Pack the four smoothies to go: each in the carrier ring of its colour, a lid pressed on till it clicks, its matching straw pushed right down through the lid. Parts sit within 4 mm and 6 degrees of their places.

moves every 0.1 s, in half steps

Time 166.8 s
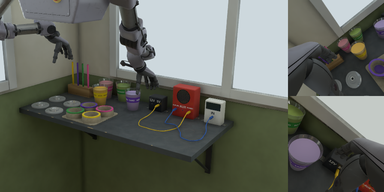C518 R499642730500600500554500584096t515488623i526605624m505606625r484606622l460602603e488559634 L393606740500600500446500416096t515512623i526395624m505394625r484394622l460398603e327557657

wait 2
Lr501511501l500502501
Lr504542494l505524507
Lr505563467l511553495
Lr504552447l512561467
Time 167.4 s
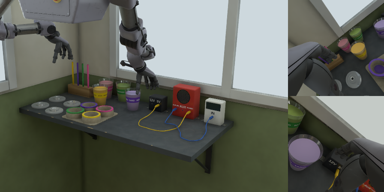C518 R499642730500600500554500584096t515488623i526605624m505606625r484606622l460602603e488559634 L393606740500600500446500416096t515512623i526395624m505394625r486421621l463412609e327557657

Lr501524456l508540453
Lr500505478l502512464
Lr500501493l499499484
Lr500500495l500499494
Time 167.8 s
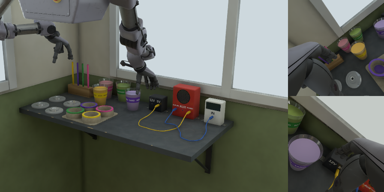C518 R499642730500600500554500584096t515488623i526605624m505606625r484606622l460602603e488559634 L393606740500600500446500416096t515512623i526395624m505394625r489461570l473463563e327557657

R504496501 L502502509502502502500t500498500i500501500m500501500r500499496
R509488504500502500500 L508508522503506505500t500492502i500504501m500504500r500500497l500500497
R521474506500506498500 L516512534506514509500t500499500i500501500m500502500r500500499l500500499
R533460510502510498500 L520516536511522514500t500501500
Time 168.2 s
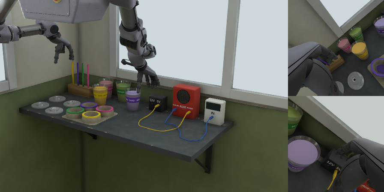C518 R501640731501600500555500583096t515488623i526605624m505606625r484606622l460602603e487559634 L394607744497600502442500418095t515508624i526397625m505397625r489460566l473462559e334563658

R545446509502514498500 L518518534515528517500m500499500
R556430505502518498500 L517518530517530519500
R564418498502522500500 L515516529519530518500
R566416486502522500500 L513516527519530516500
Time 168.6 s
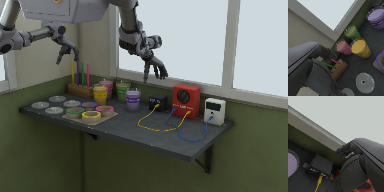C518 R512626732501600502565498576096t515488623i526605624m505606625r484606622l460602603e487562631 L397611752486598515427500432096t515511624i526396625m505396625r489460566l473462559e345571659

R568414472502522500500 L510520524521530516500
R560422461502520502500 L510518520521530516500
R556430452502520502500 L510518520522530514500
R552436443500518500500 L510518522522530512500
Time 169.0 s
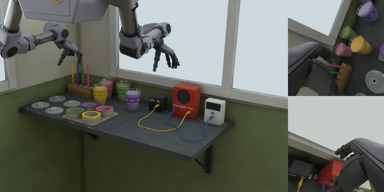C518 R525610725500600504576498565096t515488623i526605624m505606625r484606622l460602603e488567626 L399614757480592533414500449096t515511624i526396625m505396625r489460566l473462559e351574658

R547444436498516500500 L508518522524530511500
R542454431498516502500 L508518520524530511500
R539460424498516502500 L508520520525530509500
R536466419496514499500 L510520522525532507500
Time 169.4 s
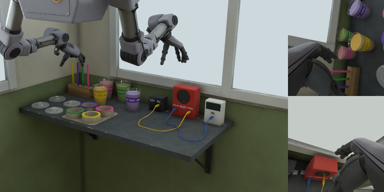C518 R534599711500600504583498556096t515488623i526605624m505606625r484606622l460602603e490572619 L401618762483584552405500469096t515511624i526396625m505396625r489460566l473462559e354576658

R533474415494512499500 L506522523525532507500
R527480413494512499500 L507522526524530505500
R526484409493512497500 L509526528524530503500
R522490406493512497500 L508528530524530501500
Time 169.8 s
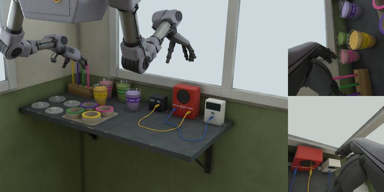C518 R539594695501600501587499549096t515488623i526605624m505606625r484606622l460602603e491578609 L403622767492574567401500488096t515511624i526396625m505396625r489460566l473462559e355575660

R520496408491510496500 L507528526520524502500
R518500406489510494500 L506526522514516501500
R519504402487508493500 L504520513508510500500
R515508401487508493500
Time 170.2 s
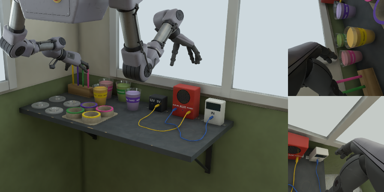C518 R543593676505600495590498543096t515488623i526605624m505606625r484606622l460602603e494583596 L405627773502565576400500503096t515511624i526396625m505396625r489460566l473462559e357575664

R515508403485506491500 L500502500
R512510405485506491500
R513512403483506491500
R513514401482504488500
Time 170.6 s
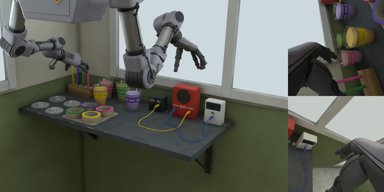C518 R547595655510598486592496539096t515488623i526605624m505606625r484606622l460602603e497586580 L405628773504564576400500504096t515511624i526396625m505396625r489460566l473462559e357575664

R510512406480504488500
R510512416481502490500
R509510430483502491500
R509508443487500491500
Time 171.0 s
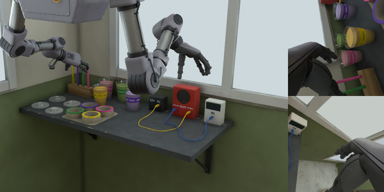C518 R550597634518594472592493538096t515488623i526605624m505606625r484606622l460602603e499586565 L405628773504565576400500504096t515511624i526396625m505396625r489460566l473462559e357575664

R506506460491500494500
R505502474493500497500
R503502486
hold
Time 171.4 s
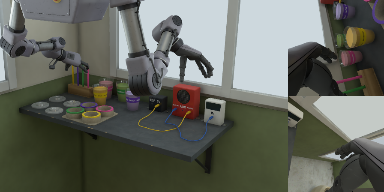C518 R551598628521592467592492538096t515488623i526605624m505606625r484606622l460602603e500585559 L405628773503565576400500504096t515511624i526396625m505396625r489460566l473462559e357575664

hold
hold
B501500498
B504497488
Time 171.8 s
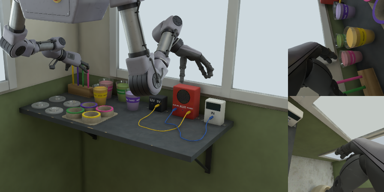C518 R551598628521592467592493538096t515488623i526605624m505606625r484606622l460602603e500585559 L405628773504565576400500505096t515511624i526396625m505396625r489460566l473462559e357575664

B508493471
B514488453
B517486442
B519485438
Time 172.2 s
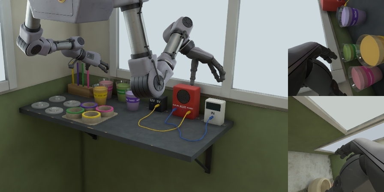C518 R562598613516592464597493525096t515488623i526605624m505606625r484606622l460602603e502585553 L439627777514564575402500518096t515511624i526396625m505396625r489460566l473462559e372575674

L500500500 B517485441
B514488453
R498500500 B509492468
hold
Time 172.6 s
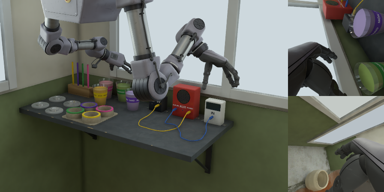C518 R571598598512592463599493513096t515488623i526605624m505606625r484606622l460602603e504585545 L468628776523565573405500530096t515511624i526396625m505396625r489460566l473462559e392575683

hold
hold
hold
hold
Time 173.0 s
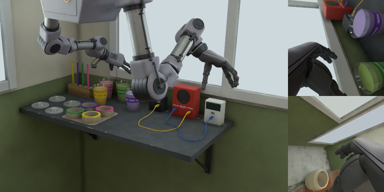C518 R570598598512592463599493513096t515488623i526605624m505606625r484606622l460602603e504585545 L467628776523565573405500530096t515511624i526396625m505396625r489460566l473462559e392575683

hold
R500502500 L500502500
R500512500e500512500 L500512500e500512500
R500530500e500530500 L500530500e500530500
R500546500e498544500 L500546500e502544500
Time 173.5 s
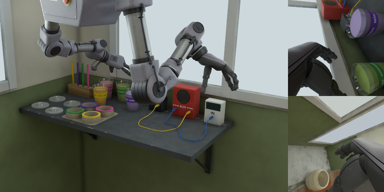C518 R570602598512592463599493513096t515488623i526605624m505606625r484606622l460602603e503588545 L467632776523565573405500530096t515511624i526396625m505396625r489460566l473462559e392577683

R500552500e496546499 L500552500e504546499
R500552500e496546499 L500552500e504546499
R500548500e498544500 L500548500e502544500
R500542500e500544500 L500542500e500544500
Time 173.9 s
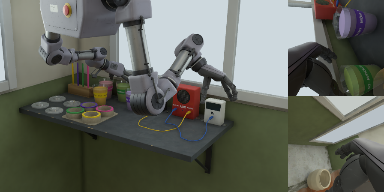C518 R570612598512592463599493513096t515488623i526605624m505606625r484606622l460602603e503597545 L467641776523565573405500530096t515511624i526396625m505396625r489460566l473462559e393587683

R500528500e508542502 L500528500e494540501
R500512500e508526502 L500514500e494524501
R500502500
hold
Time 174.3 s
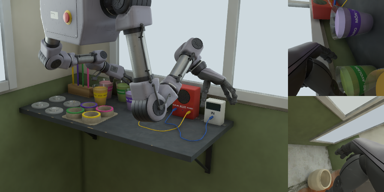C518 R570615598512592463599493513096t515488623i526605624m505606625r484606622l460602603e504603545 L467645776523564573405500530096t515511624i526396625m505396625r489460566l473462559e392592684

hold
hold
L506512513
L509524526
L512530535
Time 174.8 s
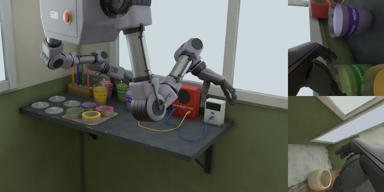C518 R570616598512592463599493513096t515488623i526605624m505606625r484606622l460602603e504603545 L467647778523565573405500530096t515511624i526396625m505396625r489460566l473462559e396592685

L512530533
L507524526
L505514515
hold
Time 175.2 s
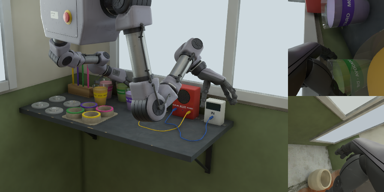C518 R570616598512592463599493513096t515488623i526605624m505606625r484606622l460602603e504603545 L469652784523564573405500530096t515511624i526396625m505396625r489460566l473462559e403590690

L502502502
hold
Lt500496501i500505501m500502500
Lt500493501i499508501m500505500
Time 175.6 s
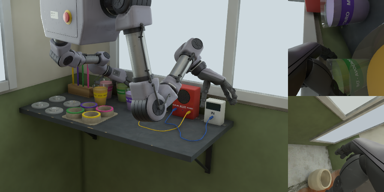C518 R570616598512592463599493513096t515488623i526605624m505606625r484606622l460602603e504603545 L470652785523564573405500530096t515510624i526396625m505396625r489460566l473462559e404590690

Lt500490501i499511501m500508500
Lt500489500i499506500m500510500
Lt500497500i500504500m500505500
Lt500503500i500504500m500505500
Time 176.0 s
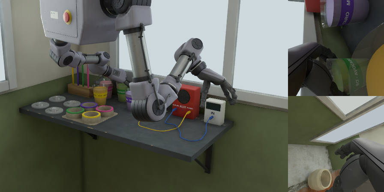C518 R570616598512592463599493513096t515488623i526605624m505606625r484606622l460602603e504603545 L470653785523565573405500530079t515500625i525407626m505405625r489460566l473462559e404590690

Lt500497500i500501500m500502500
Lt500489501i500503501m500505500r500499498l500500498
Lt500482501i500506501m500507500r500500497
Li499508501m500508500l500500497
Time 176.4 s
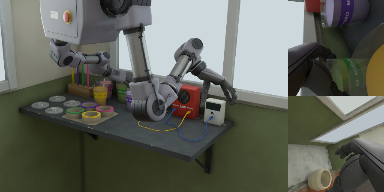C518 R570616598512592463599493513096t515488623i526605624m505606625r484606622l460602603e504603545 L470653785523565573405500530077t515499625i525408626m505406625r489460564l473462558e404590690

Lr500500497
Lm500509499r500500497l500500498
Ll500500498
Lr500500497l500500498
hold
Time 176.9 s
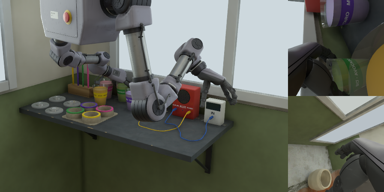C518 R570616598512592463599493513096t515488623i526605624m505606625r484606622l460602603e504603545 L470653785523565573405500530076t515499625i525409626m505407625r489460560l473462555e404590690

L501500496t501485500m500508500r500499497l500499498
L497496485
L494490468500498500500
L489476449502494500500r500499498l500499498
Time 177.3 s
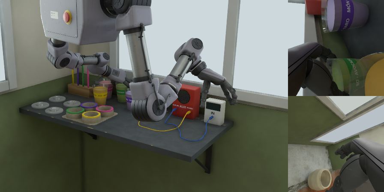C518 R570616598512592463599493513096t515488623i526605624m505606625r484606622l460602603e504603545 L469652782523565573404500530076t516498625i525409626m505406625r488459557l473462553e401592688

L490460433502488500500
L487446418500480500500
L482440411500472498500
L472446411500466498500
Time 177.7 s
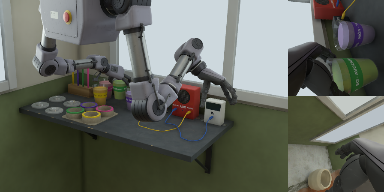C518 R570616598512592463599493513096t515488623i526605624m505606625r484606622l460602603e504603545 L465641763511565575401500514076t516498625i525409626m505406625r488458556l472461551e389597671

L466452412502462498500
L459462419502462500500t499486501r500499500l500499500
L453474426502462500500
L446484431502462500500
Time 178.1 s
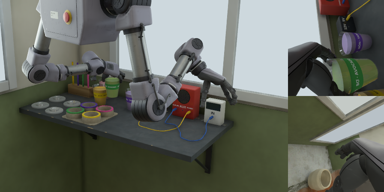C518 R570616598512592463599493513096t515488623i526605624m505606625r484606622l460602603e504603545 L457635748493565576400500490076t516499625i525409626m505406625r488457556l472460551e383600651

L441492434502460500500
L439500437502462500500
L436502443502462500500
L428506441500462500500
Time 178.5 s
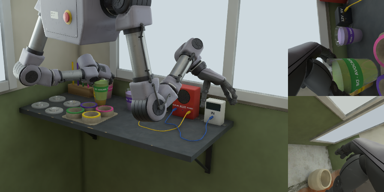C518 R570616598512592463599493513096t515488623i526605624m505606625r484606622l460602603e504603545 L442635733470564570408500461076t516499625i525409626m505406625r488457556l472460551e379598635

L425508443500462500500
L418512441500464502500
L415514443502466502500t498485500i500507500
L416512449502470500500
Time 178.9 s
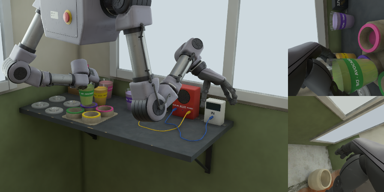C518 R570616598512592463599493513096t515488623i526605624m505606625r484606622l460602603e504603545 L424637720453564561421500439076t515498625i525409626m505406625r488457556l472460551e372593623

L427510457500478500500
L447508469500488500500
L463506479500494502500
L481502490
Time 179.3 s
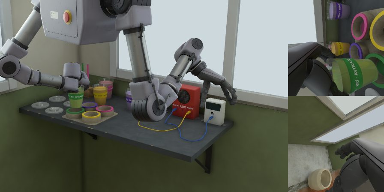C518 R570616598512592463599493513096t515488623i526605624m505606625r484606622l460602603e504603545 L413639714448564557426500433076t514498625i525409626m505406625r488457556l472460551e363586619

L493500497500498500500
hold
Lt501486500
L502500502
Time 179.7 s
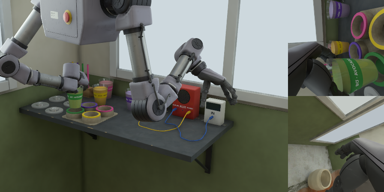C518 R570616598512592463599493513096t515488623i526605624m505606625r484606622l460602603e504603545 L413639714448564556427500432076t515498625i525409626m505406625r488457556l472460551e363585619

L500512502
L498528502
L498540502500500498500
L500544500
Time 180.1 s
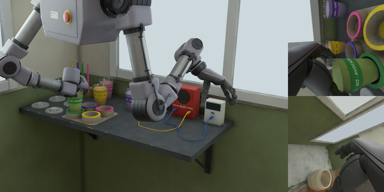C518 R570616598512592463599493513096t515488623i526605624m505606625r484606622l460602603e504603545 L413644714448564556427501432076t515498624i525409626m505406625r488457556l472460551e363586620

L500540500
L500530500
L500518500
L500512500t499489501i500506501m500507500
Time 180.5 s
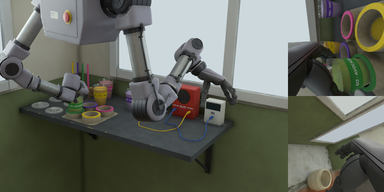C518 R570616598512592463599493513096t515488623i526605624m505606625r484606622l460602603e504603545 L413651714449565557427501432076t515498624i525409626m505406625r488457556l472460551e365588621

L500506500t500496500i500502500m500502500
Lt501500500i500499500m500499500
Lt501500500
Lt501500500i500499500m500499500
Lt500501500i500499500m500499500
Lt500503500i500497500m500497500
Lt500508500i501493500m500494500r500501503l500501502
Lt500510499i501490499m500491500r500501505l501502505
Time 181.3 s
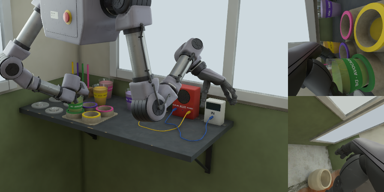C518 R570616598512592463599493513096t515488623i526605624m505606625r484606622l460602603e504603545 L413652714449565557426501432086t515504624i525403626m505402626r488457556l472460551e365588621

Lt500507499r500501505l501502506
Lm500497500r500501506l500501505
Lt500501500r500501505l500501504
Lr500501504
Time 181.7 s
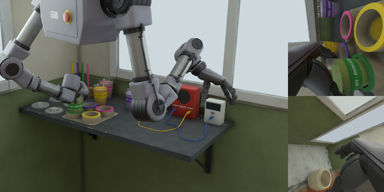C518 R570616598512592463599493513096t515488623i526605624m505606625r484606622l460602603e504603545 L413652714449565557426501432096t515511623i526396625m505396626r489459564l473462558e365588621

hold
hold
Lr500500501
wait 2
L500476500
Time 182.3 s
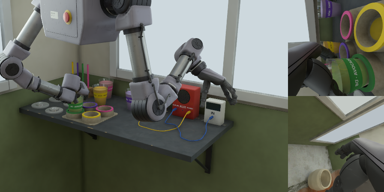C518 R570616598512592463599493513096t515488623i526605624m505606625r484606622l460602603e504603545 L413652714449565557427501432096t515511623i526396625m505396626r489460566l473463559e365588621

L500454502
L504452509
L512462525496500497500
L525470552490500490500
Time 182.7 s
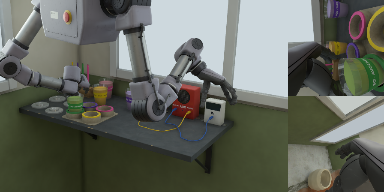C518 R570616598512592463599493513096t515488623i526605624m505606625r484606622l460602603e504603545 L414643718450567555426501432096t515511623i526396625m505396626r489460566l473463559e363587622

L535474574481500482500
L538480581474500479500
L536484576470500476500
L532488567470500474500
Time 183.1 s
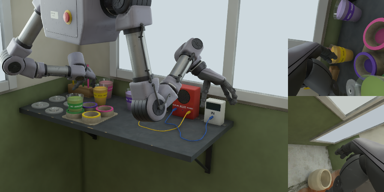C518 R570616598512592463599493513096t515488623i526605624m505606625r484606622l460602603e504603545 L422640733462583542426500432096t515511623i526396625m505396626r489460566l473463559e362589642

L530490567470500474500
L530492567470500474500
L530494567470500474500
L528496564470500474500
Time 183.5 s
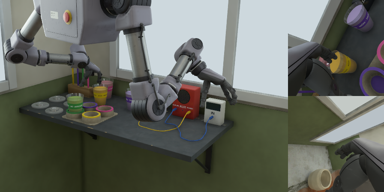C518 R570616598512592463599493513096t515488623i526605624m505606625r484606622l460602603e504603545 L429639746479595523426500433096t515511624i526396625m505396626r489460566l473463559e358582666

L530496569470500474500
L534496578470500474500
L535498582472500474500
L532500567481500480500
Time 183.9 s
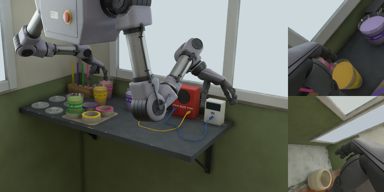C518 R570616598512592463599493513096t515488623i526605624m505606625r484606622l460602603e504603545 L435638760494600505426499433096t515511624i526396625m505396626r489460566l473463559e364578683

L525502550488500488500
L515502525
hold
hold
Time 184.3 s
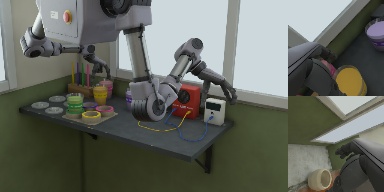C518 R570616598512592463599493513096t515488623i526605624m505606625r484606622l460602603e504603545 L439638766500600500426500433096t515511624i526396625m505396626r489460566l473463559e370579687

hold
L500520500500498500500
L500540500
L500552498
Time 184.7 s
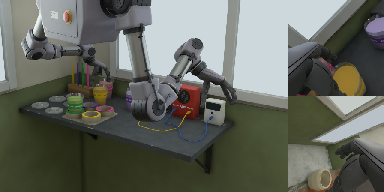C518 R570616598512592463599493513096t515488623i526605624m505606625r484606622l460602603e504603545 L439642766500600500427500432096t515511624i526396625m505396626r489460566l473463559e373582686

L500548498
L500538500
L500524500
hold
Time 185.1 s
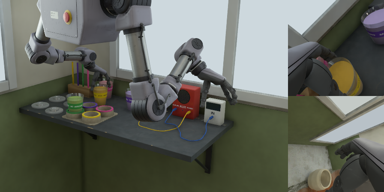C518 R570616598512592463599493513096t515488623i526605624m505606625r484606622l460602603e504603545 L439650766500600500426500432096t515511624i526396625m505396626r489460566l473463559e377586684

L500504500
hold
Lt500497501i499505501m500503500
Lt500494501i499509501m500506500
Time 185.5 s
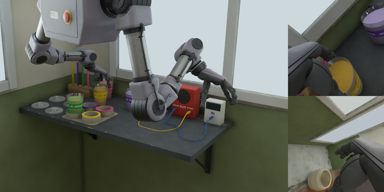C518 R570616598512592463599493513096t515488623i526605624m505606625r484606622l460602603e504603545 L439651766500600500427500432096t515509624i525399625m505397626r489460566l473463559e377586684

Lt500491501i499511501m500509500
Lt500490500i499509500m500511500
Lt500501500i500498500m500499500
Lt500496501i500499500m500499500r500500499l500500499
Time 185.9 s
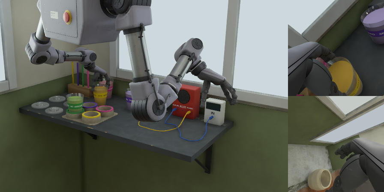C518 R570616598512592463599493513096t515488623i526605624m505606625r484606622l460602603e504603545 L439651766500600500427500432085t515504624i525405626m505404626r489460566l473463559e377586683

Lt500490502i500503501m500501500r500500497l500500498
Lt500484502i500507501m500506500l500500497
Lr500500497
Lt501487501i499509501m500506500r500500497l500500498
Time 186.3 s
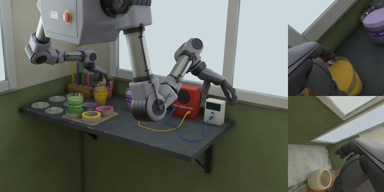C518 R570616598512592463599493513096t515488623i526605624m505606625r484606622l460602603e504603545 L439651766500600500427500432079t515500625i525405626m505406626r489460563l473463557e377586683

L500500500i499510501l500500498
Lr500500497l500500498
Lr500500497l500500498
L500492498
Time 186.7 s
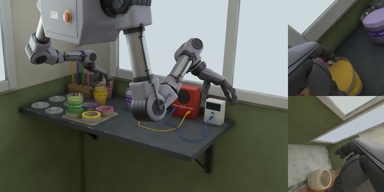C518 R570616598512592463599493513096t515488623i526605624m505606625r484606622l460602603e504603545 L439651766500600500427500432078t515500625i525406626m505407626r489459559l473463554e377586683

L501476496t501487501r500499497l500499498
L503458482500498500500
L506444460500496500500
L507440432500494500500i500507501r500499499l500499499
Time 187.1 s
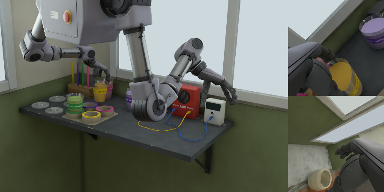C518 R570616598512592463599493513096t515488623i526605624m505606625r484606622l460602603e504603545 L439642760500600500428500431077t515499625i525408626m505406626r488459557l473462553e371583683

L505448411500490500500
L501460398500488498500
L496476391498486498500i500505500m500507500r500499499l500499499
L492486391498486500500
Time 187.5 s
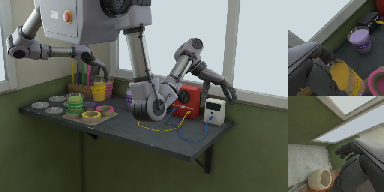C518 R570616598512592463599493513096t515488623i526605624m505606625r484606622l460602603e504603545 L440635742500600501433501425077t515499625i525409626m505405626r488458556l473461552e359578674

L491492388498484500500
L487498389498484500500
L484504391500486500500
L485506397500488500500
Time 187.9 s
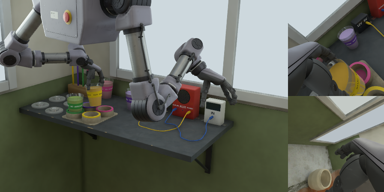C518 R570616598512592463599493513096t515488623i526605624m505606625r484606622l460602603e504603545 L437635716500600501443501418077t515499625i525408626m505405626r488457555l472460551e355582653

L486508406498492500500
L488508424498494500500
L492508448
L496506469
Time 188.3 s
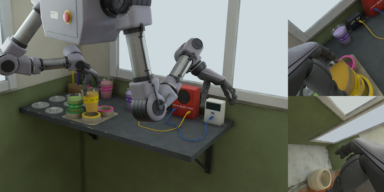C518 R570616598512592463599493513096t515488623i526605624m505606625r484606622l460602603e504603545 L435637703501600500447501415077t515499625i525408626m505405626r488457555l472460551e359586629

L498502487500500502500
hold
Lt499489500l500499500
L500498500
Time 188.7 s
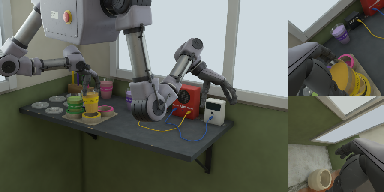C518 R570616598512592463599493513096t515488623i526605624m505606625r484606622l460602603e504603545 L435637701500600500447500415077t515499625i525408626m505405626r488457555l472460551e361586626

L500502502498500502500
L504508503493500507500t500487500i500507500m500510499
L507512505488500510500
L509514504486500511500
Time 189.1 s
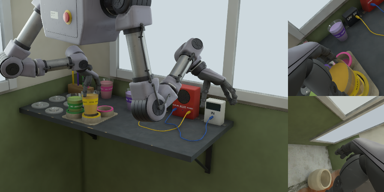C518 R570616598512592463599493513096t515488623i526605624m505606625r484606622l460602603e504603545 L435639701495600494447492416076t514499625i524410626m505406626r488457555l472459551e363589628

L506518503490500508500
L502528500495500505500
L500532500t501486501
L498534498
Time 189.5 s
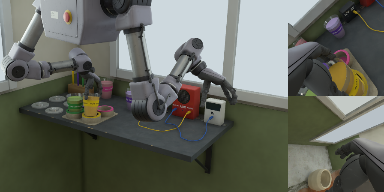C518 R570615599512592463599493513096t515488623i526605624m505606625r484606622l460602603e504603545 L436643702492599491447488416075t514498625i524409626m505406625r488457555l472459551e368592629

L495530495
L495522495
L495518495t501494500i500503500m500504500
Lt500501500i500500501m500499500
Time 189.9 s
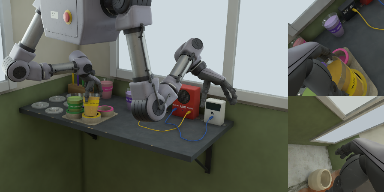C518 R570616599512592463599493513096t515488623i526605624m505606625r484606622l460602603e504603545 L436647702492599491447488416074t515497625i525409625m505407625r488457555l472459551e369593629

Li500500501
Lt500501500i500500501m500498500
Lt500501500i500501500m500498500
Lt500502500m500498500
Lt500506500i500498500m500495500r500500501
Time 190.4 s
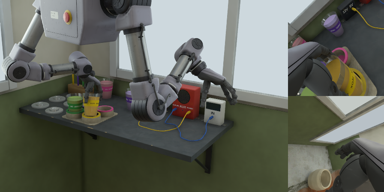C518 R570616598512592463599493513096t515488623i526605624m505606625r484606622l460602603e504603545 L436648702492599491447488416079t515499625i525405625m505405625r488457555l472459551e369593628

Lt500509499i500495501m500492500r500502505l500502504
Lt500509499i501493500m500492500r500501505l500501504
Li500496500r500501505l500501504
Li500498499r500501505l500501504
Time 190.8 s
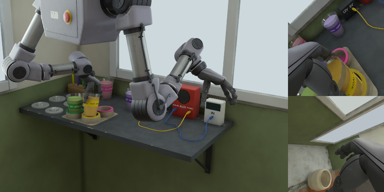C518 R570616598512592463599493513096t515488623i526605624m505606625r484606622l460602603e504603545 L436647702492599491447488416096t514510624i526395625m505396625r488458560l473461555e369593628

Lt501501500r500501505l500501504
Lt501500500r500501504l500501503
Li500501500l500501502
hold
Lt501497501
Li500501500
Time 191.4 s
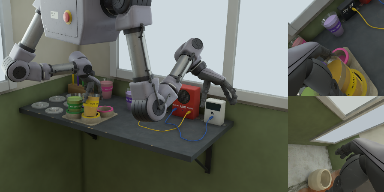C518 R570616598512592463599493513096t515488623i526605624m505606625r484606622l460602603e504603545 L436647702492599491447488416096t515513623i526394624m505396625r489460566l473463559e369593628

L494490497t501496501i500502500
L496468497
L499458506t501495502
L502466523
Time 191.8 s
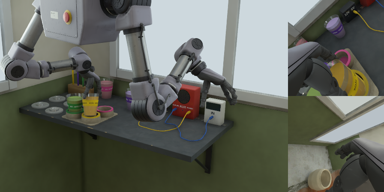C518 R570616598512592463599493513096t515488623i526605624m505606625r484606622l460602603e504603545 L436642702492599491447488416096t516510624i525399626m505396625r489460566l473463559e367592630

L503480547500494498500t499500500
L505490580500486498500
L509496603502476498500t499502499
L511498614504470499500
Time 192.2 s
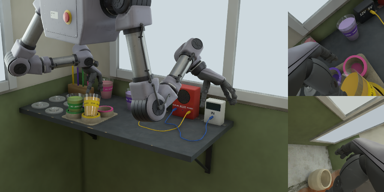C518 R570616598512592463599493513096t515488623i526605624m505606625r484606622l460602603e504603545 L437640720494599491457489410096t515510623i525400626m505396625r489460566l473463559e365591647

L511500612504464499500
L510498608505462497500
L511498604505460497500
L507500599506460499500
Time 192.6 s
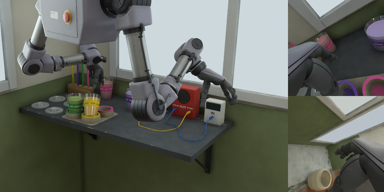C518 R570616598512592463599493513096t515488623i526605624m505606625r484606622l460602603e504603545 L439639739498600492479491403096t515510623i525400626m505396625r489460566l473463559e375594663

L510500596506460499500
L509500593506460499500
L508500595506460501500
L510500598506460501500
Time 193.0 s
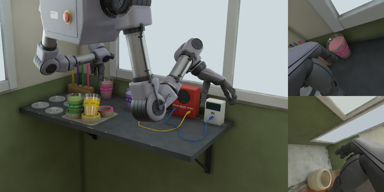C518 R570616598512592463599493513096t515488623i526605624m505606625r484606622l460602603e504603545 L440639762500600495511495401096t515510623i525400626m505396625r489460566l473463559e389596674

L513498600506462501500
L512498606506462501500
L511498610506464501500
L511500610506468501500
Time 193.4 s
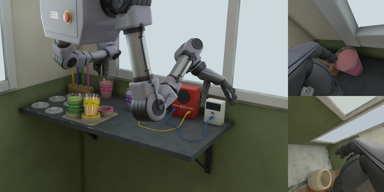C518 R570616598512592463599493513096t515488623i526605624m505606625r484606622l460602603e504603545 L442639784501600498537498407096t515510623i525400626m505396625r489460566l473463559e408592688

L512500598506474503500
L510500577504484503500
L507502546
L504504519502498500500
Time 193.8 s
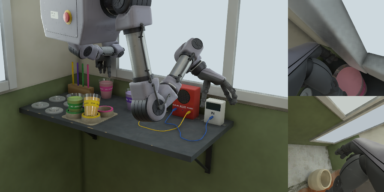C518 R570616598512592463599493513096t515488623i526605624m505606625r484606622l460602603e504603545 L443638798500600500546500411096t515510623i525400626m505396625r489460566l473463559e424582700

hold
hold
L500500498
hold
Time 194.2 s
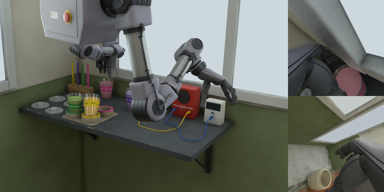C518 R570616598512592463599493513096t515488623i526605624m505606625r484606622l460602603e504603545 L444639798500600500547500411096t515510623i525400626m505396625r489460566l473463559e425582700

hold
L500520500
L500540500
L500550500498500502500
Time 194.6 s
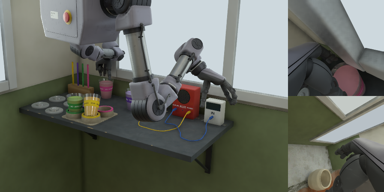C518 R570616598512592463599493513096t515488623i526605624m505606625r484606622l460602603e504603545 L444644798500600500546500411096t515510623i525400626m505396625r489460566l473463559e426582700

L500548502
L500536502
L500522498
L500510498
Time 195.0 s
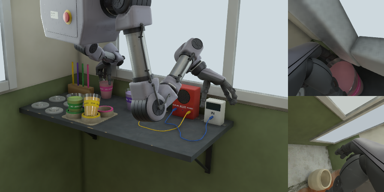C518 R570616598512592463599493513096t515488623i526605624m505606625r484606622l460602603e504603545 L443650798500600499547500411096t515510623i525399626m505396625r489460566l473463559e430579702

Li500496498
hold
Lt500498501m500502500
Li500497499m500506500
Lm500509500
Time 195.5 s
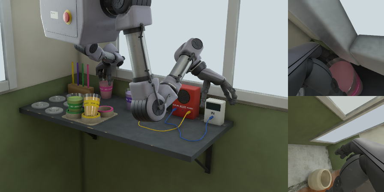C518 R570616598512592463599493513096t515488623i526605624m505606625r484606622l460602603e504603545 L443650798500600500546500411096t515510624i526399626m505396625r489460566l473463559e431579702

Lm500511500
Lt500497501i500499500m500501500
Lt500491502i500502500m500500501r500500499l500500499
Lt501483503i500507502m500503501r500500497l500500497
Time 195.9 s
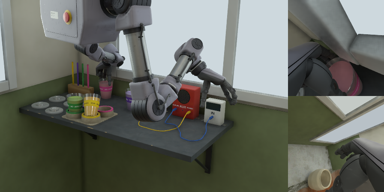C518 R570616598512592463599493513096t515488623i526605624m505606625r484606622l460602603e504603545 L443651798500600499546500411092t515508624i526398626m505405625r489460566l473463559e431579701

Lt501482503i499508502m500507500
Li500507502r500500497
Lt500487501i499509502r500500497l500500498
Ll500500498
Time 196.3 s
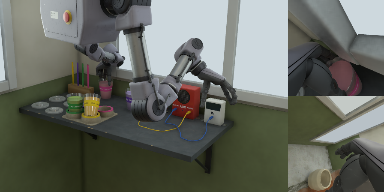C518 R570616598512592463599493513096t515488623i526605624m505606625r484606622l460602603e504603545 L444650798500600499546500411085t515502626i525399626m505405626r489460562l473463557e431579701

Lr500500497l500500498
Li500507501r500499497l500500498
hold
Lr500499498l500499498
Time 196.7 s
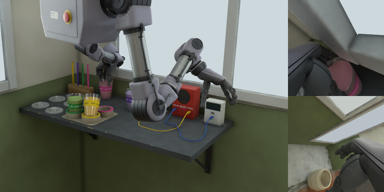C518 R570616598512592463599493513096t515488623i526605624m505606625r484606622l460602603e504603545 L443651798500600500547500411082t514500625i525402626m505406626r488459558l473463554e431579701

hold
Li500504501m500506500r500499498l500499498
hold
L500498502
Li500506502r500499500l500499499
hold
L500500502
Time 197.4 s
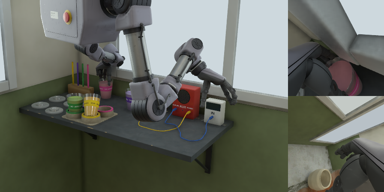C518 R570616598512592463599493513096t515488623i526605624m505606625r484606622l460602603e504603545 L443650798500600499546500411082t514500625i525399626m505406626r488457556l472461551e431579702

hold
L494496497
L487486491
L482478476
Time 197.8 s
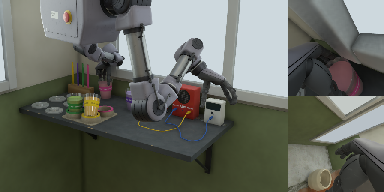C518 R570616598512592463599493513096t515488623i526605624m505606625r484606622l460602603e504603545 L443650798500600499547500412083t514501625i525400626m505406626r488457556l472461551e428581700

L486470457502504500500
L491468429500506500500
L497468410500508500500
L505472399500510500500t502488502m500505500l500499500
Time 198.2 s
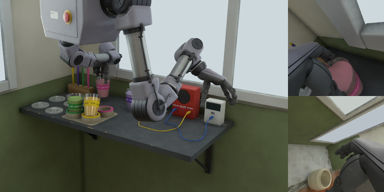C518 R570616598512592463599493513096t515488623i526605624m505606625r484606622l460602603e504603545 L440644784499600500543501410083t514501625i525400626m505406626r488457556l472461551e413592689

L510476396498512500500
L512480396498514500500
L513480399498514500500
L514484397498514500500
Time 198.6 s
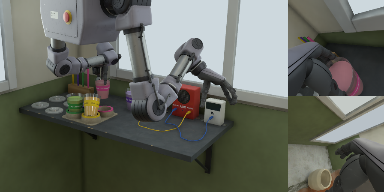C518 R570616598512592463599493513096t515488623i526605624m505606625r484606622l460602603e504603545 L443640762499600500535501406084t515502625i525400626m505406626r488457556l472460551e402599673

L516486395498512500500
L516486395500512500500
L518486394500512500500
L515490401498510500500
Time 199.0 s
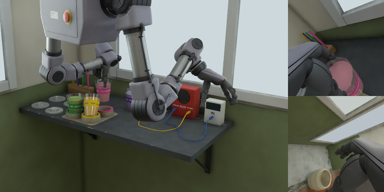C518 R570616598512592462599493513096t515488623i526605624m505606625r484606622l460602603e504603545 L446637741499600501527501404084t515502625i525400626m505406626r488457556l472460551e400604655

L513494411498508500500
L510498427498506500500
L508502447500504500500
L504502470
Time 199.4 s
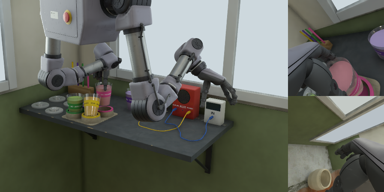C518 R570616598512592462599493513096t515488623i526605624m505606625r484606622l460602603e504603545 L448636725500600500522500403084t515502625i525400626m505406626r488457556l472460551e403605639

hold
Lt500487501i500507501m500504499
hold
hold
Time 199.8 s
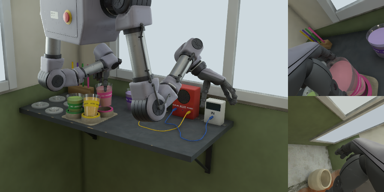C518 R570616598512592463599493513096t515488623i526605624m505606625r484606622l460602603e504603545 L448637724500600500522500402084t515502625i525400626m505407626r488457556l472460551e403605637

L501514496497500506500
L501528494496502509500
L501542496
L498544498
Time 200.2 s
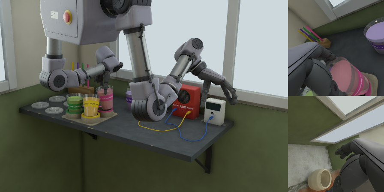C518 R570615598512592463599493513096t515488623i526605624m505606625r484606622l460602603e504603545 L449642723496600499521500402083t515502625i525400626m505408625r488457556l472460551e405605636

L496542497
L497546493
L497544493
L497540493t503486503i500504501
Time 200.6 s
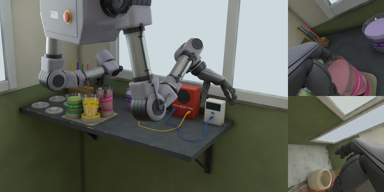C518 R570616599512592463599493513096t515488623i526605624m505606625r484606622l460602603e503603545 L449645724496600500521500402088t511509623i525400626m505410625r488457556l472460551e404605636

L497536493497498504500t501494502i500502501
Lt501498501i500501500m500499500
L497526493i500502500
Lt502496502i500502501m500498500
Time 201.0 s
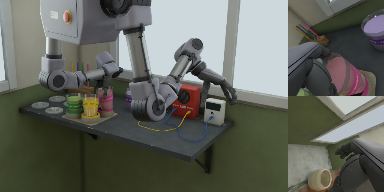C518 R570616598512592463599493513096t515488623i526605624m505606625r484606622l460602603e504603545 L449647723496600499522500402094t510513622i526398625m505410625r488457556l472460551e405605636

Lm500498500
Lt502496502m500496500
Lt504494503i500504501m500492500r500501503l500501502
Lt506490504i500503501m500490500r500501505l501502505
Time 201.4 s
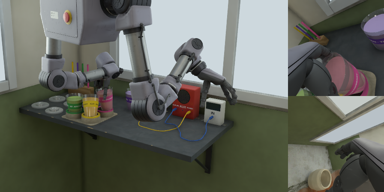C518 R570616599512592463599493513096t515488623i526605624m505606625r484606622l460602603e504603545 L449648723496600499522500402096t510519620i526395624m505405625r488457557l472460551e405605636

Lt507488505m500490500r500501505l501503505
Lt507487505i500501500r500501505l500502506
Lt507487505r500501504
Lt507485505r500502504l500500503
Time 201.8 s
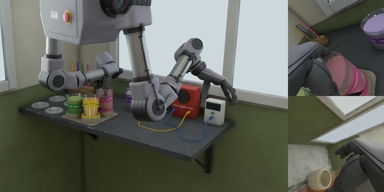C518 R570616598512592463599493513096t515488623i526605624m505606625r484606622l460602603e504603545 L448648723496600499521500402096t513517621i526394624m505396625r488458562l473463557e405605636

Lt506484505r500500502
Lt505485504i500504501r500500502
L500510500t504485504r500500502
L500488502t504486504i499507502
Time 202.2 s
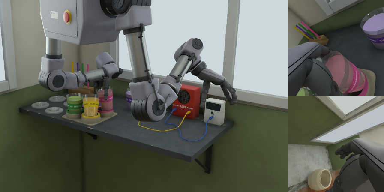C518 R570616598512592463599493513096t515488623i526605624m505606625r484606622l460602603e504603545 L448648723496600498521499402096t517510624i526394623m505396625r489460566l473463559e405605635

L502468502t503488503i499508503r500501502
L512462510500500500500i499510503r500501500
L527468519500502500500t500492502i499513504r500500499
L554482537500508498500t499498500i499510502
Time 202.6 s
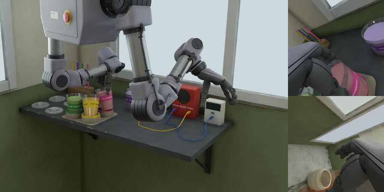C518 R570615598512592463599493513096t515488623i526605624m505606625r484606622l460602603e504603545 L452641725495600498521499402085t519500626i525405627m505396625r489460566l473463559e408605638

L578490552500516498500t497507498i500495499
L592492562501522496500t497510497i501489497
L595492565501524496500t497509498
L593492565501524494500
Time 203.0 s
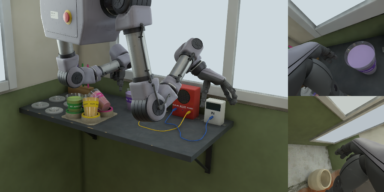C518 R570616598512592463599493513096t515488623i526605624m505606625r484606622l460602603e504603545 L471640738498600499505499400096t516509624i526396624m505396625r489460566l473463559e421605649

L590494562501520494500
L574494551501514496500i500499500
L552496534500508498500i500500501
L527498517500504498500i500501501
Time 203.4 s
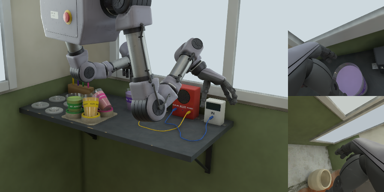C518 R570615598512592463599493513096t515488623i526605624m505606625r484606622l460602603e504603545 L484638747499600499497499400096t515510624i526394624m505396625r489460566l473463559e432601660

hold
hold
hold
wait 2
L500502500
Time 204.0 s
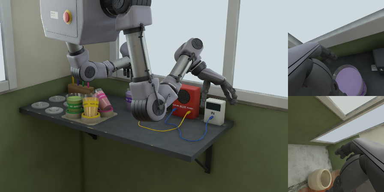C518 R570616598512592463599493513096t515488623i526605624m505606625r484606622l460602603e504603545 L485638748500600500496500400096t515510624i526396625m505396625r489460566l473463559e433601660

hold
L500502498
hold
hold
hold
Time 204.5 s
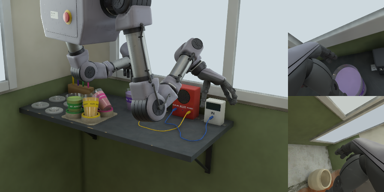C518 R570616598512592463599493513096t515488623i526605624m505606625r484606622l460602603e504603545 L485639748500600500496500400096t515510624i526396625m505396625r489460566l473463559e433601660

L498520502
L498540502
L498550500
L500546500502500500500
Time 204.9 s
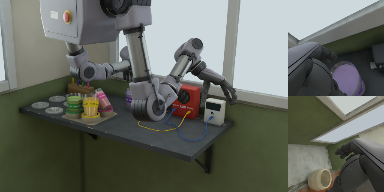C518 R570616598512592463599493513096t515488623i526605624m505606625r484606622l460602603e504603545 L485645748500600499496499400096t515510624i526396625m505396625r489460566l473463559e433601660

L500536500
L500524500
hold
hold
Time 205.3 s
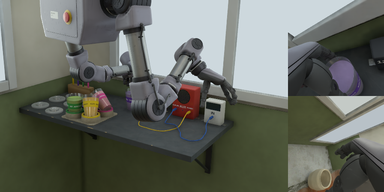C518 R570616598512592463599493513096t515488623i526605624m505606625r484606622l460602603e504603545 L485651748500600500496500400096t515510624i526396625m505396625r489460566l473463559e432601660

hold
Lt500495500i500504500m500504500
Lt500491500i499508500m500507500
Lt500489500i499510500m500510500
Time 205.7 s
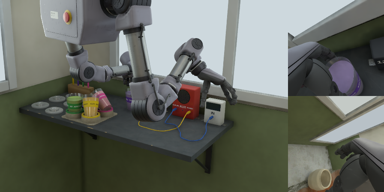C518 R570616598512592463599493513096t515488623i526605624m505606625r484606622l460602603e504603545 L485651748500600500496500400090t515505624i525401625m505399625r489460566l473463559e432601660

Lt500494500i500505500m500511500
Lt500498500i499505500m500505500
Lt500497500i500502500m500500501
Lt500490501i500504501m500501500r500500499
L500500500t500483501i500506501m500506500r500500497l500500498
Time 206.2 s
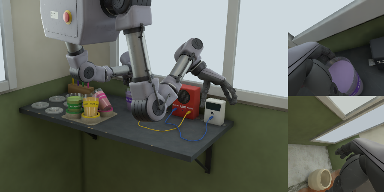C518 R570616598512592463599493513096t515488623i526605624m505606625r484606622l460602603e504603545 L485651748500600500496500400080t515501624i525406625m505406626r489460566l473463559e432601660

Lt500480501i499509501m500508499
Li499510501r500500497l500500497
Lt502482501m500508500r500500497
Ll500500498
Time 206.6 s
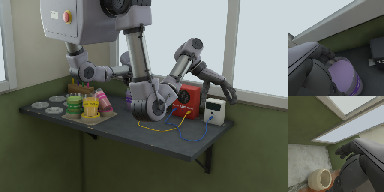C518 R570616598512592463599493513096t515488623i526605624m505606625r484606622l460602603e504603545 L485651748500600500496500400077t514499624i525406625m505406625r489460561l473463556e432601660

Lr500500497l500500498
hold
Lr500499497l500499498
hold
Lr500499498l500499498
L502500498
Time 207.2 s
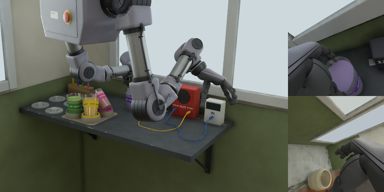C518 R570616598512592463599493513096t515488623i526605624m505606625r484606622l460602603e504603545 L485651748500600500496500400077t515499624i525406625m505406626r488459557l473462553e432601660

Lr500499499l500499498
hold
hold
L498488502t503483500r500499499l500499499
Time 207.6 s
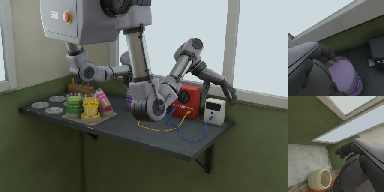C518 R570616598512592463599493513096t515488623i526605624m505606625r484606622l460602603e504603545 L485651748500600500496500400077t515498625i525406625m505406626r488458557l472461551e433601660

L491474502
L471462511
L450458517500496500500
L423462518500492500500
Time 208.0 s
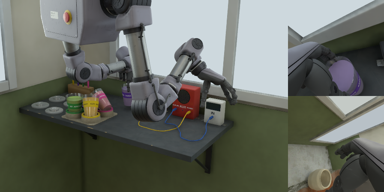C518 R570616598512592463599493513096t515488623i526605624m505606625r484606622l460602603e504603545 L479645750500600500497500400077t517499624i525406625m505407626r488457556l472460551e428602661

L408468513500488500500t500483500
L397474505500486500500
L396478498500486500500
L396480488500484500500
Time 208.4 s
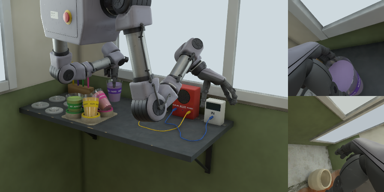C518 R570616598512592463599493513096t515488623i526605624m505606625r484606622l460602603e504603545 L456639750500600500507500400077t516499624i525406625m505407626r488457556l472460551e410603662

L398484480500484500500
L400488471500484502500
L403490463500486502500
L412492459498488500500
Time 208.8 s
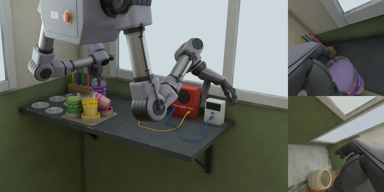C518 R570616598512592463599493513096t515488623i526605624m505606625r484606622l460602603e504603545 L436636744500600501518501402077t516498624i525406625m505406626r488457556l472460551e387599660

L425496457498492500500
L450500466
L466506473498498502500
L484504487
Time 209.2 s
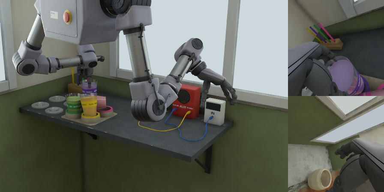C518 R570616598512592463599493513096t515488623i526605624m505606625r484606622l460602603e504603545 L426637737500600500521500402077t516498624i525405625m505406626r488457556l472460551e371593658

hold
hold
L502500500
L500512500499500504500
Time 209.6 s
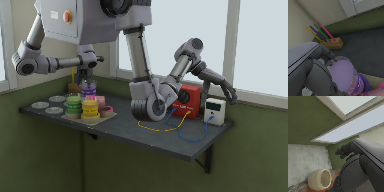C518 R570616598512592463599493513096t515488623i526605624m505606625r484606622l460602603e504603545 L426637737500600500521500402077t516498624i525406625m505406626r488457556l472460551e370593657

L496528497499498506500
L498540498
L498544500500500502500
L500540500
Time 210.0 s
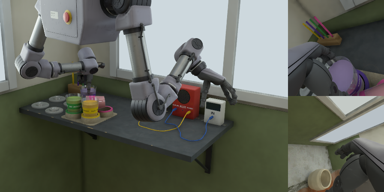C518 R570616598512592463599493513096t515488623i526605624m505606625r484606622l460602603e504603545 L425646737497600499522500402077t516498624i525405625m505406626r488457556l472460551e374596654

L500530498
L500518498
L500514500t500488501i499508501m500507500
L500510498t501496500i500503500m500502500
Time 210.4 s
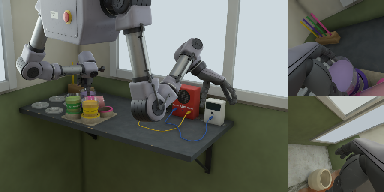C518 R570616599512592463599493513096t515488623i526605624m505606625r484606622l460602603e504603545 L426649737497600499522500402077t514498624i525405625m505406626r488457556l472460551e376597653

Lt501501500i500499500m500499500
Lt502501500
Lt502502500
Lt502503500i500500501m500499500
Lt502505500i500498500m500498500
Lt502511500i500495500m500493500r500501503l500501502
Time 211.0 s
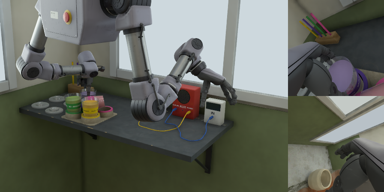C518 R570616599512592463599493513096t515488623i526605624m505606625r484606622l460602603e504603545 L425649737497600499521500402081t514498624i525401625m505403626r488457556l472460551e376597653

Lt502515499i500495500m500490500r500501505l500501504
Lt503517497m500493500r500501505l500501505
Lt502517495i500498500m500498500r500501506l500501505
Lt502515494m500501499r500501505l500501504
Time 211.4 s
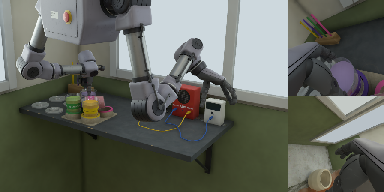C518 R570616599512592463599493513096t515488623i526605624m505606625r484606622l460602603e504603545 L426649738497600499521500402096t516508624i526396625m505395626r489459563l473461556e376596653

Lt501513494r500501504l500501504
Lt500511495
Li500499500r500501501
hold
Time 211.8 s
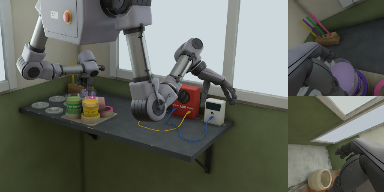C518 R570616599512592463599493513096t515488623i526605624m505606625r484606622l460602603e504603545 L426649738497600499522499402096t517514621i526396625m505396625r489460566l473462559e376597653

Lt498506498
L498508491t498505499
L498500491t497504499
L498490491t497502499
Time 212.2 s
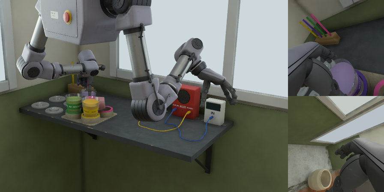C518 R570616599512592463599493513096t515488623i526605624m505606625r484606622l460602603e504603545 L426648737497600498522499402096t516515622i526396625m505396625r489460566l473462559e376596654

L499478494t497502499
L498466500t499498500
L500454502t501495502
L500452500t501494503i500503501m500502501
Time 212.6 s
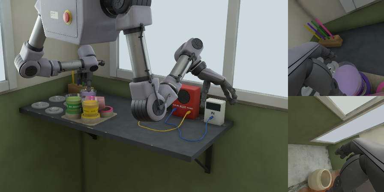C518 R570616598512592463599493513096t515488623i526605624m505606625r484606622l460602603e504603545 L426641737497600499522500402096t515514622i526396625m505396625r489460566l473462559e373595655

L509454496499504506500t501492503i499506501m500506500
L518462489498506510500t500492501m500505500
L536468480498508512500t500495501i500504500m500504500
L548476471497508514500t500496500m500501500
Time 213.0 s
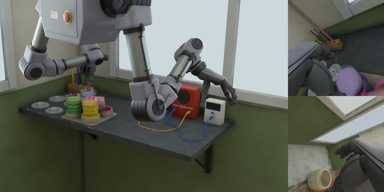C518 R570616598512592463599493513096t515488623i526605624m505606625r484606622l460602603e504603545 L430633734491600499517500402088t515505624i525402626m505401625r489460566l473462559e378597655

L562484463497508514500t500495501i500502500m500504500
L571490457497508514500t500499500i500500499m500501500
L581494450497508514500t500498500i500501500m500501500
L583498449497508514500t500492501i500504501m500504500r500499499l500500499
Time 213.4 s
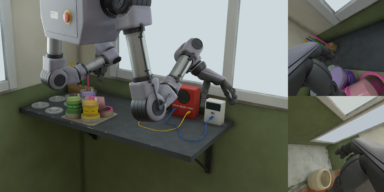C518 R570616598512592463599493513096t515488623i526605624m505606625r484606622l460602603e503603545 L443631726482598498512500401084t515503625i525403625m505403625r489460566l473462559e405605643

L578502452500508512500t500499500i500502500m500501500r500500501l500501500
L569502458500508512500t500502500i500500499r500500501
L542502473t500505499i500498499r500500501l500500501
hold
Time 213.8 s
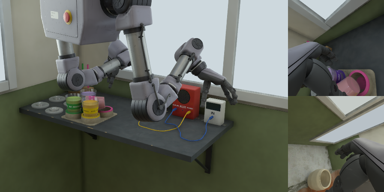C518 R570615598512592463599492513096t515488623i526605624m505606625r484606622l460602603e503603545 L457631718474596498507500400083t515502625i525404625m505404625r489460566l473463560e424604631

hold
hold
hold
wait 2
L498502500
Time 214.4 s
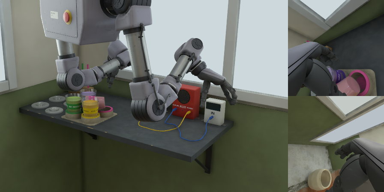C518 R570616598512592463599493513096t515488623i526605624m505606625r484606622l460602603e504603545 L457631718474597498508500400084t515503624i525404625m505404625r489460566l473462560e424604631

hold
hold
hold
L491500494500506500500t500503500i500497500m500496500
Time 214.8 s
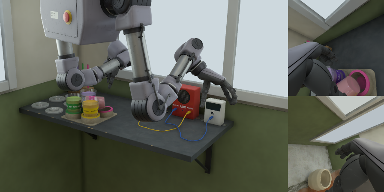C518 R570616598512592463599493513096t515488623i526605624m505606625r484606622l460602603e504603545 L456631718474597498507500400084t515503624i525404625m505404625r489460566l473462560e424604631

L482500486500512498500t500506499i501493500m500493500
L475502481499524496500t500507499i500496501m500492500
L475502481499532494500i500498501
L475502483499538494500i500499500
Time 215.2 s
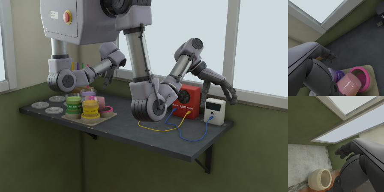C518 R570616598512592463599493513096t515488623i526605624m505606625r484606622l460602603e504603545 L452631715477597501492500400096t515510623i526398626m505396625r489460566l473462560e416604626

L476504485499540494500
L480504486499540494500
L480504486497538493500
L480504486497538493500i500499500
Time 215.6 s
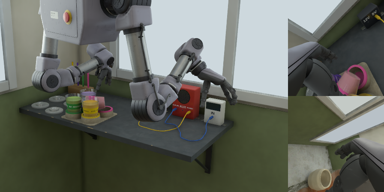C518 R570616598512592463599493513096t515488623i526605624m505606625r484606622l460602603e504603545 L448632711483598507462500408096t515511623i526397625m505396625r489460566l473462560e401603623

L480504486497540493500
L482506486495540493500
L484506487495538493500
L484504489495538493500
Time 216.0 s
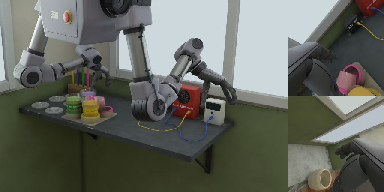C518 R570616598512592463599493513096t515488623i526605624m505606625r484606622l460602603e504603545 L445633709488599508440500420096t515511623i526397625m505396625r489460566l473462560e382598627

L482504486495538495500
L484506487495538495500
L484506487495540495500
L482506486493540495500
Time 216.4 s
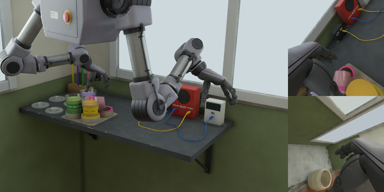C518 R570616598512592463599493513096t515488623i526605624m505606625r484606622l460602603e504603545 L442634706494600508420500440096t515511623i526397625m505396625r489460566l473462560e361589638

L482504486493540497500
L482504486493538497500
L483506484493538497500
L481508484493538497500
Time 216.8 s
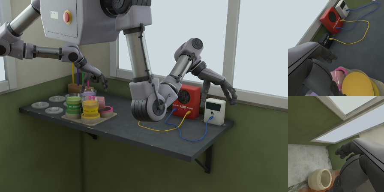C518 R570616598512592463599493513096t515488623i526605624m505606625r484606622l460602603e504603545 L438635703498600504406499465096t515511623i526397625m505396625r489460566l473462560e346572656

L481508482494536497500
L481508484494528499500
L484510487496520499500
L491506492
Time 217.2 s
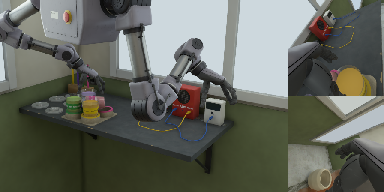C518 R570616598512592463599493513096t515488623i526605624m505606625r484606622l460602603e504603545 L434637699500600501401500486096t515511623i526397625m505396625r489460566l473462560e341559669

hold
hold
hold
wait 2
L500522502
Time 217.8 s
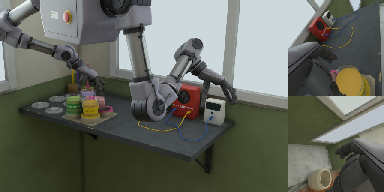C518 R570616598512592463599493513096t515488623i526605624m505606625r484606622l460602603e504603545 L434637699500600500401500486096t515511623i526397625m505396625r489460566l473462560e340558669

L498542502
L500552498
L500550498500502500500
L500540500
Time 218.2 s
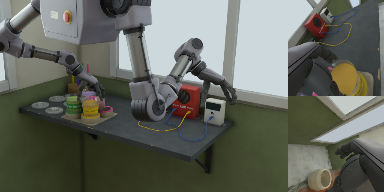C518 R570616598512592463599493513096t515488623i526605624m505606625r484606622l460602603e504603545 L434647699500600500401500487096t515511623i526397625m505396625r489460566l473462560e345570658

L500526500
L500510500
hold
hold
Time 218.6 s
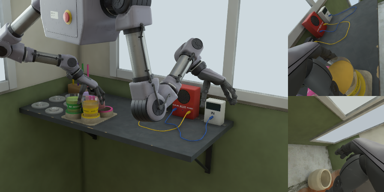C518 R570616598512592463599493513096t515488623i526605624m505606625r484606622l460602603e504603545 L434650699500600500401500487096t515511623i526397625m505396625r489460566l473462560e347573655

Lt500495501i500501500m500502500
Lt500491501i500504500m500505500
Lt500489501i500502500m500508500
Lt500499500i500496499m500510500
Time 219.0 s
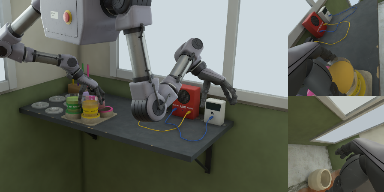C518 R570616598512592463599493513096t515488623i526605624m505606625r484606622l460602603e504603545 L434650699500600500401500487090t515505624i525400626m505400625r489460566l473462560e347573655

Lt500498501i500496499m500499500
Lt500492501i500501500m500500501r500500499l500500499
Lt500484502i500506502m500502501r500500497l500500497
Lt500484501m500506500
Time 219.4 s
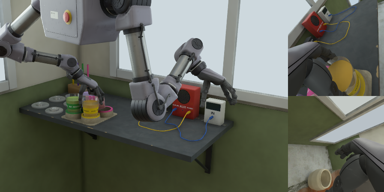C518 R570616598512592463599493513096t515488623i526605624m505606625r484606622l460602603e504603545 L434650699500600500401500487083t515499625i525399626m505404626r489460564l473462558e347573655

Lt500486501i500507502m500506500r500500497
Lt501486500i499510502m500505499r500500497l500500498
Lt501485500i499512502m500506499l500500498
Lr500500497l500500498
Lt501484501i500508502r500500497l500500498
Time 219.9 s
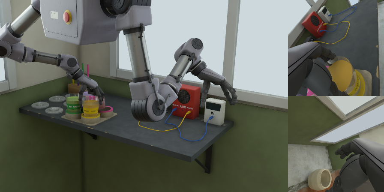C518 R570616598512592463599493513096t515488623i526605624m505606625r484606622l460602603e504603545 L434650699500600500401500487079t515498625i525402626m505406625r489460561l473462555e347573655

hold
Lr500499497l500499498
hold
L502498502
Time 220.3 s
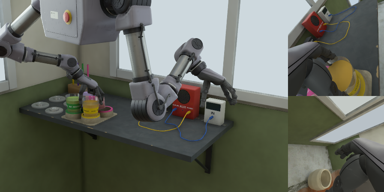C518 R570616598512592463599493513096t515488623i526605624m505606625r484606622l460602603e504603545 L434650699500600500401500487080t515498625i525400626m505406625r488459557l473462553e347573655

Lt502484500m500505500r500499499l500499498
hold
hold
L500488500
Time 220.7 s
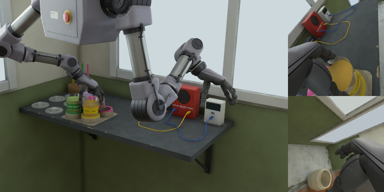C518 R570616598512592463599493513096t515488623i526605624m505606625r484606622l460602603e504603545 L434650699500600500401500487080t515498625i525399626m505406626r488458556l472461551e347573656

L500474500
L500460502
L502450502
L511454498
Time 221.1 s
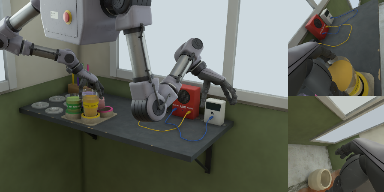C518 R570616598512592463599493513096t515488623i526605624m505606625r484606622l460602603e504603545 L434643699500600500401500487080t515498625i525399626m505406626r488458556l472461551e343566662

L524464492
L541480486
L557488480
L574496475
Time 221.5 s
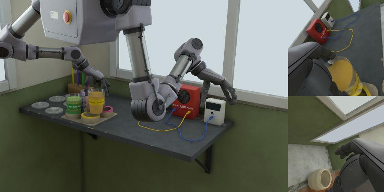C518 R570616598512592463599493513096t515488623i526605624m505606625r484606622l460602603e504603545 L443638696500600500401500487080t515498625i525399626m505406626r488458556l472461551e348575656

L585502473
L589508472
L585512473
L576518476
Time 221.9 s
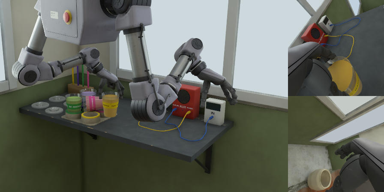C518 R570616598512592462599493513096t515488623i526605624m505606625r484606622l460602603e503603545 L459640691500600500401500487080t515498625i525399626m505406626r488458556l472461551e378598634

L559520481
L539522487
L520520492
L507512497
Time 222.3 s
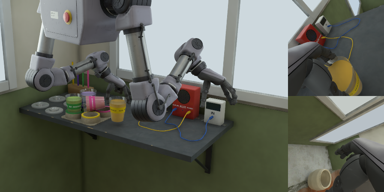C518 R570616598512592463599493513096t515488623i526605624m505606625r484606622l460602603e504603545 L468645688500600500401500487080t515498625i525399626m505406626r488458556l472461551e394602625

hold
hold
hold
L498508502498498498500
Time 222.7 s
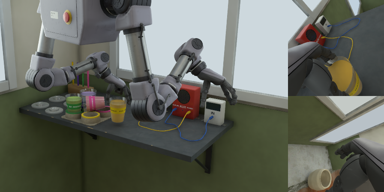C518 R570616598512592463599493513096t515488623i526605624m505606625r484606622l460602603e504603545 L468645688500600500401500487080t515498625i525399626m505406626r488458556l472461551e395602625

L495518503496498497500
L495524503
L500522502
L502516500
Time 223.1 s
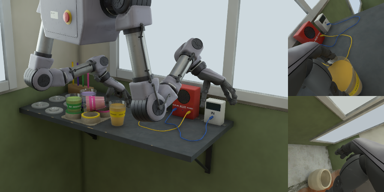C518 R570616598512592463599493513096t515488623i526605624m505606625r484606622l460602603e504603545 L468650689501600499401501486080t515498625i525399626m505406626r488458556l472461551e392602626

L502510498t500489500i500507501m500504500r500499500l500499500
L500504500t500496500i500502500m500501500
Lt500500501i500499500m500499500r500501500l500501500
Lt500501500r500501500l500501500
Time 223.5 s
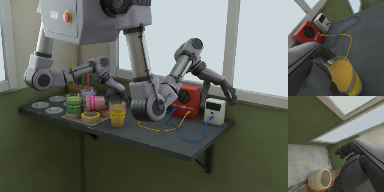C518 R570616598512592463599493513096t515488623i526605624m505606625r484606622l460602603e504603545 L468651688501600499401501486082t515499624i525400626m505406626r488457556l472460551e393602626

Li500498500m500499500
Lt500499500m500498500
Lt500501500i500499500m500496500
Lt501507500i500498499m500492500r500501503l500501502
Lt501510499i500497499m500492500r500501505l500501505
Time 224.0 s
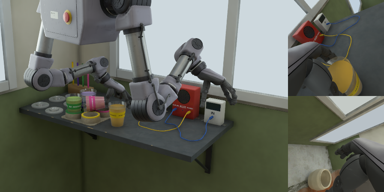C518 R570616598512592463599493513096t515488623i526605624m505606625r484606622l460602603e504603545 L468651688501600499401501486093t515506624i526397625m505400626r488459558l473462552e392602626

Lt501510498r500500506l500502505
Lt500505499r500501506l500501505
Lt499500500r500501505l500500504
hold
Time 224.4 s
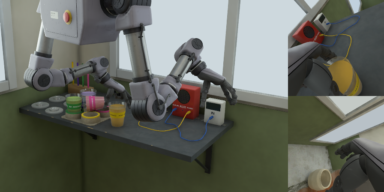C518 R570616598512592463599493513096t515488623i526605624m505606625r484606622l460602603e504603545 L468651688501600499401501486096t515512623i526394624m505396626r489460565l473463558e393602626

Lt500498501
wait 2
Li500501500
L500496500
L500476500t500498501
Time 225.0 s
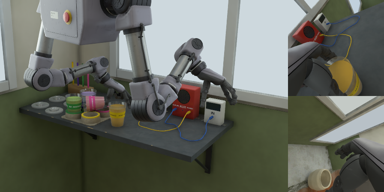C518 R570616598512592463599493513096t515488623i526605624m505606625r484606622l460602603e504603545 L468651688501600499401501486096t515511623i526396625m505396626r489460566l473462559e393602626

L498454502t500499500
L487446514502498500500i500500501
L472452529504494501500t500497501i499505501m500501500
L459466545508484502500t500494501i499508501m500504500
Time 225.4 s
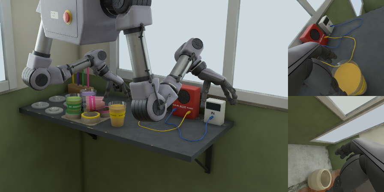C518 R570616598512592463599493513096t515488623i526605624m505606625r484606622l460602603e504603545 L465641691501600500401501484096t515510624i526396625m505396626r489460566l473462559e388601630

L454480550510474502500t500494501m500508500
L461490545514466503500i500505499m500504500
L468494539515464505500t500497499i500501499m500504499
L478498532515464507500t500497500i500502500m500504500
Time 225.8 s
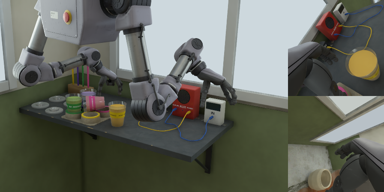C518 R570616598512592463599493513096t515488623i526605624m505606625r484606622l460602603e504603545 L457638700499600508406501466085t515504625i525405626m505402626r489460566l473462559e380598632

L480500531515464507500t500496501m500503500
L483502527515464509500t499499500
L485502524514464511500t500496500i500501500m500501500
L490502522512464510500t500490500i500504500m500505500r500499498l500500498
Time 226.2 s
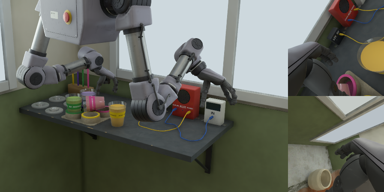C518 R570616598512592463599493513096t515488623i526605624m505606625r484606622l460602603e504603545 L453638707490598516417501444080t515500625i525406626m505405625r489460566l473462559e387600625

L490504522512462510500t500484501i499508501m500508500r500500497
L492504523512464512500t500503500i500499500m500499500r500500501l500500501
L494504519512464512500m500497500
L496504520511464514500t500511499
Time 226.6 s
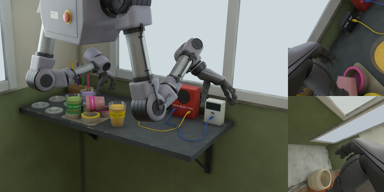C518 R570616598512592463599493513096t515488623i526605624m505606625r484606622l460602603e504603545 L450639712478596520435501424068t515492626i524410626m505409626r489460565l473462559e397601621

L496506520510464514500
L498506520508464514500
L498506520508464514500
L500508520507464516500
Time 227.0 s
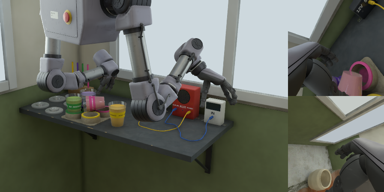C518 R570616598512592463599493513096t515488623i526605624m505606625r484606622l460602603e504603545 L449640716463591517459501409079t515500625i525406626m505407625r489460566l473462560e408603622

L502508521505464517500
L504508519503464517500
L507510518503464515500
L509512516503464515500
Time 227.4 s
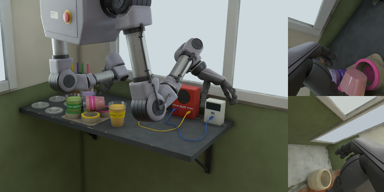C518 R570616598512592463599493513096t515488623i526605624m505606625r484606622l460602603e504603545 L449641719451586510481500402079t515500625i525406626m505407625r489460566l473462560e418604630

L510512514501464516500
L510512510499466516500
L511514508499466516500
L509512504500472512500
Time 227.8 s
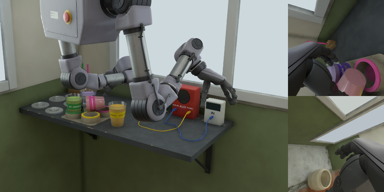C518 R570616598512592463599493513096t515488623i526605624m505606625r484606622l460602603e504603545 L450644722439579494510500400079t515500625i525406626m505407625r489460566l473462560e428604640

L507506503498480508500
L504502501499490504500
hold
hold
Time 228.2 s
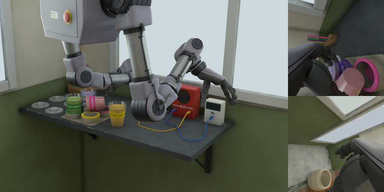C518 R570616598512592463599493513096t515488623i526605624m505606625r484606622l460602603e504603545 L451645722437577488519501402079t515500625i525406626m505407625r489460566l473462560e432603644

hold
L486518497498504500500
L473534493498506500500
L463544491
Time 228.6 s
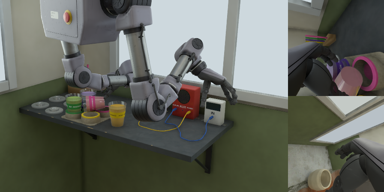C518 R570616598512592463599493513096t515488623i526605624m505606625r484606622l460602603e504603545 L449648721437577489517500401079t515500625i525406626m505407625r489460566l473462560e429604642

L467540492
L473536495
L478528498
L484520499
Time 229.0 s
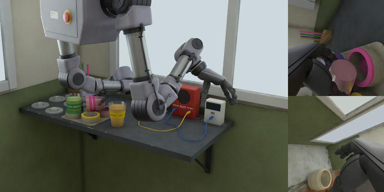C518 R570616598512592463599493513096t515488623i526605624m505606625r484606622l460602603e504603545 L443655720437577489517500401079t515500625i525406626m505407625r489460566l473462560e424605641

L490512498
hold
L498500500
Lt500499500i500501500m500502500
Lt500496500i500504500m500505500
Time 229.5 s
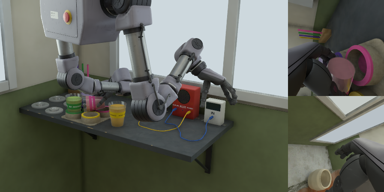C518 R570616598512592463599493513096t515488623i526605624m505606625r484606622l460602603e504603545 L441657720437577489516500401079t515500625i525406626m505407625r489460566l473462560e422605641

Lt500493500i499507500m500508500
Lt500490500i499510500m500505500
Lt500496500i500504500m500505500
Lt500501500i500504500m500500499
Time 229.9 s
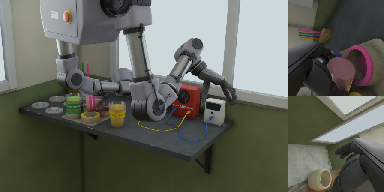C518 R570616598512592463599493513096t515488623i526605624m505606625r484606622l460602603e504603545 L441657720437577489516500401064t515493625i524415626m505413625r489460566l473462560e422605641

Lt500497500i500501500m500502500l500500499
Lt500489500i500504500m500505500r500500498l500500498
Lt501481499i499508500m500509499r500500497l500500497
Lt501481498i499509499m500510498
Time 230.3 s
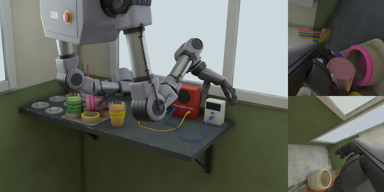C518 R570616598512592463599493513096t515488623i526605624m505606625r484606622l460602603e504603545 L441657720437577489516500401062t515492625i524415626m505413625r489460565l473462558e422605641

Lt501481498i499510499m500511498r500500497l500500498
Lt501481498i499510499m500511498r500500497l500500498
Ll500500498
Lr500500497l500500498
hold
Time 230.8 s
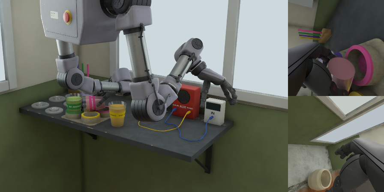C518 R570616598512592463599493513096t515488623i526605624m505606625r484606622l460602603e504603545 L441657720437577489516500401061t515492625i524416625m505414625r489460560l473462555e422605641

Lr500499497l500499498
L502496498500500502500
L505490497499500504500
L511484494499500506500r500499498l500499498
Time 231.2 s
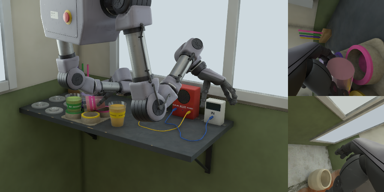C518 R570616598512592463599493513096t515488623i526605624m505606625r484606622l460602603e504603545 L442656719436576489516499401061t515492625i524416625m505414625r488459558l473461553e423605641

L513478494498500508500
L518478493498500508500
L518476493500500510500
L513482494498500508500
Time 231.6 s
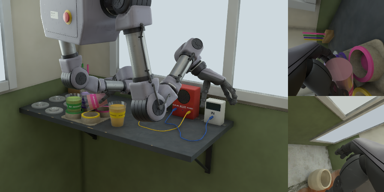C518 R570616598512592463599493513096t515488623i526605624m505606625r484606622l460602603e504603545 L445651717431572489516500401061t515491625i524416625m505415625r488458556l472461551e427604640

L509488498499500506500
hold
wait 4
L500500500
hold
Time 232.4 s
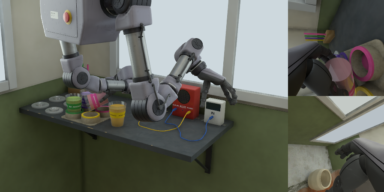C518 R570616598512592463599493513096t515488623i526605624m505606625r484606622l460602603e504603545 L446651717430571488516500401060t516491625i524416625m505415625r488458556l472461551e428604640

hold
hold
L506492499
L515486499
L532482504
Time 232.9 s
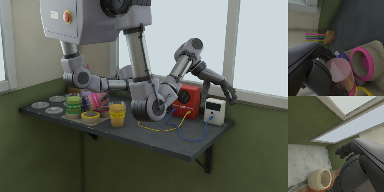C518 R570616598512592463599493513096t515488623i526605624m505606625r484606622l460602603e504603545 L447649717430570488516500401060t516491625i524416625m505416625r488458556l472461551e429604640

L544482513
L554484527
L558486540t499481498m500508499r500499500l500499499
L553488551500506500500
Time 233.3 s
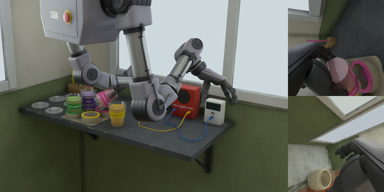C518 R570616598512592463599493513096t515488623i526605624m505606625r484606622l460602603e504603545 L457647722430570488516500401060t515491625i524416625m505416625r488458556l472460551e438602646

L548492558500514500500
L536496556500522500500
L526498554500526502500
L518500552500528502500t502483499m500507499
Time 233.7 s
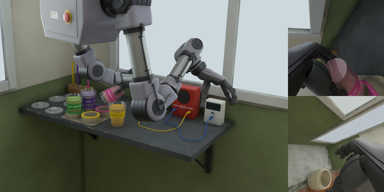C518 R570616598512592463599493513096t515488623i526605624m505606625r484606622l460602603e504603545 L465646734428570497503499400059t514491624i524416625m505417625r488457556l472460550e443599654

L515502550500528502500
L510504545502530502500t502484499m500506499
L504506542501530504500t501485499
L500506541501528504500t500487499i499509500m500504499
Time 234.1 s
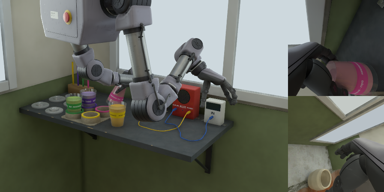C518 R570616598512592463599493513096t515488623i526605624m505606625r484606622l460602603e504603545 L467647745428567514480499402058t515490625i524416625m505418625r488457556l472460550e441599658

L498506542501528504500t500488499m500503499
L496506542503528505500t500489499i500508500
L494508540503528505500
L492510539504528503500t500488499i499509499
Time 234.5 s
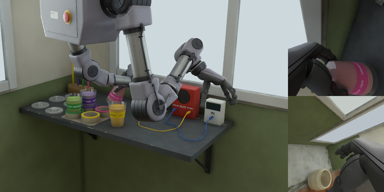C518 R570616598512592463599493513096t515488623i526605624m505606625r484606622l460602603e504603545 L466649754430565529461499408058t515490625i524415626m505418625r488457556l472460550e437600660

L490512541502530502500t500487499
L484514542501530504500t500484498i499512499m500506499
L482514543503528505500t500485498
L479518545504526503500i499511499
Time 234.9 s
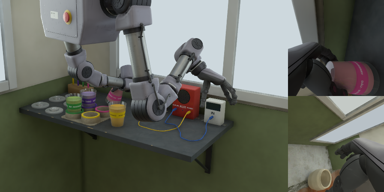C518 R570616598512592463599493513096t515488623i526605624m505606625r484606622l460602603e504603545 L463652763435562544443499418058t513491624i524417625m505418625r488457556l472460550e429601663

L478524543502526502500t501487499i500508500m500504500
L474528538502522500500t504488500i500506500m500503500
L476532530502518500500t505489500i500505500m500502500
L480530519t504490500
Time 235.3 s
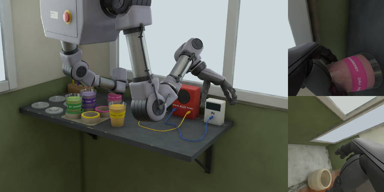C518 R570616598512592463599493513096t515488623i526605624m505606625r484606622l460602603e504603545 L459655771441561554432500426060t513492624i524416625m505419625r488457556l472460550e423601668

L486526511t504486500i499508500
L489522504498500500500t505480498i499512499m500504499
Lt505477498i499513499m500506499
Lt506476498i499514499
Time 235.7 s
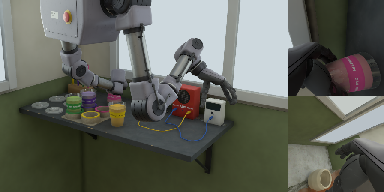C518 R570616599512592463599493513096t515488623i526605624m505606625r484606622l460602603e504603545 L458657773442560555431500428060t513492624i524416625m505419625r488457556l472460550e422600670

Lt506477498
L497514493t506478498i499513499m500504499
L499506494t506479498
L501502494500500500500t505484500i499509500m500503500
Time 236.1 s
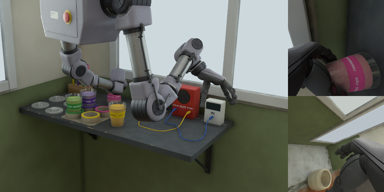C518 R570616599512592463599493513096t515488623i526605624m505606625r484606622l460602603e504603545 L457657773442561555431500428060t513492624i524415625m505419625r488457556l472460550e422600670

L501500494t501495500i500503500m500501500
Lt499501500i500501500m500501500
Li500501500m500500499
Lt500501500i500500499
Lt500501500i500499500m500499500
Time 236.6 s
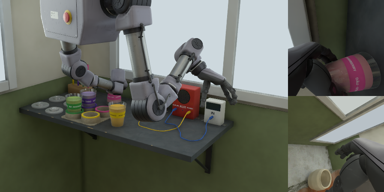C518 R570616598512592463599493513096t515488623i526605624m505606625r484606622l460602603e504603545 L457657773443560555431500428064t513494624i524414625m505418625r488457556l472460550e421601669

Lt500503500i500497500m500497500
Lt501507500i501493501m500490501r500501503l500501502
Lt502509500i501491500m500488500r500502505l501502505
Lt502508500i501492500m500488500l501502506
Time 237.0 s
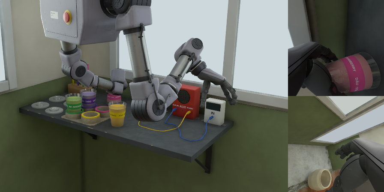C518 R570616598512592463599493513096t515488623i526605624m505606625r484606622l460602603e504603545 L457657773442560555431500428077t513500624i525407626m505409626r488458558l472461552e421601669

Lt501503500r500502508l501502506
Lr500501508l500501504
Lr500500508l500500503
L500494502495498495500r500499505
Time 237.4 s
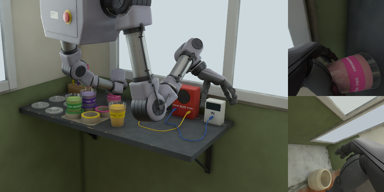C518 R570616598512592463599493513096t515488623i526605624m505606625r484606622l460602603e504603545 L457657773443561555431500428086t514504624i525402625m505403625r489460568l473462559e421601669

L500488502490496490500l500500501
L497484504483494482500r500500501
L495486505478492475500r500500497
L495486505475492473500
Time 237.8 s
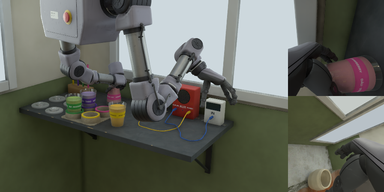C518 R570616598512592463599493513096t515488623i526605624m505606625r484606622l460602603e504603545 L457655773450575544434501425086t514504624i525402625m505403625r489460568l473462560e420601670

L495486505473492470500r500500497
L495488503473492470500
L493490505475490469500
L493490505475490469500
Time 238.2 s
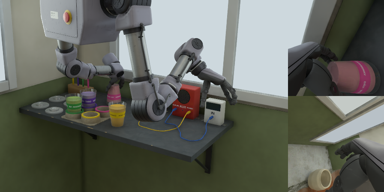C518 R570616598512592463599493513096t515488623i526605624m505606625r484606622l460602603e504603545 L457653773466590527439500421086t514504624i525402625m505403625r489460566l473462560e415599674

L491492506475492469500
L491492506475492469500
L489494506476490467500
L489496506478490467500
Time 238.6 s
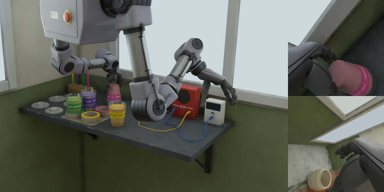C518 R570616598512592463599493513096t515488623i526605624m505606625r484606622l460602603e504603545 L455652774486599509444500417086t514504624i525402625m505403625r489460566l473462560e407597680

L487500506478492467500
L489500506478492467500
L487502506478492467500
L489502506480490466500
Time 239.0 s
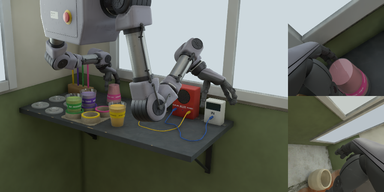C518 R570616598512592463599493513096t515488623i526605624m505606625r484606622l460602603e504603545 L454652774506600496448500414086t514504624i525402625m505403625r489460566l473462560e399593685

L487504506480490466500
L489506506480492466500
L489508504482492466500
L491510502482492466500
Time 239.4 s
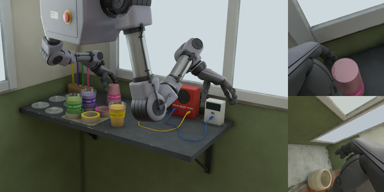C518 R570616598512592463599493513096t515488623i526605624m505606625r484606622l460602603e504603545 L453653775534593483454500411086t514504624i525402625m505403625r489460566l473462560e393588689

L492514500482490464500
L496512501482490464500
L496514501484492466500
L500512500487494473500
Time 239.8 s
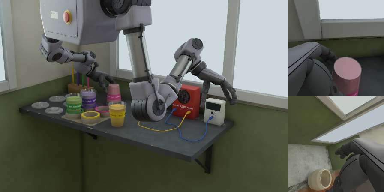C518 R570616598512592463599493513096t515488623i526605624m505606625r484606622l460602603e504603545 L452655775556579476460500408086t514504624i525402625m505403625r489460566l473462560e391585693

L502510498492496480500
L502506498496498489500
L500502500
hold
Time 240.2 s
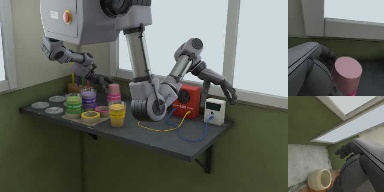C518 R570616598512592463599493513096t515488623i526605624m505606625r484606622l460602603e504603545 L453656775562574474461500408086t514504624i525402625m505403625r489460566l473462560e393584695

hold
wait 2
L507510493498498500500t501499500i500501500m500501500
L514520489
L519522487i500501500
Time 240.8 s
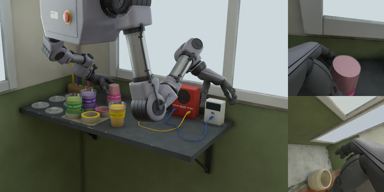C518 R570616598512592463599493513096t515488623i526605624m505606625r484606622l460602603e504603545 L454658773562574474462499408085t515503624i525403625m505403625r489460566l473462560e394585695

L516516493
L509510498
hold
hold
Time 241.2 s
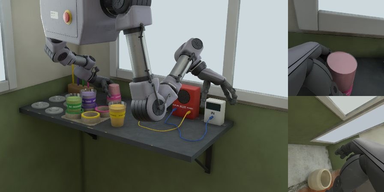C518 R570616598512592463599493513096t515488623i526605624m505606625r484606622l460602603e504603545 L456660772562574474462500408084t515503624i525404625m505403625r489460566l473462560e397586695

Lt500497500i500502500m500502500
Lt500494500i499506500m500505500
Lt500491500i499509500m500509500
Lt500494500i499510500m500511500
Lt500494500i499505500m500505500
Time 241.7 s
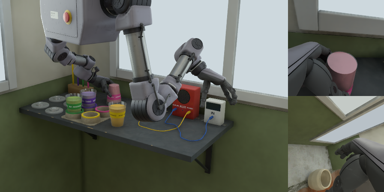C518 R570616598512592463599493513096t515488623i526605624m505606625r484606622l460602603e504603545 L456660773562574474462500408069t515495624i524412625m505411625r489460566l473462560e397586695

Lt500498500i500501500m500501500
Lt500490500i500502500m500503499r500500498l500500499
Lt500482499i500506500m500507499r500500497l500500497
Lt501478499i499509500m500510499
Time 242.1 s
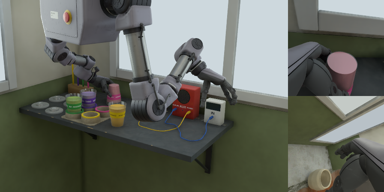C518 R570616598512592463599493513096t515488623i526605624m505606625r484606622l460602603e504603545 L456660772562574474462500408066t515494624i524413625m505411625r489460564l473462558e397586695

Lr500500497
Lt501478499i499511500m500512499r500500497l500500498
Ll500500498
Lr500500497l500500498
L500498498t501479498l500500498
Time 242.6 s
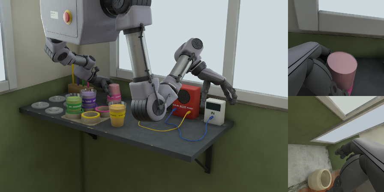C518 R570616598512592463599493513096t515488623i526605624m505606625r484606622l460602603e504603545 L456660773562574474462500408065t515493625i524414626m505411625r489460560l473462555e397586695

L498492498500502500500
L498484500502504502500r500499497l500499498
L500480502504504509500
L502482500507502516500
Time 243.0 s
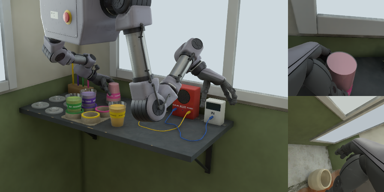C518 R570616598512592463599493513096t515488623i526605624m505606625r484606622l460602603e504603545 L456658772558577474460499408065t514493624i524414626m505411625r488459557l473462553e394586694

L505484497510502522500t503479498r500499499l500499498
L505484495513502527500
L507482497517504530500
L507484497516504532500
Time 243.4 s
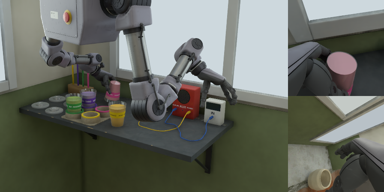C518 R570616598512592463599493513096t515488623i526605624m505606625r484606622l460602603e504603545 L456656772544588480459500409065t514493624i524414626m505411625r488458556l472461551e393589688

L507486497516504534500
L507488497516504534500
L507490497516504532500
L505492497516504532500
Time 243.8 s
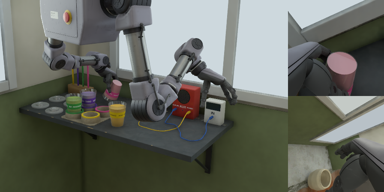C518 R570616598512592463599493513096t515488623i526605624m505606625r484606622l460602603e504603545 L457654771519598491456500410065t515493624i524414626m505412625r488458556l472461551e397593684

L505494497518504532500
L507496497518504534500t503478498r500499499l500499500
L507500495516502532500
L505502495518502534500
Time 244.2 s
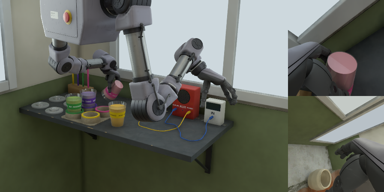C518 R570616598512592463599493513096t515488623i526605624m505606625r484606622l460602603e504603545 L457654771495600502454500411065t516493625i524414626m505412625r488457556l472460551e404596680

L505504495518504534500
L507506495518504532500
L507506497518504532500
L505508495518504532500
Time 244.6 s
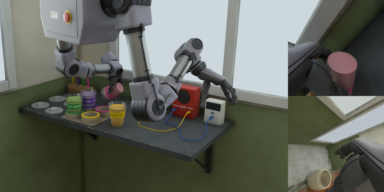C518 R570616598512592463599493513096t515488623i526605624m505606625r484606622l460602603e504603545 L457655770475596514452500412065t517493625i524414626m505412625r488457555l472460551e413599675

L505510495518504532500
L503514494518504532500
L503516494518504532500
L505516495518504532500t500478498
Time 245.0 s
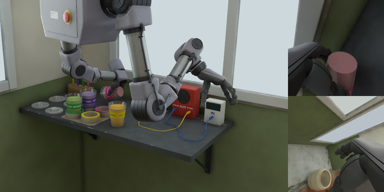C518 R570616598512592463599493513096t515488623i526605624m505606625r484606622l460602603e504603545 L457658769452583528450500414065t517493625i524414626m505412625r488457555l472460551e421600671

L505516497521504530500
L503518496521504530500
L503518496517504528500
L502514498514504525500
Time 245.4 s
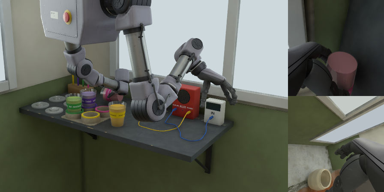C518 R570616598512592463599493513096t515488623i526605624m505606625r484606622l460602603e504603545 L457661769437567539447500415065t517493625i524414626m505412625r488457555l472460551e427599670

L502510498511502518500
L502508498508502512500t499478498
hold
hold
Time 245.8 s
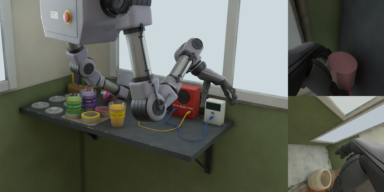C518 R570616598512592463599493513096t515488623i526605624m505606625r484606622l460602603e504603545 L457663769433561542447500416065t516493625i524414626m505412625r488457555l472460551e430599671

hold
hold
L500506500505500507500
L500514500508500512500
L502516500506500509500
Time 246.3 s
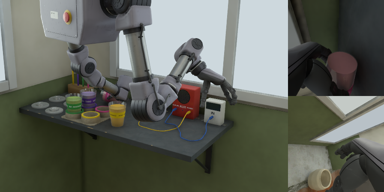C518 R570616598512592463599493513096t515488623i526605624m505606625r484606622l460602603e504603545 L457664769430557544446500416065t516493625i524414626m505412625r488457555l472460551e432598673

L502512500t500484499i500508500m500508499
L500506500t500495500i500503500m500503500
Lt500501500i500499500m500499500
L500500500
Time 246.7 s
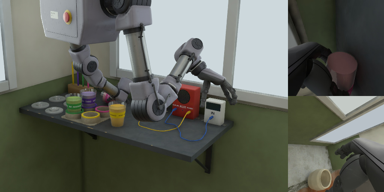C518 R570616598512592463599493513096t515488623i526605624m505606625r484606622l460602603e504603545 L457666769429555545446500416068t516495624i524413626m505411625r488457555l472460551e433597674

Li500499500m500499500
Lt500501500i500499500m500499500
Lt500503500i500497500m500497500
Lt500507500i501493500m500494500r500501503l500501502
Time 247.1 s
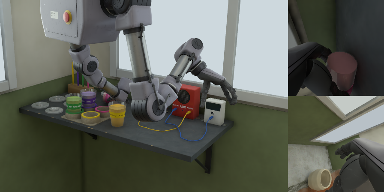C518 R570616598512592463599493513096t515488623i526605624m505606625r484606622l460602603e504603545 L457666769430555545446500416073t516497625i524411626m505408625r488457556l472460551e433597674

Lt500509500i501490500m500491500r500503506l500501504
Lt500510500m500490500r500502507l500501504
Lt500507500i501492500m500492500r500502506l500501505
Lm500496500r500500505l500501504
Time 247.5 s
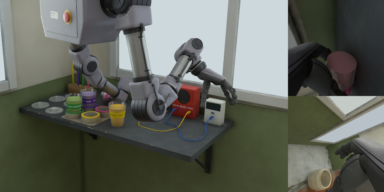C518 R570616598512592463599493513096t515488623i526605624m505606625r484606622l460602603e504603545 L457666769430555545446500416095t515508624i525399625m505397626r489460563l473461556e433597674

Lt500501500l500501504
Lr500500502
hold
hold
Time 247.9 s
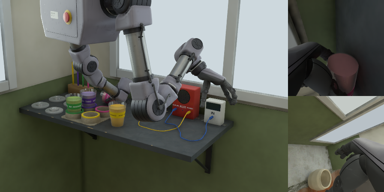C518 R570616598512592463599493513096t515488623i526605624m505606625r484606622l460602603e504603545 L457666769430555545446500416096t515509624i526397625m505397626r489460566l473462559e433597674

hold
hold
hold
hold
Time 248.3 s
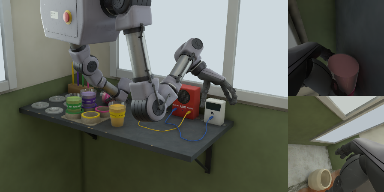C518 R570616598512592463599493513096t515488623i526605624m505606625r484606622l460602603e504603545 L457666769430555545446500416096t515509624i526397625m505397626r489460566l473462559e433597674

L497496504495500493500t500501500i500499500m500499500
L493492505491498484500t500503499i500498499m500498500
L489488506486498477500
L486486508483500472500
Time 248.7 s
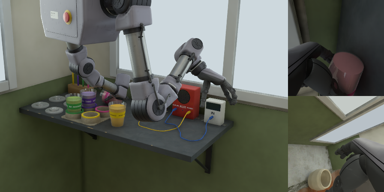C518 R570616598512592463599493513096t515488623i526605624m505606625r484606622l460602603e504603545 L456665769437566540447500415096t515511623i525399626m505395626r489460566l473462559e429598672

L486484510479500470500
L484484509479500470500
L484486509480500468500
L484488509480498468500
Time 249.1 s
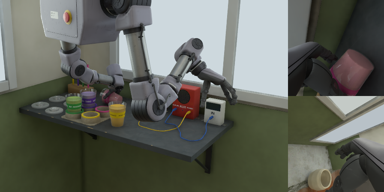C518 R570616598512592463599493513096t515488623i526605624m505606625r484606622l460602603e504603545 L453662771451582531447500415096t515512623i525400626m505395626r489460566l473462559e420600672

L482488509480498468500
L484488509481498470500
L482490509479500470500
L482492509480500468500
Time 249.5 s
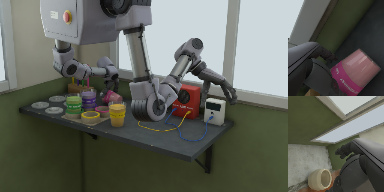C518 R570616598512592463599493513096t515488623i526605624m505606625r484606622l460602603e504603545 L450660772474595516447500415096t515512623i525400626m505395626r489460566l473462559e411599675

L482494509480498468500
L482496507479498470500
L484496509479500470500
L484498507480500468500
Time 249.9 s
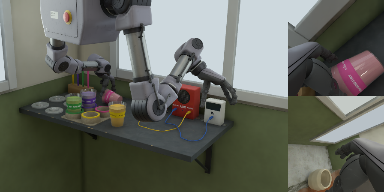C518 R570616598512592463599493513096t515488623i526605624m505606625r484606622l460602603e504603545 L448660773493600504448500415096t515512623i525400626m505395626r489460566l473462559e401595681

L487500506480498468500
L489502506480498468500
L489504506480500468500
L489504506482500468500
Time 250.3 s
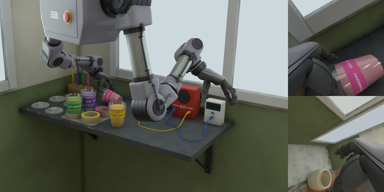C518 R570616598512592463599493513096t515488623i526605624m505606625r484606622l460602603e504603545 L446660774518598489448500415096t515512623i525400626m505395626r489460566l473462559e394591687

L491506504481498470500
L493508505481498470500
L495508503485500475500
L498504502489500484500
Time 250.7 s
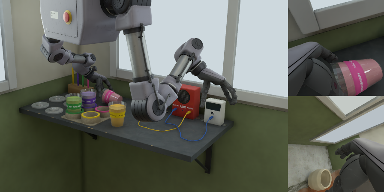C518 R570616598512592463599493513096t515488623i526605624m505606625r484606622l460602603e504603545 L445661775535591479449500414096t515512623i525400626m505395626r489460566l473462559e393586693

L500502500494500491500
hold
hold
hold
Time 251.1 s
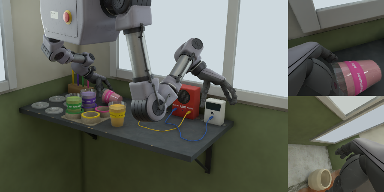C518 R570616598512592463599493513096t515488623i526605624m505606625r484606622l460602603e504603545 L445662774539589477449500414096t515512623i525400626m505395626r489460566l473462559e393585695

L502506492497498495500t500499501i500496499m500501500
L502512488494498491500
L504514489493498493500
L505510495
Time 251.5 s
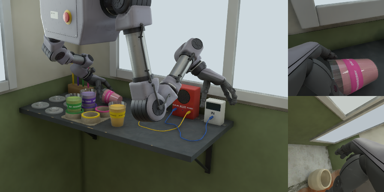C518 R570616598512592463599493513096t515488623i526605624m505606625r484606622l460602603e504603545 L446663773543587474450500414096t515510623i526396625m505396626r489460566l473462559e394585695

hold
hold
L500500500
Lt500493501i500503501m500503500
Lt500489501i499507501m500506500
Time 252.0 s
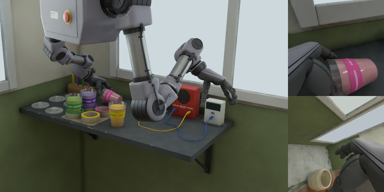C518 R570616598512592463599493513096t515488623i526605624m505606625r484606622l460602603e504603545 L447664772543586474450499414096t515509624i526396625m505396626r489460566l473462559e395585695

Lt500487501i499510501m500509500
Lt499494500i499510500m500511500
Lt499495500i499509499m500510500
Lt500495501i500497500m500500499
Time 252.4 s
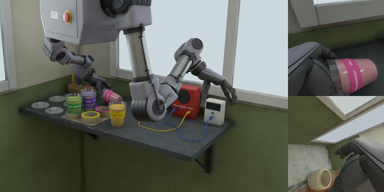C518 R570616598512592463599493513096t515488623i526605624m505606625r484606622l460602603e504603545 L447664772543586474450499414078t515500624i525408626m505406625r489460566l473462559e395585695

Lt501486501i500497501m500501500r500500497l500500498
Lt502479500i500501501m500504500
Lt501482500i500505501m500508500r500500497l500500497
Li500507501m500511500r500500497
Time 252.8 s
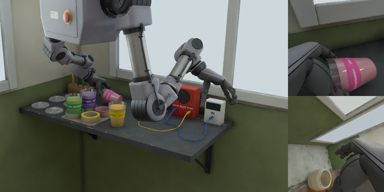C518 R570616598512592463599493513096t515488623i526605624m505606625r484606622l460602603e504603545 L446664772543586474450499414076t515495625i525405626m505402625r489460563l473462558e395585695

Lm500512500l500500498
Lr500500497l500500498
Lr500500497l500500498
hold
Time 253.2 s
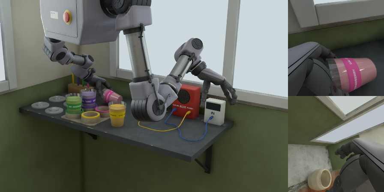C518 R570616598512592463599493513096t515488623i526605624m505606625r484606622l460602603e504603545 L446664772543586474450499414076t515495625i525406627m505403625r489460559l473462554e395585695

Lt501484500r500499497l500499498
L502498498
hold
Lr500499499l500499498
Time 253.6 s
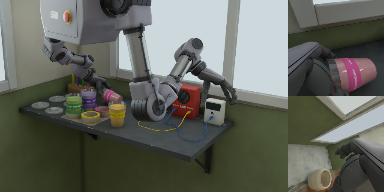C518 R570616598512592463599493513096t515488623i526605624m505606625r484606622l460602603e504603545 L447664772543586474450499414076t515496625i525406627m505403625r488459557l473461553e394585695

hold
hold
L502496500504500503500
L504490499506500509500
L509484494509500516500
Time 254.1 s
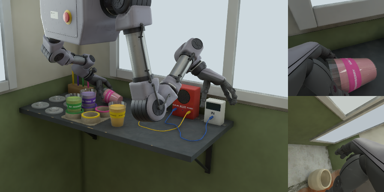C518 R570616598512592463599493513096t515488623i526605624m505606625r484606622l460602603e504603545 L447663772539589476450499414076t515496625i525406627m505403625r488458556l472460551e393586693

L514480490512500521500
L518476489515502525500
L523474488519502530500t502484499r500499499l500499500
L525472488521502530500
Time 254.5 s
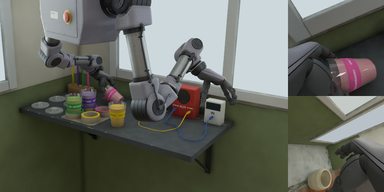C518 R570616598512592463599493513096t515488623i526605624m505606625r484606622l460602603e504603545 L450658770521597487449499414076t515496625i525406627m505403625r488457556l472460551e392590686

L523476486521502530500
L523478486519504530500
L527480485521504530500
L527482485521504530500
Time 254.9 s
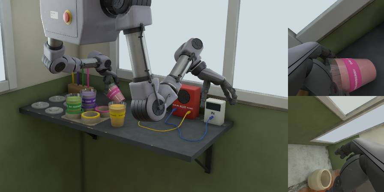C518 R570616598512592463599493513096t515488623i526605624m505606625r484606622l460602603e504603545 L454655768503600499448500415076t516496624i525406627m505403625r488457555l472460551e397595679

L529484485521504530500
L529486485519506530500
L530488483521506530500
L528488483521506530500
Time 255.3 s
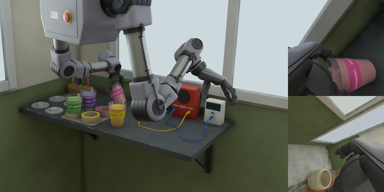C518 R570616598512592463599493513096t515488623i526605624m505606625r484606622l460602603e504603545 L459652765481597513445500417076t516496624i525406627m505403625r488457555l472460551e408600672

L528486483521506530500
L526482483521506530500
L522480482521508528500
L517478485521508527500
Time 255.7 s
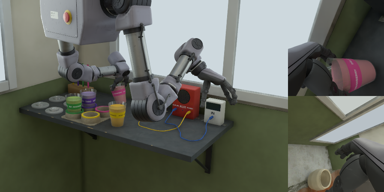C518 R570616598512592462599493513096t515488623i526605624m505606625r484606622l460602603e504603545 L464648761460587530440500420076t517496624i525406627m505403625r488457555l472460551e418602665

L510478488521508527500
L507482487523508529500
L505486485523508529500
L507494485520508524500t499484500i500506500
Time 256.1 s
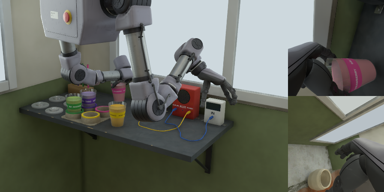C518 R570616598512592462599493513096t515488623i526605624m505606625r484606622l460602603e504603545 L465644759447572545436500423076t517496624i525406627m505404625r488457555l472460551e423603659

L508496489519508520500
L509500494513506515500
L509502496510504510500
hold
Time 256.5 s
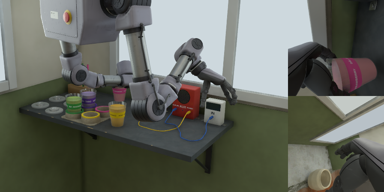C518 R570616598512592463599493513096t515488623i526605624m505606625r484606622l460602603e504603545 L466644758442562553433501426076t517496625i525406626m505404625r488457555l472460551e424604656

hold
hold
L500498500t498483500i500505501
hold
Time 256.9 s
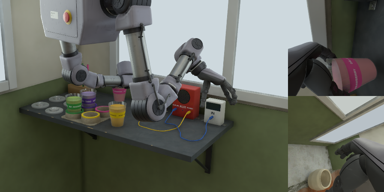C518 R570616598512592463599493513096t515488623i526605624m505606625r484606622l460602603e504603545 L466644758442562553433501426076t516496625i525406626m505403625r488457555l472460551e424604656

L497496493500502500500
L493490484
L484486468500504500500
L473482450500510500500
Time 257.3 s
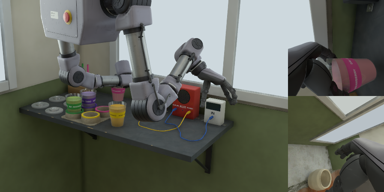C518 R570616598512592463599493513096t515488623i526605624m505606625r484606622l460602603e504603545 L464642753443562555431501428076t515496625i525406626m505403625r488457555l472460551e422604652

L464482432498518500500
L458484421498524500500
L455486416498528500500
L452488411498530500500
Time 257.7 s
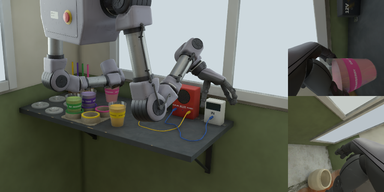C518 R570616598512592463599493513096t515488623i526605624m505606625r484606622l460602603e504603545 L456639737455563563419500441076t515496625i525406626m505403625r488457555l472460551e408605635

L455492418498526500500
L461496429498520500500
L468500443498514500500
L479500459498508500500
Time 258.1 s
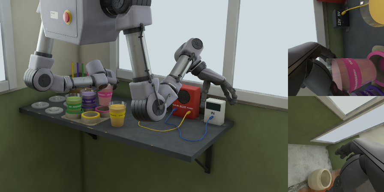C518 R570616598512592463599493513096t515488623i526605624m505606625r484606622l460602603e504603545 L449639723464564568412500453076t515496625i525406626m505403625r488457555l472460551e395601620

L488500477500504500500
hold
hold
L500498500
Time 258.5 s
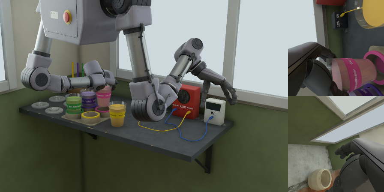C518 R570616598512592463599493513096t515488623i526605624m505606625r484606622l460602603e504603545 L448639721465564568411500454076t515496625i525406626m505403625r488457555l472460551e392599617

hold
L500506498
L502520498500500498500
L502536498
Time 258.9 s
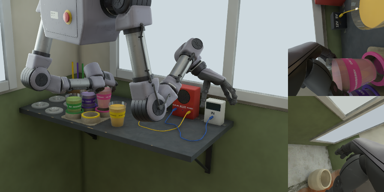C518 R570616598512592463599493513096t515488623i526605624m505606625r484606622l460602603e504603545 L448641721465564568411500454076t515496625i525406626m505403625r488457555l472460551e392599617

L500544498
L500544500
L500534500
L500524500
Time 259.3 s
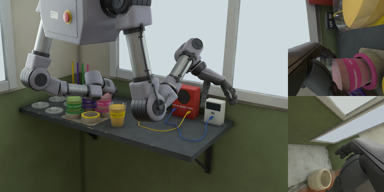C518 R570616598512592463599493513096t515488623i526605624m505606625r484606622l460602603e504603545 L448650721465564568411501454076t515496625i525406626m505403625r488457555l472460551e391600620

L500516500
L500508502t500492500i500503500m500506500
Lt499500500i500501500m500501500
Lt500501500i500499500m500499500
Lm500499500
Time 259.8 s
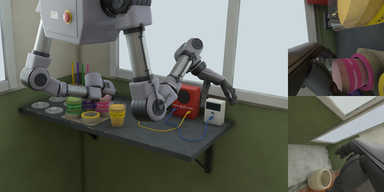C518 R570616598512592463599493513096t515488623i526605624m505606625r484606622l460602603e504603545 L448652721465564568411501454080t515498625i525404626m505402625r488457555l472460551e391600621

Lt501500500i500498500m500499500
Lm500499500
Lt500505500i500497500m500495500r500500501
Lt500513499i501494500m500492500r500502505l500502504
Li501493499r500501505l501503506
Lt500507499i501494499m500497500r500501505
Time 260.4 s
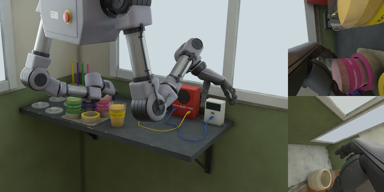C518 R570616598512592463599493513096t515488623i526605624m505606625r484606622l460602603e504603545 L448652721465564568411501454096t515510624i526397625m505394625r488458560l473462556e391600621

Lm500501500r500501506l500501504
Li500501500l500500503
Lr500501504
Li500499500
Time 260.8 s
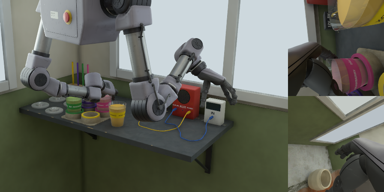C518 R570616598512592463599493513096t515488623i526605624m505606625r484606622l460602603e504603545 L448652721465564568411501454096t515510624i525400626m505395625r489460565l473462559e391600621

Li500496499
hold
hold
L506478491
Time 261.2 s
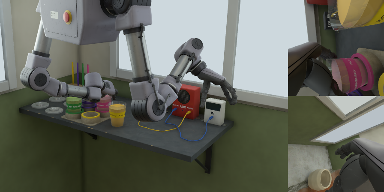C518 R570616598512592463599493513096t515488623i526605624m505606625r484606622l460602603e504603545 L448652721465564568411501454096t515510624i526396625m505395625r489460566l473462559e391600621

L507458483
L503454482498500500500
L494460491498502500500
L481462492494508497500
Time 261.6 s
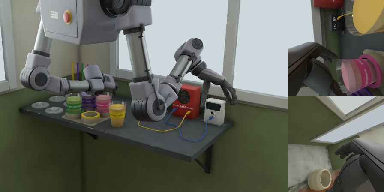C518 R570616598512592463599493513096t515488623i526605624m505606625r484606622l460602603e504603545 L448642718466565568411501455096t515510624i526396625m505395625r489460566l473462559e392599615

L476466485491516496500
L488476469487524495500
L506488456483528495500
L520496451481530494500
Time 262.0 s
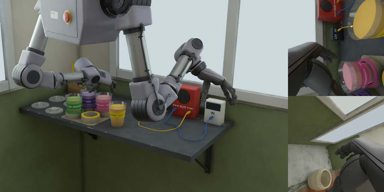C518 R570616598512592463599493513096t515488623i526605624m505606625r484606622l460602603e504603545 L447638711480573565404500471096t515510624i526396625m505395625r489460566l473462559e386595611

L523500454478530496500
L524502458478530496500
L526502462478532496500
L526502462478532498500
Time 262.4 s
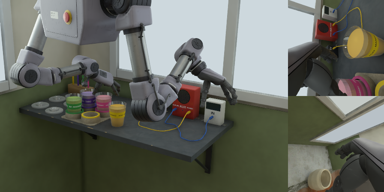C518 R570616598512592463599493513096t515488623i526605624m505606625r484606622l460602603e504603545 L453639702496583556400501493096t515510624i526396625m505395625r489460566l473462559e384594610

L526502462478532500500
L528504463479532502500
L530504461479532502500
L535502458477530504500
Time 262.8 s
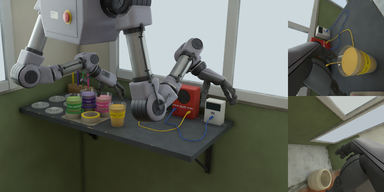C518 R570616598512592463599493513096t515488623i526605624m505606625r484606622l460602603e504603545 L460640693507590544401500515096t515510624i526396625m505395625r489460566l473462559e383596614

L537500454479530504500
L535500458483524503500
L529502465489516504500
L516502479493506503500
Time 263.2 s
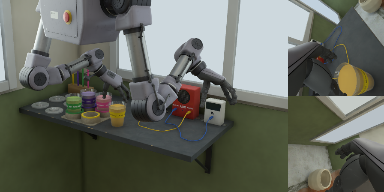C518 R570616598512592463599493513096t515488623i526605624m505606625r484606622l460602603e504603545 L467640685510594534405500530096t515510624i526396625m505395625r489460566l473462559e392598614

hold
hold
hold
hold
hold
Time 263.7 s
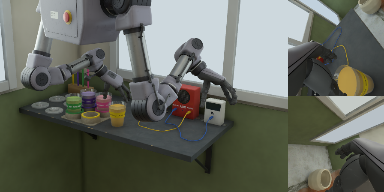C518 R570616598512592463599493513096t515488623i526605624m505606625r484606622l460602603e504603545 L467640684510594533405500530096t515510624i526396625m505395625r489460566l473462559e394598613

L503518507
L504538513
L505546517
L505544517
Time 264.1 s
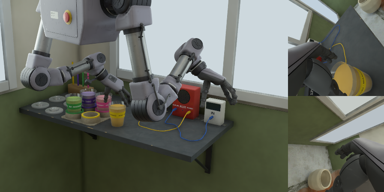C518 R570616598512592463599493513096t515488623i526605624m505606625r484606622l460602603e504603545 L467645686510594533404500530096t515510624i526396625m505395625r489460566l473462559e392599617

L504534513
L503522507
hold
hold
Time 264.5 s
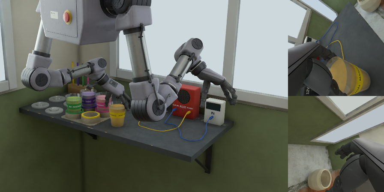C518 R570616598512592463599493513096t515488623i526605624m505606625r484606622l460602603e504603545 L468651688510594533404500530096t515510624i526396625m505395625r489460566l473462559e392600619

L500500502
Lt500501500i500503501m500503500
L500500500i499507501m500507500
Li499510501m500509500
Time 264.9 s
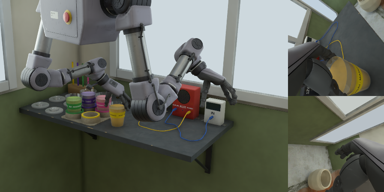C518 R570616598512592463599493513096t515488623i526605624m505606625r484606622l460602603e504603545 L468651688510594533404500530096t515512623i526399626m505398625r489460566l473462559e392600619

Li500499500m500511500
Lt500495502i500497500m500499500
Lt500487503i500502500m500501500r500500498l500500499
Lt500482504i499509501m500503500r500500497l500500497
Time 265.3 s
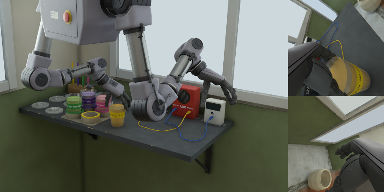C518 R570616598512592463599493513096t515488623i526605624m505606625r484606622l460602603e504603545 L468651688510594533404500530094t515510624i525399626m505404626r489460565l473462559e392600619

Lt500481504i499510501m500506500
Lt501482504i499510501r500500497
Lt502483503i499509501r500500497l500500498
Li499509501m500503500l500500498
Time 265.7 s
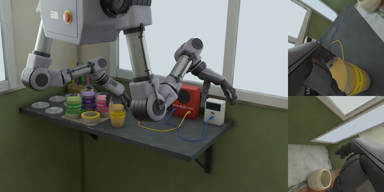C518 R570616598512592463599493513096t515488623i526605624m505606625r484606622l460602603e504603545 L468651688510594533404500530088t514507625i525400626m505407626r489460562l473462556e392600619

Lt503486503i499508501r500500497l500500498
Li499508501m500503500l500499498
L498494502
L496480501t503484503i499507501m500502500r500499498l500499498
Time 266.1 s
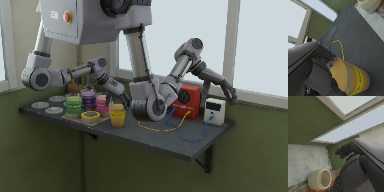C518 R570616598512592463599493513096t515488623i526605624m505606625r484606622l460602603e504603545 L468651688510594533404500530087t514507624i525402627m505408626r489460559l473462554e392600619

L482462507500492500500
L462446515500482500500
L443446520500472500500t499488502i500501499m500505500r500499499l500499499
L432458524500466500500t499494500i500500498m500502500r500499499l500499499
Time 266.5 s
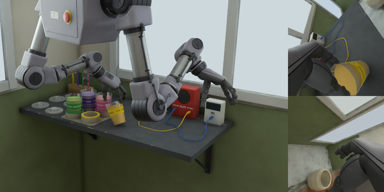C518 R570616598512592463599493513096t515488623i526605624m505606625r484606622l460602603e504603545 L461641691506594534402500519066t517492627i524412629m505410626r488459557l473461552e384597620

L428472525500462500500r500499499
L428482527500462500500r500499499l500499499
L428490527502464500500t499517497i501488498m500499500r500502510l501502508
L428496525502466500500t499513497i501492498
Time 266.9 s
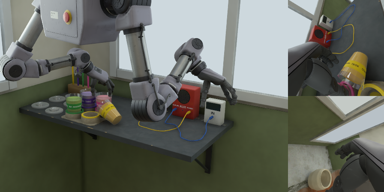C518 R570616598512592463599493513096t515488623i526605624m505606625r484606622l460602603e504603545 L445637696497594534400500492066t516491627i524409627m505411626r488458557l472461552e365589624

L450498515500478500500t499509498i500498499
L478500506t500501499i500503500
Lt500497500i500505500
Li500504500
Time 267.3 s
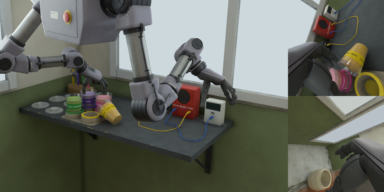C518 R570616598512592463599493513096t515488623i526605624m505606625r484606622l460602603e504603545 L439637698494594533402500482077t515501625i525406626m505411626r489460566l473462559e357584627

Lt500497500
Lt500501500i500499500
L502496513500498498500t500503500i500497500m500498500
L501488535499492496500t500507500i501492501m500492500
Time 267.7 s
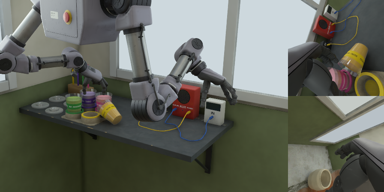C518 R570616598512592463599493513096t515488623i526605624m505606625r484606622l460602603e504603545 L439637699494594533402500482075t515499625i525408626m505410626r489460566l473462559e357584628

L500484555498486491500t500510499i501490500m500487500
L500484565496478487500t500509499i501490499m500487500
L500488563497474483500t500506499
L503490560497472481500
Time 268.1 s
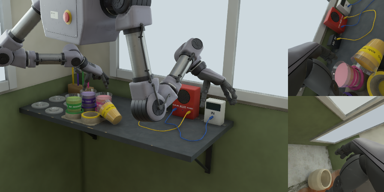C518 R570616598512592463599493513096t515488623i526605624m505606625r484606622l460602603e504603545 L439634711498595530406508468096t515510624i526396625m505396626r489460566l473462559e351579645

L503492560499472482500
L501494559499470482500
L501496559501470482500
L500496563501472482500
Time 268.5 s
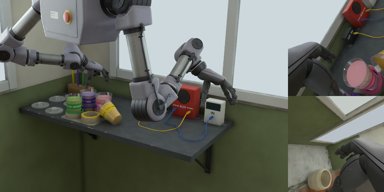C518 R570616598512592463599493513096t515488623i526605624m505606625r484606622l460602603e504603545 L440632721503595530414518452096t515511623i526396625m505395626r489460566l473462559e350578653

L503496560503476484500
L500496551502484490500
L502498531501492494500
hold
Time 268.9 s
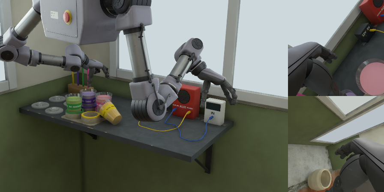C518 R570616598512592463599493513096t515488623i526605624m505606625r484606622l460602603e504603545 L440631733508595531424526440096t515511623i526396625m505395626r489460566l473462559e352578658

hold
L500502500
hold
L500500500
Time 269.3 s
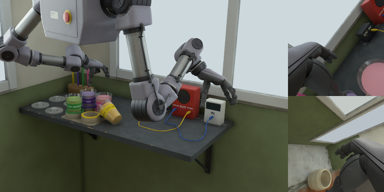C518 R570616598512592463599493513096t515488623i526605624m505606625r484606622l460602603e504603545 L440632734508594532425527440096t515511623i526396625m505395626r489460566l473462559e352578659

hold
hold
L500500498
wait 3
B499499500
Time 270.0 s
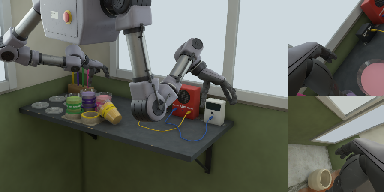C518 R570616598512592463599493513096t515488623i526605624m505606625r484606622l460602603e504603545 L440631734508594532425527440096t515511623i526396625m505395626r489460566l473462559e352578658

B496491500
B490478500
B484463500
B479453500
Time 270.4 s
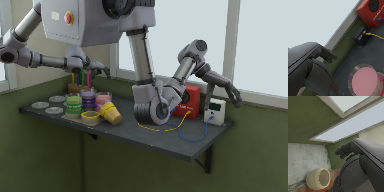C518 R572616590512592463599493513096t515488623i526605624m505606625r484606622l460602603e506603537 L443631726508594532425527440096t515511623i526396625m505395626r489460566l473462559e355578650

B476447499
B476447499
B478451500
B483462500
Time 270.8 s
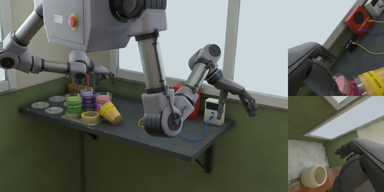C518 R580616567512592462599493513096t515488623i526605624m505606625r484606622l460602603e514603515 L451632702508595531425527440096t515511623i526396625m505395626r489460566l473462559e362578628

B489475500
hold
hold
hold
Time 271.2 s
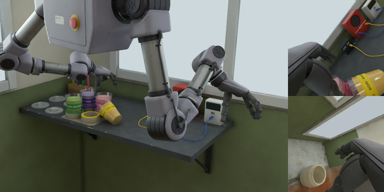C518 R582616561512592463599493513096t515488623i526605624m505606625r484606622l460602603e516603508 L453631697508594532425527440096t515511623i526396625m505395626r489460566l473462559e365579621

hold
hold
hold
L500504500
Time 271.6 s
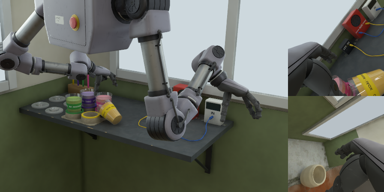C518 R582616561512592463599493513096t515488623i526605624m505606625r484606622l460602603e516603508 L453632697508594532425527440096t515511623i526396625m505395626r489460566l473462559e365578621

L498528498
L496552497
L496560497
L498550502
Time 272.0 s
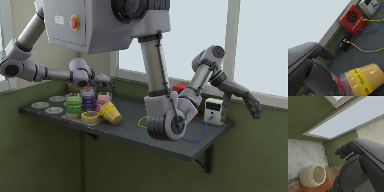C518 R582616561512592463599493513096t515488623i526605624m505606625r484606622l460602603e516603508 L452641696508594532425527440096t515511623i526396625m505395626r489460566l473462559e369584616

L500530502
hold
hold
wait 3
L499500504
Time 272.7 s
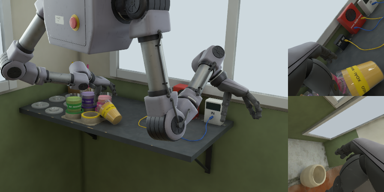C518 R582616561512592463599493513096t515488623i526605624m505606625r484606622l460602603e516603508 L452644696508594532425527440096t515511623i526396625m505395626r489460566l473462559e371586614

hold
hold
hold
L501524506502498502500t500499500i500501500m500501499
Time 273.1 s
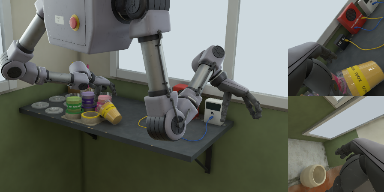C518 R582616561512592463599493513096t515488623i526605624m505606625r484606622l460602603e516603508 L452644697508594532425527440096t515511623i526396625m505395626r489460566l473462559e371586614

L501546515
L505556515
L505546515
L504540513
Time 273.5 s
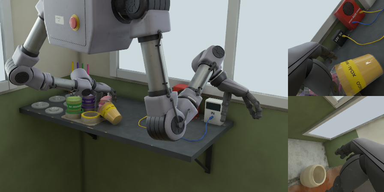C518 R582616561512592463599493513096t515488623i526605624m505606625r484606622l460602603e516603508 L453654700507594532425527439096t515510624i526397625m505396625r489460566l473462559e379592613

L504530511
L503520507
L501510504
hold
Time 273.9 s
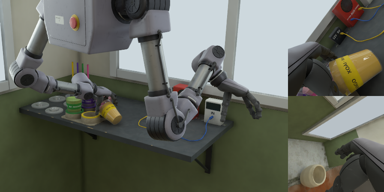C518 R582616561512592463599493513096t515488623i526605624m505606625r484606622l460602603e516603508 L453658702507594532425527439096t515510623i526397625m505396625r489460566l473462559e382594613

L498502500
Lt500495501i500504501m500503501
Lt500492501i499507501m500506501
Lt500489500i499510500m500509500
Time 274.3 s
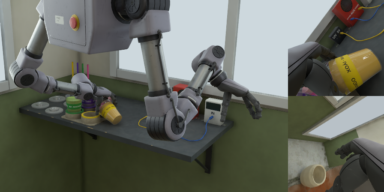C518 R582616561512592463599493513096t515488623i526605624m505606625r484606622l460602603e516603508 L453659702507594532425527439091t515506624i525400626m505399626r489460566l473462559e382594613

Lt500488500i499511500m500511500
Lt500496500i499509500m500511500
Lt500498500i500500501m500501500
L500500500t500490501i500502501m500502500r500500499l500500499
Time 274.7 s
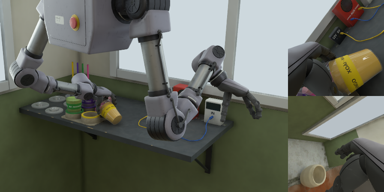C518 R582616561512592463599493513096t515488623i526605624m505606625r484606622l460602603e516603508 L453658702507594533425527439078t515500624i525408626m505407626r489460566l473462559e382594613

Lt500482501i500504501m500504500r500500497l500500497
Lt501479500i499509500m500509500
Lt501481500r500500497
Lt501482500r500500497l500500498
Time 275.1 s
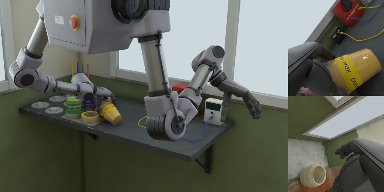C518 R582616561512592463599493513096t515488623i526605624m505606625r484606622l460602603e516603508 L453659702507594532425526439076t515497625i525408626m505405625r489460564l473462557e382594613

Ll500500498
Lr500500497l500500498
Lr500500497l500499498
L502496498504500503500
L505492495507500505500r500499497l500499498
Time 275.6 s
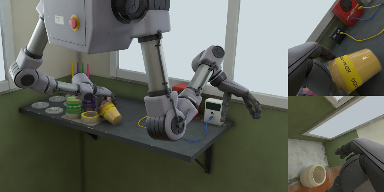C518 R582616561512592463599493513096t515488623i526605624m505606625r484606622l460602603e516603508 L453658701506594534425526440076t515497625i525408626m505405626r489460559l473462553e383594613

L510488492512500510500
L515486487517500518500
L519486483521500520500r500499499l500499499
L520484479524500523500
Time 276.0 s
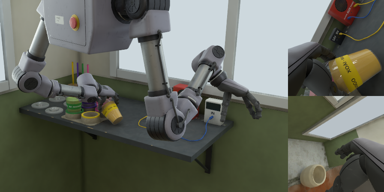C518 R582616561512592463599493513096t515488623i526605624m505606625r484606622l460602603e516603508 L456655699494589545422524443076t515497625i525408626m505405626r488458556l472461552e387597607

L520486479524500525500
L522488480524500525500
L525490478526500525500
L523492478526500525500
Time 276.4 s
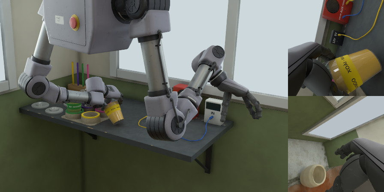C518 R582616561512592463599493513096t515488623i526605624m505606625r484606622l460602603e516603508 L460653695479577560418519446076t515497625i525408626m505405626r488458556l472460552e396600598

L523494478524500525500
L523496478524502525500
L525498478524502525500
L523496478524500525500
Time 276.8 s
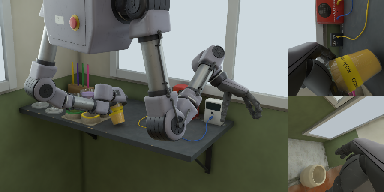C518 R582616561512592462599493513096t515488623i526605624m505606625r484606622l460602603e516603508 L464651692468563571415513449076t515497625i525408626m505405626r488458556l472460552e403602592

L525492478526500525500
L523488478526500525500
L523488478524502525500
L522488480524502525500
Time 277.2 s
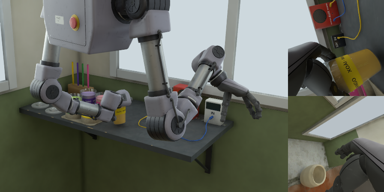C518 R582616561512592462599493513096t515488623i526605624m505606625r484606622l460602603e516603508 L469649687457540581413505451076t516497625i525408626m505406626r488458556l472460552e410602588

L520490481522500523500
L517494485519500518500
L512500490514500513500
L507502493510500510500
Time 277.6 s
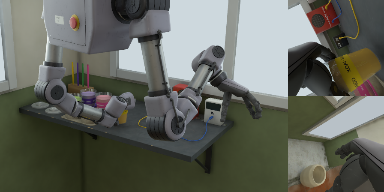C518 R582616561512592463599493513096t515488623i526605624m505606625r484606622l460602603e516603508 L471647684453525585413501451076t516497625i525408626m505406626r488458556l472460552e414603587

hold
hold
hold
L493488503500502500500
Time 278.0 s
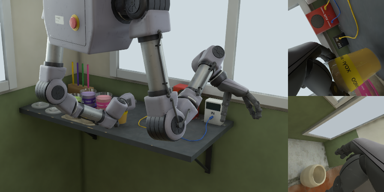C518 R582616561512592463599493513096t515488623i526605624m505606625r484606622l460602603e516603508 L472647684453523585413500451076t516497625i525408626m505406626r488458556l472460552e415603587

L481478504
L462470509500506500500
L442468515500508502500
L419468521502514502500t499482500r500499500l500499499
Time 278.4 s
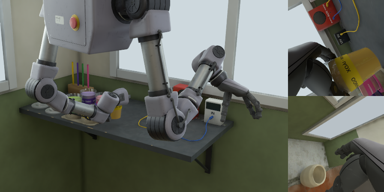C518 R582616561512592463599493513096t515488623i526605624m505606625r484606622l460602603e516603508 L463641686456522587410499455076t516497625i525408626m505405626r488458556l472460552e406601586

L405474527502518502500
L400484532502520500500
L403492538502518500500
L417498539502516500500
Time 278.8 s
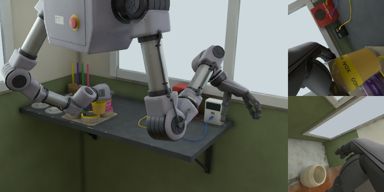C518 R582616561512592463599493513096t515488623i526605624m505606625r484606622l460602603e516603508 L443639693469521593405499468076t516497625i525408626m505405626r488457556l472459551e380592597

L432502536502512502500
L452506529502508502500
L470506521
L486504511
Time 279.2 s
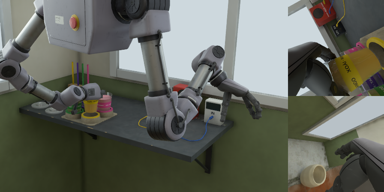C518 R582616561512592463599493513096t515488623i526605624m505606625r484606622l460602603e516603508 L434640698474520594404499474076t516497625i525408626m505405626r488457556l472459551e368584608

L495502503
hold
Lt498482500i500508501
L500500500
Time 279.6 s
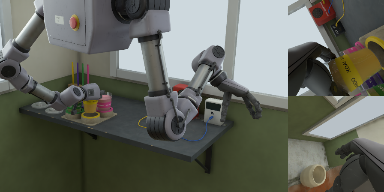C518 R582616561512592463599493513096t515488623i526605624m505606625r484606622l460602603e516603508 L434640698474520594404499473076t515497625i525408626m505405626r488457556l472459551e368584608

L500512500
L500526500
L500538500
L500542500
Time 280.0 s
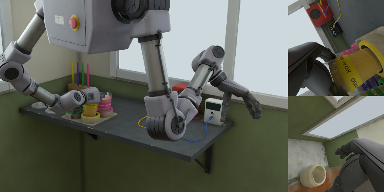C518 R582616561512592463599493513096t515488623i526605624m505606625r484606622l460602603e516603508 L434645698473520594404499473076t514497625i525408626m505405626r488457556l472459551e371586608

L500538500
L500528502
L500518502
L500510500t500487500i500506500m500507500
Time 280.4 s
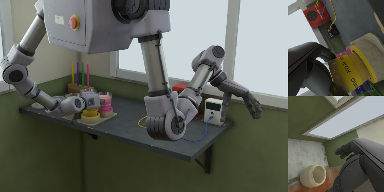C518 R582616561512592463599493513096t515488623i526605624m505606625r484606622l460602603e516603508 L434652698473520594404499473076t514497625i525408626m505405626r488457556l472459551e374589608

L500506500t500496500i500502500m500502500
Lt500501500i500499500m500499500
hold
Li500499500m500499500
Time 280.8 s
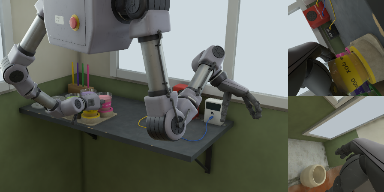C518 R582616561512592463599493513096t515488623i526605624m505606625r484606622l460602603e516603508 L434652699473520594404499473079t515500624i525406626m505404626r488457556l472459551e375589608

Lt500500501i500499500m500499500
Lt500502500i500497500m500497500
Lt500508500i501493500m500493500r500501503l500501502
Lt500512498i501491499m500491500r500501505l501502505
Lt500509498m500494499r500501505l501503505
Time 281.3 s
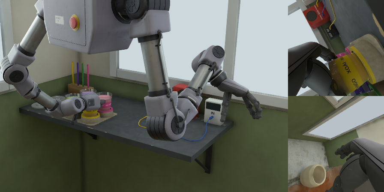C518 R582616561512592463599493513096t515488623i526605624m505606625r484606622l460602603e516603508 L434652698474520594404499473094t514507624i525399626m505398626r488458559l472461553e375589608

Lt501503499r500501505l500502506
Lr500501505
Lr500501504l500500503
hold
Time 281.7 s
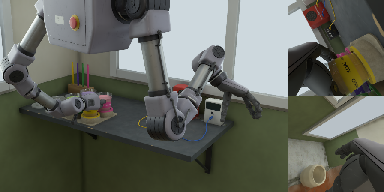C518 R582616561512592463599493513096t515488623i526605624m505606625r484606622l460602603e516603508 L434652698473520594404499473096t515510623i526396625m505395625r489459565l473463559e375589608

Lr500501501
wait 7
L505478483
L508456467
L510448459
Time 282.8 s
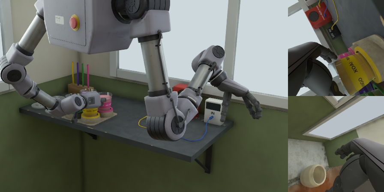C518 R582616561512592463599493513096t515488623i526605624m505606625r484606622l460602603e516603508 L435648695473521594404499473096t515510623i526396625m505395625r489460566l473462559e372588605

L508452469498500498500t500495501i500504501m500503501
L507460495493498497500t500491501i499507501m500507501
L502468521487498495500t500489501i499510501m500510501
L499472538477496494500t500489500i499511500m500511500
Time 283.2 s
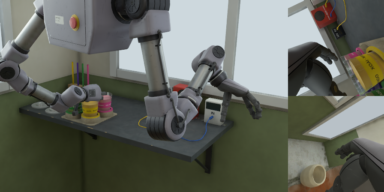C518 R582616561512592463599493513096t515488623i526605624m505606625r484606622l460602603e516603508 L436640693473526593404499472085t515502625i525404626m505401626r489460566l473462559e369584603

L496470544467494490500t500489500i499510500m500511500
L498470542463494489500t499489500i499509500m500511500
L498472542463494489500t499495500i500503500m500510500
L498472542466494487500t500496500i500503500m500505500
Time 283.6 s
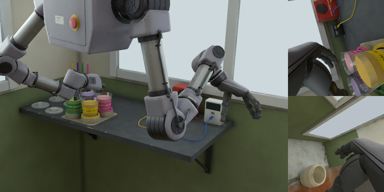C518 R582616561512592463599493513096t515488623i526605624m505606625r484606622l460602603e516603508 L435635702473550582405499469060t515490625i524415626m505415626r489460566l473462559e365580611

L496474542466494487500t500498500i500503500m500503500
L496476540471494490500
L498482534481496494500t500499500i500499500
L501488518t500495499i500501499m500504499r500500499
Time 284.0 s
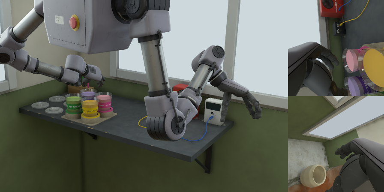C518 R582616561512592463599493513096t515488623i526605624m505606625r484606622l460602603e516603508 L435630709475567569406500466056t515488625i524417626m505418626r489460566l473462559e360572626

L499496506496498499500t500500499m500500499r500500501
Lt500497500m500501500r500499500
Lt500503500i500501500m500498500r500500501
B500501500
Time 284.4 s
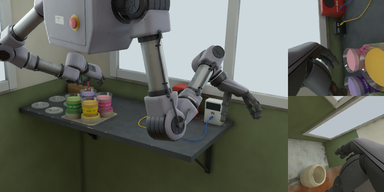C518 R582616561512592463599493513096t515488623i526605624m505606625r484606622l460602603e516603508 L434630710474569568406499465053t515487624i524418625m505419625r489460566l473462559e360571628

Lt500502500 B500508500
B499520500
B498535500
B497548500
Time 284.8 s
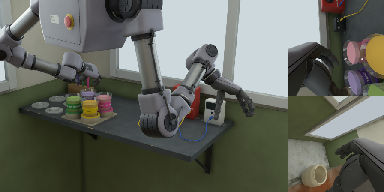C518 R575615568512592463599493513096t515488623i526605624m505606625r484606622l460602603e511603513 L428630717474569568406499465055t515488624i524418625m505418625r489460566l473462559e355571633

B496558500
B496563500
B496563500
B496560500
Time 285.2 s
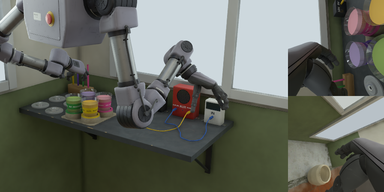C518 R557616586512592463599493513096t515488623i526605624m505606625r484606622l460602603e493603530 L409630735474569568406499465055t515488624i524418625m505418625r489460566l473462559e337571650

B496554499
B497544499
B498530500
B499515500
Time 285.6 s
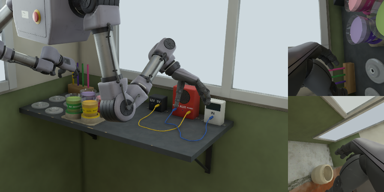C518 R544616597512592463599493513096t515488623i526605624m505606625r484606622l460602603e479603543 L397630747474569568406499465055t515488624i524418625m505418625r489460566l473462559e323571663

hold
hold
hold
hold
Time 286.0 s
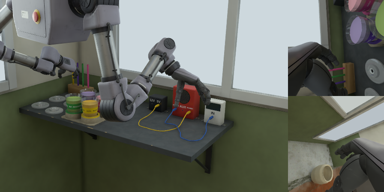C518 R545616597512592463599493513096t515488623i526605624m505606625r484606622l460602603e478603544 L397630746475569568406499466055t515488624i524418625m505418625r489460566l473462559e323571664

hold
hold
L501516515493498497500
L501532527485498495500
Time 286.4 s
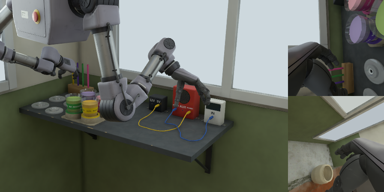C518 R545616597512592463599493513096t515488623i526605624m505606625r484606622l460602603e478603544 L397632748475571565406499465055t515488624i524418625m505418625r489460567l473462559e323572664

L503540535475496491500
L501540535470494488500
L502536533466494485500
L501536529464494485500
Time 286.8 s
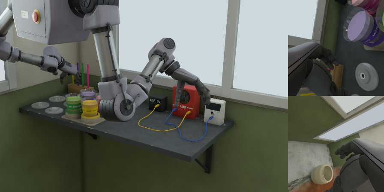C518 R545616597512592463599493513096t515488623i526605624m505606625r484606622l460602603e478603544 L398641754480586548408500462055t515488624i524418625m505418625r489460567l473462559e328574670

L499534526464494485500
L499534528462494485500
L499534528464494485500
L499536528465492483500
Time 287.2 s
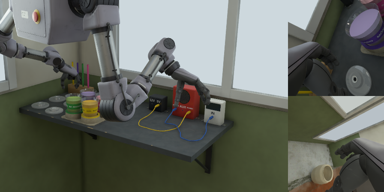C518 R545616597512592463599493513096t515488623i526605624m505606625r484606622l460602603e478603544 L398649759488596524409499458055t515488624i524418625m505418625r489460567l473462559e332574678

L499544528465492483500
L501544527467494483500
L502544521472496486500
L502536511481496490500
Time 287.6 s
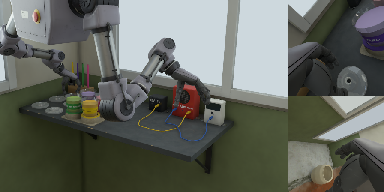C518 R545616597512592463599493513096t515488623i526605624m505606625r484606622l460602603e478603544 L398658763499600502411500454055t515488624i524418625m505418625r489460567l473462559e342577685

L501524504
hold
L500502500500500500500
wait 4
L500500498
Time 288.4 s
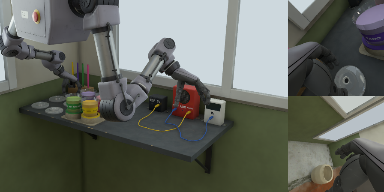C518 R545616597512592463599493513096t515488623i526605624m505606625r484606622l460602603e478603544 L398660763500600500411500454055t515488624i524418625m505418625r489460567l473462559e345579686

hold
hold
hold
L502518500
L502536500
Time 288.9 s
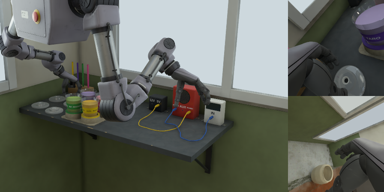C518 R545616597512592463599493513096t515488623i526605624m505606625r484606622l460602603e478603544 L398660763500600500411500454055t515488624i524418625m505418625r489460567l473462559e346580686

L502546498
L500542500
L500530500
L502516502
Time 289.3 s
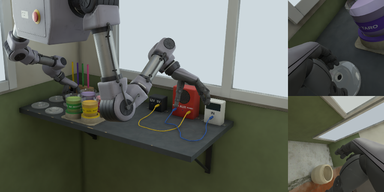C518 R545616597512592463599493513096t515488623i526605624m505606625r484606622l460602603e478603544 L399669763500600500411500454055t515488624i524418625m505418625r489460567l473462559e353584686

L500508500
hold
hold
Lt500498500i500502500m500501500
Lt500494500i499505500m500505500
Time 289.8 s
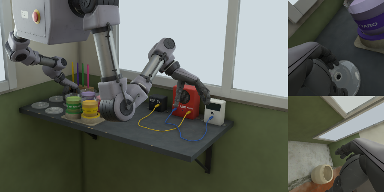C518 R545616597512592463599493513096t515488623i526605624m505606625r484606622l460602603e478603544 L399670763500600500411500454055t515488624i524419625m505418625r489460567l473462559e353584686

Lt500491500i499509500m500508500
Lt500489500i499511500m500511500
Lt500497500i500501500m500501500r500500499
Lt501493499i500502499m500500499r500500497l500500499
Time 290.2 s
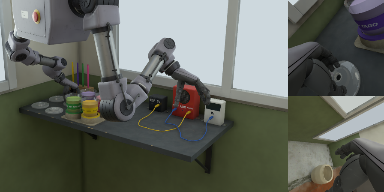C518 R545616597512592463599493513096t515488623i526605624m505606625r484606622l460602603e478603544 L399670763500600500411500454043t515483625i523425626m505426625r489460566l473462559e353584686

Lt501487498i500504499m500502499l500500497
L500502500t501487498m500504499r500500497
Lt501487498i499509499m500507499r500500497
Lr500500497l500500498
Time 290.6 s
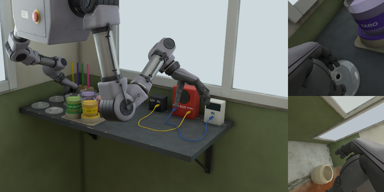C518 R545616597512592463599493513096t515488623i526605624m505606625r484606622l460602603e478603544 L399670763500600500411500454042t515481624i523424625m505424625r489460563l473462556e353584686

Lt501487498m500508499r500500497l500500498
Lr500500497l500500498
Ll500499498
L500498500m500506498r500499497l500499498
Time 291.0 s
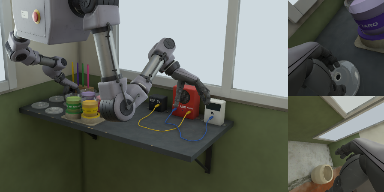C518 R545616597512592463599493513096t515488623i526605624m505606625r484606622l460602603e478603544 L399670763500600500411500454041t515481624i523425625m505425625r489460559l473462554e353584686

L498474498
L499444496
L498414487t502486497r500499499l500499498
L501400474
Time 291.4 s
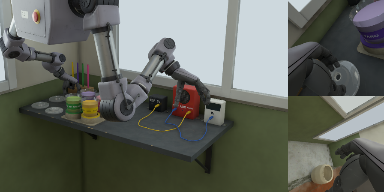C518 R545616597512592463599493513096t515488623i526605624m505606625r484606622l460602603e478603544 L399660762500600501411500453041t515481624i523425625m505425625r488459557l473461552e344579686

L509400455
L516406440r500499499l500499499
L527422422
L535438411
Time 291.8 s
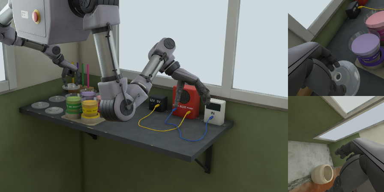C518 R545616597512592463599493513096t515488623i526605624m505606625r484606622l460602603e478603544 L401641751499600501411500454041t515481624i523425625m505425625r488458556l472460550e327559688

L547458401
L553472396
L556488399
L557496403
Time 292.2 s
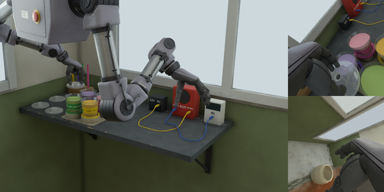C518 R545616597512592463599493513096t515488623i526605624m505606625r484606622l460602603e478603544 L410634733500600501411500454041t515481624i523425625m505425625r488457556l472460550e323560681

L563502404
L565506407
L566510409
L566512411
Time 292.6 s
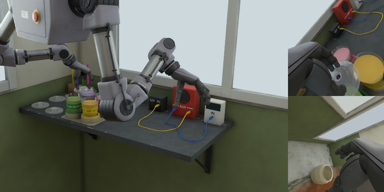C518 R545616597512592462599493513096t515488623i526605624m505606625r484606622l460602603e478603544 L425635711500600501411500453041t515481624i523425625m505425625r488457556l472460550e337588653

L555510425
L538508448
L517504477
L506502491498500500500
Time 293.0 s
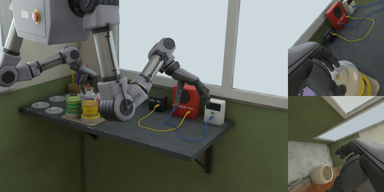C518 R545616597512592463599493513096t515488623i526605624m505606625r484606622l460602603e478603544 L434637700500600500411500454041t515481624i523425625m505425625r488457556l472460550e356599632

hold
hold
L502512500
L502522502t500486498
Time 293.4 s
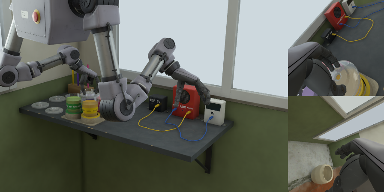C518 R545616597512592463599493513096t515488623i526605624m505606625r484606622l460602603e478603544 L434637699500600500411500454041t515481624i523425625m505425625r488457556l472460550e356599632

L500526500
L500522500
L500516500
L500510500
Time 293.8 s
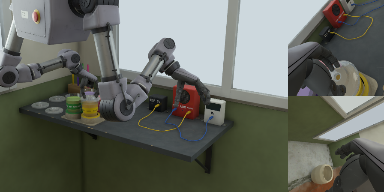C518 R545616597512592463599493513096t515488623i526605624m505606625r484606622l460602603e478603544 L434642700500600500411500454041t514481624i523425625m505425625r488457556l472460550e357599631

L500512500
L500516500
L500524500
L498530498500500500500
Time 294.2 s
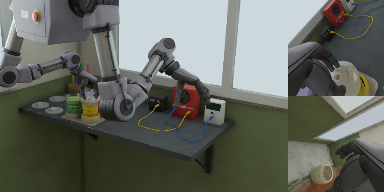C518 R545616597512592463599493513096t515488623i526605624m505606625r484606622l460602603e478603544 L434643700500600500411500454041t514482624i523426625m505426624r488457556l472460550e357599631

L498534498
hold
hold
hold
L495520495
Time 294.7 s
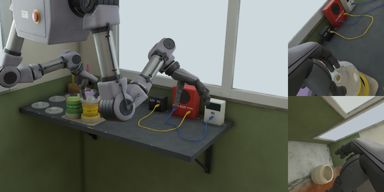C518 R545616597512592463599493513096t515488623i526605624m505606625r484606622l460602603e478603544 L434643700500600499411499453041t514484624i523428625m505428624r488457556l472460550e358600631

L495506495
L496492497
L498484498
L500484500
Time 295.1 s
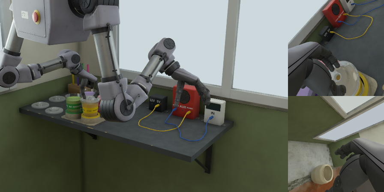C518 R545616597512592463599493513096t515488623i526605624m505606625r484606622l460602603e478603544 L434642699500600499411500454041t514481624i523426625m505425625r488457556l472460550e357599631

hold
hold
L500496500
L500498500
L502504500
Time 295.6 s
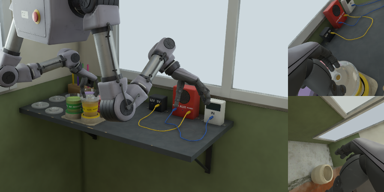C518 R545615597512592463599493513096t515488623i526605624m505606625r484606622l460602603e478603544 L434641699500600500411500454041t514481624i523426625m505425625r488457556l472460550e357599631

L502512500
L502510500
L500506500t502490498i500506499m500505499
Lt501497500i500502500m500502500
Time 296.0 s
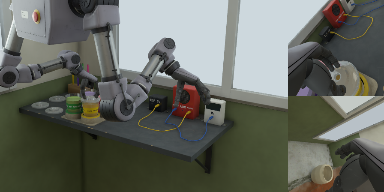C518 R545616597512592463599493513096t515488623i526605624m505606625r484606622l460602603e478603544 L434643700501600500411500454041t514481624i523426625m505425625r488457556l472460550e357599631

Lt500501500i500499500m500499500
L498502500498500500500
Lt500501500i500499500m500499500
Li500499500m500499500
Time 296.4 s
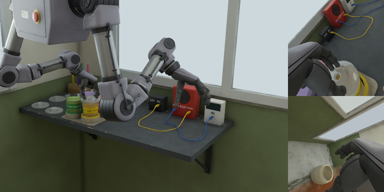C518 R545616597512592463599493513096t515488623i526605624m505606625r484606622l460602603e478603544 L434643700501600499411500454044t514483624i523424625m505424625r488457556l472460550e357599631

Lt500503500i500497500m500497500
Lt500507500i501494500m500493500r500501503l500501503
Lt501508500r500502506l500501504
Lt501507500i500497500m500496500r500502508l500501505
Lt501505500m500498500l500501505
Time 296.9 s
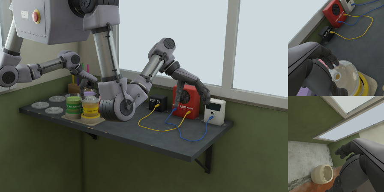C518 R545616597512592463599493513096t515488623i526605624m505606625r484606622l460602603e478603544 L434643700501600499411500454057t515490624i524418625m505418625r489459561l473461554e357599631

L500498498r500500504l500501504
L500494500t500499500r500500503l500501504
Lt500497500i500501500m500501500
Lt500491500i500504500m500504500r500501500l500501500
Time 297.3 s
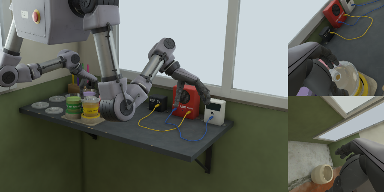C518 R545616597512592463599493513096t515488623i526605624m505606625r484606622l460602603e478603544 L434642699501600499411500454058t515491624i524418625m505417625r489460566l473462559e356599631

Lt500498500i500501500m500501500r500500501l500500501
Li500499500
L500498500t500502500m500499500r500500501l500500501
L500486502
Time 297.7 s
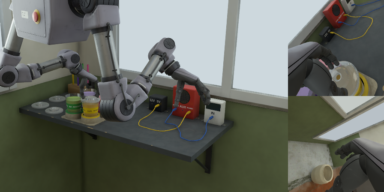C518 R545616597512592463599493513096t515488623i526605624m505606625r484606622l460602603e478603544 L434642699501600499411500454055t515488624i524419625m505418625r489460566l473462560e356599631

L493474505
L474474519500496500500
L450480537500490500500
L431488552500482500500
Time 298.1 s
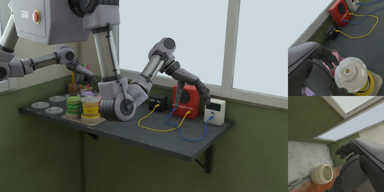C518 R545616597512592463599493513096t515488623i526605624m505606625r484606622l460602603e478603544 L429637703501600499413500451055t515488624i524418625m505418625r489460566l473462560e346595639

L422492558502474500500
L420500558500468500500
L420508556500464500500
L425514553500464500500
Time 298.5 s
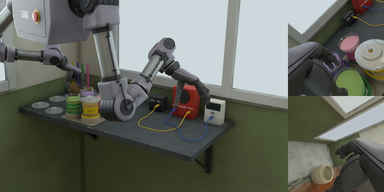C518 R545616597512592463599493513096t515488623i526605624m505606625r484606622l460602603e479603544 L410637716501600499428500431055t515488624i524418625m505418625r489460566l473462560e325576657

L425518549502464500500
L428524545502464500500
L429530543500462500500
L429540543500462500500
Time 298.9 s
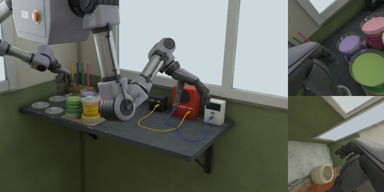C518 R545616597512592463599493513096t515488623i526605624m505606625r484606622l460602603e478603544 L395643726501600500448500415055t515488624i524418625m505418625r489460566l473462560e318563666

L429548541500464502500
L430562535500468502500
L441566529502474500500
L460562519502480500500
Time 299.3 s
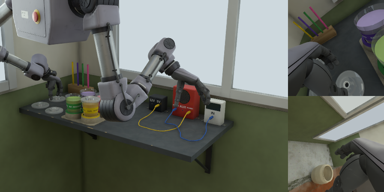C518 R545616597512592463599493513096t515488623i526605624m505606625r484606622l460602603e478603544 L382655733500600500467500406055t515488624i524418625m505418625r489460566l473462560e319567662

L480548508
L493526503500496500500
hold
hold
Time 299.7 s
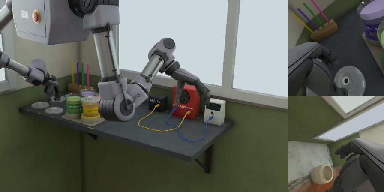C518 R545616597512592463599493513096t515488623i526605624m505606625r484606622l460602603e478603544 L380660734500600500470500405055t515488624i524418625m505418625r489460566l473462560e323573658

hold
L500518500
L500536500
L502546500
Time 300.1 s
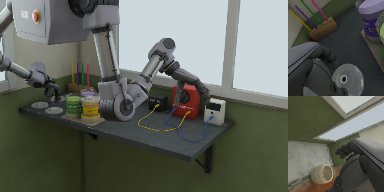C518 R545616597512592463599493513096t515488623i526605624m505606625r484606622l460602603e478603544 L380665733500600500470500405055t515488624i524418625m505418625r489460566l473462560e325576657

L502542500
L500530500502500502500
L500518500
hold
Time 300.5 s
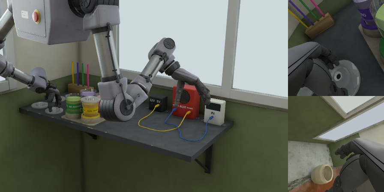C518 R545616597512592463599493513096t515488623i526605624m505606625r484606622l460602603e478603544 L380670734499600500470500405055t515488624i524418625m505418625r489460566l473462560e330582654

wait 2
Lt500496500i500503500m500503500
Lt500493500i499507500m500507500
Lt500489500i499510500m500510500
Lt500496500i500504500m500504500
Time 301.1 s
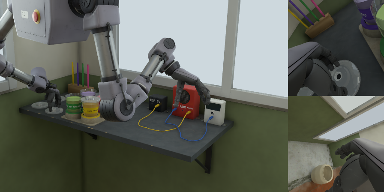C518 R545616597512592463599493513096t515488623i526605624m505606625r484606622l460602603e478603544 L380670734499600500470500405049t515486625i523422625m505423625r489460566l473462560e330582654

Lt500495500r500500499l500500499
Lt501490498i500503499m500502499r500500497l500500497
Lt501487498i500505499m500504499
Li500506499r500500497
Lt501487498i499509499m500508498r500500497l500500498
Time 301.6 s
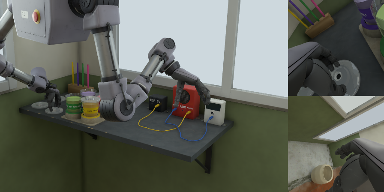C518 R545616597512592463599493513096t515488623i526605624m505606625r484606622l460602603e478603544 L380670734499600500470500405042t515481624i523424625m505425625r489460564l473462557e330582654

Lr500500497l500500498
Lt501486498i499509499r500500497l500500498
Lr500500497l500500498
hold
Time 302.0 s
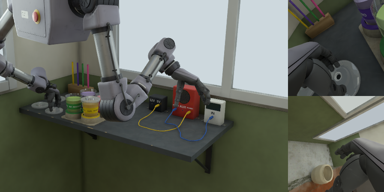C518 R545616597512592463599493513096t515488623i526605624m505606625r484606622l460602603e478603544 L380670734499600500470500405041t515481624i523425625m505426625r489460560l473462555e330582654

L500490500r500499497l500499498
L500468500
L506440501
L512416502r500499499l500499498
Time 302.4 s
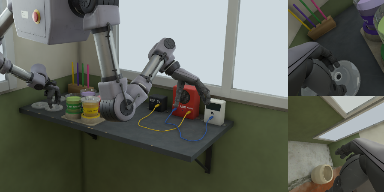C518 R545616597512592463599493513096t515488623i526605624m505606625r484606622l460602603e478603544 L381664734499600500470500405041t515482625i523425625m505426625r488459557l473462553e326577656

L522406500
L531406496
L543412488r500499499l500499499
L553422478
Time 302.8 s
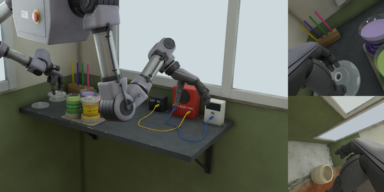C518 R545616597512592463599493513096t515488623i526605624m505606625r484606622l460602603e478603544 L387645733499600501470500405041t515482625i523425625m505426625r488458556l472461551e318562668

L562436463
L569458450
L573478439
L576496433
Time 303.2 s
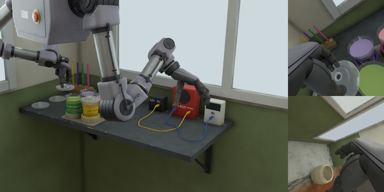C518 R545616597512592463599493513096t515488623i526605624m505606625r484606622l460602603e478603544 L400635723499600500470500404041t515482625i523425625m505426625r488457555l472460551e323574658

L564508443
L547512458
L525512476
L510508490
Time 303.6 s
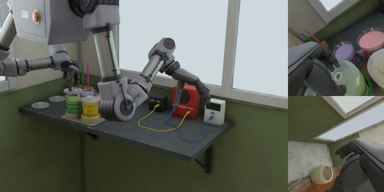C518 R545615597512592462599493513096t515488623i526605624m505606625r484606622l460602603e478603544 L410636715499600500470500405041t515482625i523425625m505426625r488457555l472460551e342592637

hold
hold
hold
L500510500500500498500
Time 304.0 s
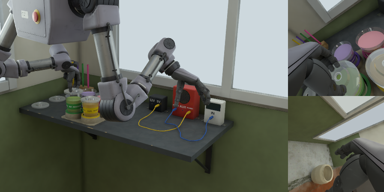C518 R545616597512592463599493513096t515488623i526605624m505606625r484606622l460602603e478603544 L411637714499600500470500405041t515482625i523425625m505426625r488457555l472460551e343593636

L500520500
L498524500500500498500
L500520500
L500514500
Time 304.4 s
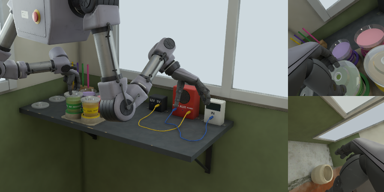C518 R545616597512592463599493513096t515488623i526605624m505606625r484606622l460602603e478603544 L411641714501600501470501405041t515482625i523425625m505426625r488457555l472460551e343593635

L500510500
L500512500
L500516500
L500522500
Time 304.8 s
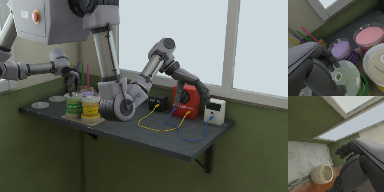C518 R545616597512592463599493513096t515488623i526605624m505606625r484606622l460602603e478603544 L411643714501600501470501405041t515482625i523425625m505426625r488457555l472460551e344593634

L498530500
L498532498
L497534495
hold
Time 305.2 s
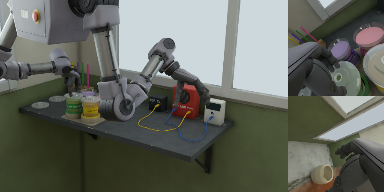C518 R545616597512592463599493513096t515488623i526605624m505606625r484606622l460602603e478603544 L411643715501600500470500405041t514484624i523427625m505428624r488457555l472460551e344593635

L497530495
L497518493
L497504493
L497492495
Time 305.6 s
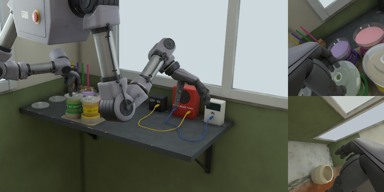C518 R545616597512592463599493513096t515488623i526605624m505606625r484606622l460602603e478603544 L411643714501600499470500405041t515483624i523426625m505427625r488457555l472460551e344593635

L498482498
L500482500t501488498i500506499m500506499
Lt501486498i499507499
Lt501485497m500507498
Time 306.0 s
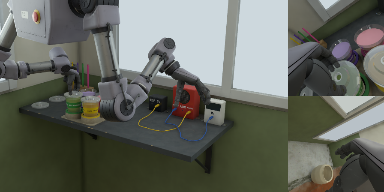C518 R545615597512592463599493513096t515488623i526605624m505606625r484606622l460602603e478603544 L411641714501600500470501405041t515482625i523425625m505426625r488457555l472460551e343593635

hold
hold
L502504502498500500500
L503510505
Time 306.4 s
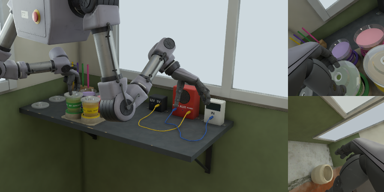C518 R545616597512592463599493513096t515488623i526605624m505606625r484606622l460602603e478603544 L411641714501600500470500405041t515482624i523425625m505426625r488457555l472460551e343593635

L503510505
L502506502t501489498i500506499m500505498
L500502500t500496500i500502500m500502500
Lt500501500i500499500m500499500
hold
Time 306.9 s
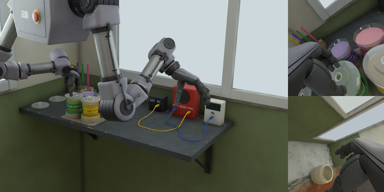C518 R545616597512592463599493513096t515488623i526605624m505606625r484606622l460602603e478603544 L412643715501600500470500405044t515483625i523424626m505425625r488457555l472460551e344593635

Lt500501500i500499500m500499500
Lt500501500i500499500m500499500
Lt500503500i500497500m500497500
Lt500505500i501494500m500493500r500501503l500501502
Lm500494500r500502506l500501504
Li500497500m500497500r500503507l500501505
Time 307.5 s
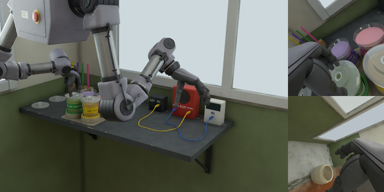C518 R545616597512592463599493513096t515488623i526605624m505606625r484606622l460602603e478603544 L411643714501600500470500405052t515487625i524419626m505420625r488458557l472461552e344593635

Lr500502506l500501505
L502498500r500500505l500501504
L502494500i500501500l500501504
hold
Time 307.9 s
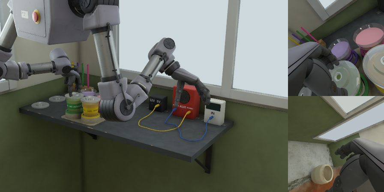C518 R545616597512592463599493513096t515488623i526605624m505606625r484606622l460602603e478603544 L412642715501600500470500405056t515489625i524418626m505418625r489460565l473462558e344594635

Lr500500501
Lt500499500
hold
L498498500
L496486501
L489478506
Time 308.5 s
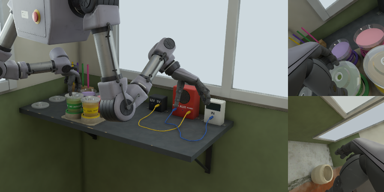C518 R545616597512592463599493513096t515488623i526605624m505606625r484606622l460602603e478603544 L411641714501600500470500405055t515488625i524418626m505418625r489460566l473462560e343593636

L467484522500496500500
L442498538500492502500
L423510552500486502500
L413516561500480500500
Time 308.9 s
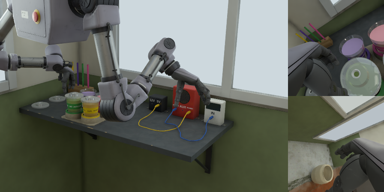C518 R545616597512592463599493513096t515488623i526605624m505606625r484606622l460602603e478603544 L401640721500600499475499403055t515488625i524418626m505418625r489460566l473462560e328581650

L413522563500474500500
L413528563500472500500
L417532561502470500500
L415534563502470500500
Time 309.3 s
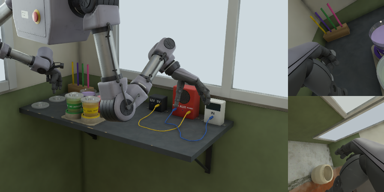C518 R545616597512592463599493513096t515488623i526605624m505606625r484606622l460602603e478603544 L383645734500600500494500400055t515488625i524418626m505418625r489460566l473462560e319565666

L417536563502470500500
L416538565500472500500
L421540562500474500500
L423542561502478500500
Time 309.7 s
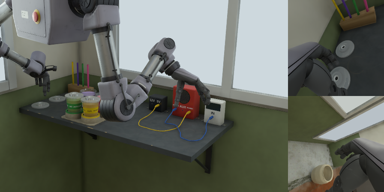C518 R545616597512592463599493513096t515488623i526605624m505606625r484606622l460602603e478603544 L366653747501600500514499401055t515488625i524418626m505418625r489460566l473462560e320563671

L440540546502484502500
L462534527500492502500
L483520513
hold
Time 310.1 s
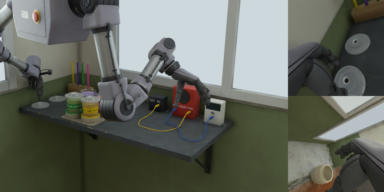C518 R545616597512592463599493513096t515488623i526605624m505606625r484606622l460602603e478603544 L356660754500600499522499402055t515488625i524418626m505418625r489460566l473462560e324569671

L502500500502500500500
L502500500
hold
L500502500
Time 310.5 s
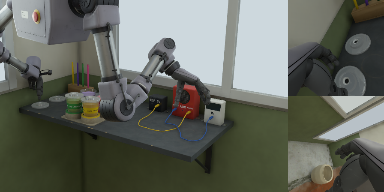C518 R545616597512592463599493513096t515488623i526605624m505606625r484606622l460602603e478603544 L356660754500600500522500402055t515488625i524418626m505418625r489460566l473462560e324569671

L500518500
L502536500
L502546498
L500542498
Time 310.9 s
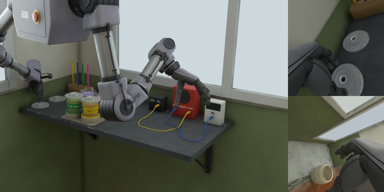C518 R545616597512592463599493513096t515488623i526605624m505606625r484606622l460602603e478603544 L357666755500600500522500402055t515488625i524418626m505418625r489460566l473462560e328576668

L498530500
L500518500
hold
hold
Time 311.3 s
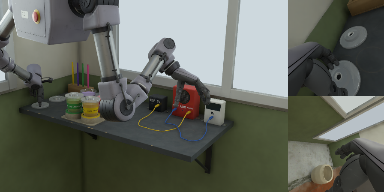C518 R545616597512592463599493513096t515488623i526605624m505606625r484606622l460602603e478603544 L357670755500600500522500402055t515488625i524418626m505418625r489460566l473462560e332580667

hold
Lt500497500i500503500m500503500
Lt500493500i499507500m500507500
Lt500490500i499510500m500510500
Lt501499500i500501500m500501500
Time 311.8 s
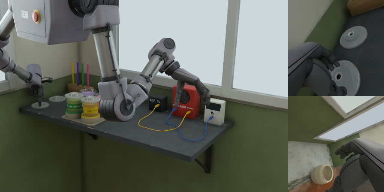C518 R545616597512592463599493513096t515488623i526605624m505606625r484606622l460602603e478603544 L357670754500600500522500402045t514484625i523424626m505424625r489460566l473462560e332580667

L500502500t501494499i500502499m500502499r500500499l500500499
Lt501489498i500504499m500503498r500500497l500500497
Lt501485498i500507499m500506499
Lt501487498m500506499r500500497
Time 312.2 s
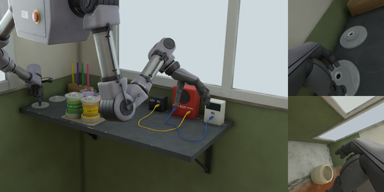C518 R545616597512592463599493513096t515488623i526605624m505606625r484606622l460602603e478603544 L357670755500600500522500402043t515482624i523424625m505424625r489460564l473462557e332580667

Lt501486498i499509499m500508499r500500497l500500498
Lm500508498l500500498
Lr500500497l500500498
Lr500499497l500500498
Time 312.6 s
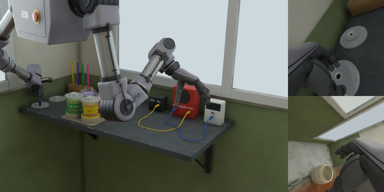C518 R545616597512592463599493513096t515488623i526605624m505606625r484606622l460602603e478603544 L357670755500600500522500402042t515482624i523425625m505425625r489460561l473462555e332580667

hold
L500488498r500499497l500499498
L504466499
L521442496
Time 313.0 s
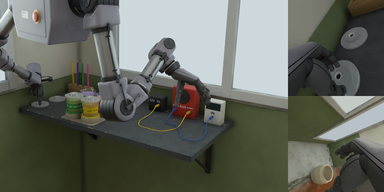C518 R545616597512592463599493513096t515488623i526605624m505606625r484606622l460602603e478603544 L357667754500600500522500402042t515482624i523425625m505425625r488459557l473461553e329577667

L543428490r500499499l500499498
L564426484
L575432482
L583440479
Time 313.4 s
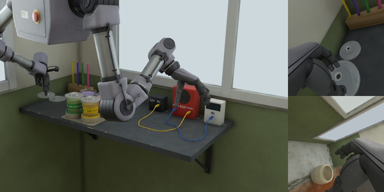C518 R545616597512592463599493513096t515488623i526605624m505606625r484606622l460602603e478603544 L368653752500600501522501402042t515482624i523425625m505425625r488458556l472461551e324569671

L588446476
L592454475
L594458475
L596462476
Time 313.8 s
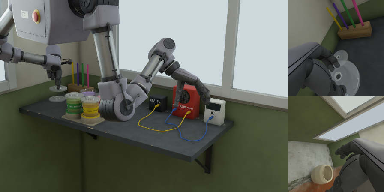C518 R545616597512592462599493513096t515488623i526605624m505606625r484606622l460602603e478603544 L387642747500600500522500402042t515482624i523425625m505425625r488458556l472461551e331579668

L596466476
L598472476
L598478476
L601482474
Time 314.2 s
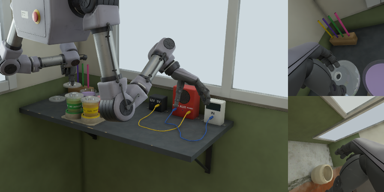C518 R545616597512592462599493513096t515488623i526605624m505606625r484606622l460602603e478603544 L407636742500600500522500402042t515482624i523425625m505425625r488458556l472461551e353596660

L599490474
L586502478
L562512483
L534514490
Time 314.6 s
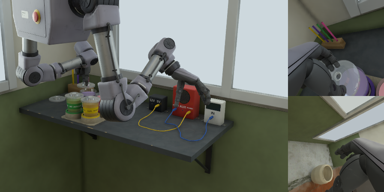C518 R545615597512592462599492513096t515488623i526605624m505606625r484606622l460602603e478603544 L425636737500600500522500402042t515482624i523425625m505425625r488458556l472461551e377604652

hold
L502502500
hold
hold
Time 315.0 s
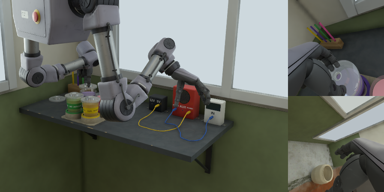C518 R545616597512592463599493513096t515488623i526605624m505606625r484606622l460602603e478603544 L426637737500600500522500402042t515482624i523425625m505425625r488458556l472461551e379604651

L498510500
L498522498500500498500
L500526498
L500522500
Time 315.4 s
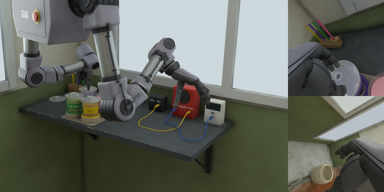C518 R545616597512592463599493513096t515488623i526605624m505606625r484606622l460602603e478603544 L426641737501600500522500402042t515482624i523425625m505425625r488458556l472461551e379605650

L500514502
L498510500
L500510500
L500516500t500485497r500499500l500499500
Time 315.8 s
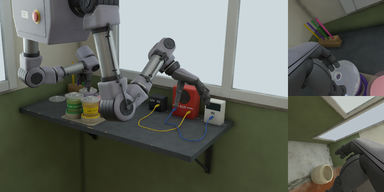C518 R545616597512592463599493513096t515488623i526605624m505606625r484606622l460602603e478603544 L426643737501600500522500402042t514482624i523426625m505425625r488458556l472460551e379605650

L500522500
L498530498
L499532496
L497534495
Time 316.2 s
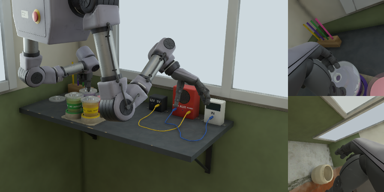C518 R545616597512592463599493513096t515488623i526605624m505606625r484606622l460602603e478603544 L426643738502600500522500402042t513485624i523429625m505428624r488457556l472460551e379604650

hold
L498530491
L498518491
L498504491
L499492494
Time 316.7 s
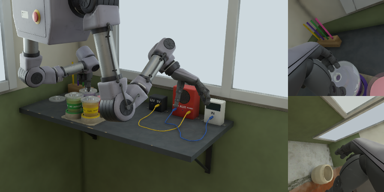C518 R545616597512592463599493513096t515488623i526605624m505606625r484606622l460602603e478603544 L426643737502600500522500402042t513484624i523427625m505427625r488457556l472460551e379605650

L499482496t503484498
L500482500
hold
hold
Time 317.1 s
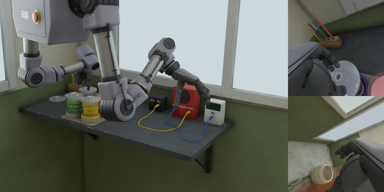C518 R545615597512592463599493513096t515488623i526605624m505606625r484606622l460602603e478603544 L426641737501600500522500402042t514483624i523426625m505426625r488457556l472460551e379605650

hold
L500504500t500486498i499508498m500507498
L500510500
L498512500
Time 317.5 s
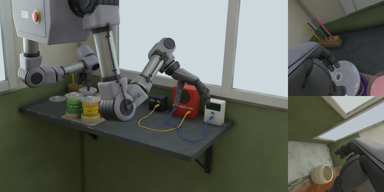C518 R545616597512592463599493513096t515488623i526605624m505606625r484606622l460602603e478603544 L426642737501600500522500402042t514483624i523426625m505426625r488457556l472460551e379605650

L500506500t501489498i500505499m500505498
Lt501496500i500502500m500502500
Lt501500500i500499500m500499500
Lt500501500
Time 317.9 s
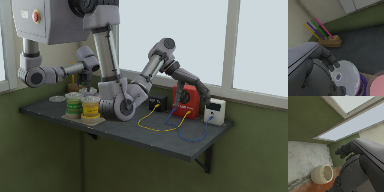C518 R545616597512592463599493513096t515488623i526605624m505606625r484606622l460602603e478603544 L426643737501600500522500402044t514484624i523426625m505425625r488457556l472460551e379605650

Li500499500m500499500
Lt500501500i500499500m500499500
Lt500503500i500497500m500497500
Lt500505500i501493500m500494500r500501503l500501502
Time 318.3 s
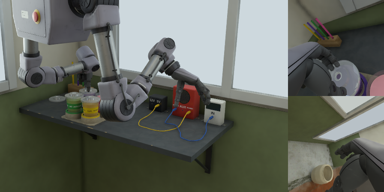C518 R545616597512592463599493513096t515488623i526605624m505606625r484606622l460602603e478603544 L426643737501600500522500402047t514485624i523423625m505423625r488457556l472460551e379605650

Lt501503500i501493500r500502506l501502505
Li500496500r500503507l501503506
Lr500502506l500502505
L500498500i500501500r500501504l500501504
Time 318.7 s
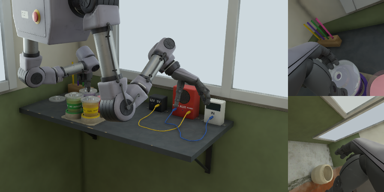C518 R545616597512592463599493513096t515488623i526605624m505606625r484606622l460602603e478603544 L426643737501600500522500402056t514489624i524417625m505418625r489460563l473463557e379605650

L500494500
Lr500500502
Lr500500501
hold
hold
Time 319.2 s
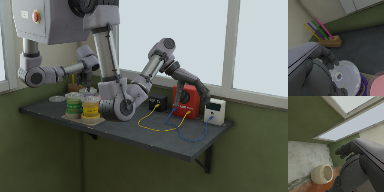C518 R545616597512592463599493513096t515488623i526605624m505606625r484606622l460602603e478603544 L426642737501600500522500402055t515489624i524418625m505418625r489460566l473463559e379605650

L495486503
L488474510
L466474530
L444486550
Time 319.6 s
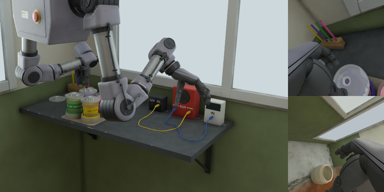C518 R545615597512592463599493513096t515488623i526605624m505606625r484606622l460602603e478603544 L423638739501600500522500402055t515489624i524418625m505418625r489460566l473463559e375604653

L424500565
L419510572
L416518576
L416522578
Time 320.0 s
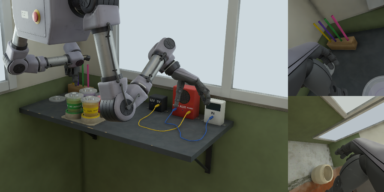C518 R545616597512592463599493513096t515488623i526605624m505606625r484606622l460602603e478603544 L407640754501600500522500402055t515489624i524418625m505418625r489460566l473463559e356595668

L416530578
L421534572500500502500
L421540574
L423542575
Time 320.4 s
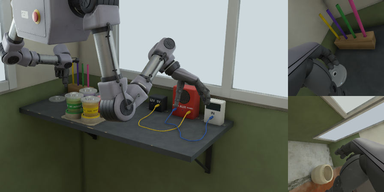C518 R545616597512592463599493513096t515488623i526605624m505606625r484606622l460602603e478603544 L388648771500600499522499402055t515489624i524418625m505418625r489460566l473463559e348586678

L423548571
L428552566
L448550549
L470542531
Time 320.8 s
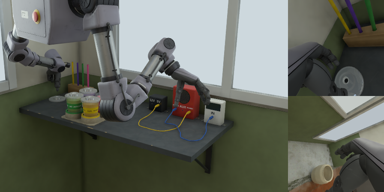C518 R545616597512592463599493513096t515488623i526605624m505606625r484606622l460602603e478603544 L374657783501600499522499402055t515489624i524418625m505418625r489460566l473463559e352585685

L487528514
hold
hold
hold
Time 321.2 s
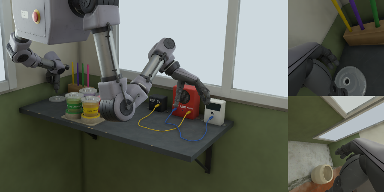C518 R545616597512592463599493513096t515488623i526605624m505606625r484606622l460602603e478603544 L373660784500600500522500402055t515489624i524418625m505418625r489460566l473463559e355585686

hold
hold
L500520498
L500538498
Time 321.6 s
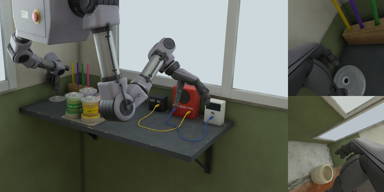C518 R545616597512592463599493513096t515488623i526605624m505606625r484606622l460602603e478603544 L373662784500600500522500402055t515489624i524418625m505418625r489460566l473463559e356586686

L502546498
L502542500
L500528500
L500518498
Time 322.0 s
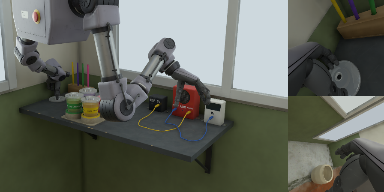C518 R545616597512592463599493513096t515488623i526605624m505606625r484606622l460602603e478603544 L374669784500600500522500402055t515489624i524418625m505418625r489460566l473463559e364589686

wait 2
L500502500
Lt500496500i500503500m500503500
Lt500493500i499507500m500506500
Lt500489500i499510500m500510500
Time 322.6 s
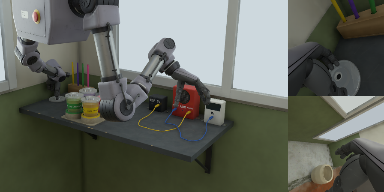C518 R545616597512592463599493513096t515488623i526605624m505606625r484606622l460602603e478603544 L373670784500600500522500402049t514486624i523422625m505422625r489460566l473463559e364589687

Lt501496500i500504500m500504500
Lt501494500i500502500r500500499
Lt501489498i500503499m500502499r500500497l500500498
Lt501486497i500505499m500505498
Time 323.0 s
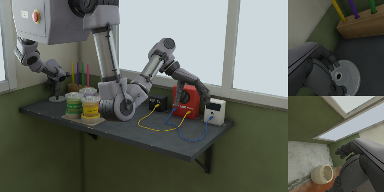C518 R545616597512592463599493513096t515488623i526605624m505606625r484606622l460602603e478603544 L373670784500600500522500402043t515482624i523424625m505424625r489460564l473463558e364589687

Lt501487498r500500497l500500497
Lt501487498i499509499m500508498r500500497
Ll500500498
Lt500487498r500500497l500500498
Lm500507499r500499497l500500498
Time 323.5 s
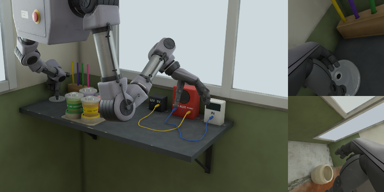C518 R545616597512592463599493513096t515488623i526605624m505606625r484606622l460602603e478603544 L373670784500600500522500402042t515482624i523425625m505425625r489460561l473463555e364589687

hold
L500488498t501486498i500507499r500499497l500499498
L503462496
L514434489500504500500
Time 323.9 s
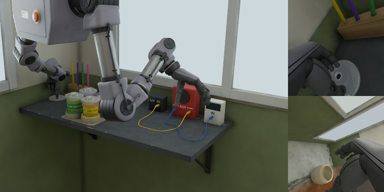C518 R545616597512592463599493513096t515488623i526605624m505606625r484606622l460602603e478603544 L374667784500600500522500402042t514482624i523425625m505425625r488459557l473462553e361588686

L532418473500512500500r500499499l500499499
L551416457500520500500
L563424447500526500500
L571432440498530500500r500499500l500499499
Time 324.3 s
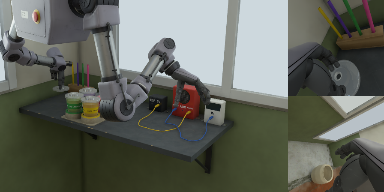C518 R545616597512592463599493513096t515488623i526605624m505606625r484606622l460602603e478603544 L383651776500600501510501400042t514482624i523425625m505425625r488458556l473461552e346583681

L573442437498534500500
L576448435498536500500
L580454434498538500500
L582460432498538500500
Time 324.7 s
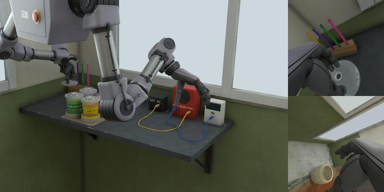C518 R545616597512592463599493513096t515488623i526605624m505606625r484606622l460602603e478603544 L396641765499600501489500401042t514482624i523425625m505425625r488457556l472460551e340581678

L582466432498540498500
L582470432498540498500
L582472432500540500500
L585478431500538500500
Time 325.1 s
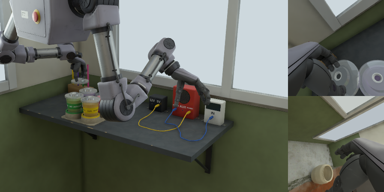C518 R545616597512592463599493513096t515488623i526605624m505606625r484606622l460602603e478603544 L415633749499600501459500409042t514482624i523425625m505425625r488457556l472460551e343586673

L587482427498536500500
L585488429498534500500
L585494429498532500500
L587504429500530498500
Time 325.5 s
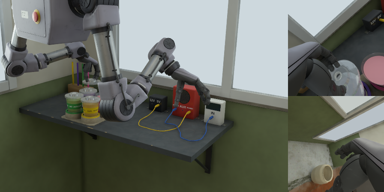C518 R545616597512592462599493513096t515488623i526605624m505606625r484606622l460602603e478603544 L433630735499600500438500422042t514482624i523425625m505425625r488457556l472460551e359598662

L585516429500526498500
L568526442500520500500
L546534462498512500500
L522530482498506500500
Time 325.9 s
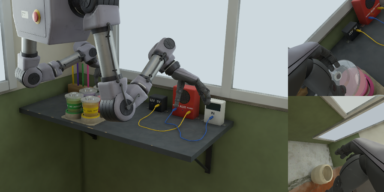C518 R545615597512592462599493513096t515488623i526605624m505606625r484606622l460602603e478603544 L447635723500600500427500432042t514482624i523425625m505425625r488457556l472460551e377605648

hold
L500504498500500500500
hold
hold
L500512502
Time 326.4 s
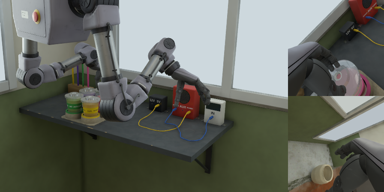C518 R545616597512592463599493513096t515488623i526605624m505606625r484606622l460602603e478603544 L448637722500600500426500432042t514482624i523425625m505425625r488457556l472460551e378605646

L498522502
L498524500
L500520500
L500514500
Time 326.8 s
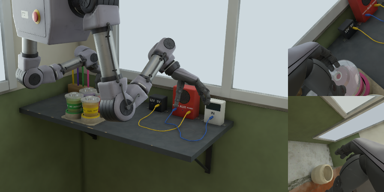C518 R545616597512592463599493513096t515488623i526605624m505606625r484606622l460602603e478603544 L448641722500600500426500432042t514482624i523425625m505425625r488457556l472460551e378605646

L500510500
L500512500
L500516500
L500524500
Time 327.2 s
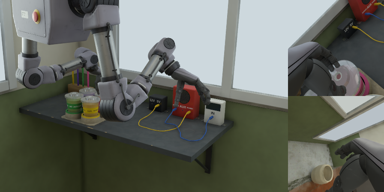C518 R545616597512592463599493513096t515488623i526605624m505606625r484606622l460602603e478603544 L448643722500600500426500432042t514483624i523426625m505426625r488457556l472460551e378605645

L498532500
L496534497
hold
L495534495
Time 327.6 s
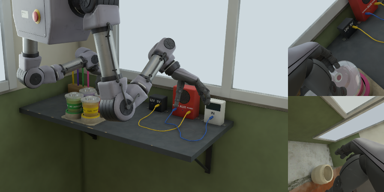C518 R545616597512592463599493513096t515488623i526605624m505606625r484606622l460602603e478603544 L448643723500600500426500432042t514486624i523428625m505429625r488457556l472460551e379605646

L495532495
L495520495
L495506495
L495492495
L496484497
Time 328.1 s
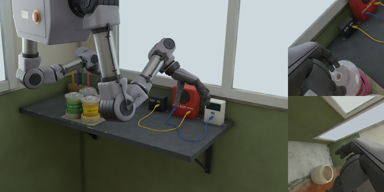C518 R545616597512592463599493513096t515488623i526605624m505606625r484606622l460602603e478603544 L448643722500600499426499432042t514483624i523426625m505427625r488457556l472460551e378605646

L500484500
L502488502
hold
hold
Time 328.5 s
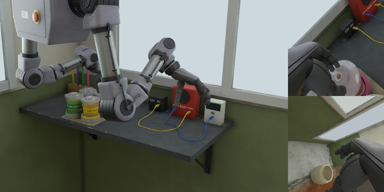C518 R545615597512592463599493513096t515488623i526605624m505606625r484606622l460602603e478603544 L448641722500600500426500432042t514483624i523425625m505426625r488457556l472460551e378605646

L500506500
L502512500498500500500
L502512500
L502504502t501489498i500506499m500505498
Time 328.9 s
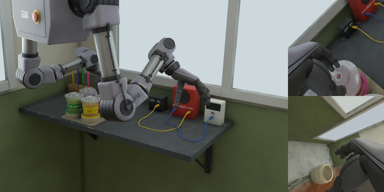C518 R545616597512592463599493513096t515488623i526605624m505606625r484606622l460602603e478603544 L448643722500600499426499432042t514483624i523425625m505426625r488457556l472460551e378605646

L500502502t500496500i500502500m500502500
Lt500501500i500499500m500499500
hold
Li500499500m500499500
Lt500501500i500499500m500498500
Lt500503500i500496500m500496500
Lt500505500i501493500m500492500r500501503l500501502
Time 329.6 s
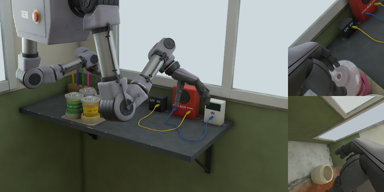C518 R545616597512592463599493513096t515488623i526605624m505606625r484606622l460602603e478603544 L448643722500600499426500432047t514486624i523423625m505424625r488457556l472460551e378605646

Lm500492500r500501505l500501504
Lt501502500i500497500m500493500r500501505l501502505
Lt501500500m500495500r500501505l500501505
L500498500r500501505l500501504
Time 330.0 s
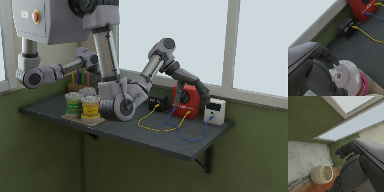C518 R545616597512592463599493513096t515488623i526605624m505606625r484606622l460602603e478603544 L448643722500600499426500432057t515489624i524418625m505417625r488458561l473462555e378605646

L500496500t500499500r500501504l500500503
L500496500m500501500r500501503
Lm500503500
hold
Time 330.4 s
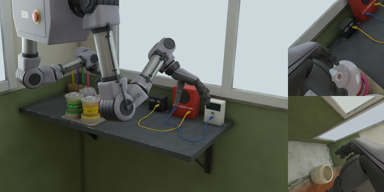C518 R545616597512592463599493513096t515488623i526605624m505606625r484606622l460602603e478603544 L448642722500600499426500432057t515488624i524418625m505416625r489460566l473462559e378605646

Lm500503500
L500496500
L500480500
L500466500
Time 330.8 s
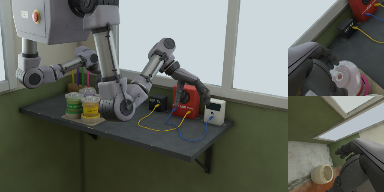C518 R545616597512592463599493513096t515488623i526605624m505606625r484606622l460602603e478603544 L448642722500600499426500432055t515488624i524418625m505418625r489460566l473462559e378605646

L500472500
hold
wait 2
Lt500501500i500499500
Lt500506501i501493502m500510497
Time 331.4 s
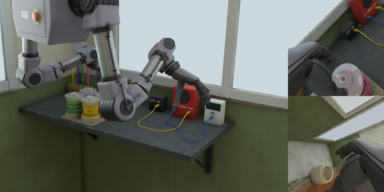C518 R545616597512592463599493513096t515488623i526605624m505606625r484606622l460602603e478603544 L448637722500600499426500432055t515488624i524418625m505418625r489460566l473462559e378605647

Lt500514501i501485501m500529480
Lt500520499i502481499m500535461
Lt500518498i501485498m500526458
hold
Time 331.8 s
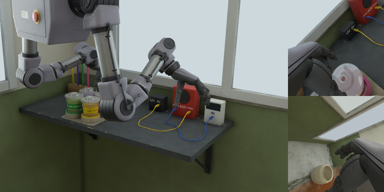C518 R545616597512592463599493513096t515488623i526605624m505606625r484606622l460602603e478603544 L448637722500600499426500432066t515508624i526398625m505454589r489460566l473462559e378605647

Lm500503489
Lm500501494
Lm500500496
hold
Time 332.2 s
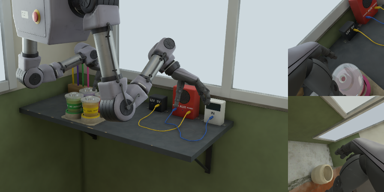C518 R545616597512592463599493513096t515488623i526605624m505606625r484606622l460602603e478603544 L448637722500600499426500432071t515512623i526395625m505457575r489460566l473462559e378605647

hold
hold
L495492515
L487484536t500493501i499504501
L473478566t500490501i499508501
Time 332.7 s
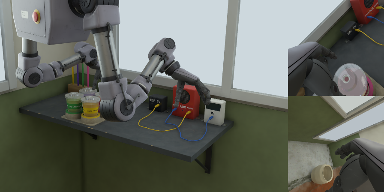C518 R545616597512592463599493513096t515488623i526605624m505606625r484606622l460602603e478603544 L447636725500600499426500432070t515511623i526396625m505456575r489460566l473462559e376604651

L463476587t500487501i499510501
L459476598t500488501i499510500
L458476602t500489500i499510500
L459476598t500489500i499511500
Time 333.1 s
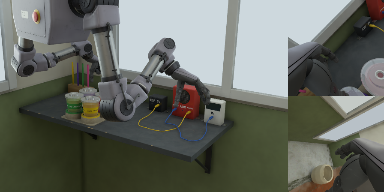C518 R545616597512592463599493513096t515488623i526605624m505606625r484606622l460602603e478603544 L439631744500600499426499432048t515496625i524409626m505456575r489460566l473462559e364596672

L458476600t500489500i499511500
L458478600t500488500i499511500
L458478600502500500500t500490500i499511500
L459476598t500492500i499511500
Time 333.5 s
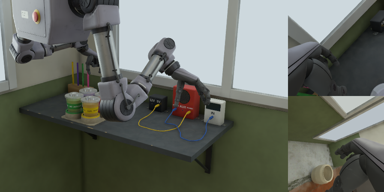C518 R545616597512592463599493513096t515488623i526605624m505606625r484606622l460602603e478603544 L431627763500600499426499432030t515484624i523421626m505456575r489460566l473462559e358585688

L459476598t500493500i499511500
L458476600t500492500i499506500
L458476602t500498500i499505500
L461478598t500497500
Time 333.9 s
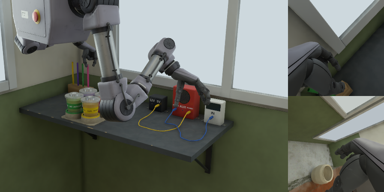C518 R545616597512592463599493513096t515488623i526605624m505606625r484606622l460602603e478603544 L422622783500600499426500432015t515475624i522433626m505456575r489460566l473462559e362577700

L462480592t500498499i499505499m500500499
L469482576t500492498i499509497m500500498r500500498l500500499
L478488553t500498500i500500499m500500499r500501500l500500501
L489496526i500497501m500500501r500500501
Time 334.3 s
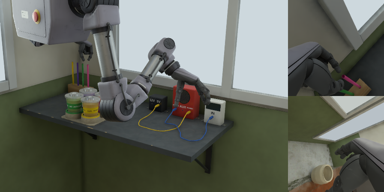C518 R545616597512592463599493513096t515488623i526605624m505606625r484606622l460602603e478603544 L414618802501600499426500432006t515470623i522440624m505456573r489460565l473462559e372569710

Lm500500501r500500501l500500501
hold
hold
L510520500502498500500
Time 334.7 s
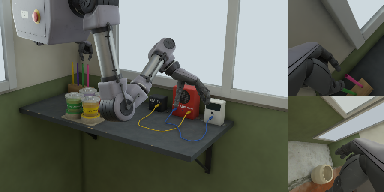C518 R545616597512592463599493513096t515488623i526605624m505606625r484606622l460602603e478603544 L414618803500600499426500432011t515472624i522435626m505456574r489460566l473462560e373569710

L518540499
L517552497
L506550499
L500536500
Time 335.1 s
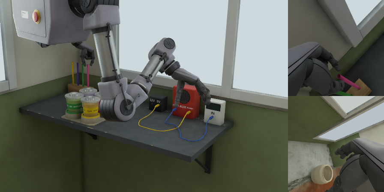C518 R545616597512592463599493513096t515488623i526605624m505606625r484606622l460602603e478603544 L416627803500600500427500432011t515472624i522435626m505456574r489460566l473462560e379571709

L500524500
L500510500
hold
hold
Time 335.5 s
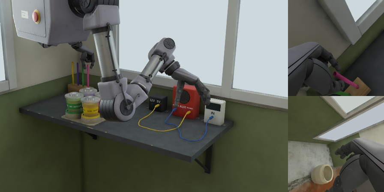C518 R545616597512592463599493513096t515488623i526605624m505606625r484606622l460602603e478603544 L416630803500600500427500432011t515472624i522435626m505456574r489460566l473462560e380572709

Lt500498500i500503500
Lt500495500i499506500
Lt500495500i499506500
Lt500495500i499506500
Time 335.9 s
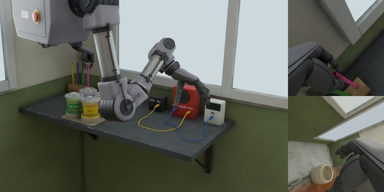C518 R545616597512592463599493513096t515488623i526605624m505606625r484606622l460602603e478603544 L416630803500600500427500432004t515468624i522441626m505456574r489460566l473462560e380572709

Lt500496500i499507500
Lt500496500i499507500
Lt500496500i499507499
Lt501496499i500505498r500500499l500500499
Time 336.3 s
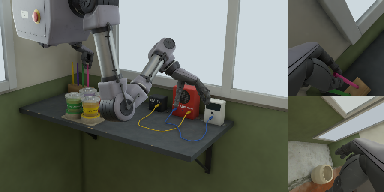C518 R545616597512592463599493513096t515488623i526605624m505606625r484606622l460602603e478603544 L416630803500600500427500432000t515466625i521445627m505456574r489460566l473462560e380572709

Lt501495498i500505497m500500497r500500497l500500498
Ll500500497
Lm500500497r500500497
Lm500500497r500499498l500500498
hold
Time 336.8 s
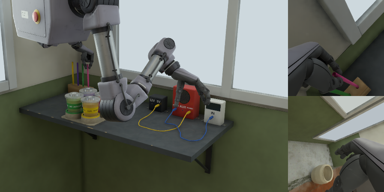C518 R545616597512592463599493513096t515488623i526605624m505606625r484606622l460602603e478603544 L416630803500600500427500432000t515464624i521446625m505456570r489459562l473462556e380572709

L500496500t501497499i500504499m500500498r500499498l500499498
L500476502t501498499i500503499r500500499l500499499
L500452502t501499500
L498434502m500500501r500500501l500500501
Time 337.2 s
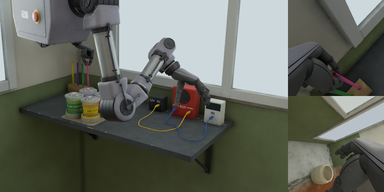C518 R545616597512592463599493513096t515488623i526605624m505606625r484606622l460602603e478603544 L416625803500600500427500432000t515465624i521446626m505456569r489459561l473461555e378571709

L500434498i500502499
L505444485m500500502r500500502
L514460468l500501501
L525468444i500502500
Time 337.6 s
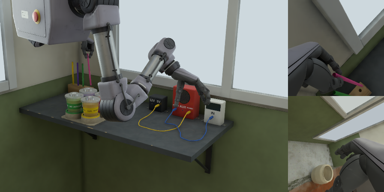C518 R545616597512592463599493513096t515488623i526605624m505606625r484606622l460602603e478603544 L418613798500600501427500432000t515465624i521446625m505456571r489459563l473462557e371571708

L533470423m500500501
L538470409l500500501
L541472404r500501501
L541474404i500502499
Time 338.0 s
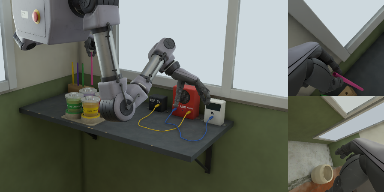C518 R545616597512592463599493513096t515488623i526605624m505606625r484606622l460602603e478603544 L426606780500600501427500432000t515465624i521445626m505456571r489460563l473462558e360574702

L541476404
L540478406m500500501
L543478404t500499500
L541478404
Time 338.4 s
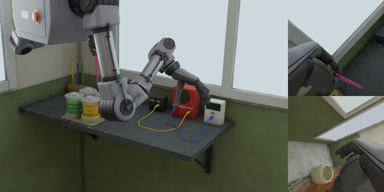C518 R545616597512592462599493513096t515488623i526605624m505606625r484606622l460602603e478603544 L434602763500600501427501432000t515466624i521445626m505456572r489460564l473462558e356578696

L541480404
L541482404
L541482404
L541482404
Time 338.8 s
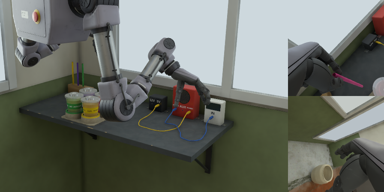C518 R545616597512592462599493513096t515488623i526605624m505606625r484606622l460602603e478603544 L442598743500600501427501432000t515466625i521446626m505456572r489460564l473462558e366590685

L538482409
L530486426
L522492449
L513496474
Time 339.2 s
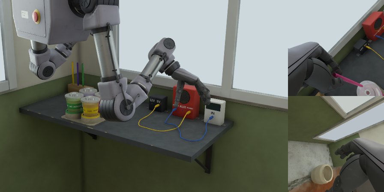C518 R545616597512592462599493513096t515488623i526605624m505606625r484606622l460602603e478603544 L448595727500600501427501431000t515466625i521446626m505456572r489460564l473462558e386601670

hold
L500500500
hold
L500500500500502502500
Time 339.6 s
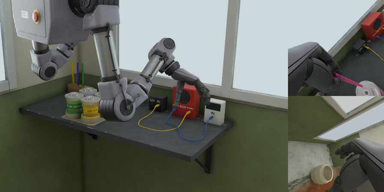C518 R545616597512592463599493513096t515488623i526605624m505606625r484606622l460602603e478603544 L449595726500600500427500432000t515466625i521446626m505456572r489460564l473462558e388601668

L500502498498502510500
L499502494497502516500
L501500494498500512500
L500500498
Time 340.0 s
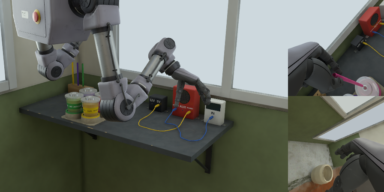C518 R545615597512592463599493513096t515488623i526605624m505606625r484606622l460602603e478603544 L449595725493600499426494432000t515466625i521446626m505456572r489460564l473462558e395601667

hold
hold
L500514492
L497526483
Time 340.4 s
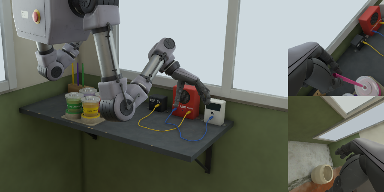C518 R545616597512592463599493513096t515488623i526605624m505606625r484606622l460602603e478603544 L449597724492600499427494432000t515466625i521446626m505456572r489460564l473462558e396601666

L497524485
hold
hold
L500500500
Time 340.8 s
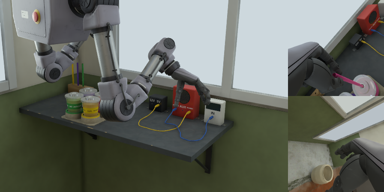C518 R545616597512592463599493513096t515488623i526605624m505606625r484606622l460602603e478603544 L448599723492600499427494432000t515466625i521446626m505456572r489460564l473462558e395602663

hold
L500504500
L500506500
L500510500
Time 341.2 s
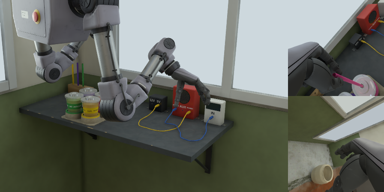C518 R545616597512592463599493513096t515488623i526605624m505606625r484606622l460602603e478603544 L448600723492600499427494432000t515466625i521446626m505456572r489460564l473462558e394603662

L500514500
L500520500
L500528500
L500552500
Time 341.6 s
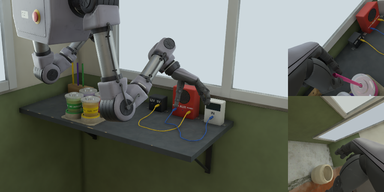C518 R545616597512592463599493513096t515488623i526605624m505606625r484606622l460602603e478603544 L448605723492600499427494432000t515466625i521446626m505456572r489460564l473462558e393603660

L500578500
L500592498
L500596498
L498580500
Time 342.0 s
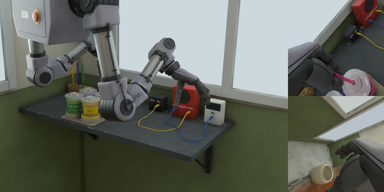C518 R545616597512592463599493513096t515488623i526605624m505606625r484606622l460602603e478603544 L449621723492600499427493432000t515466625i521445626m505456572r489460564l473462558e387605652

L498556500
L500534500
L502520500
hold
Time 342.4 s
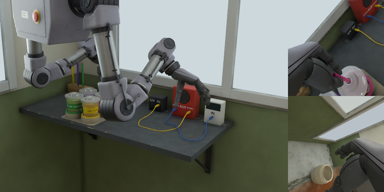C518 R545616597512592463599493513096t515488623i526605624m505606625r484606622l460602603e478603544 L448630723492600499427494432000t515466625i521446626m505456572r489460564l473462558e385605649

L500502500
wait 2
Li500501500
Lt500499500
Lt500501500i500499500
hold
Lt500501500i500499500
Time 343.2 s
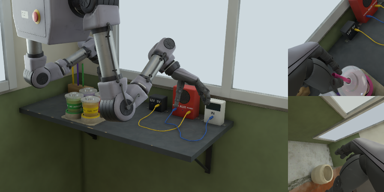C518 R545616597512592463599493513096t515488623i526605624m505606625r484606622l460602603e478603544 L448630723492600499427494432001t515467625i521445626m505456572r489460564l473462558e385605649

Lt500502500i500498500
Lt500504500i500496500
Lt500506500i501492500m500500501r500500501
Li501492500l500500501
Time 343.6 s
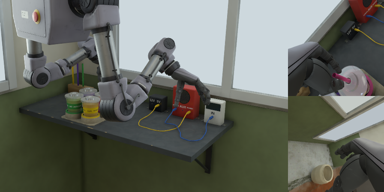C518 R545616597512592463599493513096t515488623i526605624m505606625r484606622l460602603e478603544 L448630723492600499427494432007t514470625i521441626m505456572r489460564l473462558e385605649

Lt501502500m500500501r500500502
Lm500500501l500500502
hold
Lt500499500
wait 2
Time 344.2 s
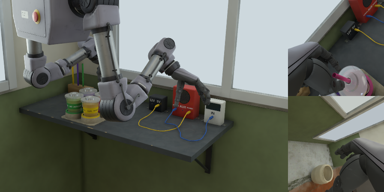C518 R545616597512592463599493513096t515488623i526605624m505606625r484606622l460602603e478603544 L448630723492600499427494432011t515472625i522435626m505456574r489460566l473462560e385605649

L500476500
L500456502
L502452513
L501468525
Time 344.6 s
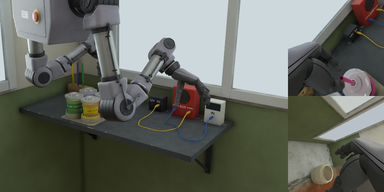C518 R545616597512592463599493513096t515488623i526605624m505606625r484606622l460602603e478603544 L449623724493600499427494432011t515472625i522435626m505456574r489460566l473462560e386605652

L504480554500500500500
L507488583500500498500
L508490605501500496500
L508490607501500494500
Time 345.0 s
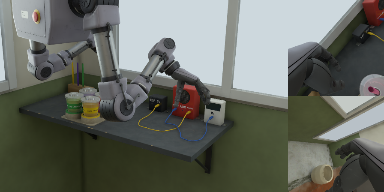C518 R545616597512592463599493513096t515488623i526605624m505606625r484606622l460602603e478603544 L450620741494600499426495432011t515472625i522435626m505456574r489460566l473462560e384601668

L508490609502500492500
L507490611502500492500
L507492611503500494500
L508492605503500494500
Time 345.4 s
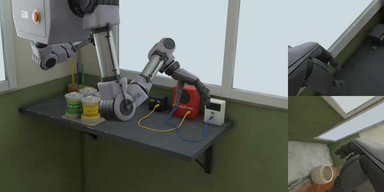C518 R545616597512592463599493513096t515488623i526605624m505606625r484606622l460602603e478603544 L451618764498600500426498432011t515472625i522435626m505456574r489460566l473462560e385593686

L508494585
L505496560
L505500529
hold
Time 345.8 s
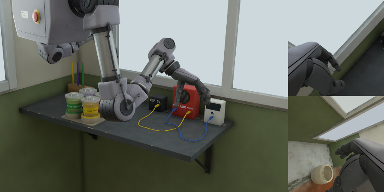C518 R545616597512592463599493513096t515488623i526605624m505606625r484606622l460602603e478603544 L452617775499600500426499432011t515472625i522435626m505456574r489460566l473462560e390587694

hold
hold
hold
L500500500 B500500501
B502503510
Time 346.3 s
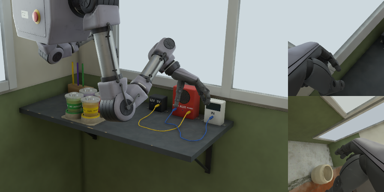C518 R545616597512592463599493513096t515488623i526605624m505606625r484606622l460602603e478603544 L452617775499600500426500432011t515472625i522435626m505456574r489460566l473462560e390588694

B506508527
B511514546
B513518559
B514520563
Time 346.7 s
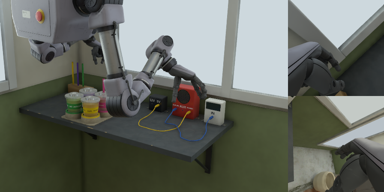C518 R543615617516592464597493524096t515488623i526605624m505606625r484606622l460602603e483603557 L431617784499600500435500424011t515472625i522435626m505456574r489460566l473462560e378588696

B513519559
B511516549
B507510531
B503504513
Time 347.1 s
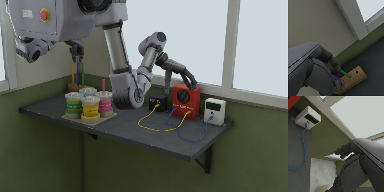C518 R537616642521592466593493537096t515488623i526605624m505606625r484606622l460602603e486603575 L403617791499600500445500416011t515472625i522435626m505456574r489460566l473462560e362588697

hold
hold
L500500500500500500500
hold
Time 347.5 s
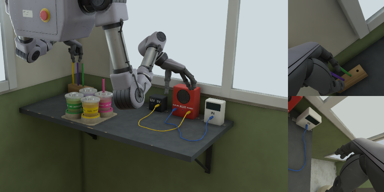C518 R537616643521592467592493538096t515488623i526605624m505606625r484606622l460602603e486603575 L402618791499600500446500416011t515472625i522435626m505456574r489460566l473462560e362588697

hold
L495496526
L488494553
L483494580
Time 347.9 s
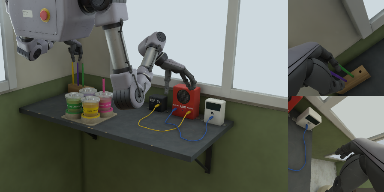C518 R537616643521592467592493538096t515488623i526605624m505606625r484606622l460602603e486603575 L401617796500600500446500416011t515472625i522435626m505456574r489460566l473462560e364585701

L479500590
L483502580
L487502557
L494504529
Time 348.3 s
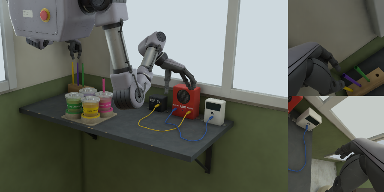C518 R537616643521592467592493538096t515488623i526605624m505606625r484606622l460602603e486603575 L397617812500600500446499416011t515472625i522435626m505456574r489460566l473462560e371573713

hold
hold
L498502498500498500500
hold
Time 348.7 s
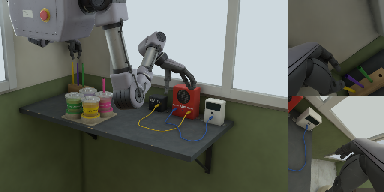C518 R537616643521592467592493538096t515488623i526605624m505606625r484606622l460602603e486603575 L397618813500600500446500416011t515472625i522435626m505456574r489460566l473462560e372572714

hold
L509520504
L517540505
L516552503
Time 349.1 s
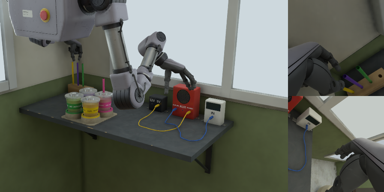C518 R537616643521592467592493538096t515488623i526605624m505606625r484606622l460602603e486603575 L398622814500600500447500415011t515472625i522435626m505456574r489460566l473462560e375572714

L506548501
L498536500
L500524500
hold
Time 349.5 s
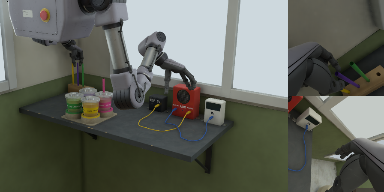C518 R537616643521592467592493538096t515488623i526605624m505606625r484606622l460602603e486603575 L399629814500600500447500415011t515472625i522435626m505456574r489460566l473462560e377571715

hold
L500500500
Lt500495500i500504500
Lt500494500i500505500
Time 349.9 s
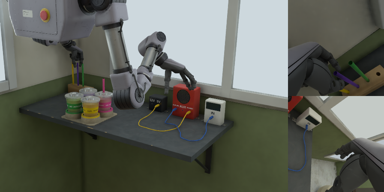C518 R537616643521592467592493538096t515488623i526605624m505606625r484606622l460602603e486603575 L399630814500600500447500415008t515470625i522437626m505456574r489460566l473462560e377571715

Lt500494500i500505500
Lt500494500i500506500
Lt500494500i500505500
Lt500494500i500506500
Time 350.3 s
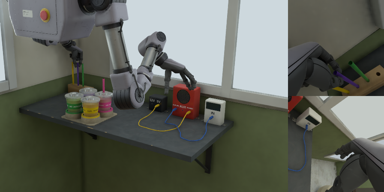C518 R537616643521592467592493538096t515488623i526605624m505606625r484606622l460602603e486603575 L399630814500600500447500415000t515464625i521442626m505456574r489460566l473462560e377571715

Lt500497499i500503499
Lt501496498i500505498m500500498r500500498l500500498
Lt501496498m500500497r500500497
Lt501492498i499508498m500500497l500500497
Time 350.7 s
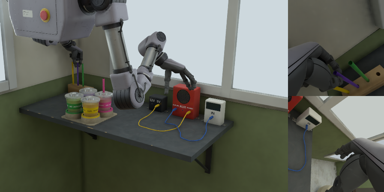C518 R537616643521592467592493538096t515488623i526605624m505606625r484606622l460602603e486603575 L399630814500600500447500415000t515463625i521444626m505456572r489460564l473462558e377571715

Lm500500497r500500497
hold
Lm500500498r500499498l500499498
L500486500t502494498i500506498
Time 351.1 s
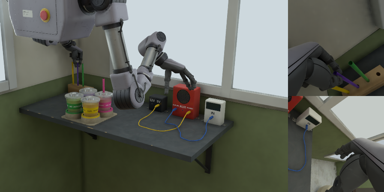C518 R537616643521592467592493538096t515488623i526605624m505606625r484606622l460602603e486603575 L399630814500600500447500415000t514462625i521445626m505456569r489460561l473462556e377571715

L500460500t502495499r500499500l500500499
L500438502i500505499m500500501l500500501
L500430500r500500501
L502438488500502498500t501495499m500500502r500500501
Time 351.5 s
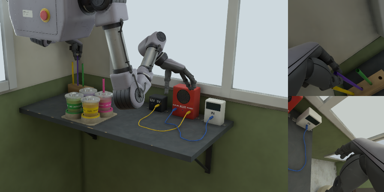C518 R537616643521592467592493538096t515488623i526605624m505606625r484606622l460602603e486603575 L399619814500600500447500415000t515463625i521444627m505456569r489459561l473462556e375572714

L504454468i500504498r500501502l500500501
L511470441498504500500
L520472416498506500500m500500501l500501501
L525470399500508500500
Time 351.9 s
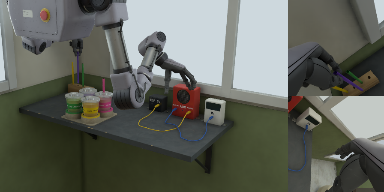C518 R537616643521592467592493538096t515488623i526605624m505606625r484606622l460602603e486603575 L402611803500600500444500417000t515462625i521444626m505456571r489460563l473462557e368580707

L529472393500510500500t501496499
L533472394498512500500
L536472397498514500500
L540474398498516500500m500500501r500500501
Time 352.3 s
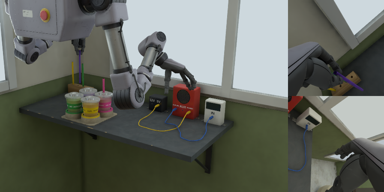C518 R537616643521592467592493538096t515488623i526605624m505606625r484606622l460602603e486603575 L409604779500600501437501422000t515462625i521444626m505456571r489460563l473462557e361589695

L542476396498516500500
L544476398496514499500
L544476400496512499500
L547476401498512500500
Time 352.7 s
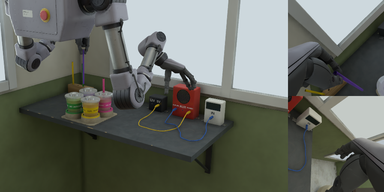C518 R537616643521592467592493538096t515488623i526605624m505606625r484606622l460602603e486603575 L418599758500600501430500428000t515462625i521444626m505456572r489460564l473462557e366596685

L549476402498512500500
L545480415498508500500
L535486435498504500500
L524492460
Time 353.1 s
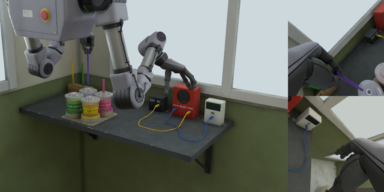C518 R537616643521592467592493538096t515488623i526605624m505606625r484606622l460602603e486603575 L426595742501600500427501432000t515462625i521444626m505456572r489460564l473462557e383601673

L512496482
hold
L500500502500502500500
hold
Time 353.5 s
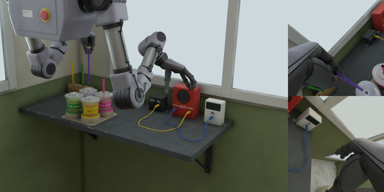C518 R537616643521592467592493538096t515488623i526605624m505606625r484606622l460602603e486603575 L427595741500600500426500432000t515462625i521444626m505456572r489460564l473462557e386601671

hold
L494516489500500498500
L490528478
L490524480500500498500
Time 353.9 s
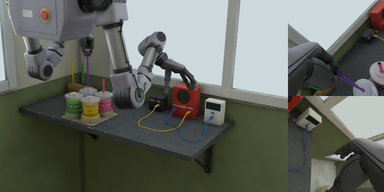C518 R537616643521592467592493538096t515488623i526605624m505606625r484606622l460602603e486603575 L425599738501600500426501432000t515462625i521444626m505456572r489460564l473462557e384602667

hold
hold
hold
L500504500502500500500
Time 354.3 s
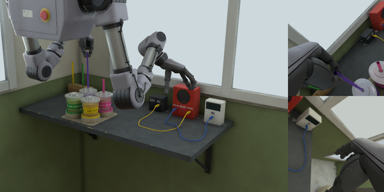C518 R537616643521592467592493538096t515488623i526605624m505606625r484606622l460602603e486603575 L425599738502600501426502432000t515462625i521444626m505456572r489460564l473462557e383603666

L500508500
L500512500
L500514500
L500518500
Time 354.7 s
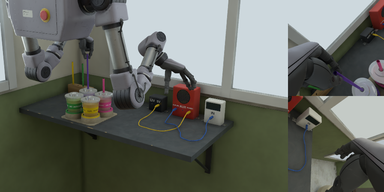C518 R537616643521592467592493538096t515488623i526605624m505606625r484606622l460602603e486603575 L425601738502600502426502432000t515462625i521444626m505456572r489460564l473462557e382603664

L500528500
L500554500
L500578500
L500592498
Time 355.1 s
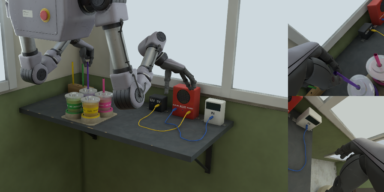C518 R537616643521592467592493538096t515488623i526605624m505606625r484606622l460602603e486603575 L425614738501600501426502432000t515462625i521444626m505456572r489460564l473462557e379604659

L500594498
L498578498
L498558500
L500532500
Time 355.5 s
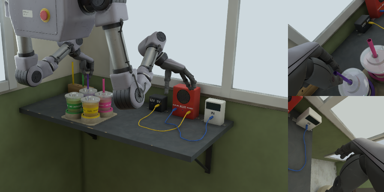C518 R537616643521592467592493538096t515488623i526605624m505606625r484606622l460602603e486603575 L425628737502600501426502432000t515462625i521444626m505456572r489460564l473462557e375605652

L500518500
L500508500
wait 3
Lt501498499i500502499
Lt500501500i500500501
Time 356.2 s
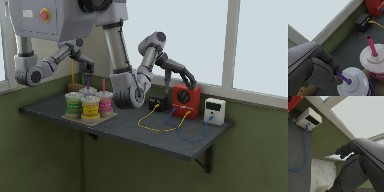C518 R537616643521592467592493538096t515488623i526605624m505606625r484606622l460602603e486603575 L425630738502600502426503432000t515462625i521444626m505456572r489460564l473462557e375605651

Li500499500
Lt500501500
Lt500501500i500499499
L500500500t500501500
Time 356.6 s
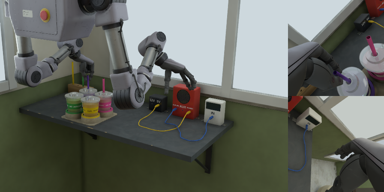C518 R537616643521592467592493538096t515488623i526605624m505606625r484606622l460602603e486603575 L425630738502600502426502432000t514464625i521443626m505456572r489460564l473462557e375605651

Lt500505500i500495500
Lt501507500i501493500m500500501r500500501l500500501
Lt501507499l500500502
Lm500500502r500500501
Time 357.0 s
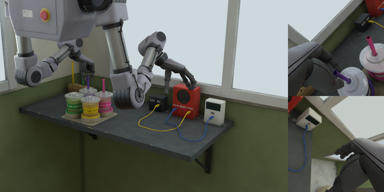C518 R537616643521592467592493538096t515488623i526605624m505606625r484606622l460602603e486603575 L425630738502600502426502432009t515470625i522436626m505456573r489460565l473462558e375605651

Lr500500501
hold
hold
hold
L498498498498500502500
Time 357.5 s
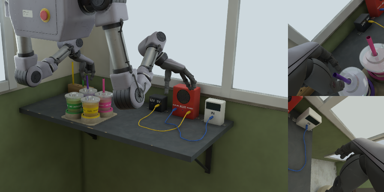C518 R537616643521592467592493538096t515488623i526605624m505606625r484606622l460602603e486603575 L425630737502600502426502432011t515472624i522435626m505456574r489460566l473462559e375605651

L496496497497500504500t500499500i500504499
Lt500495500i499507499
hold
hold
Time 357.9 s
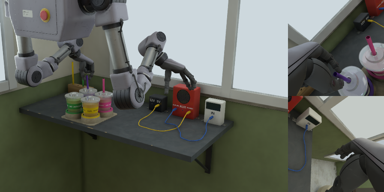C518 R537616643521592467592493538096t515488623i526605624m505606625r484606622l460602603e486603575 L425630737500600500426500432004t515468624i521441625m505456574r489460566l473462559e375605652

Lt500496500i500504500
hold
Lt500496500i500504500
Lt500500499i500501500
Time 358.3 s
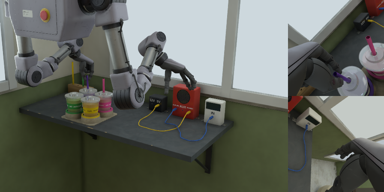C518 R537616643521592467592493538096t515488623i526605624m505606625r484606622l460602603e486603575 L425630737500600500426500432000t515465624i521444626m505456574r489460566l473462559e375605652

Lt501497499i500504499m500500498r500500499l500500499
Lm500500497r500500497l500500498
Lt501495499m500500497
Lt500495499m500500497r500500497l500500497
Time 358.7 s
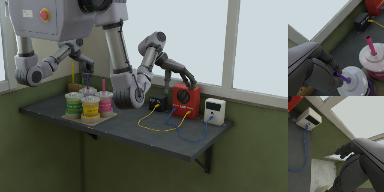C518 R537616643521592467592493538096t515488623i526605624m505606625r484606622l460602603e486603575 L425630737500600500426500432000t515465624i521445625m505456571r489460563l473462557e375605652

L504498503t500496499m500500497r500499498
L506496503r500499498l500499498
L506496503i500504498
L504496503
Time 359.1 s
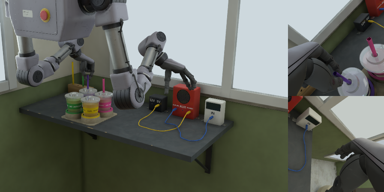C518 R537616643521592467592493538096t515488623i526605624m505606625r484606622l460602603e486603575 L426629738500600500426500432000t515464624i521445625m505456569r489459561l473461555e376605652

L504500503
L502504502
L498508498
hold
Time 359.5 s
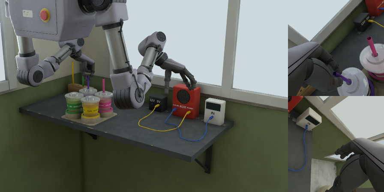C518 R537616643521592467592493538096t515488623i526605624m505606625r484606622l460602603e486603575 L426630738500600500426500432000t515464624i521445625m505456569r488459561l473461555e377605652

Lt501498500i500503500
Lt500499500i500501500
Lt500501500i500499500
hold
Lt500501500i500499500
Lt500501500i500499500
Lt500503500i500497500
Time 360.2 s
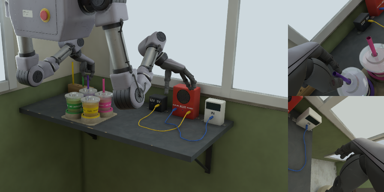C518 R537616643521592467592493538096t515488623i526605624m505606625r484606622l460602603e486603575 L426630738500600500426500432001t514466624i521443625m505456569r488459561l473461555e376605652

Lt500506500i500493500m500500502r500500502l500500501
Lm500500503r500501503l500501503
Li500495500m500500504r500501504l500501503
Lm500500503l500501503
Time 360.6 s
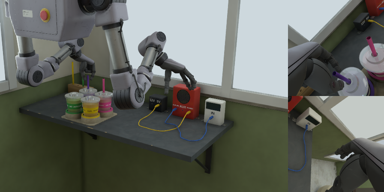C518 R537616643521592467592493538096t515488623i526605624m505606625r484606622l460602603e486603575 L426630738500600500426500432009t514471624i522437625m505457571r489460563l473462557e376605652

Lt501500500m500500502r500500502
hold
Lm500500501l500500501
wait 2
L500476500
L500456502
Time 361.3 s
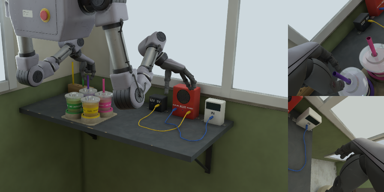C518 R537616643521592467592493538096t515488623i526605624m505606625r484606622l460602603e486603575 L426629737500600500426500432010t515471624i522436625m505457574r489460566l473463560e377605652

L498454512
L494468523
L484482550
L479490577
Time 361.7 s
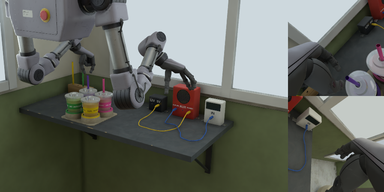C518 R537616643521592467592493538096t515488623i526605624m505606625r484606622l460602603e486603575 L424621743500600500426500432010t515471624i522436625m505457574r489460566l473463560e375604660

L473494597
L470494602
L470494604
L470494604
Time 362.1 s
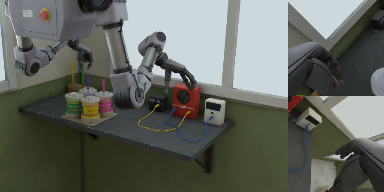C518 R537616643521592467592493538096t515488623i526605624m505606625r484606622l460602603e486603575 L419620760500600500426500432010t515471624i522436625m505457574r489460566l473463560e366598680

L472494605
L471494607
L472494605
L469494606
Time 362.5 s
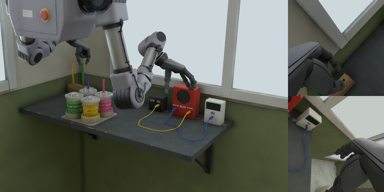C518 R537616643521592467592493538096t515488623i526605624m505606625r484606622l460602603e486603575 L412619785500600500426500433010t515471624i522436625m505457574r489460566l473463560e366589696

L472494605
L473494597
L479496577
L485498556
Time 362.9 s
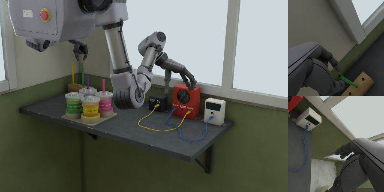C518 R537616643521592467592493538096t515488623i526605624m505606625r484606622l460602603e486603575 L407618803501600500426500432010t515471624i522436625m505457574r489460566l473463560e372575711

L495500527
hold
hold
hold
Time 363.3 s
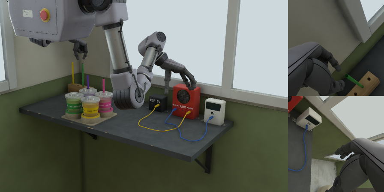C518 R537616643521592467592493538096t515488623i526605624m505606625r484606622l460602603e486603575 L405617808500600500426500432010t515471624i522436625m505457574r489460566l473463560e374572714

hold
L510522500
L516542499
L515552499498500500500
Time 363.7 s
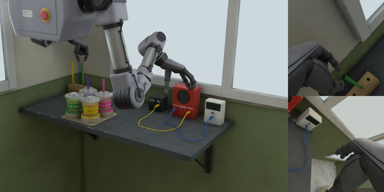C518 R537616643521592467592493538096t515488623i526605624m505606625r484606622l460602603e486603575 L407622808500600500426500432010t515471624i522436625m505457574r489460566l473463560e376572714

L506548501
L502538500
L500526500
L498512500
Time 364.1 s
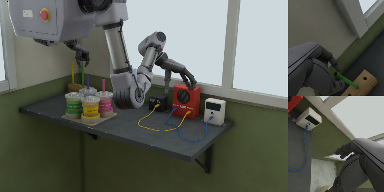C518 R537616643521592467592493538096t515488623i526605624m505606625r484606622l460602603e486603575 L408630808500600499426500432010t515471624i522436625m505457574r489460566l473463560e379571714

hold
hold
Lt500499500
Lt500496500i500503500
hold
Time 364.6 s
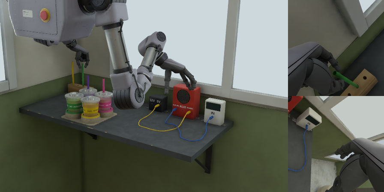C518 R537616643521592467592493538096t515488623i526605624m505606625r484606622l460602603e486603575 L408630808500600500426500432007t515469624i522437625m505457574r489460566l473463560e379571714

Lt500496500i500504500
Lt500497500i500504500
Lt500497500i500504500
Lt500497500i500504500
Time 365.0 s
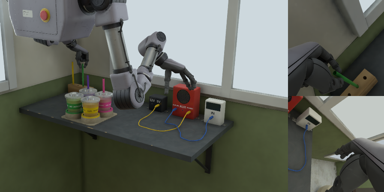C518 R537616643521592467592493538096t515488623i526605624m505606625r484606622l460602603e486603575 L408630808500600500426500432002t515466624i521441625m505457574r489460566l473463560e379571714

Lt500497500i500504500
Lt500496500i500504500
Lt500498499i500502499l500500499
Lt501497499i500503499m500500497r500500498l500500498
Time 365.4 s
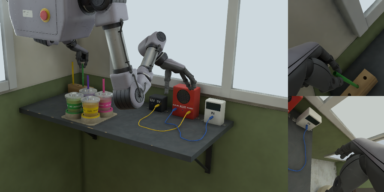C518 R537616643521592467592493538096t515488623i526605624m505606625r484606622l460602603e486603575 L408630808500600500426500432000t515464624i521443626m505457574r489460566l473463559e379571714

Lt501495498i500505498r500500497l500500497
Lt501495499m500500497
Lm500500497r500500497l500500498
Lr500499498l500499498
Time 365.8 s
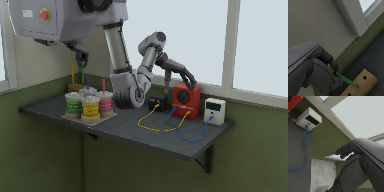C518 R537616643521592467592493538096t515488623i526605624m505606625r484606622l460602603e486603575 L408630808500600500426500432000t515464624i521444625m505456570r489460562l473463556e379571714

L500496500
L500472500t501497499i500504499
L500446500i500503499
L500432500t500498500m500500501r500500501l500500501
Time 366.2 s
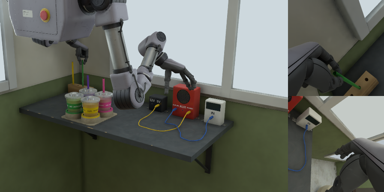C518 R537616643521592467592493538096t515488623i526605624m505606625r484606622l460602603e486603575 L408623808500600500426500432000t515464624i521444625m505456569r488459561l473462555e377572714

L501432496
L503440476500504500500i500502500m500500502r500501502l500500502
L502454447500510500500
L504466417500520500500t501498499
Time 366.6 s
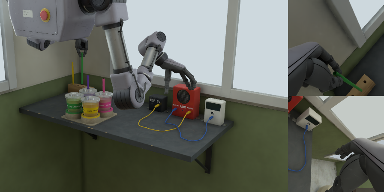C518 R537616643521592467592493538096t515488623i526605624m505606625r484606622l460602603e486603575 L408612803500600501424500435000t515464625i521444626m505457571r489460563l473462557e372576711

L505470401498530500500m500500501
L505472399498538500500
L506476405498540500500r500500501
L504480413498540500500
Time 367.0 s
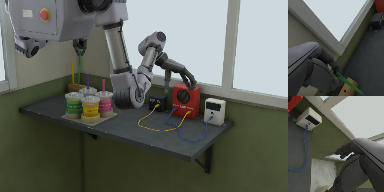C518 R537616643521592467592493538096t515488623i526605624m505606625r484606622l460602603e486603575 L409606784500600501411500454000t515464624i521444626m505457572r489460563l473462557e360583702

L506484416498542500500t501498500
L503486419498542500500l500501501
L505486422496540499500
L504486425496540499500
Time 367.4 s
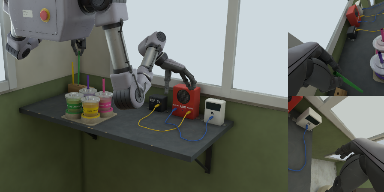C518 R537616643521592467592493538096t515488623i526605624m505606625r484606622l460602603e486603575 L410603767499600501402499481000t515464625i521444626m505457572r489460564l473462558e351584698

L506486428498540500500
L504488425498540500500
L505488422498540500500
L505488420498540500500
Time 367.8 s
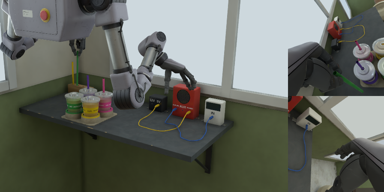C518 R537616643521592467592493538096t515488623i526605624m505606625r484606622l460602603e486603575 L411600749499600501401499512000t515464625i521444626m505457572r489460564l473463558e346584695

L507488420498540500500
L508488414498540498500
L509488408498540498500
L511486402498538500500
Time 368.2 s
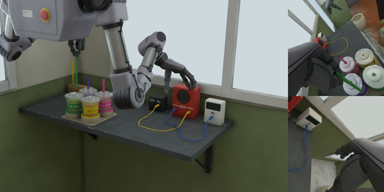C518 R537616643521592467592493538096t515488623i526605624m505606625r484606622l460602603e486603575 L413597734500600501407499536000t515464625i521444626m505457572r489460564l473463558e343585692

L511486398496536499500
L511490412496526499500
L508496438498514500500
L506498469
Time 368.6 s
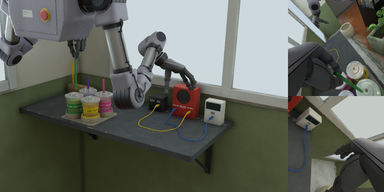C518 R537616643521592467592493538096t515488623i526605624m505606625r484606622l460602603e486603575 L415595715500600501415499553000t515464625i521444626m505457572r489460564l473463558e344589687

L502500488
hold
hold
L489516504494500499500
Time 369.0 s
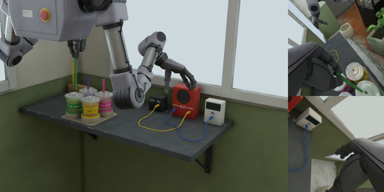C518 R537616643521592467592493538096t515488623i526605624m505606625r484606622l460602603e486603575 L415595715500600500415500553000t515464625i521444626m505457572r489460564l473463558e345590686

L478528508491500496500
L478522506493500497500
L491508502
hold
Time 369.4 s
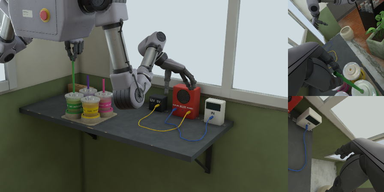C518 R537616643521592467592493538096t515488623i526605624m505606625r484606622l460602603e486603575 L412599715502600496416504553000t515464625i521444626m505457572r489460564l473463558e337586686

hold
L500502500
L500506500
L500510500
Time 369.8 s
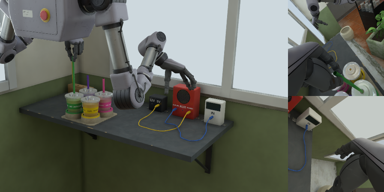C518 R537616643521592467592493538096t515488623i526605624m505606625r484606622l460602603e486603575 L412600715502600496415504553000t515464625i521444626m505457572r489460564l473463558e337586685

L500514500
L500518500
L500528500
L500552500
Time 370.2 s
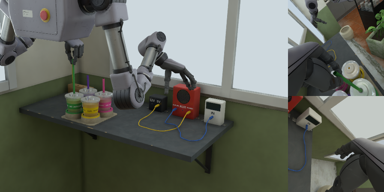C518 R537616643521592467592493538096t515488623i526605624m505606625r484606622l460602603e486603575 L412604716502600496415504553000t515464625i521444626m505457572r489460564l473463558e338588683

L500578498
L500594498
L500594498
L500576500
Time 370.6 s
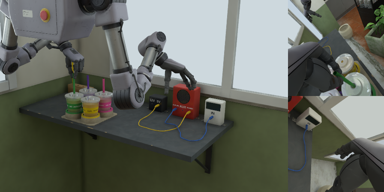C518 R537616643521592467592493538096t515488623i526605624m505606625r484606622l460602603e486603575 L412621715502600495416504553000t515464625i521444626m505457572r489460564l473463558e345596673

L500554500
L500534500502502500500
L500520500
hold
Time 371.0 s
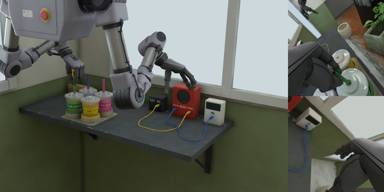C518 R537616643521592467592493538096t515488623i526605624m505606625r484606622l460602603e486603575 L412630715502600496416504554000t515464625i521444626m505457572r489460564l473463558e348598669

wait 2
Lt500499500i500501500
Lt500499500i500501500
Lt500501500i500499500
hold
Lt500502500i500498500
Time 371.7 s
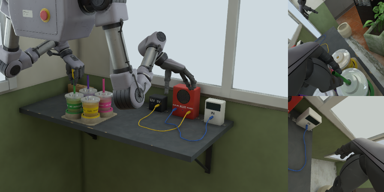C518 R537616643521592467592493538096t515488623i526605624m505606625r484606622l460602603e486603575 L412630715502600496416504554000t515465625i521443626m505457572r489460564l473463558e348598668

Lt500502500i500498500
Lt500505500i500495500
Lt500507500i501493500m500500501r500500501l500500501
Lt500505500m500500502
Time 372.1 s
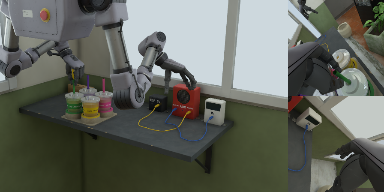C518 R537616643521592467592493538096t515488623i526605624m505606625r484606622l460602603e486603575 L412630715502600496416504554005t515468625i522440626m505457572r489460564l473463558e348598668

Lm500500502r500500502l500500501
hold
Lm500500501
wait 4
L500476500
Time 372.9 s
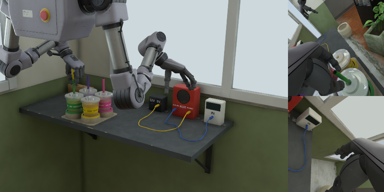C518 R537616643521592467592493538096t515488623i526605624m505606625r484606622l460602603e486603575 L412630715502600496416504554011t515472625i522435626m505457574r489460566l473463559e348598668

L500454502
L495454513
L492470529500498500500
L486484561502490498500
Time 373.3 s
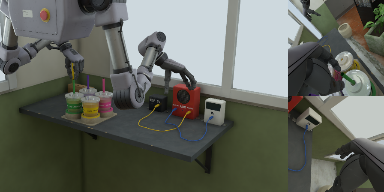C518 R537616643521592467592493538096t515488623i526605624m505606625r484606622l460602603e486603575 L411623717502600496416503554011t515472625i522435626m505457574r489460566l473463559e345595674

L481492588505480497500
L476494603509470496500
L478496606511464496500
L477496597513462498500
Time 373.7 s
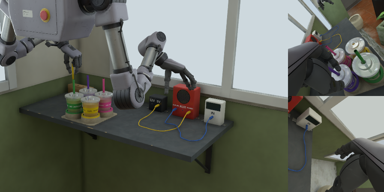C518 R537616643521592467592493538096t515488623i526605624m505606625r484606622l460602603e486603575 L408621735504600501409503540011t515472625i522435626m505457574r489460566l473463559e339588684

L480496592513462498500
L481496586513462498500
L483498580515462499500
L483498576515462499500
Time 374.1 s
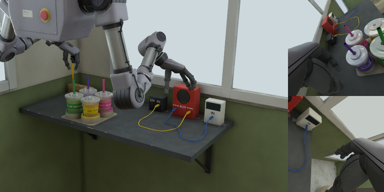C518 R537616643521592467592493538096t515488623i526605624m505606625r484606622l460602603e486603575 L403620756503599511401502511011t515472625i522435626m505457574r489460566l473463559e337585688

L483500576514462501500
L485498579514462503500
L485498577514462503500
L485498577514462503500
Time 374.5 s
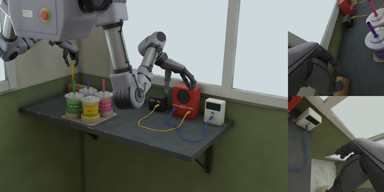C518 R537616643521592467592493538096t515488623i526605624m505606625r484606622l460602603e486603575 L400619770499598519401502488011t515472625i522435626m505457574r489460566l473463559e340585690

L485498577511462504500
L487498581511460506500
L486498583513462507500
L485498589513462507500
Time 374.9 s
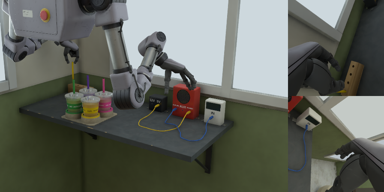C518 R537616643521592467592493538096t515488623i526605624m505606625r484606622l460602603e486603575 L395619789489596525409501459011t515472625i522435626m505457574r489460566l473463559e350586695

L484496597513462509500
L482496603511464508500
L482496604509466508500
L485496589507476507500
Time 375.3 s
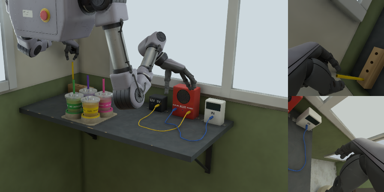C518 R537616643521592467592493538096t515488623i526605624m505606625r484606622l460602603e486603575 L390618810478594527423500437011t515472625i522435626m505457574r489460566l473463559e365581705

L490496561505488505500
L496502530
L498502510
hold
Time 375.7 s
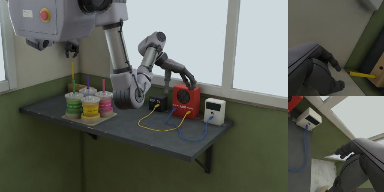C518 R537616643521592467592493538096t515488623i526605624m505606625r484606622l460602603e486603575 L389617818475593527426500433011t515472625i522435626m505457574r489460566l473463559e371575711

hold
L510522500500498500500
L516542499
L516554499
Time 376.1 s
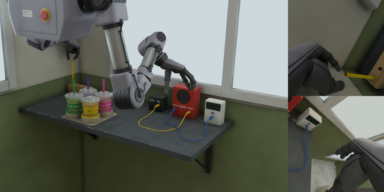C518 R537616643521592467592493538096t515488623i526605624m505606625r484606622l460602603e486603575 L391622818475593527427500432011t515472625i522435626m505457574r489460566l473463559e373576711

L504548499
L500538500
L500524500
L502510500
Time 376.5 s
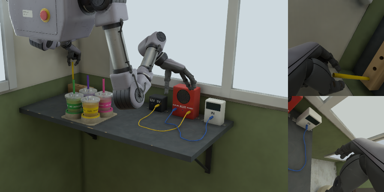C518 R537616643521592467592493538096t515488623i526605624m505606625r484606622l460602603e486603575 L391630818475593527427500432011t515472625i522435626m505457574r489460566l473463559e375576711

hold
L500500500
Lt500497500i500504500
Lt500493500i499507500
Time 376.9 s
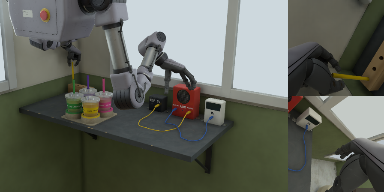C518 R537616643521592467592493538096t515488623i526605624m505606625r484606622l460602603e486603575 L391630818475593527427500432010t515472625i522436626m505457574r489460566l473463559e375576711

Li499507499
Lt500494499i499508499
Lt500494499i499507499
Lt500495500i500504500
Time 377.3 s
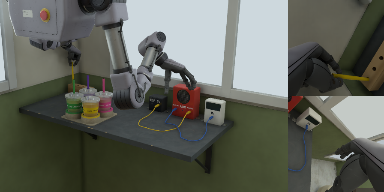C518 R537616643521592467592493538096t515488623i526605624m505606625r484606622l460602603e486603575 L391630818475593527427500432000t515465625i521444626m505457574r489460566l473463559e375576711

Lt501496499i500503499m500500499r500500499
Lt501496498i500503498m500500497r500500497l500500498
Lt501493498i499507498
Lm500500497r500500497l500500497
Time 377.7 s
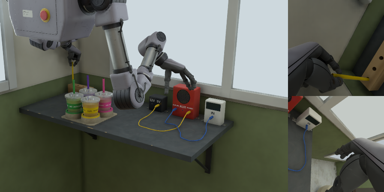C518 R537616643521592467592493538096t515488623i526605624m505606625r484606622l460602603e486603575 L391630818475593527427500432000t514464624i521445626m505457571r489460563l473463557e375576711

Lm500500497r500499497
hold
Ll500499499
L500496500
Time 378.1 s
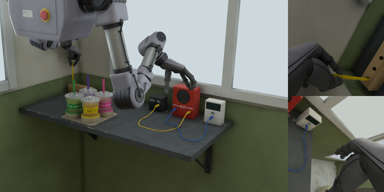C518 R537616643521592467592493538096t515488623i526605624m505606625r484606622l460602603e486603575 L391630818475593527427500432000t514464625i521445626m505457569r488459561l473462555e375576711

L500476500t502495499i500504498
L500452500r500500501
L500434502t502496499m500500501l500500501
L500434498t501496499i500504499r500501502
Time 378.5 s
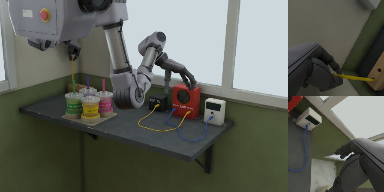C518 R537616643521592467592493538096t515488623i526605624m505606625r484606622l460602603e486603575 L391619818475593528427500432000t515464625i521445626m505457569r489459562l473462556e373576711

L501448484m500500502
L505468462l500500501
L512476435t501497499r500500501
L517474414i500504499m500500501
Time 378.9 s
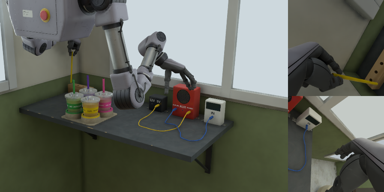C518 R537616643521592467592493538096t515488623i526605624m505606625r484606622l460602603e486603575 L393612809475593528427500432000t515464625i521445626m505457571r489460563l473462557e368581706

L517474401l500500501
L518474397
L520474398
L520472398
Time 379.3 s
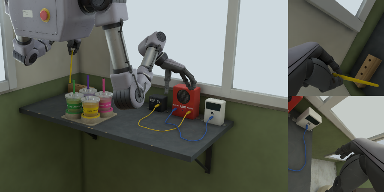C518 R537616643521592467592493538096t515488623i526605624m505606625r484606622l460602603e486603575 L397606788475593528427501432000t515464625i521445626m505457571r489460563l473462558e360590693

L520474398
L519474400
L519474400
L519472400
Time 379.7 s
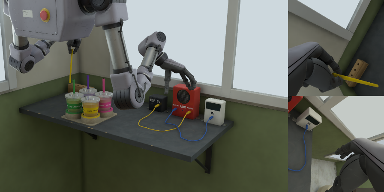C518 R537616643521592467592493538096t515488623i526605624m505606625r484606622l460602603e486603575 L401600767475593528427501432000t515464625i521445626m505457571r489460563l473462558e359596681

L518472397
L516474403
L514480425
L512486447
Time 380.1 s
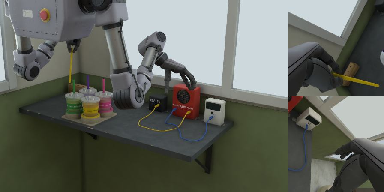C518 R537616643521592467592493538096t515488623i526605624m505606625r484606622l460602603e486603575 L404595749475593528427501432000t515464625i521445626m505457571r489460563l473462558e368602669

L507494473
hold
L500500500
hold
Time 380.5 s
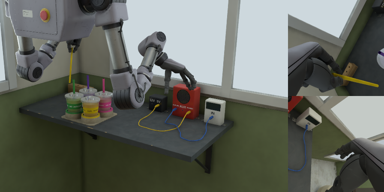C518 R537616643521592467592493538096t515488623i526605624m505606625r484606622l460602603e486603575 L405595747475593528427500432000t515464625i521445626m505457571r489460563l473462558e372603666

B500499500
L500500500 B497493500
B492482500
B487468500
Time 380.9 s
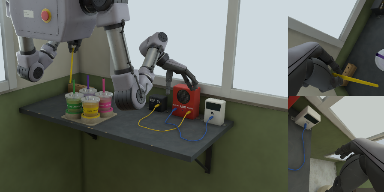C518 R539616639521592467592493538096t515488623i526605624m505606625r484606622l460602603e488603572 L407595744475593527427500432000t515464625i521445626m505457571r489460563l473462558e374603664

B482455500
B479446500
B477443501
B476440501
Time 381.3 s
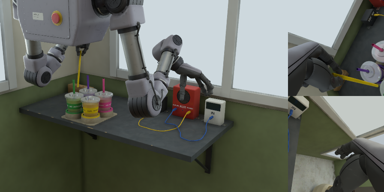C518 R553616620521592467592493538096t515488623i526605624m505606625r484606622l460602603e501603555 L421595724475593527427500432000t515464625i521445626m505457571r489460563l473462558e387603646

B477442501
B480449500
B484459500
B487469500
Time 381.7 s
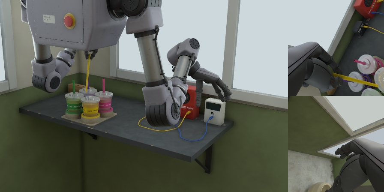C518 R566616602521592467592493538096t515488623i526605624m505606625r484606622l460602603e514603535 L434595706475593527427500432000t515464625i521445626m505457571r489460563l473462558e400603627

B493482500
hold
hold
hold
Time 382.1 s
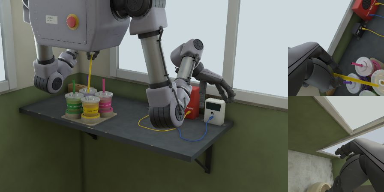C518 R568616600521592467592493538096t515488623i526605624m505606625r484606622l460602603e517603531 L435595704475593528427500432000t515464625i521445626m505457571r489460563l473462558e403603623

hold
hold
hold
L492514486504500489500
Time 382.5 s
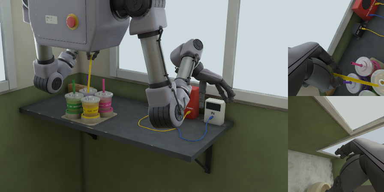C518 R568616600521592467592493538096t515488623i526605624m505606625r484606622l460602603e517603532 L436595704475593528427501432000t515464625i521445626m505457571r489460563l473462558e403603623

L487528473508500479500
L487524473507502483500
hold
L502498502500500498500
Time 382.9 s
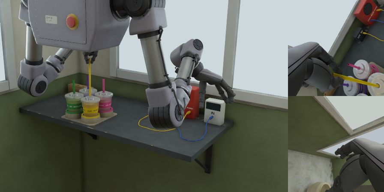C518 R568616600521592467592493538096t515488623i526605624m505606625r484606622l460602603e517603532 L434599700484594532427511433000t515464625i521445626m505457571r489460563l473462558e390603615

L500500502
hold
hold
hold
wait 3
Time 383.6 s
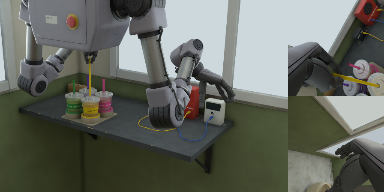C518 R568616600521592467592493538096t515488623i526605624m505606625r484606622l460602603e517603532 L434599700484594531427510432000t515464625i521445626m505457571r489460563l473462558e390603615

L500504502
L500506500500500498500
L500510500
L498514500
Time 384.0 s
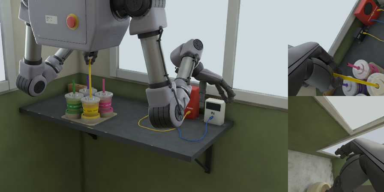C518 R568616600521592467592493538096t515488623i526605624m505606625r484606622l460602603e517603532 L434600700485594531427511432000t515464625i521445626m505457571r489460563l473462558e389603614

L500520500
L500528500
L500552500
L500578500
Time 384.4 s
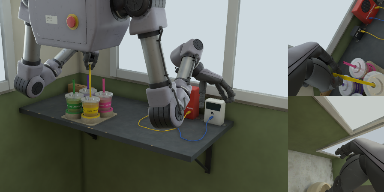C518 R568616600521592467592493538096t515488623i526605624m505606625r484606622l460602603e517603532 L434609700485594531427511432000t515464625i521445626m505457571r489460563l473462558e388603610

L500594498
L500594498
L498576498
L498556500
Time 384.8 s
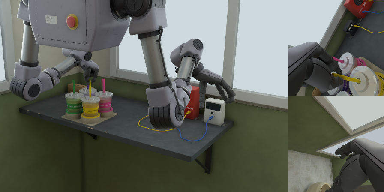C518 R568616600521592467592493538096t515488623i526605624m505606625r484606622l460602603e517603532 L434626700485594531427511432000t515464625i521445626m505457571r489460563l473462558e387604601

L500534500
L500522500
hold
hold
L500502500
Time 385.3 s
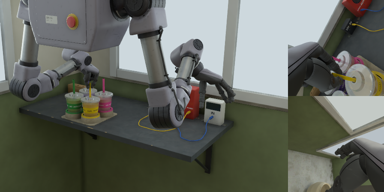C518 R568616600521592467592493538096t515488623i526605624m505606625r484606622l460602603e517603532 L434630700485594532427511433000t515464625i521445626m505457571r489460563l473462558e387604600

hold
Lt501498500i500503499
Lt500499500i500501500
Lt500501500i500499500
hold
Lt500501500i500499500
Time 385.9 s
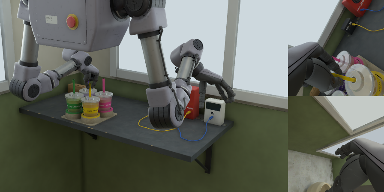C518 R568616600521592467592493538096t515488623i526605624m505606625r484606622l460602603e517603532 L434630700485594531427511432000t514465625i521444626m505457571r489460563l473462558e387604600

Lt500501500i500498500
L500500500t500503500i500497500
Lt501506500i501493500m500500501r500500501
Lt501508499i501492499m500500502r500500502l500501501
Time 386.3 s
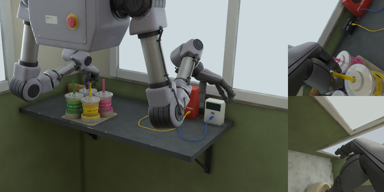C518 R568616600521592467592493538096t515488623i526605624m505606625r484606622l460602603e517603532 L434630700485594531427511432004t514468625i521441626m505457572r489460564l473462558e387604600

Lt501505499l500501502
Lt500502500m500500502
Li500499500
Lr500500501
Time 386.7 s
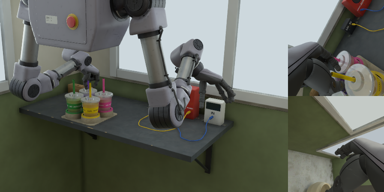C518 R568616600521592467592493538096t515488623i526605624m505606625r484606622l460602603e517603532 L434630700485594531427511432012t515472625i522435625m505457574r489460565l473463559e387604600

Lt500499500i500501500
hold
hold
L500496500
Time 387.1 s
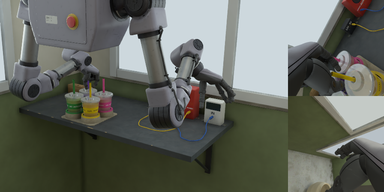C518 R568616600521592467592493538096t515488623i526605624m505606625r484606622l460602603e517603532 L434630700485594531427511432011t515472625i522436625m505457574r489460566l473463559e387604600

L500478500
L500456500
L493436503
L485424505t500502500i500498500
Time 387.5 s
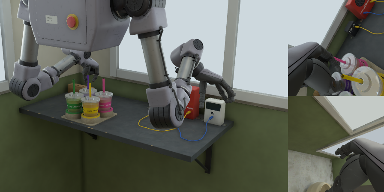C518 R568616600521592467592493538096t515488623i526605624m505606625r484606622l460602603e517603532 L433620700485594532427511433011t515472625i522436625m505457574r489460566l473463559e386603602

L472418509t500505500i501494500
L463416511t500509500i501491500
L459416514t500511500i501490500
L459422512t500511500i501489500
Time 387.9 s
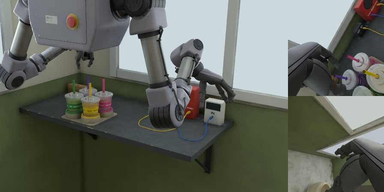C518 R568616600521592467592493538096t515488623i526605624m505606625r484606622l460602603e517603532 L426605702485594532427511432023t515480625i523427625m505457574r489460566l473463559e368596616

L470438508t500511500i501489500
L480456506
L491476504
Li500499500
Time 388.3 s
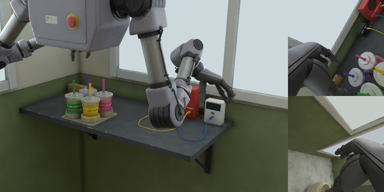C518 R568616600521592467592493538096t515488623i526605624m505606625r484606622l460602603e517603532 L422595704485594531427511432039t515490625i524416625m505457574r489460566l473463559e350581627

hold
hold
hold
hold
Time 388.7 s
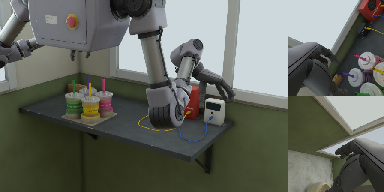C518 R568616600521592467592493538096t515488623i526605624m505606625r484606622l460602603e517603532 L422595704485594531427511432039t515491625i524416625m505457574r489460566l473463559e349580628

hold
hold
hold
hold
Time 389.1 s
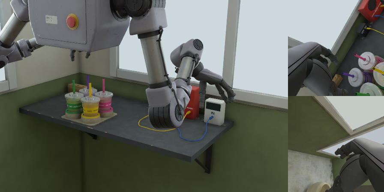C518 R568616600521592467592493538096t515488623i526605624m505606625r484606622l460602603e517603532 L422595704485594531427511432039t515491625i524416625m505457574r489460566l473463559e349580628

hold
hold
hold
hold
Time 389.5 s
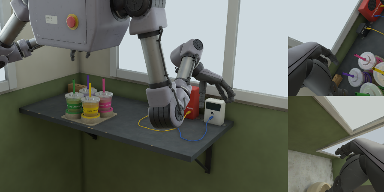C518 R568616600521592467592493538096t515488623i526605624m505606625r484606622l460602603e517603532 L422595704485594531427511432039t515491625i524416625m505457574r489460566l473463559e349580628

done
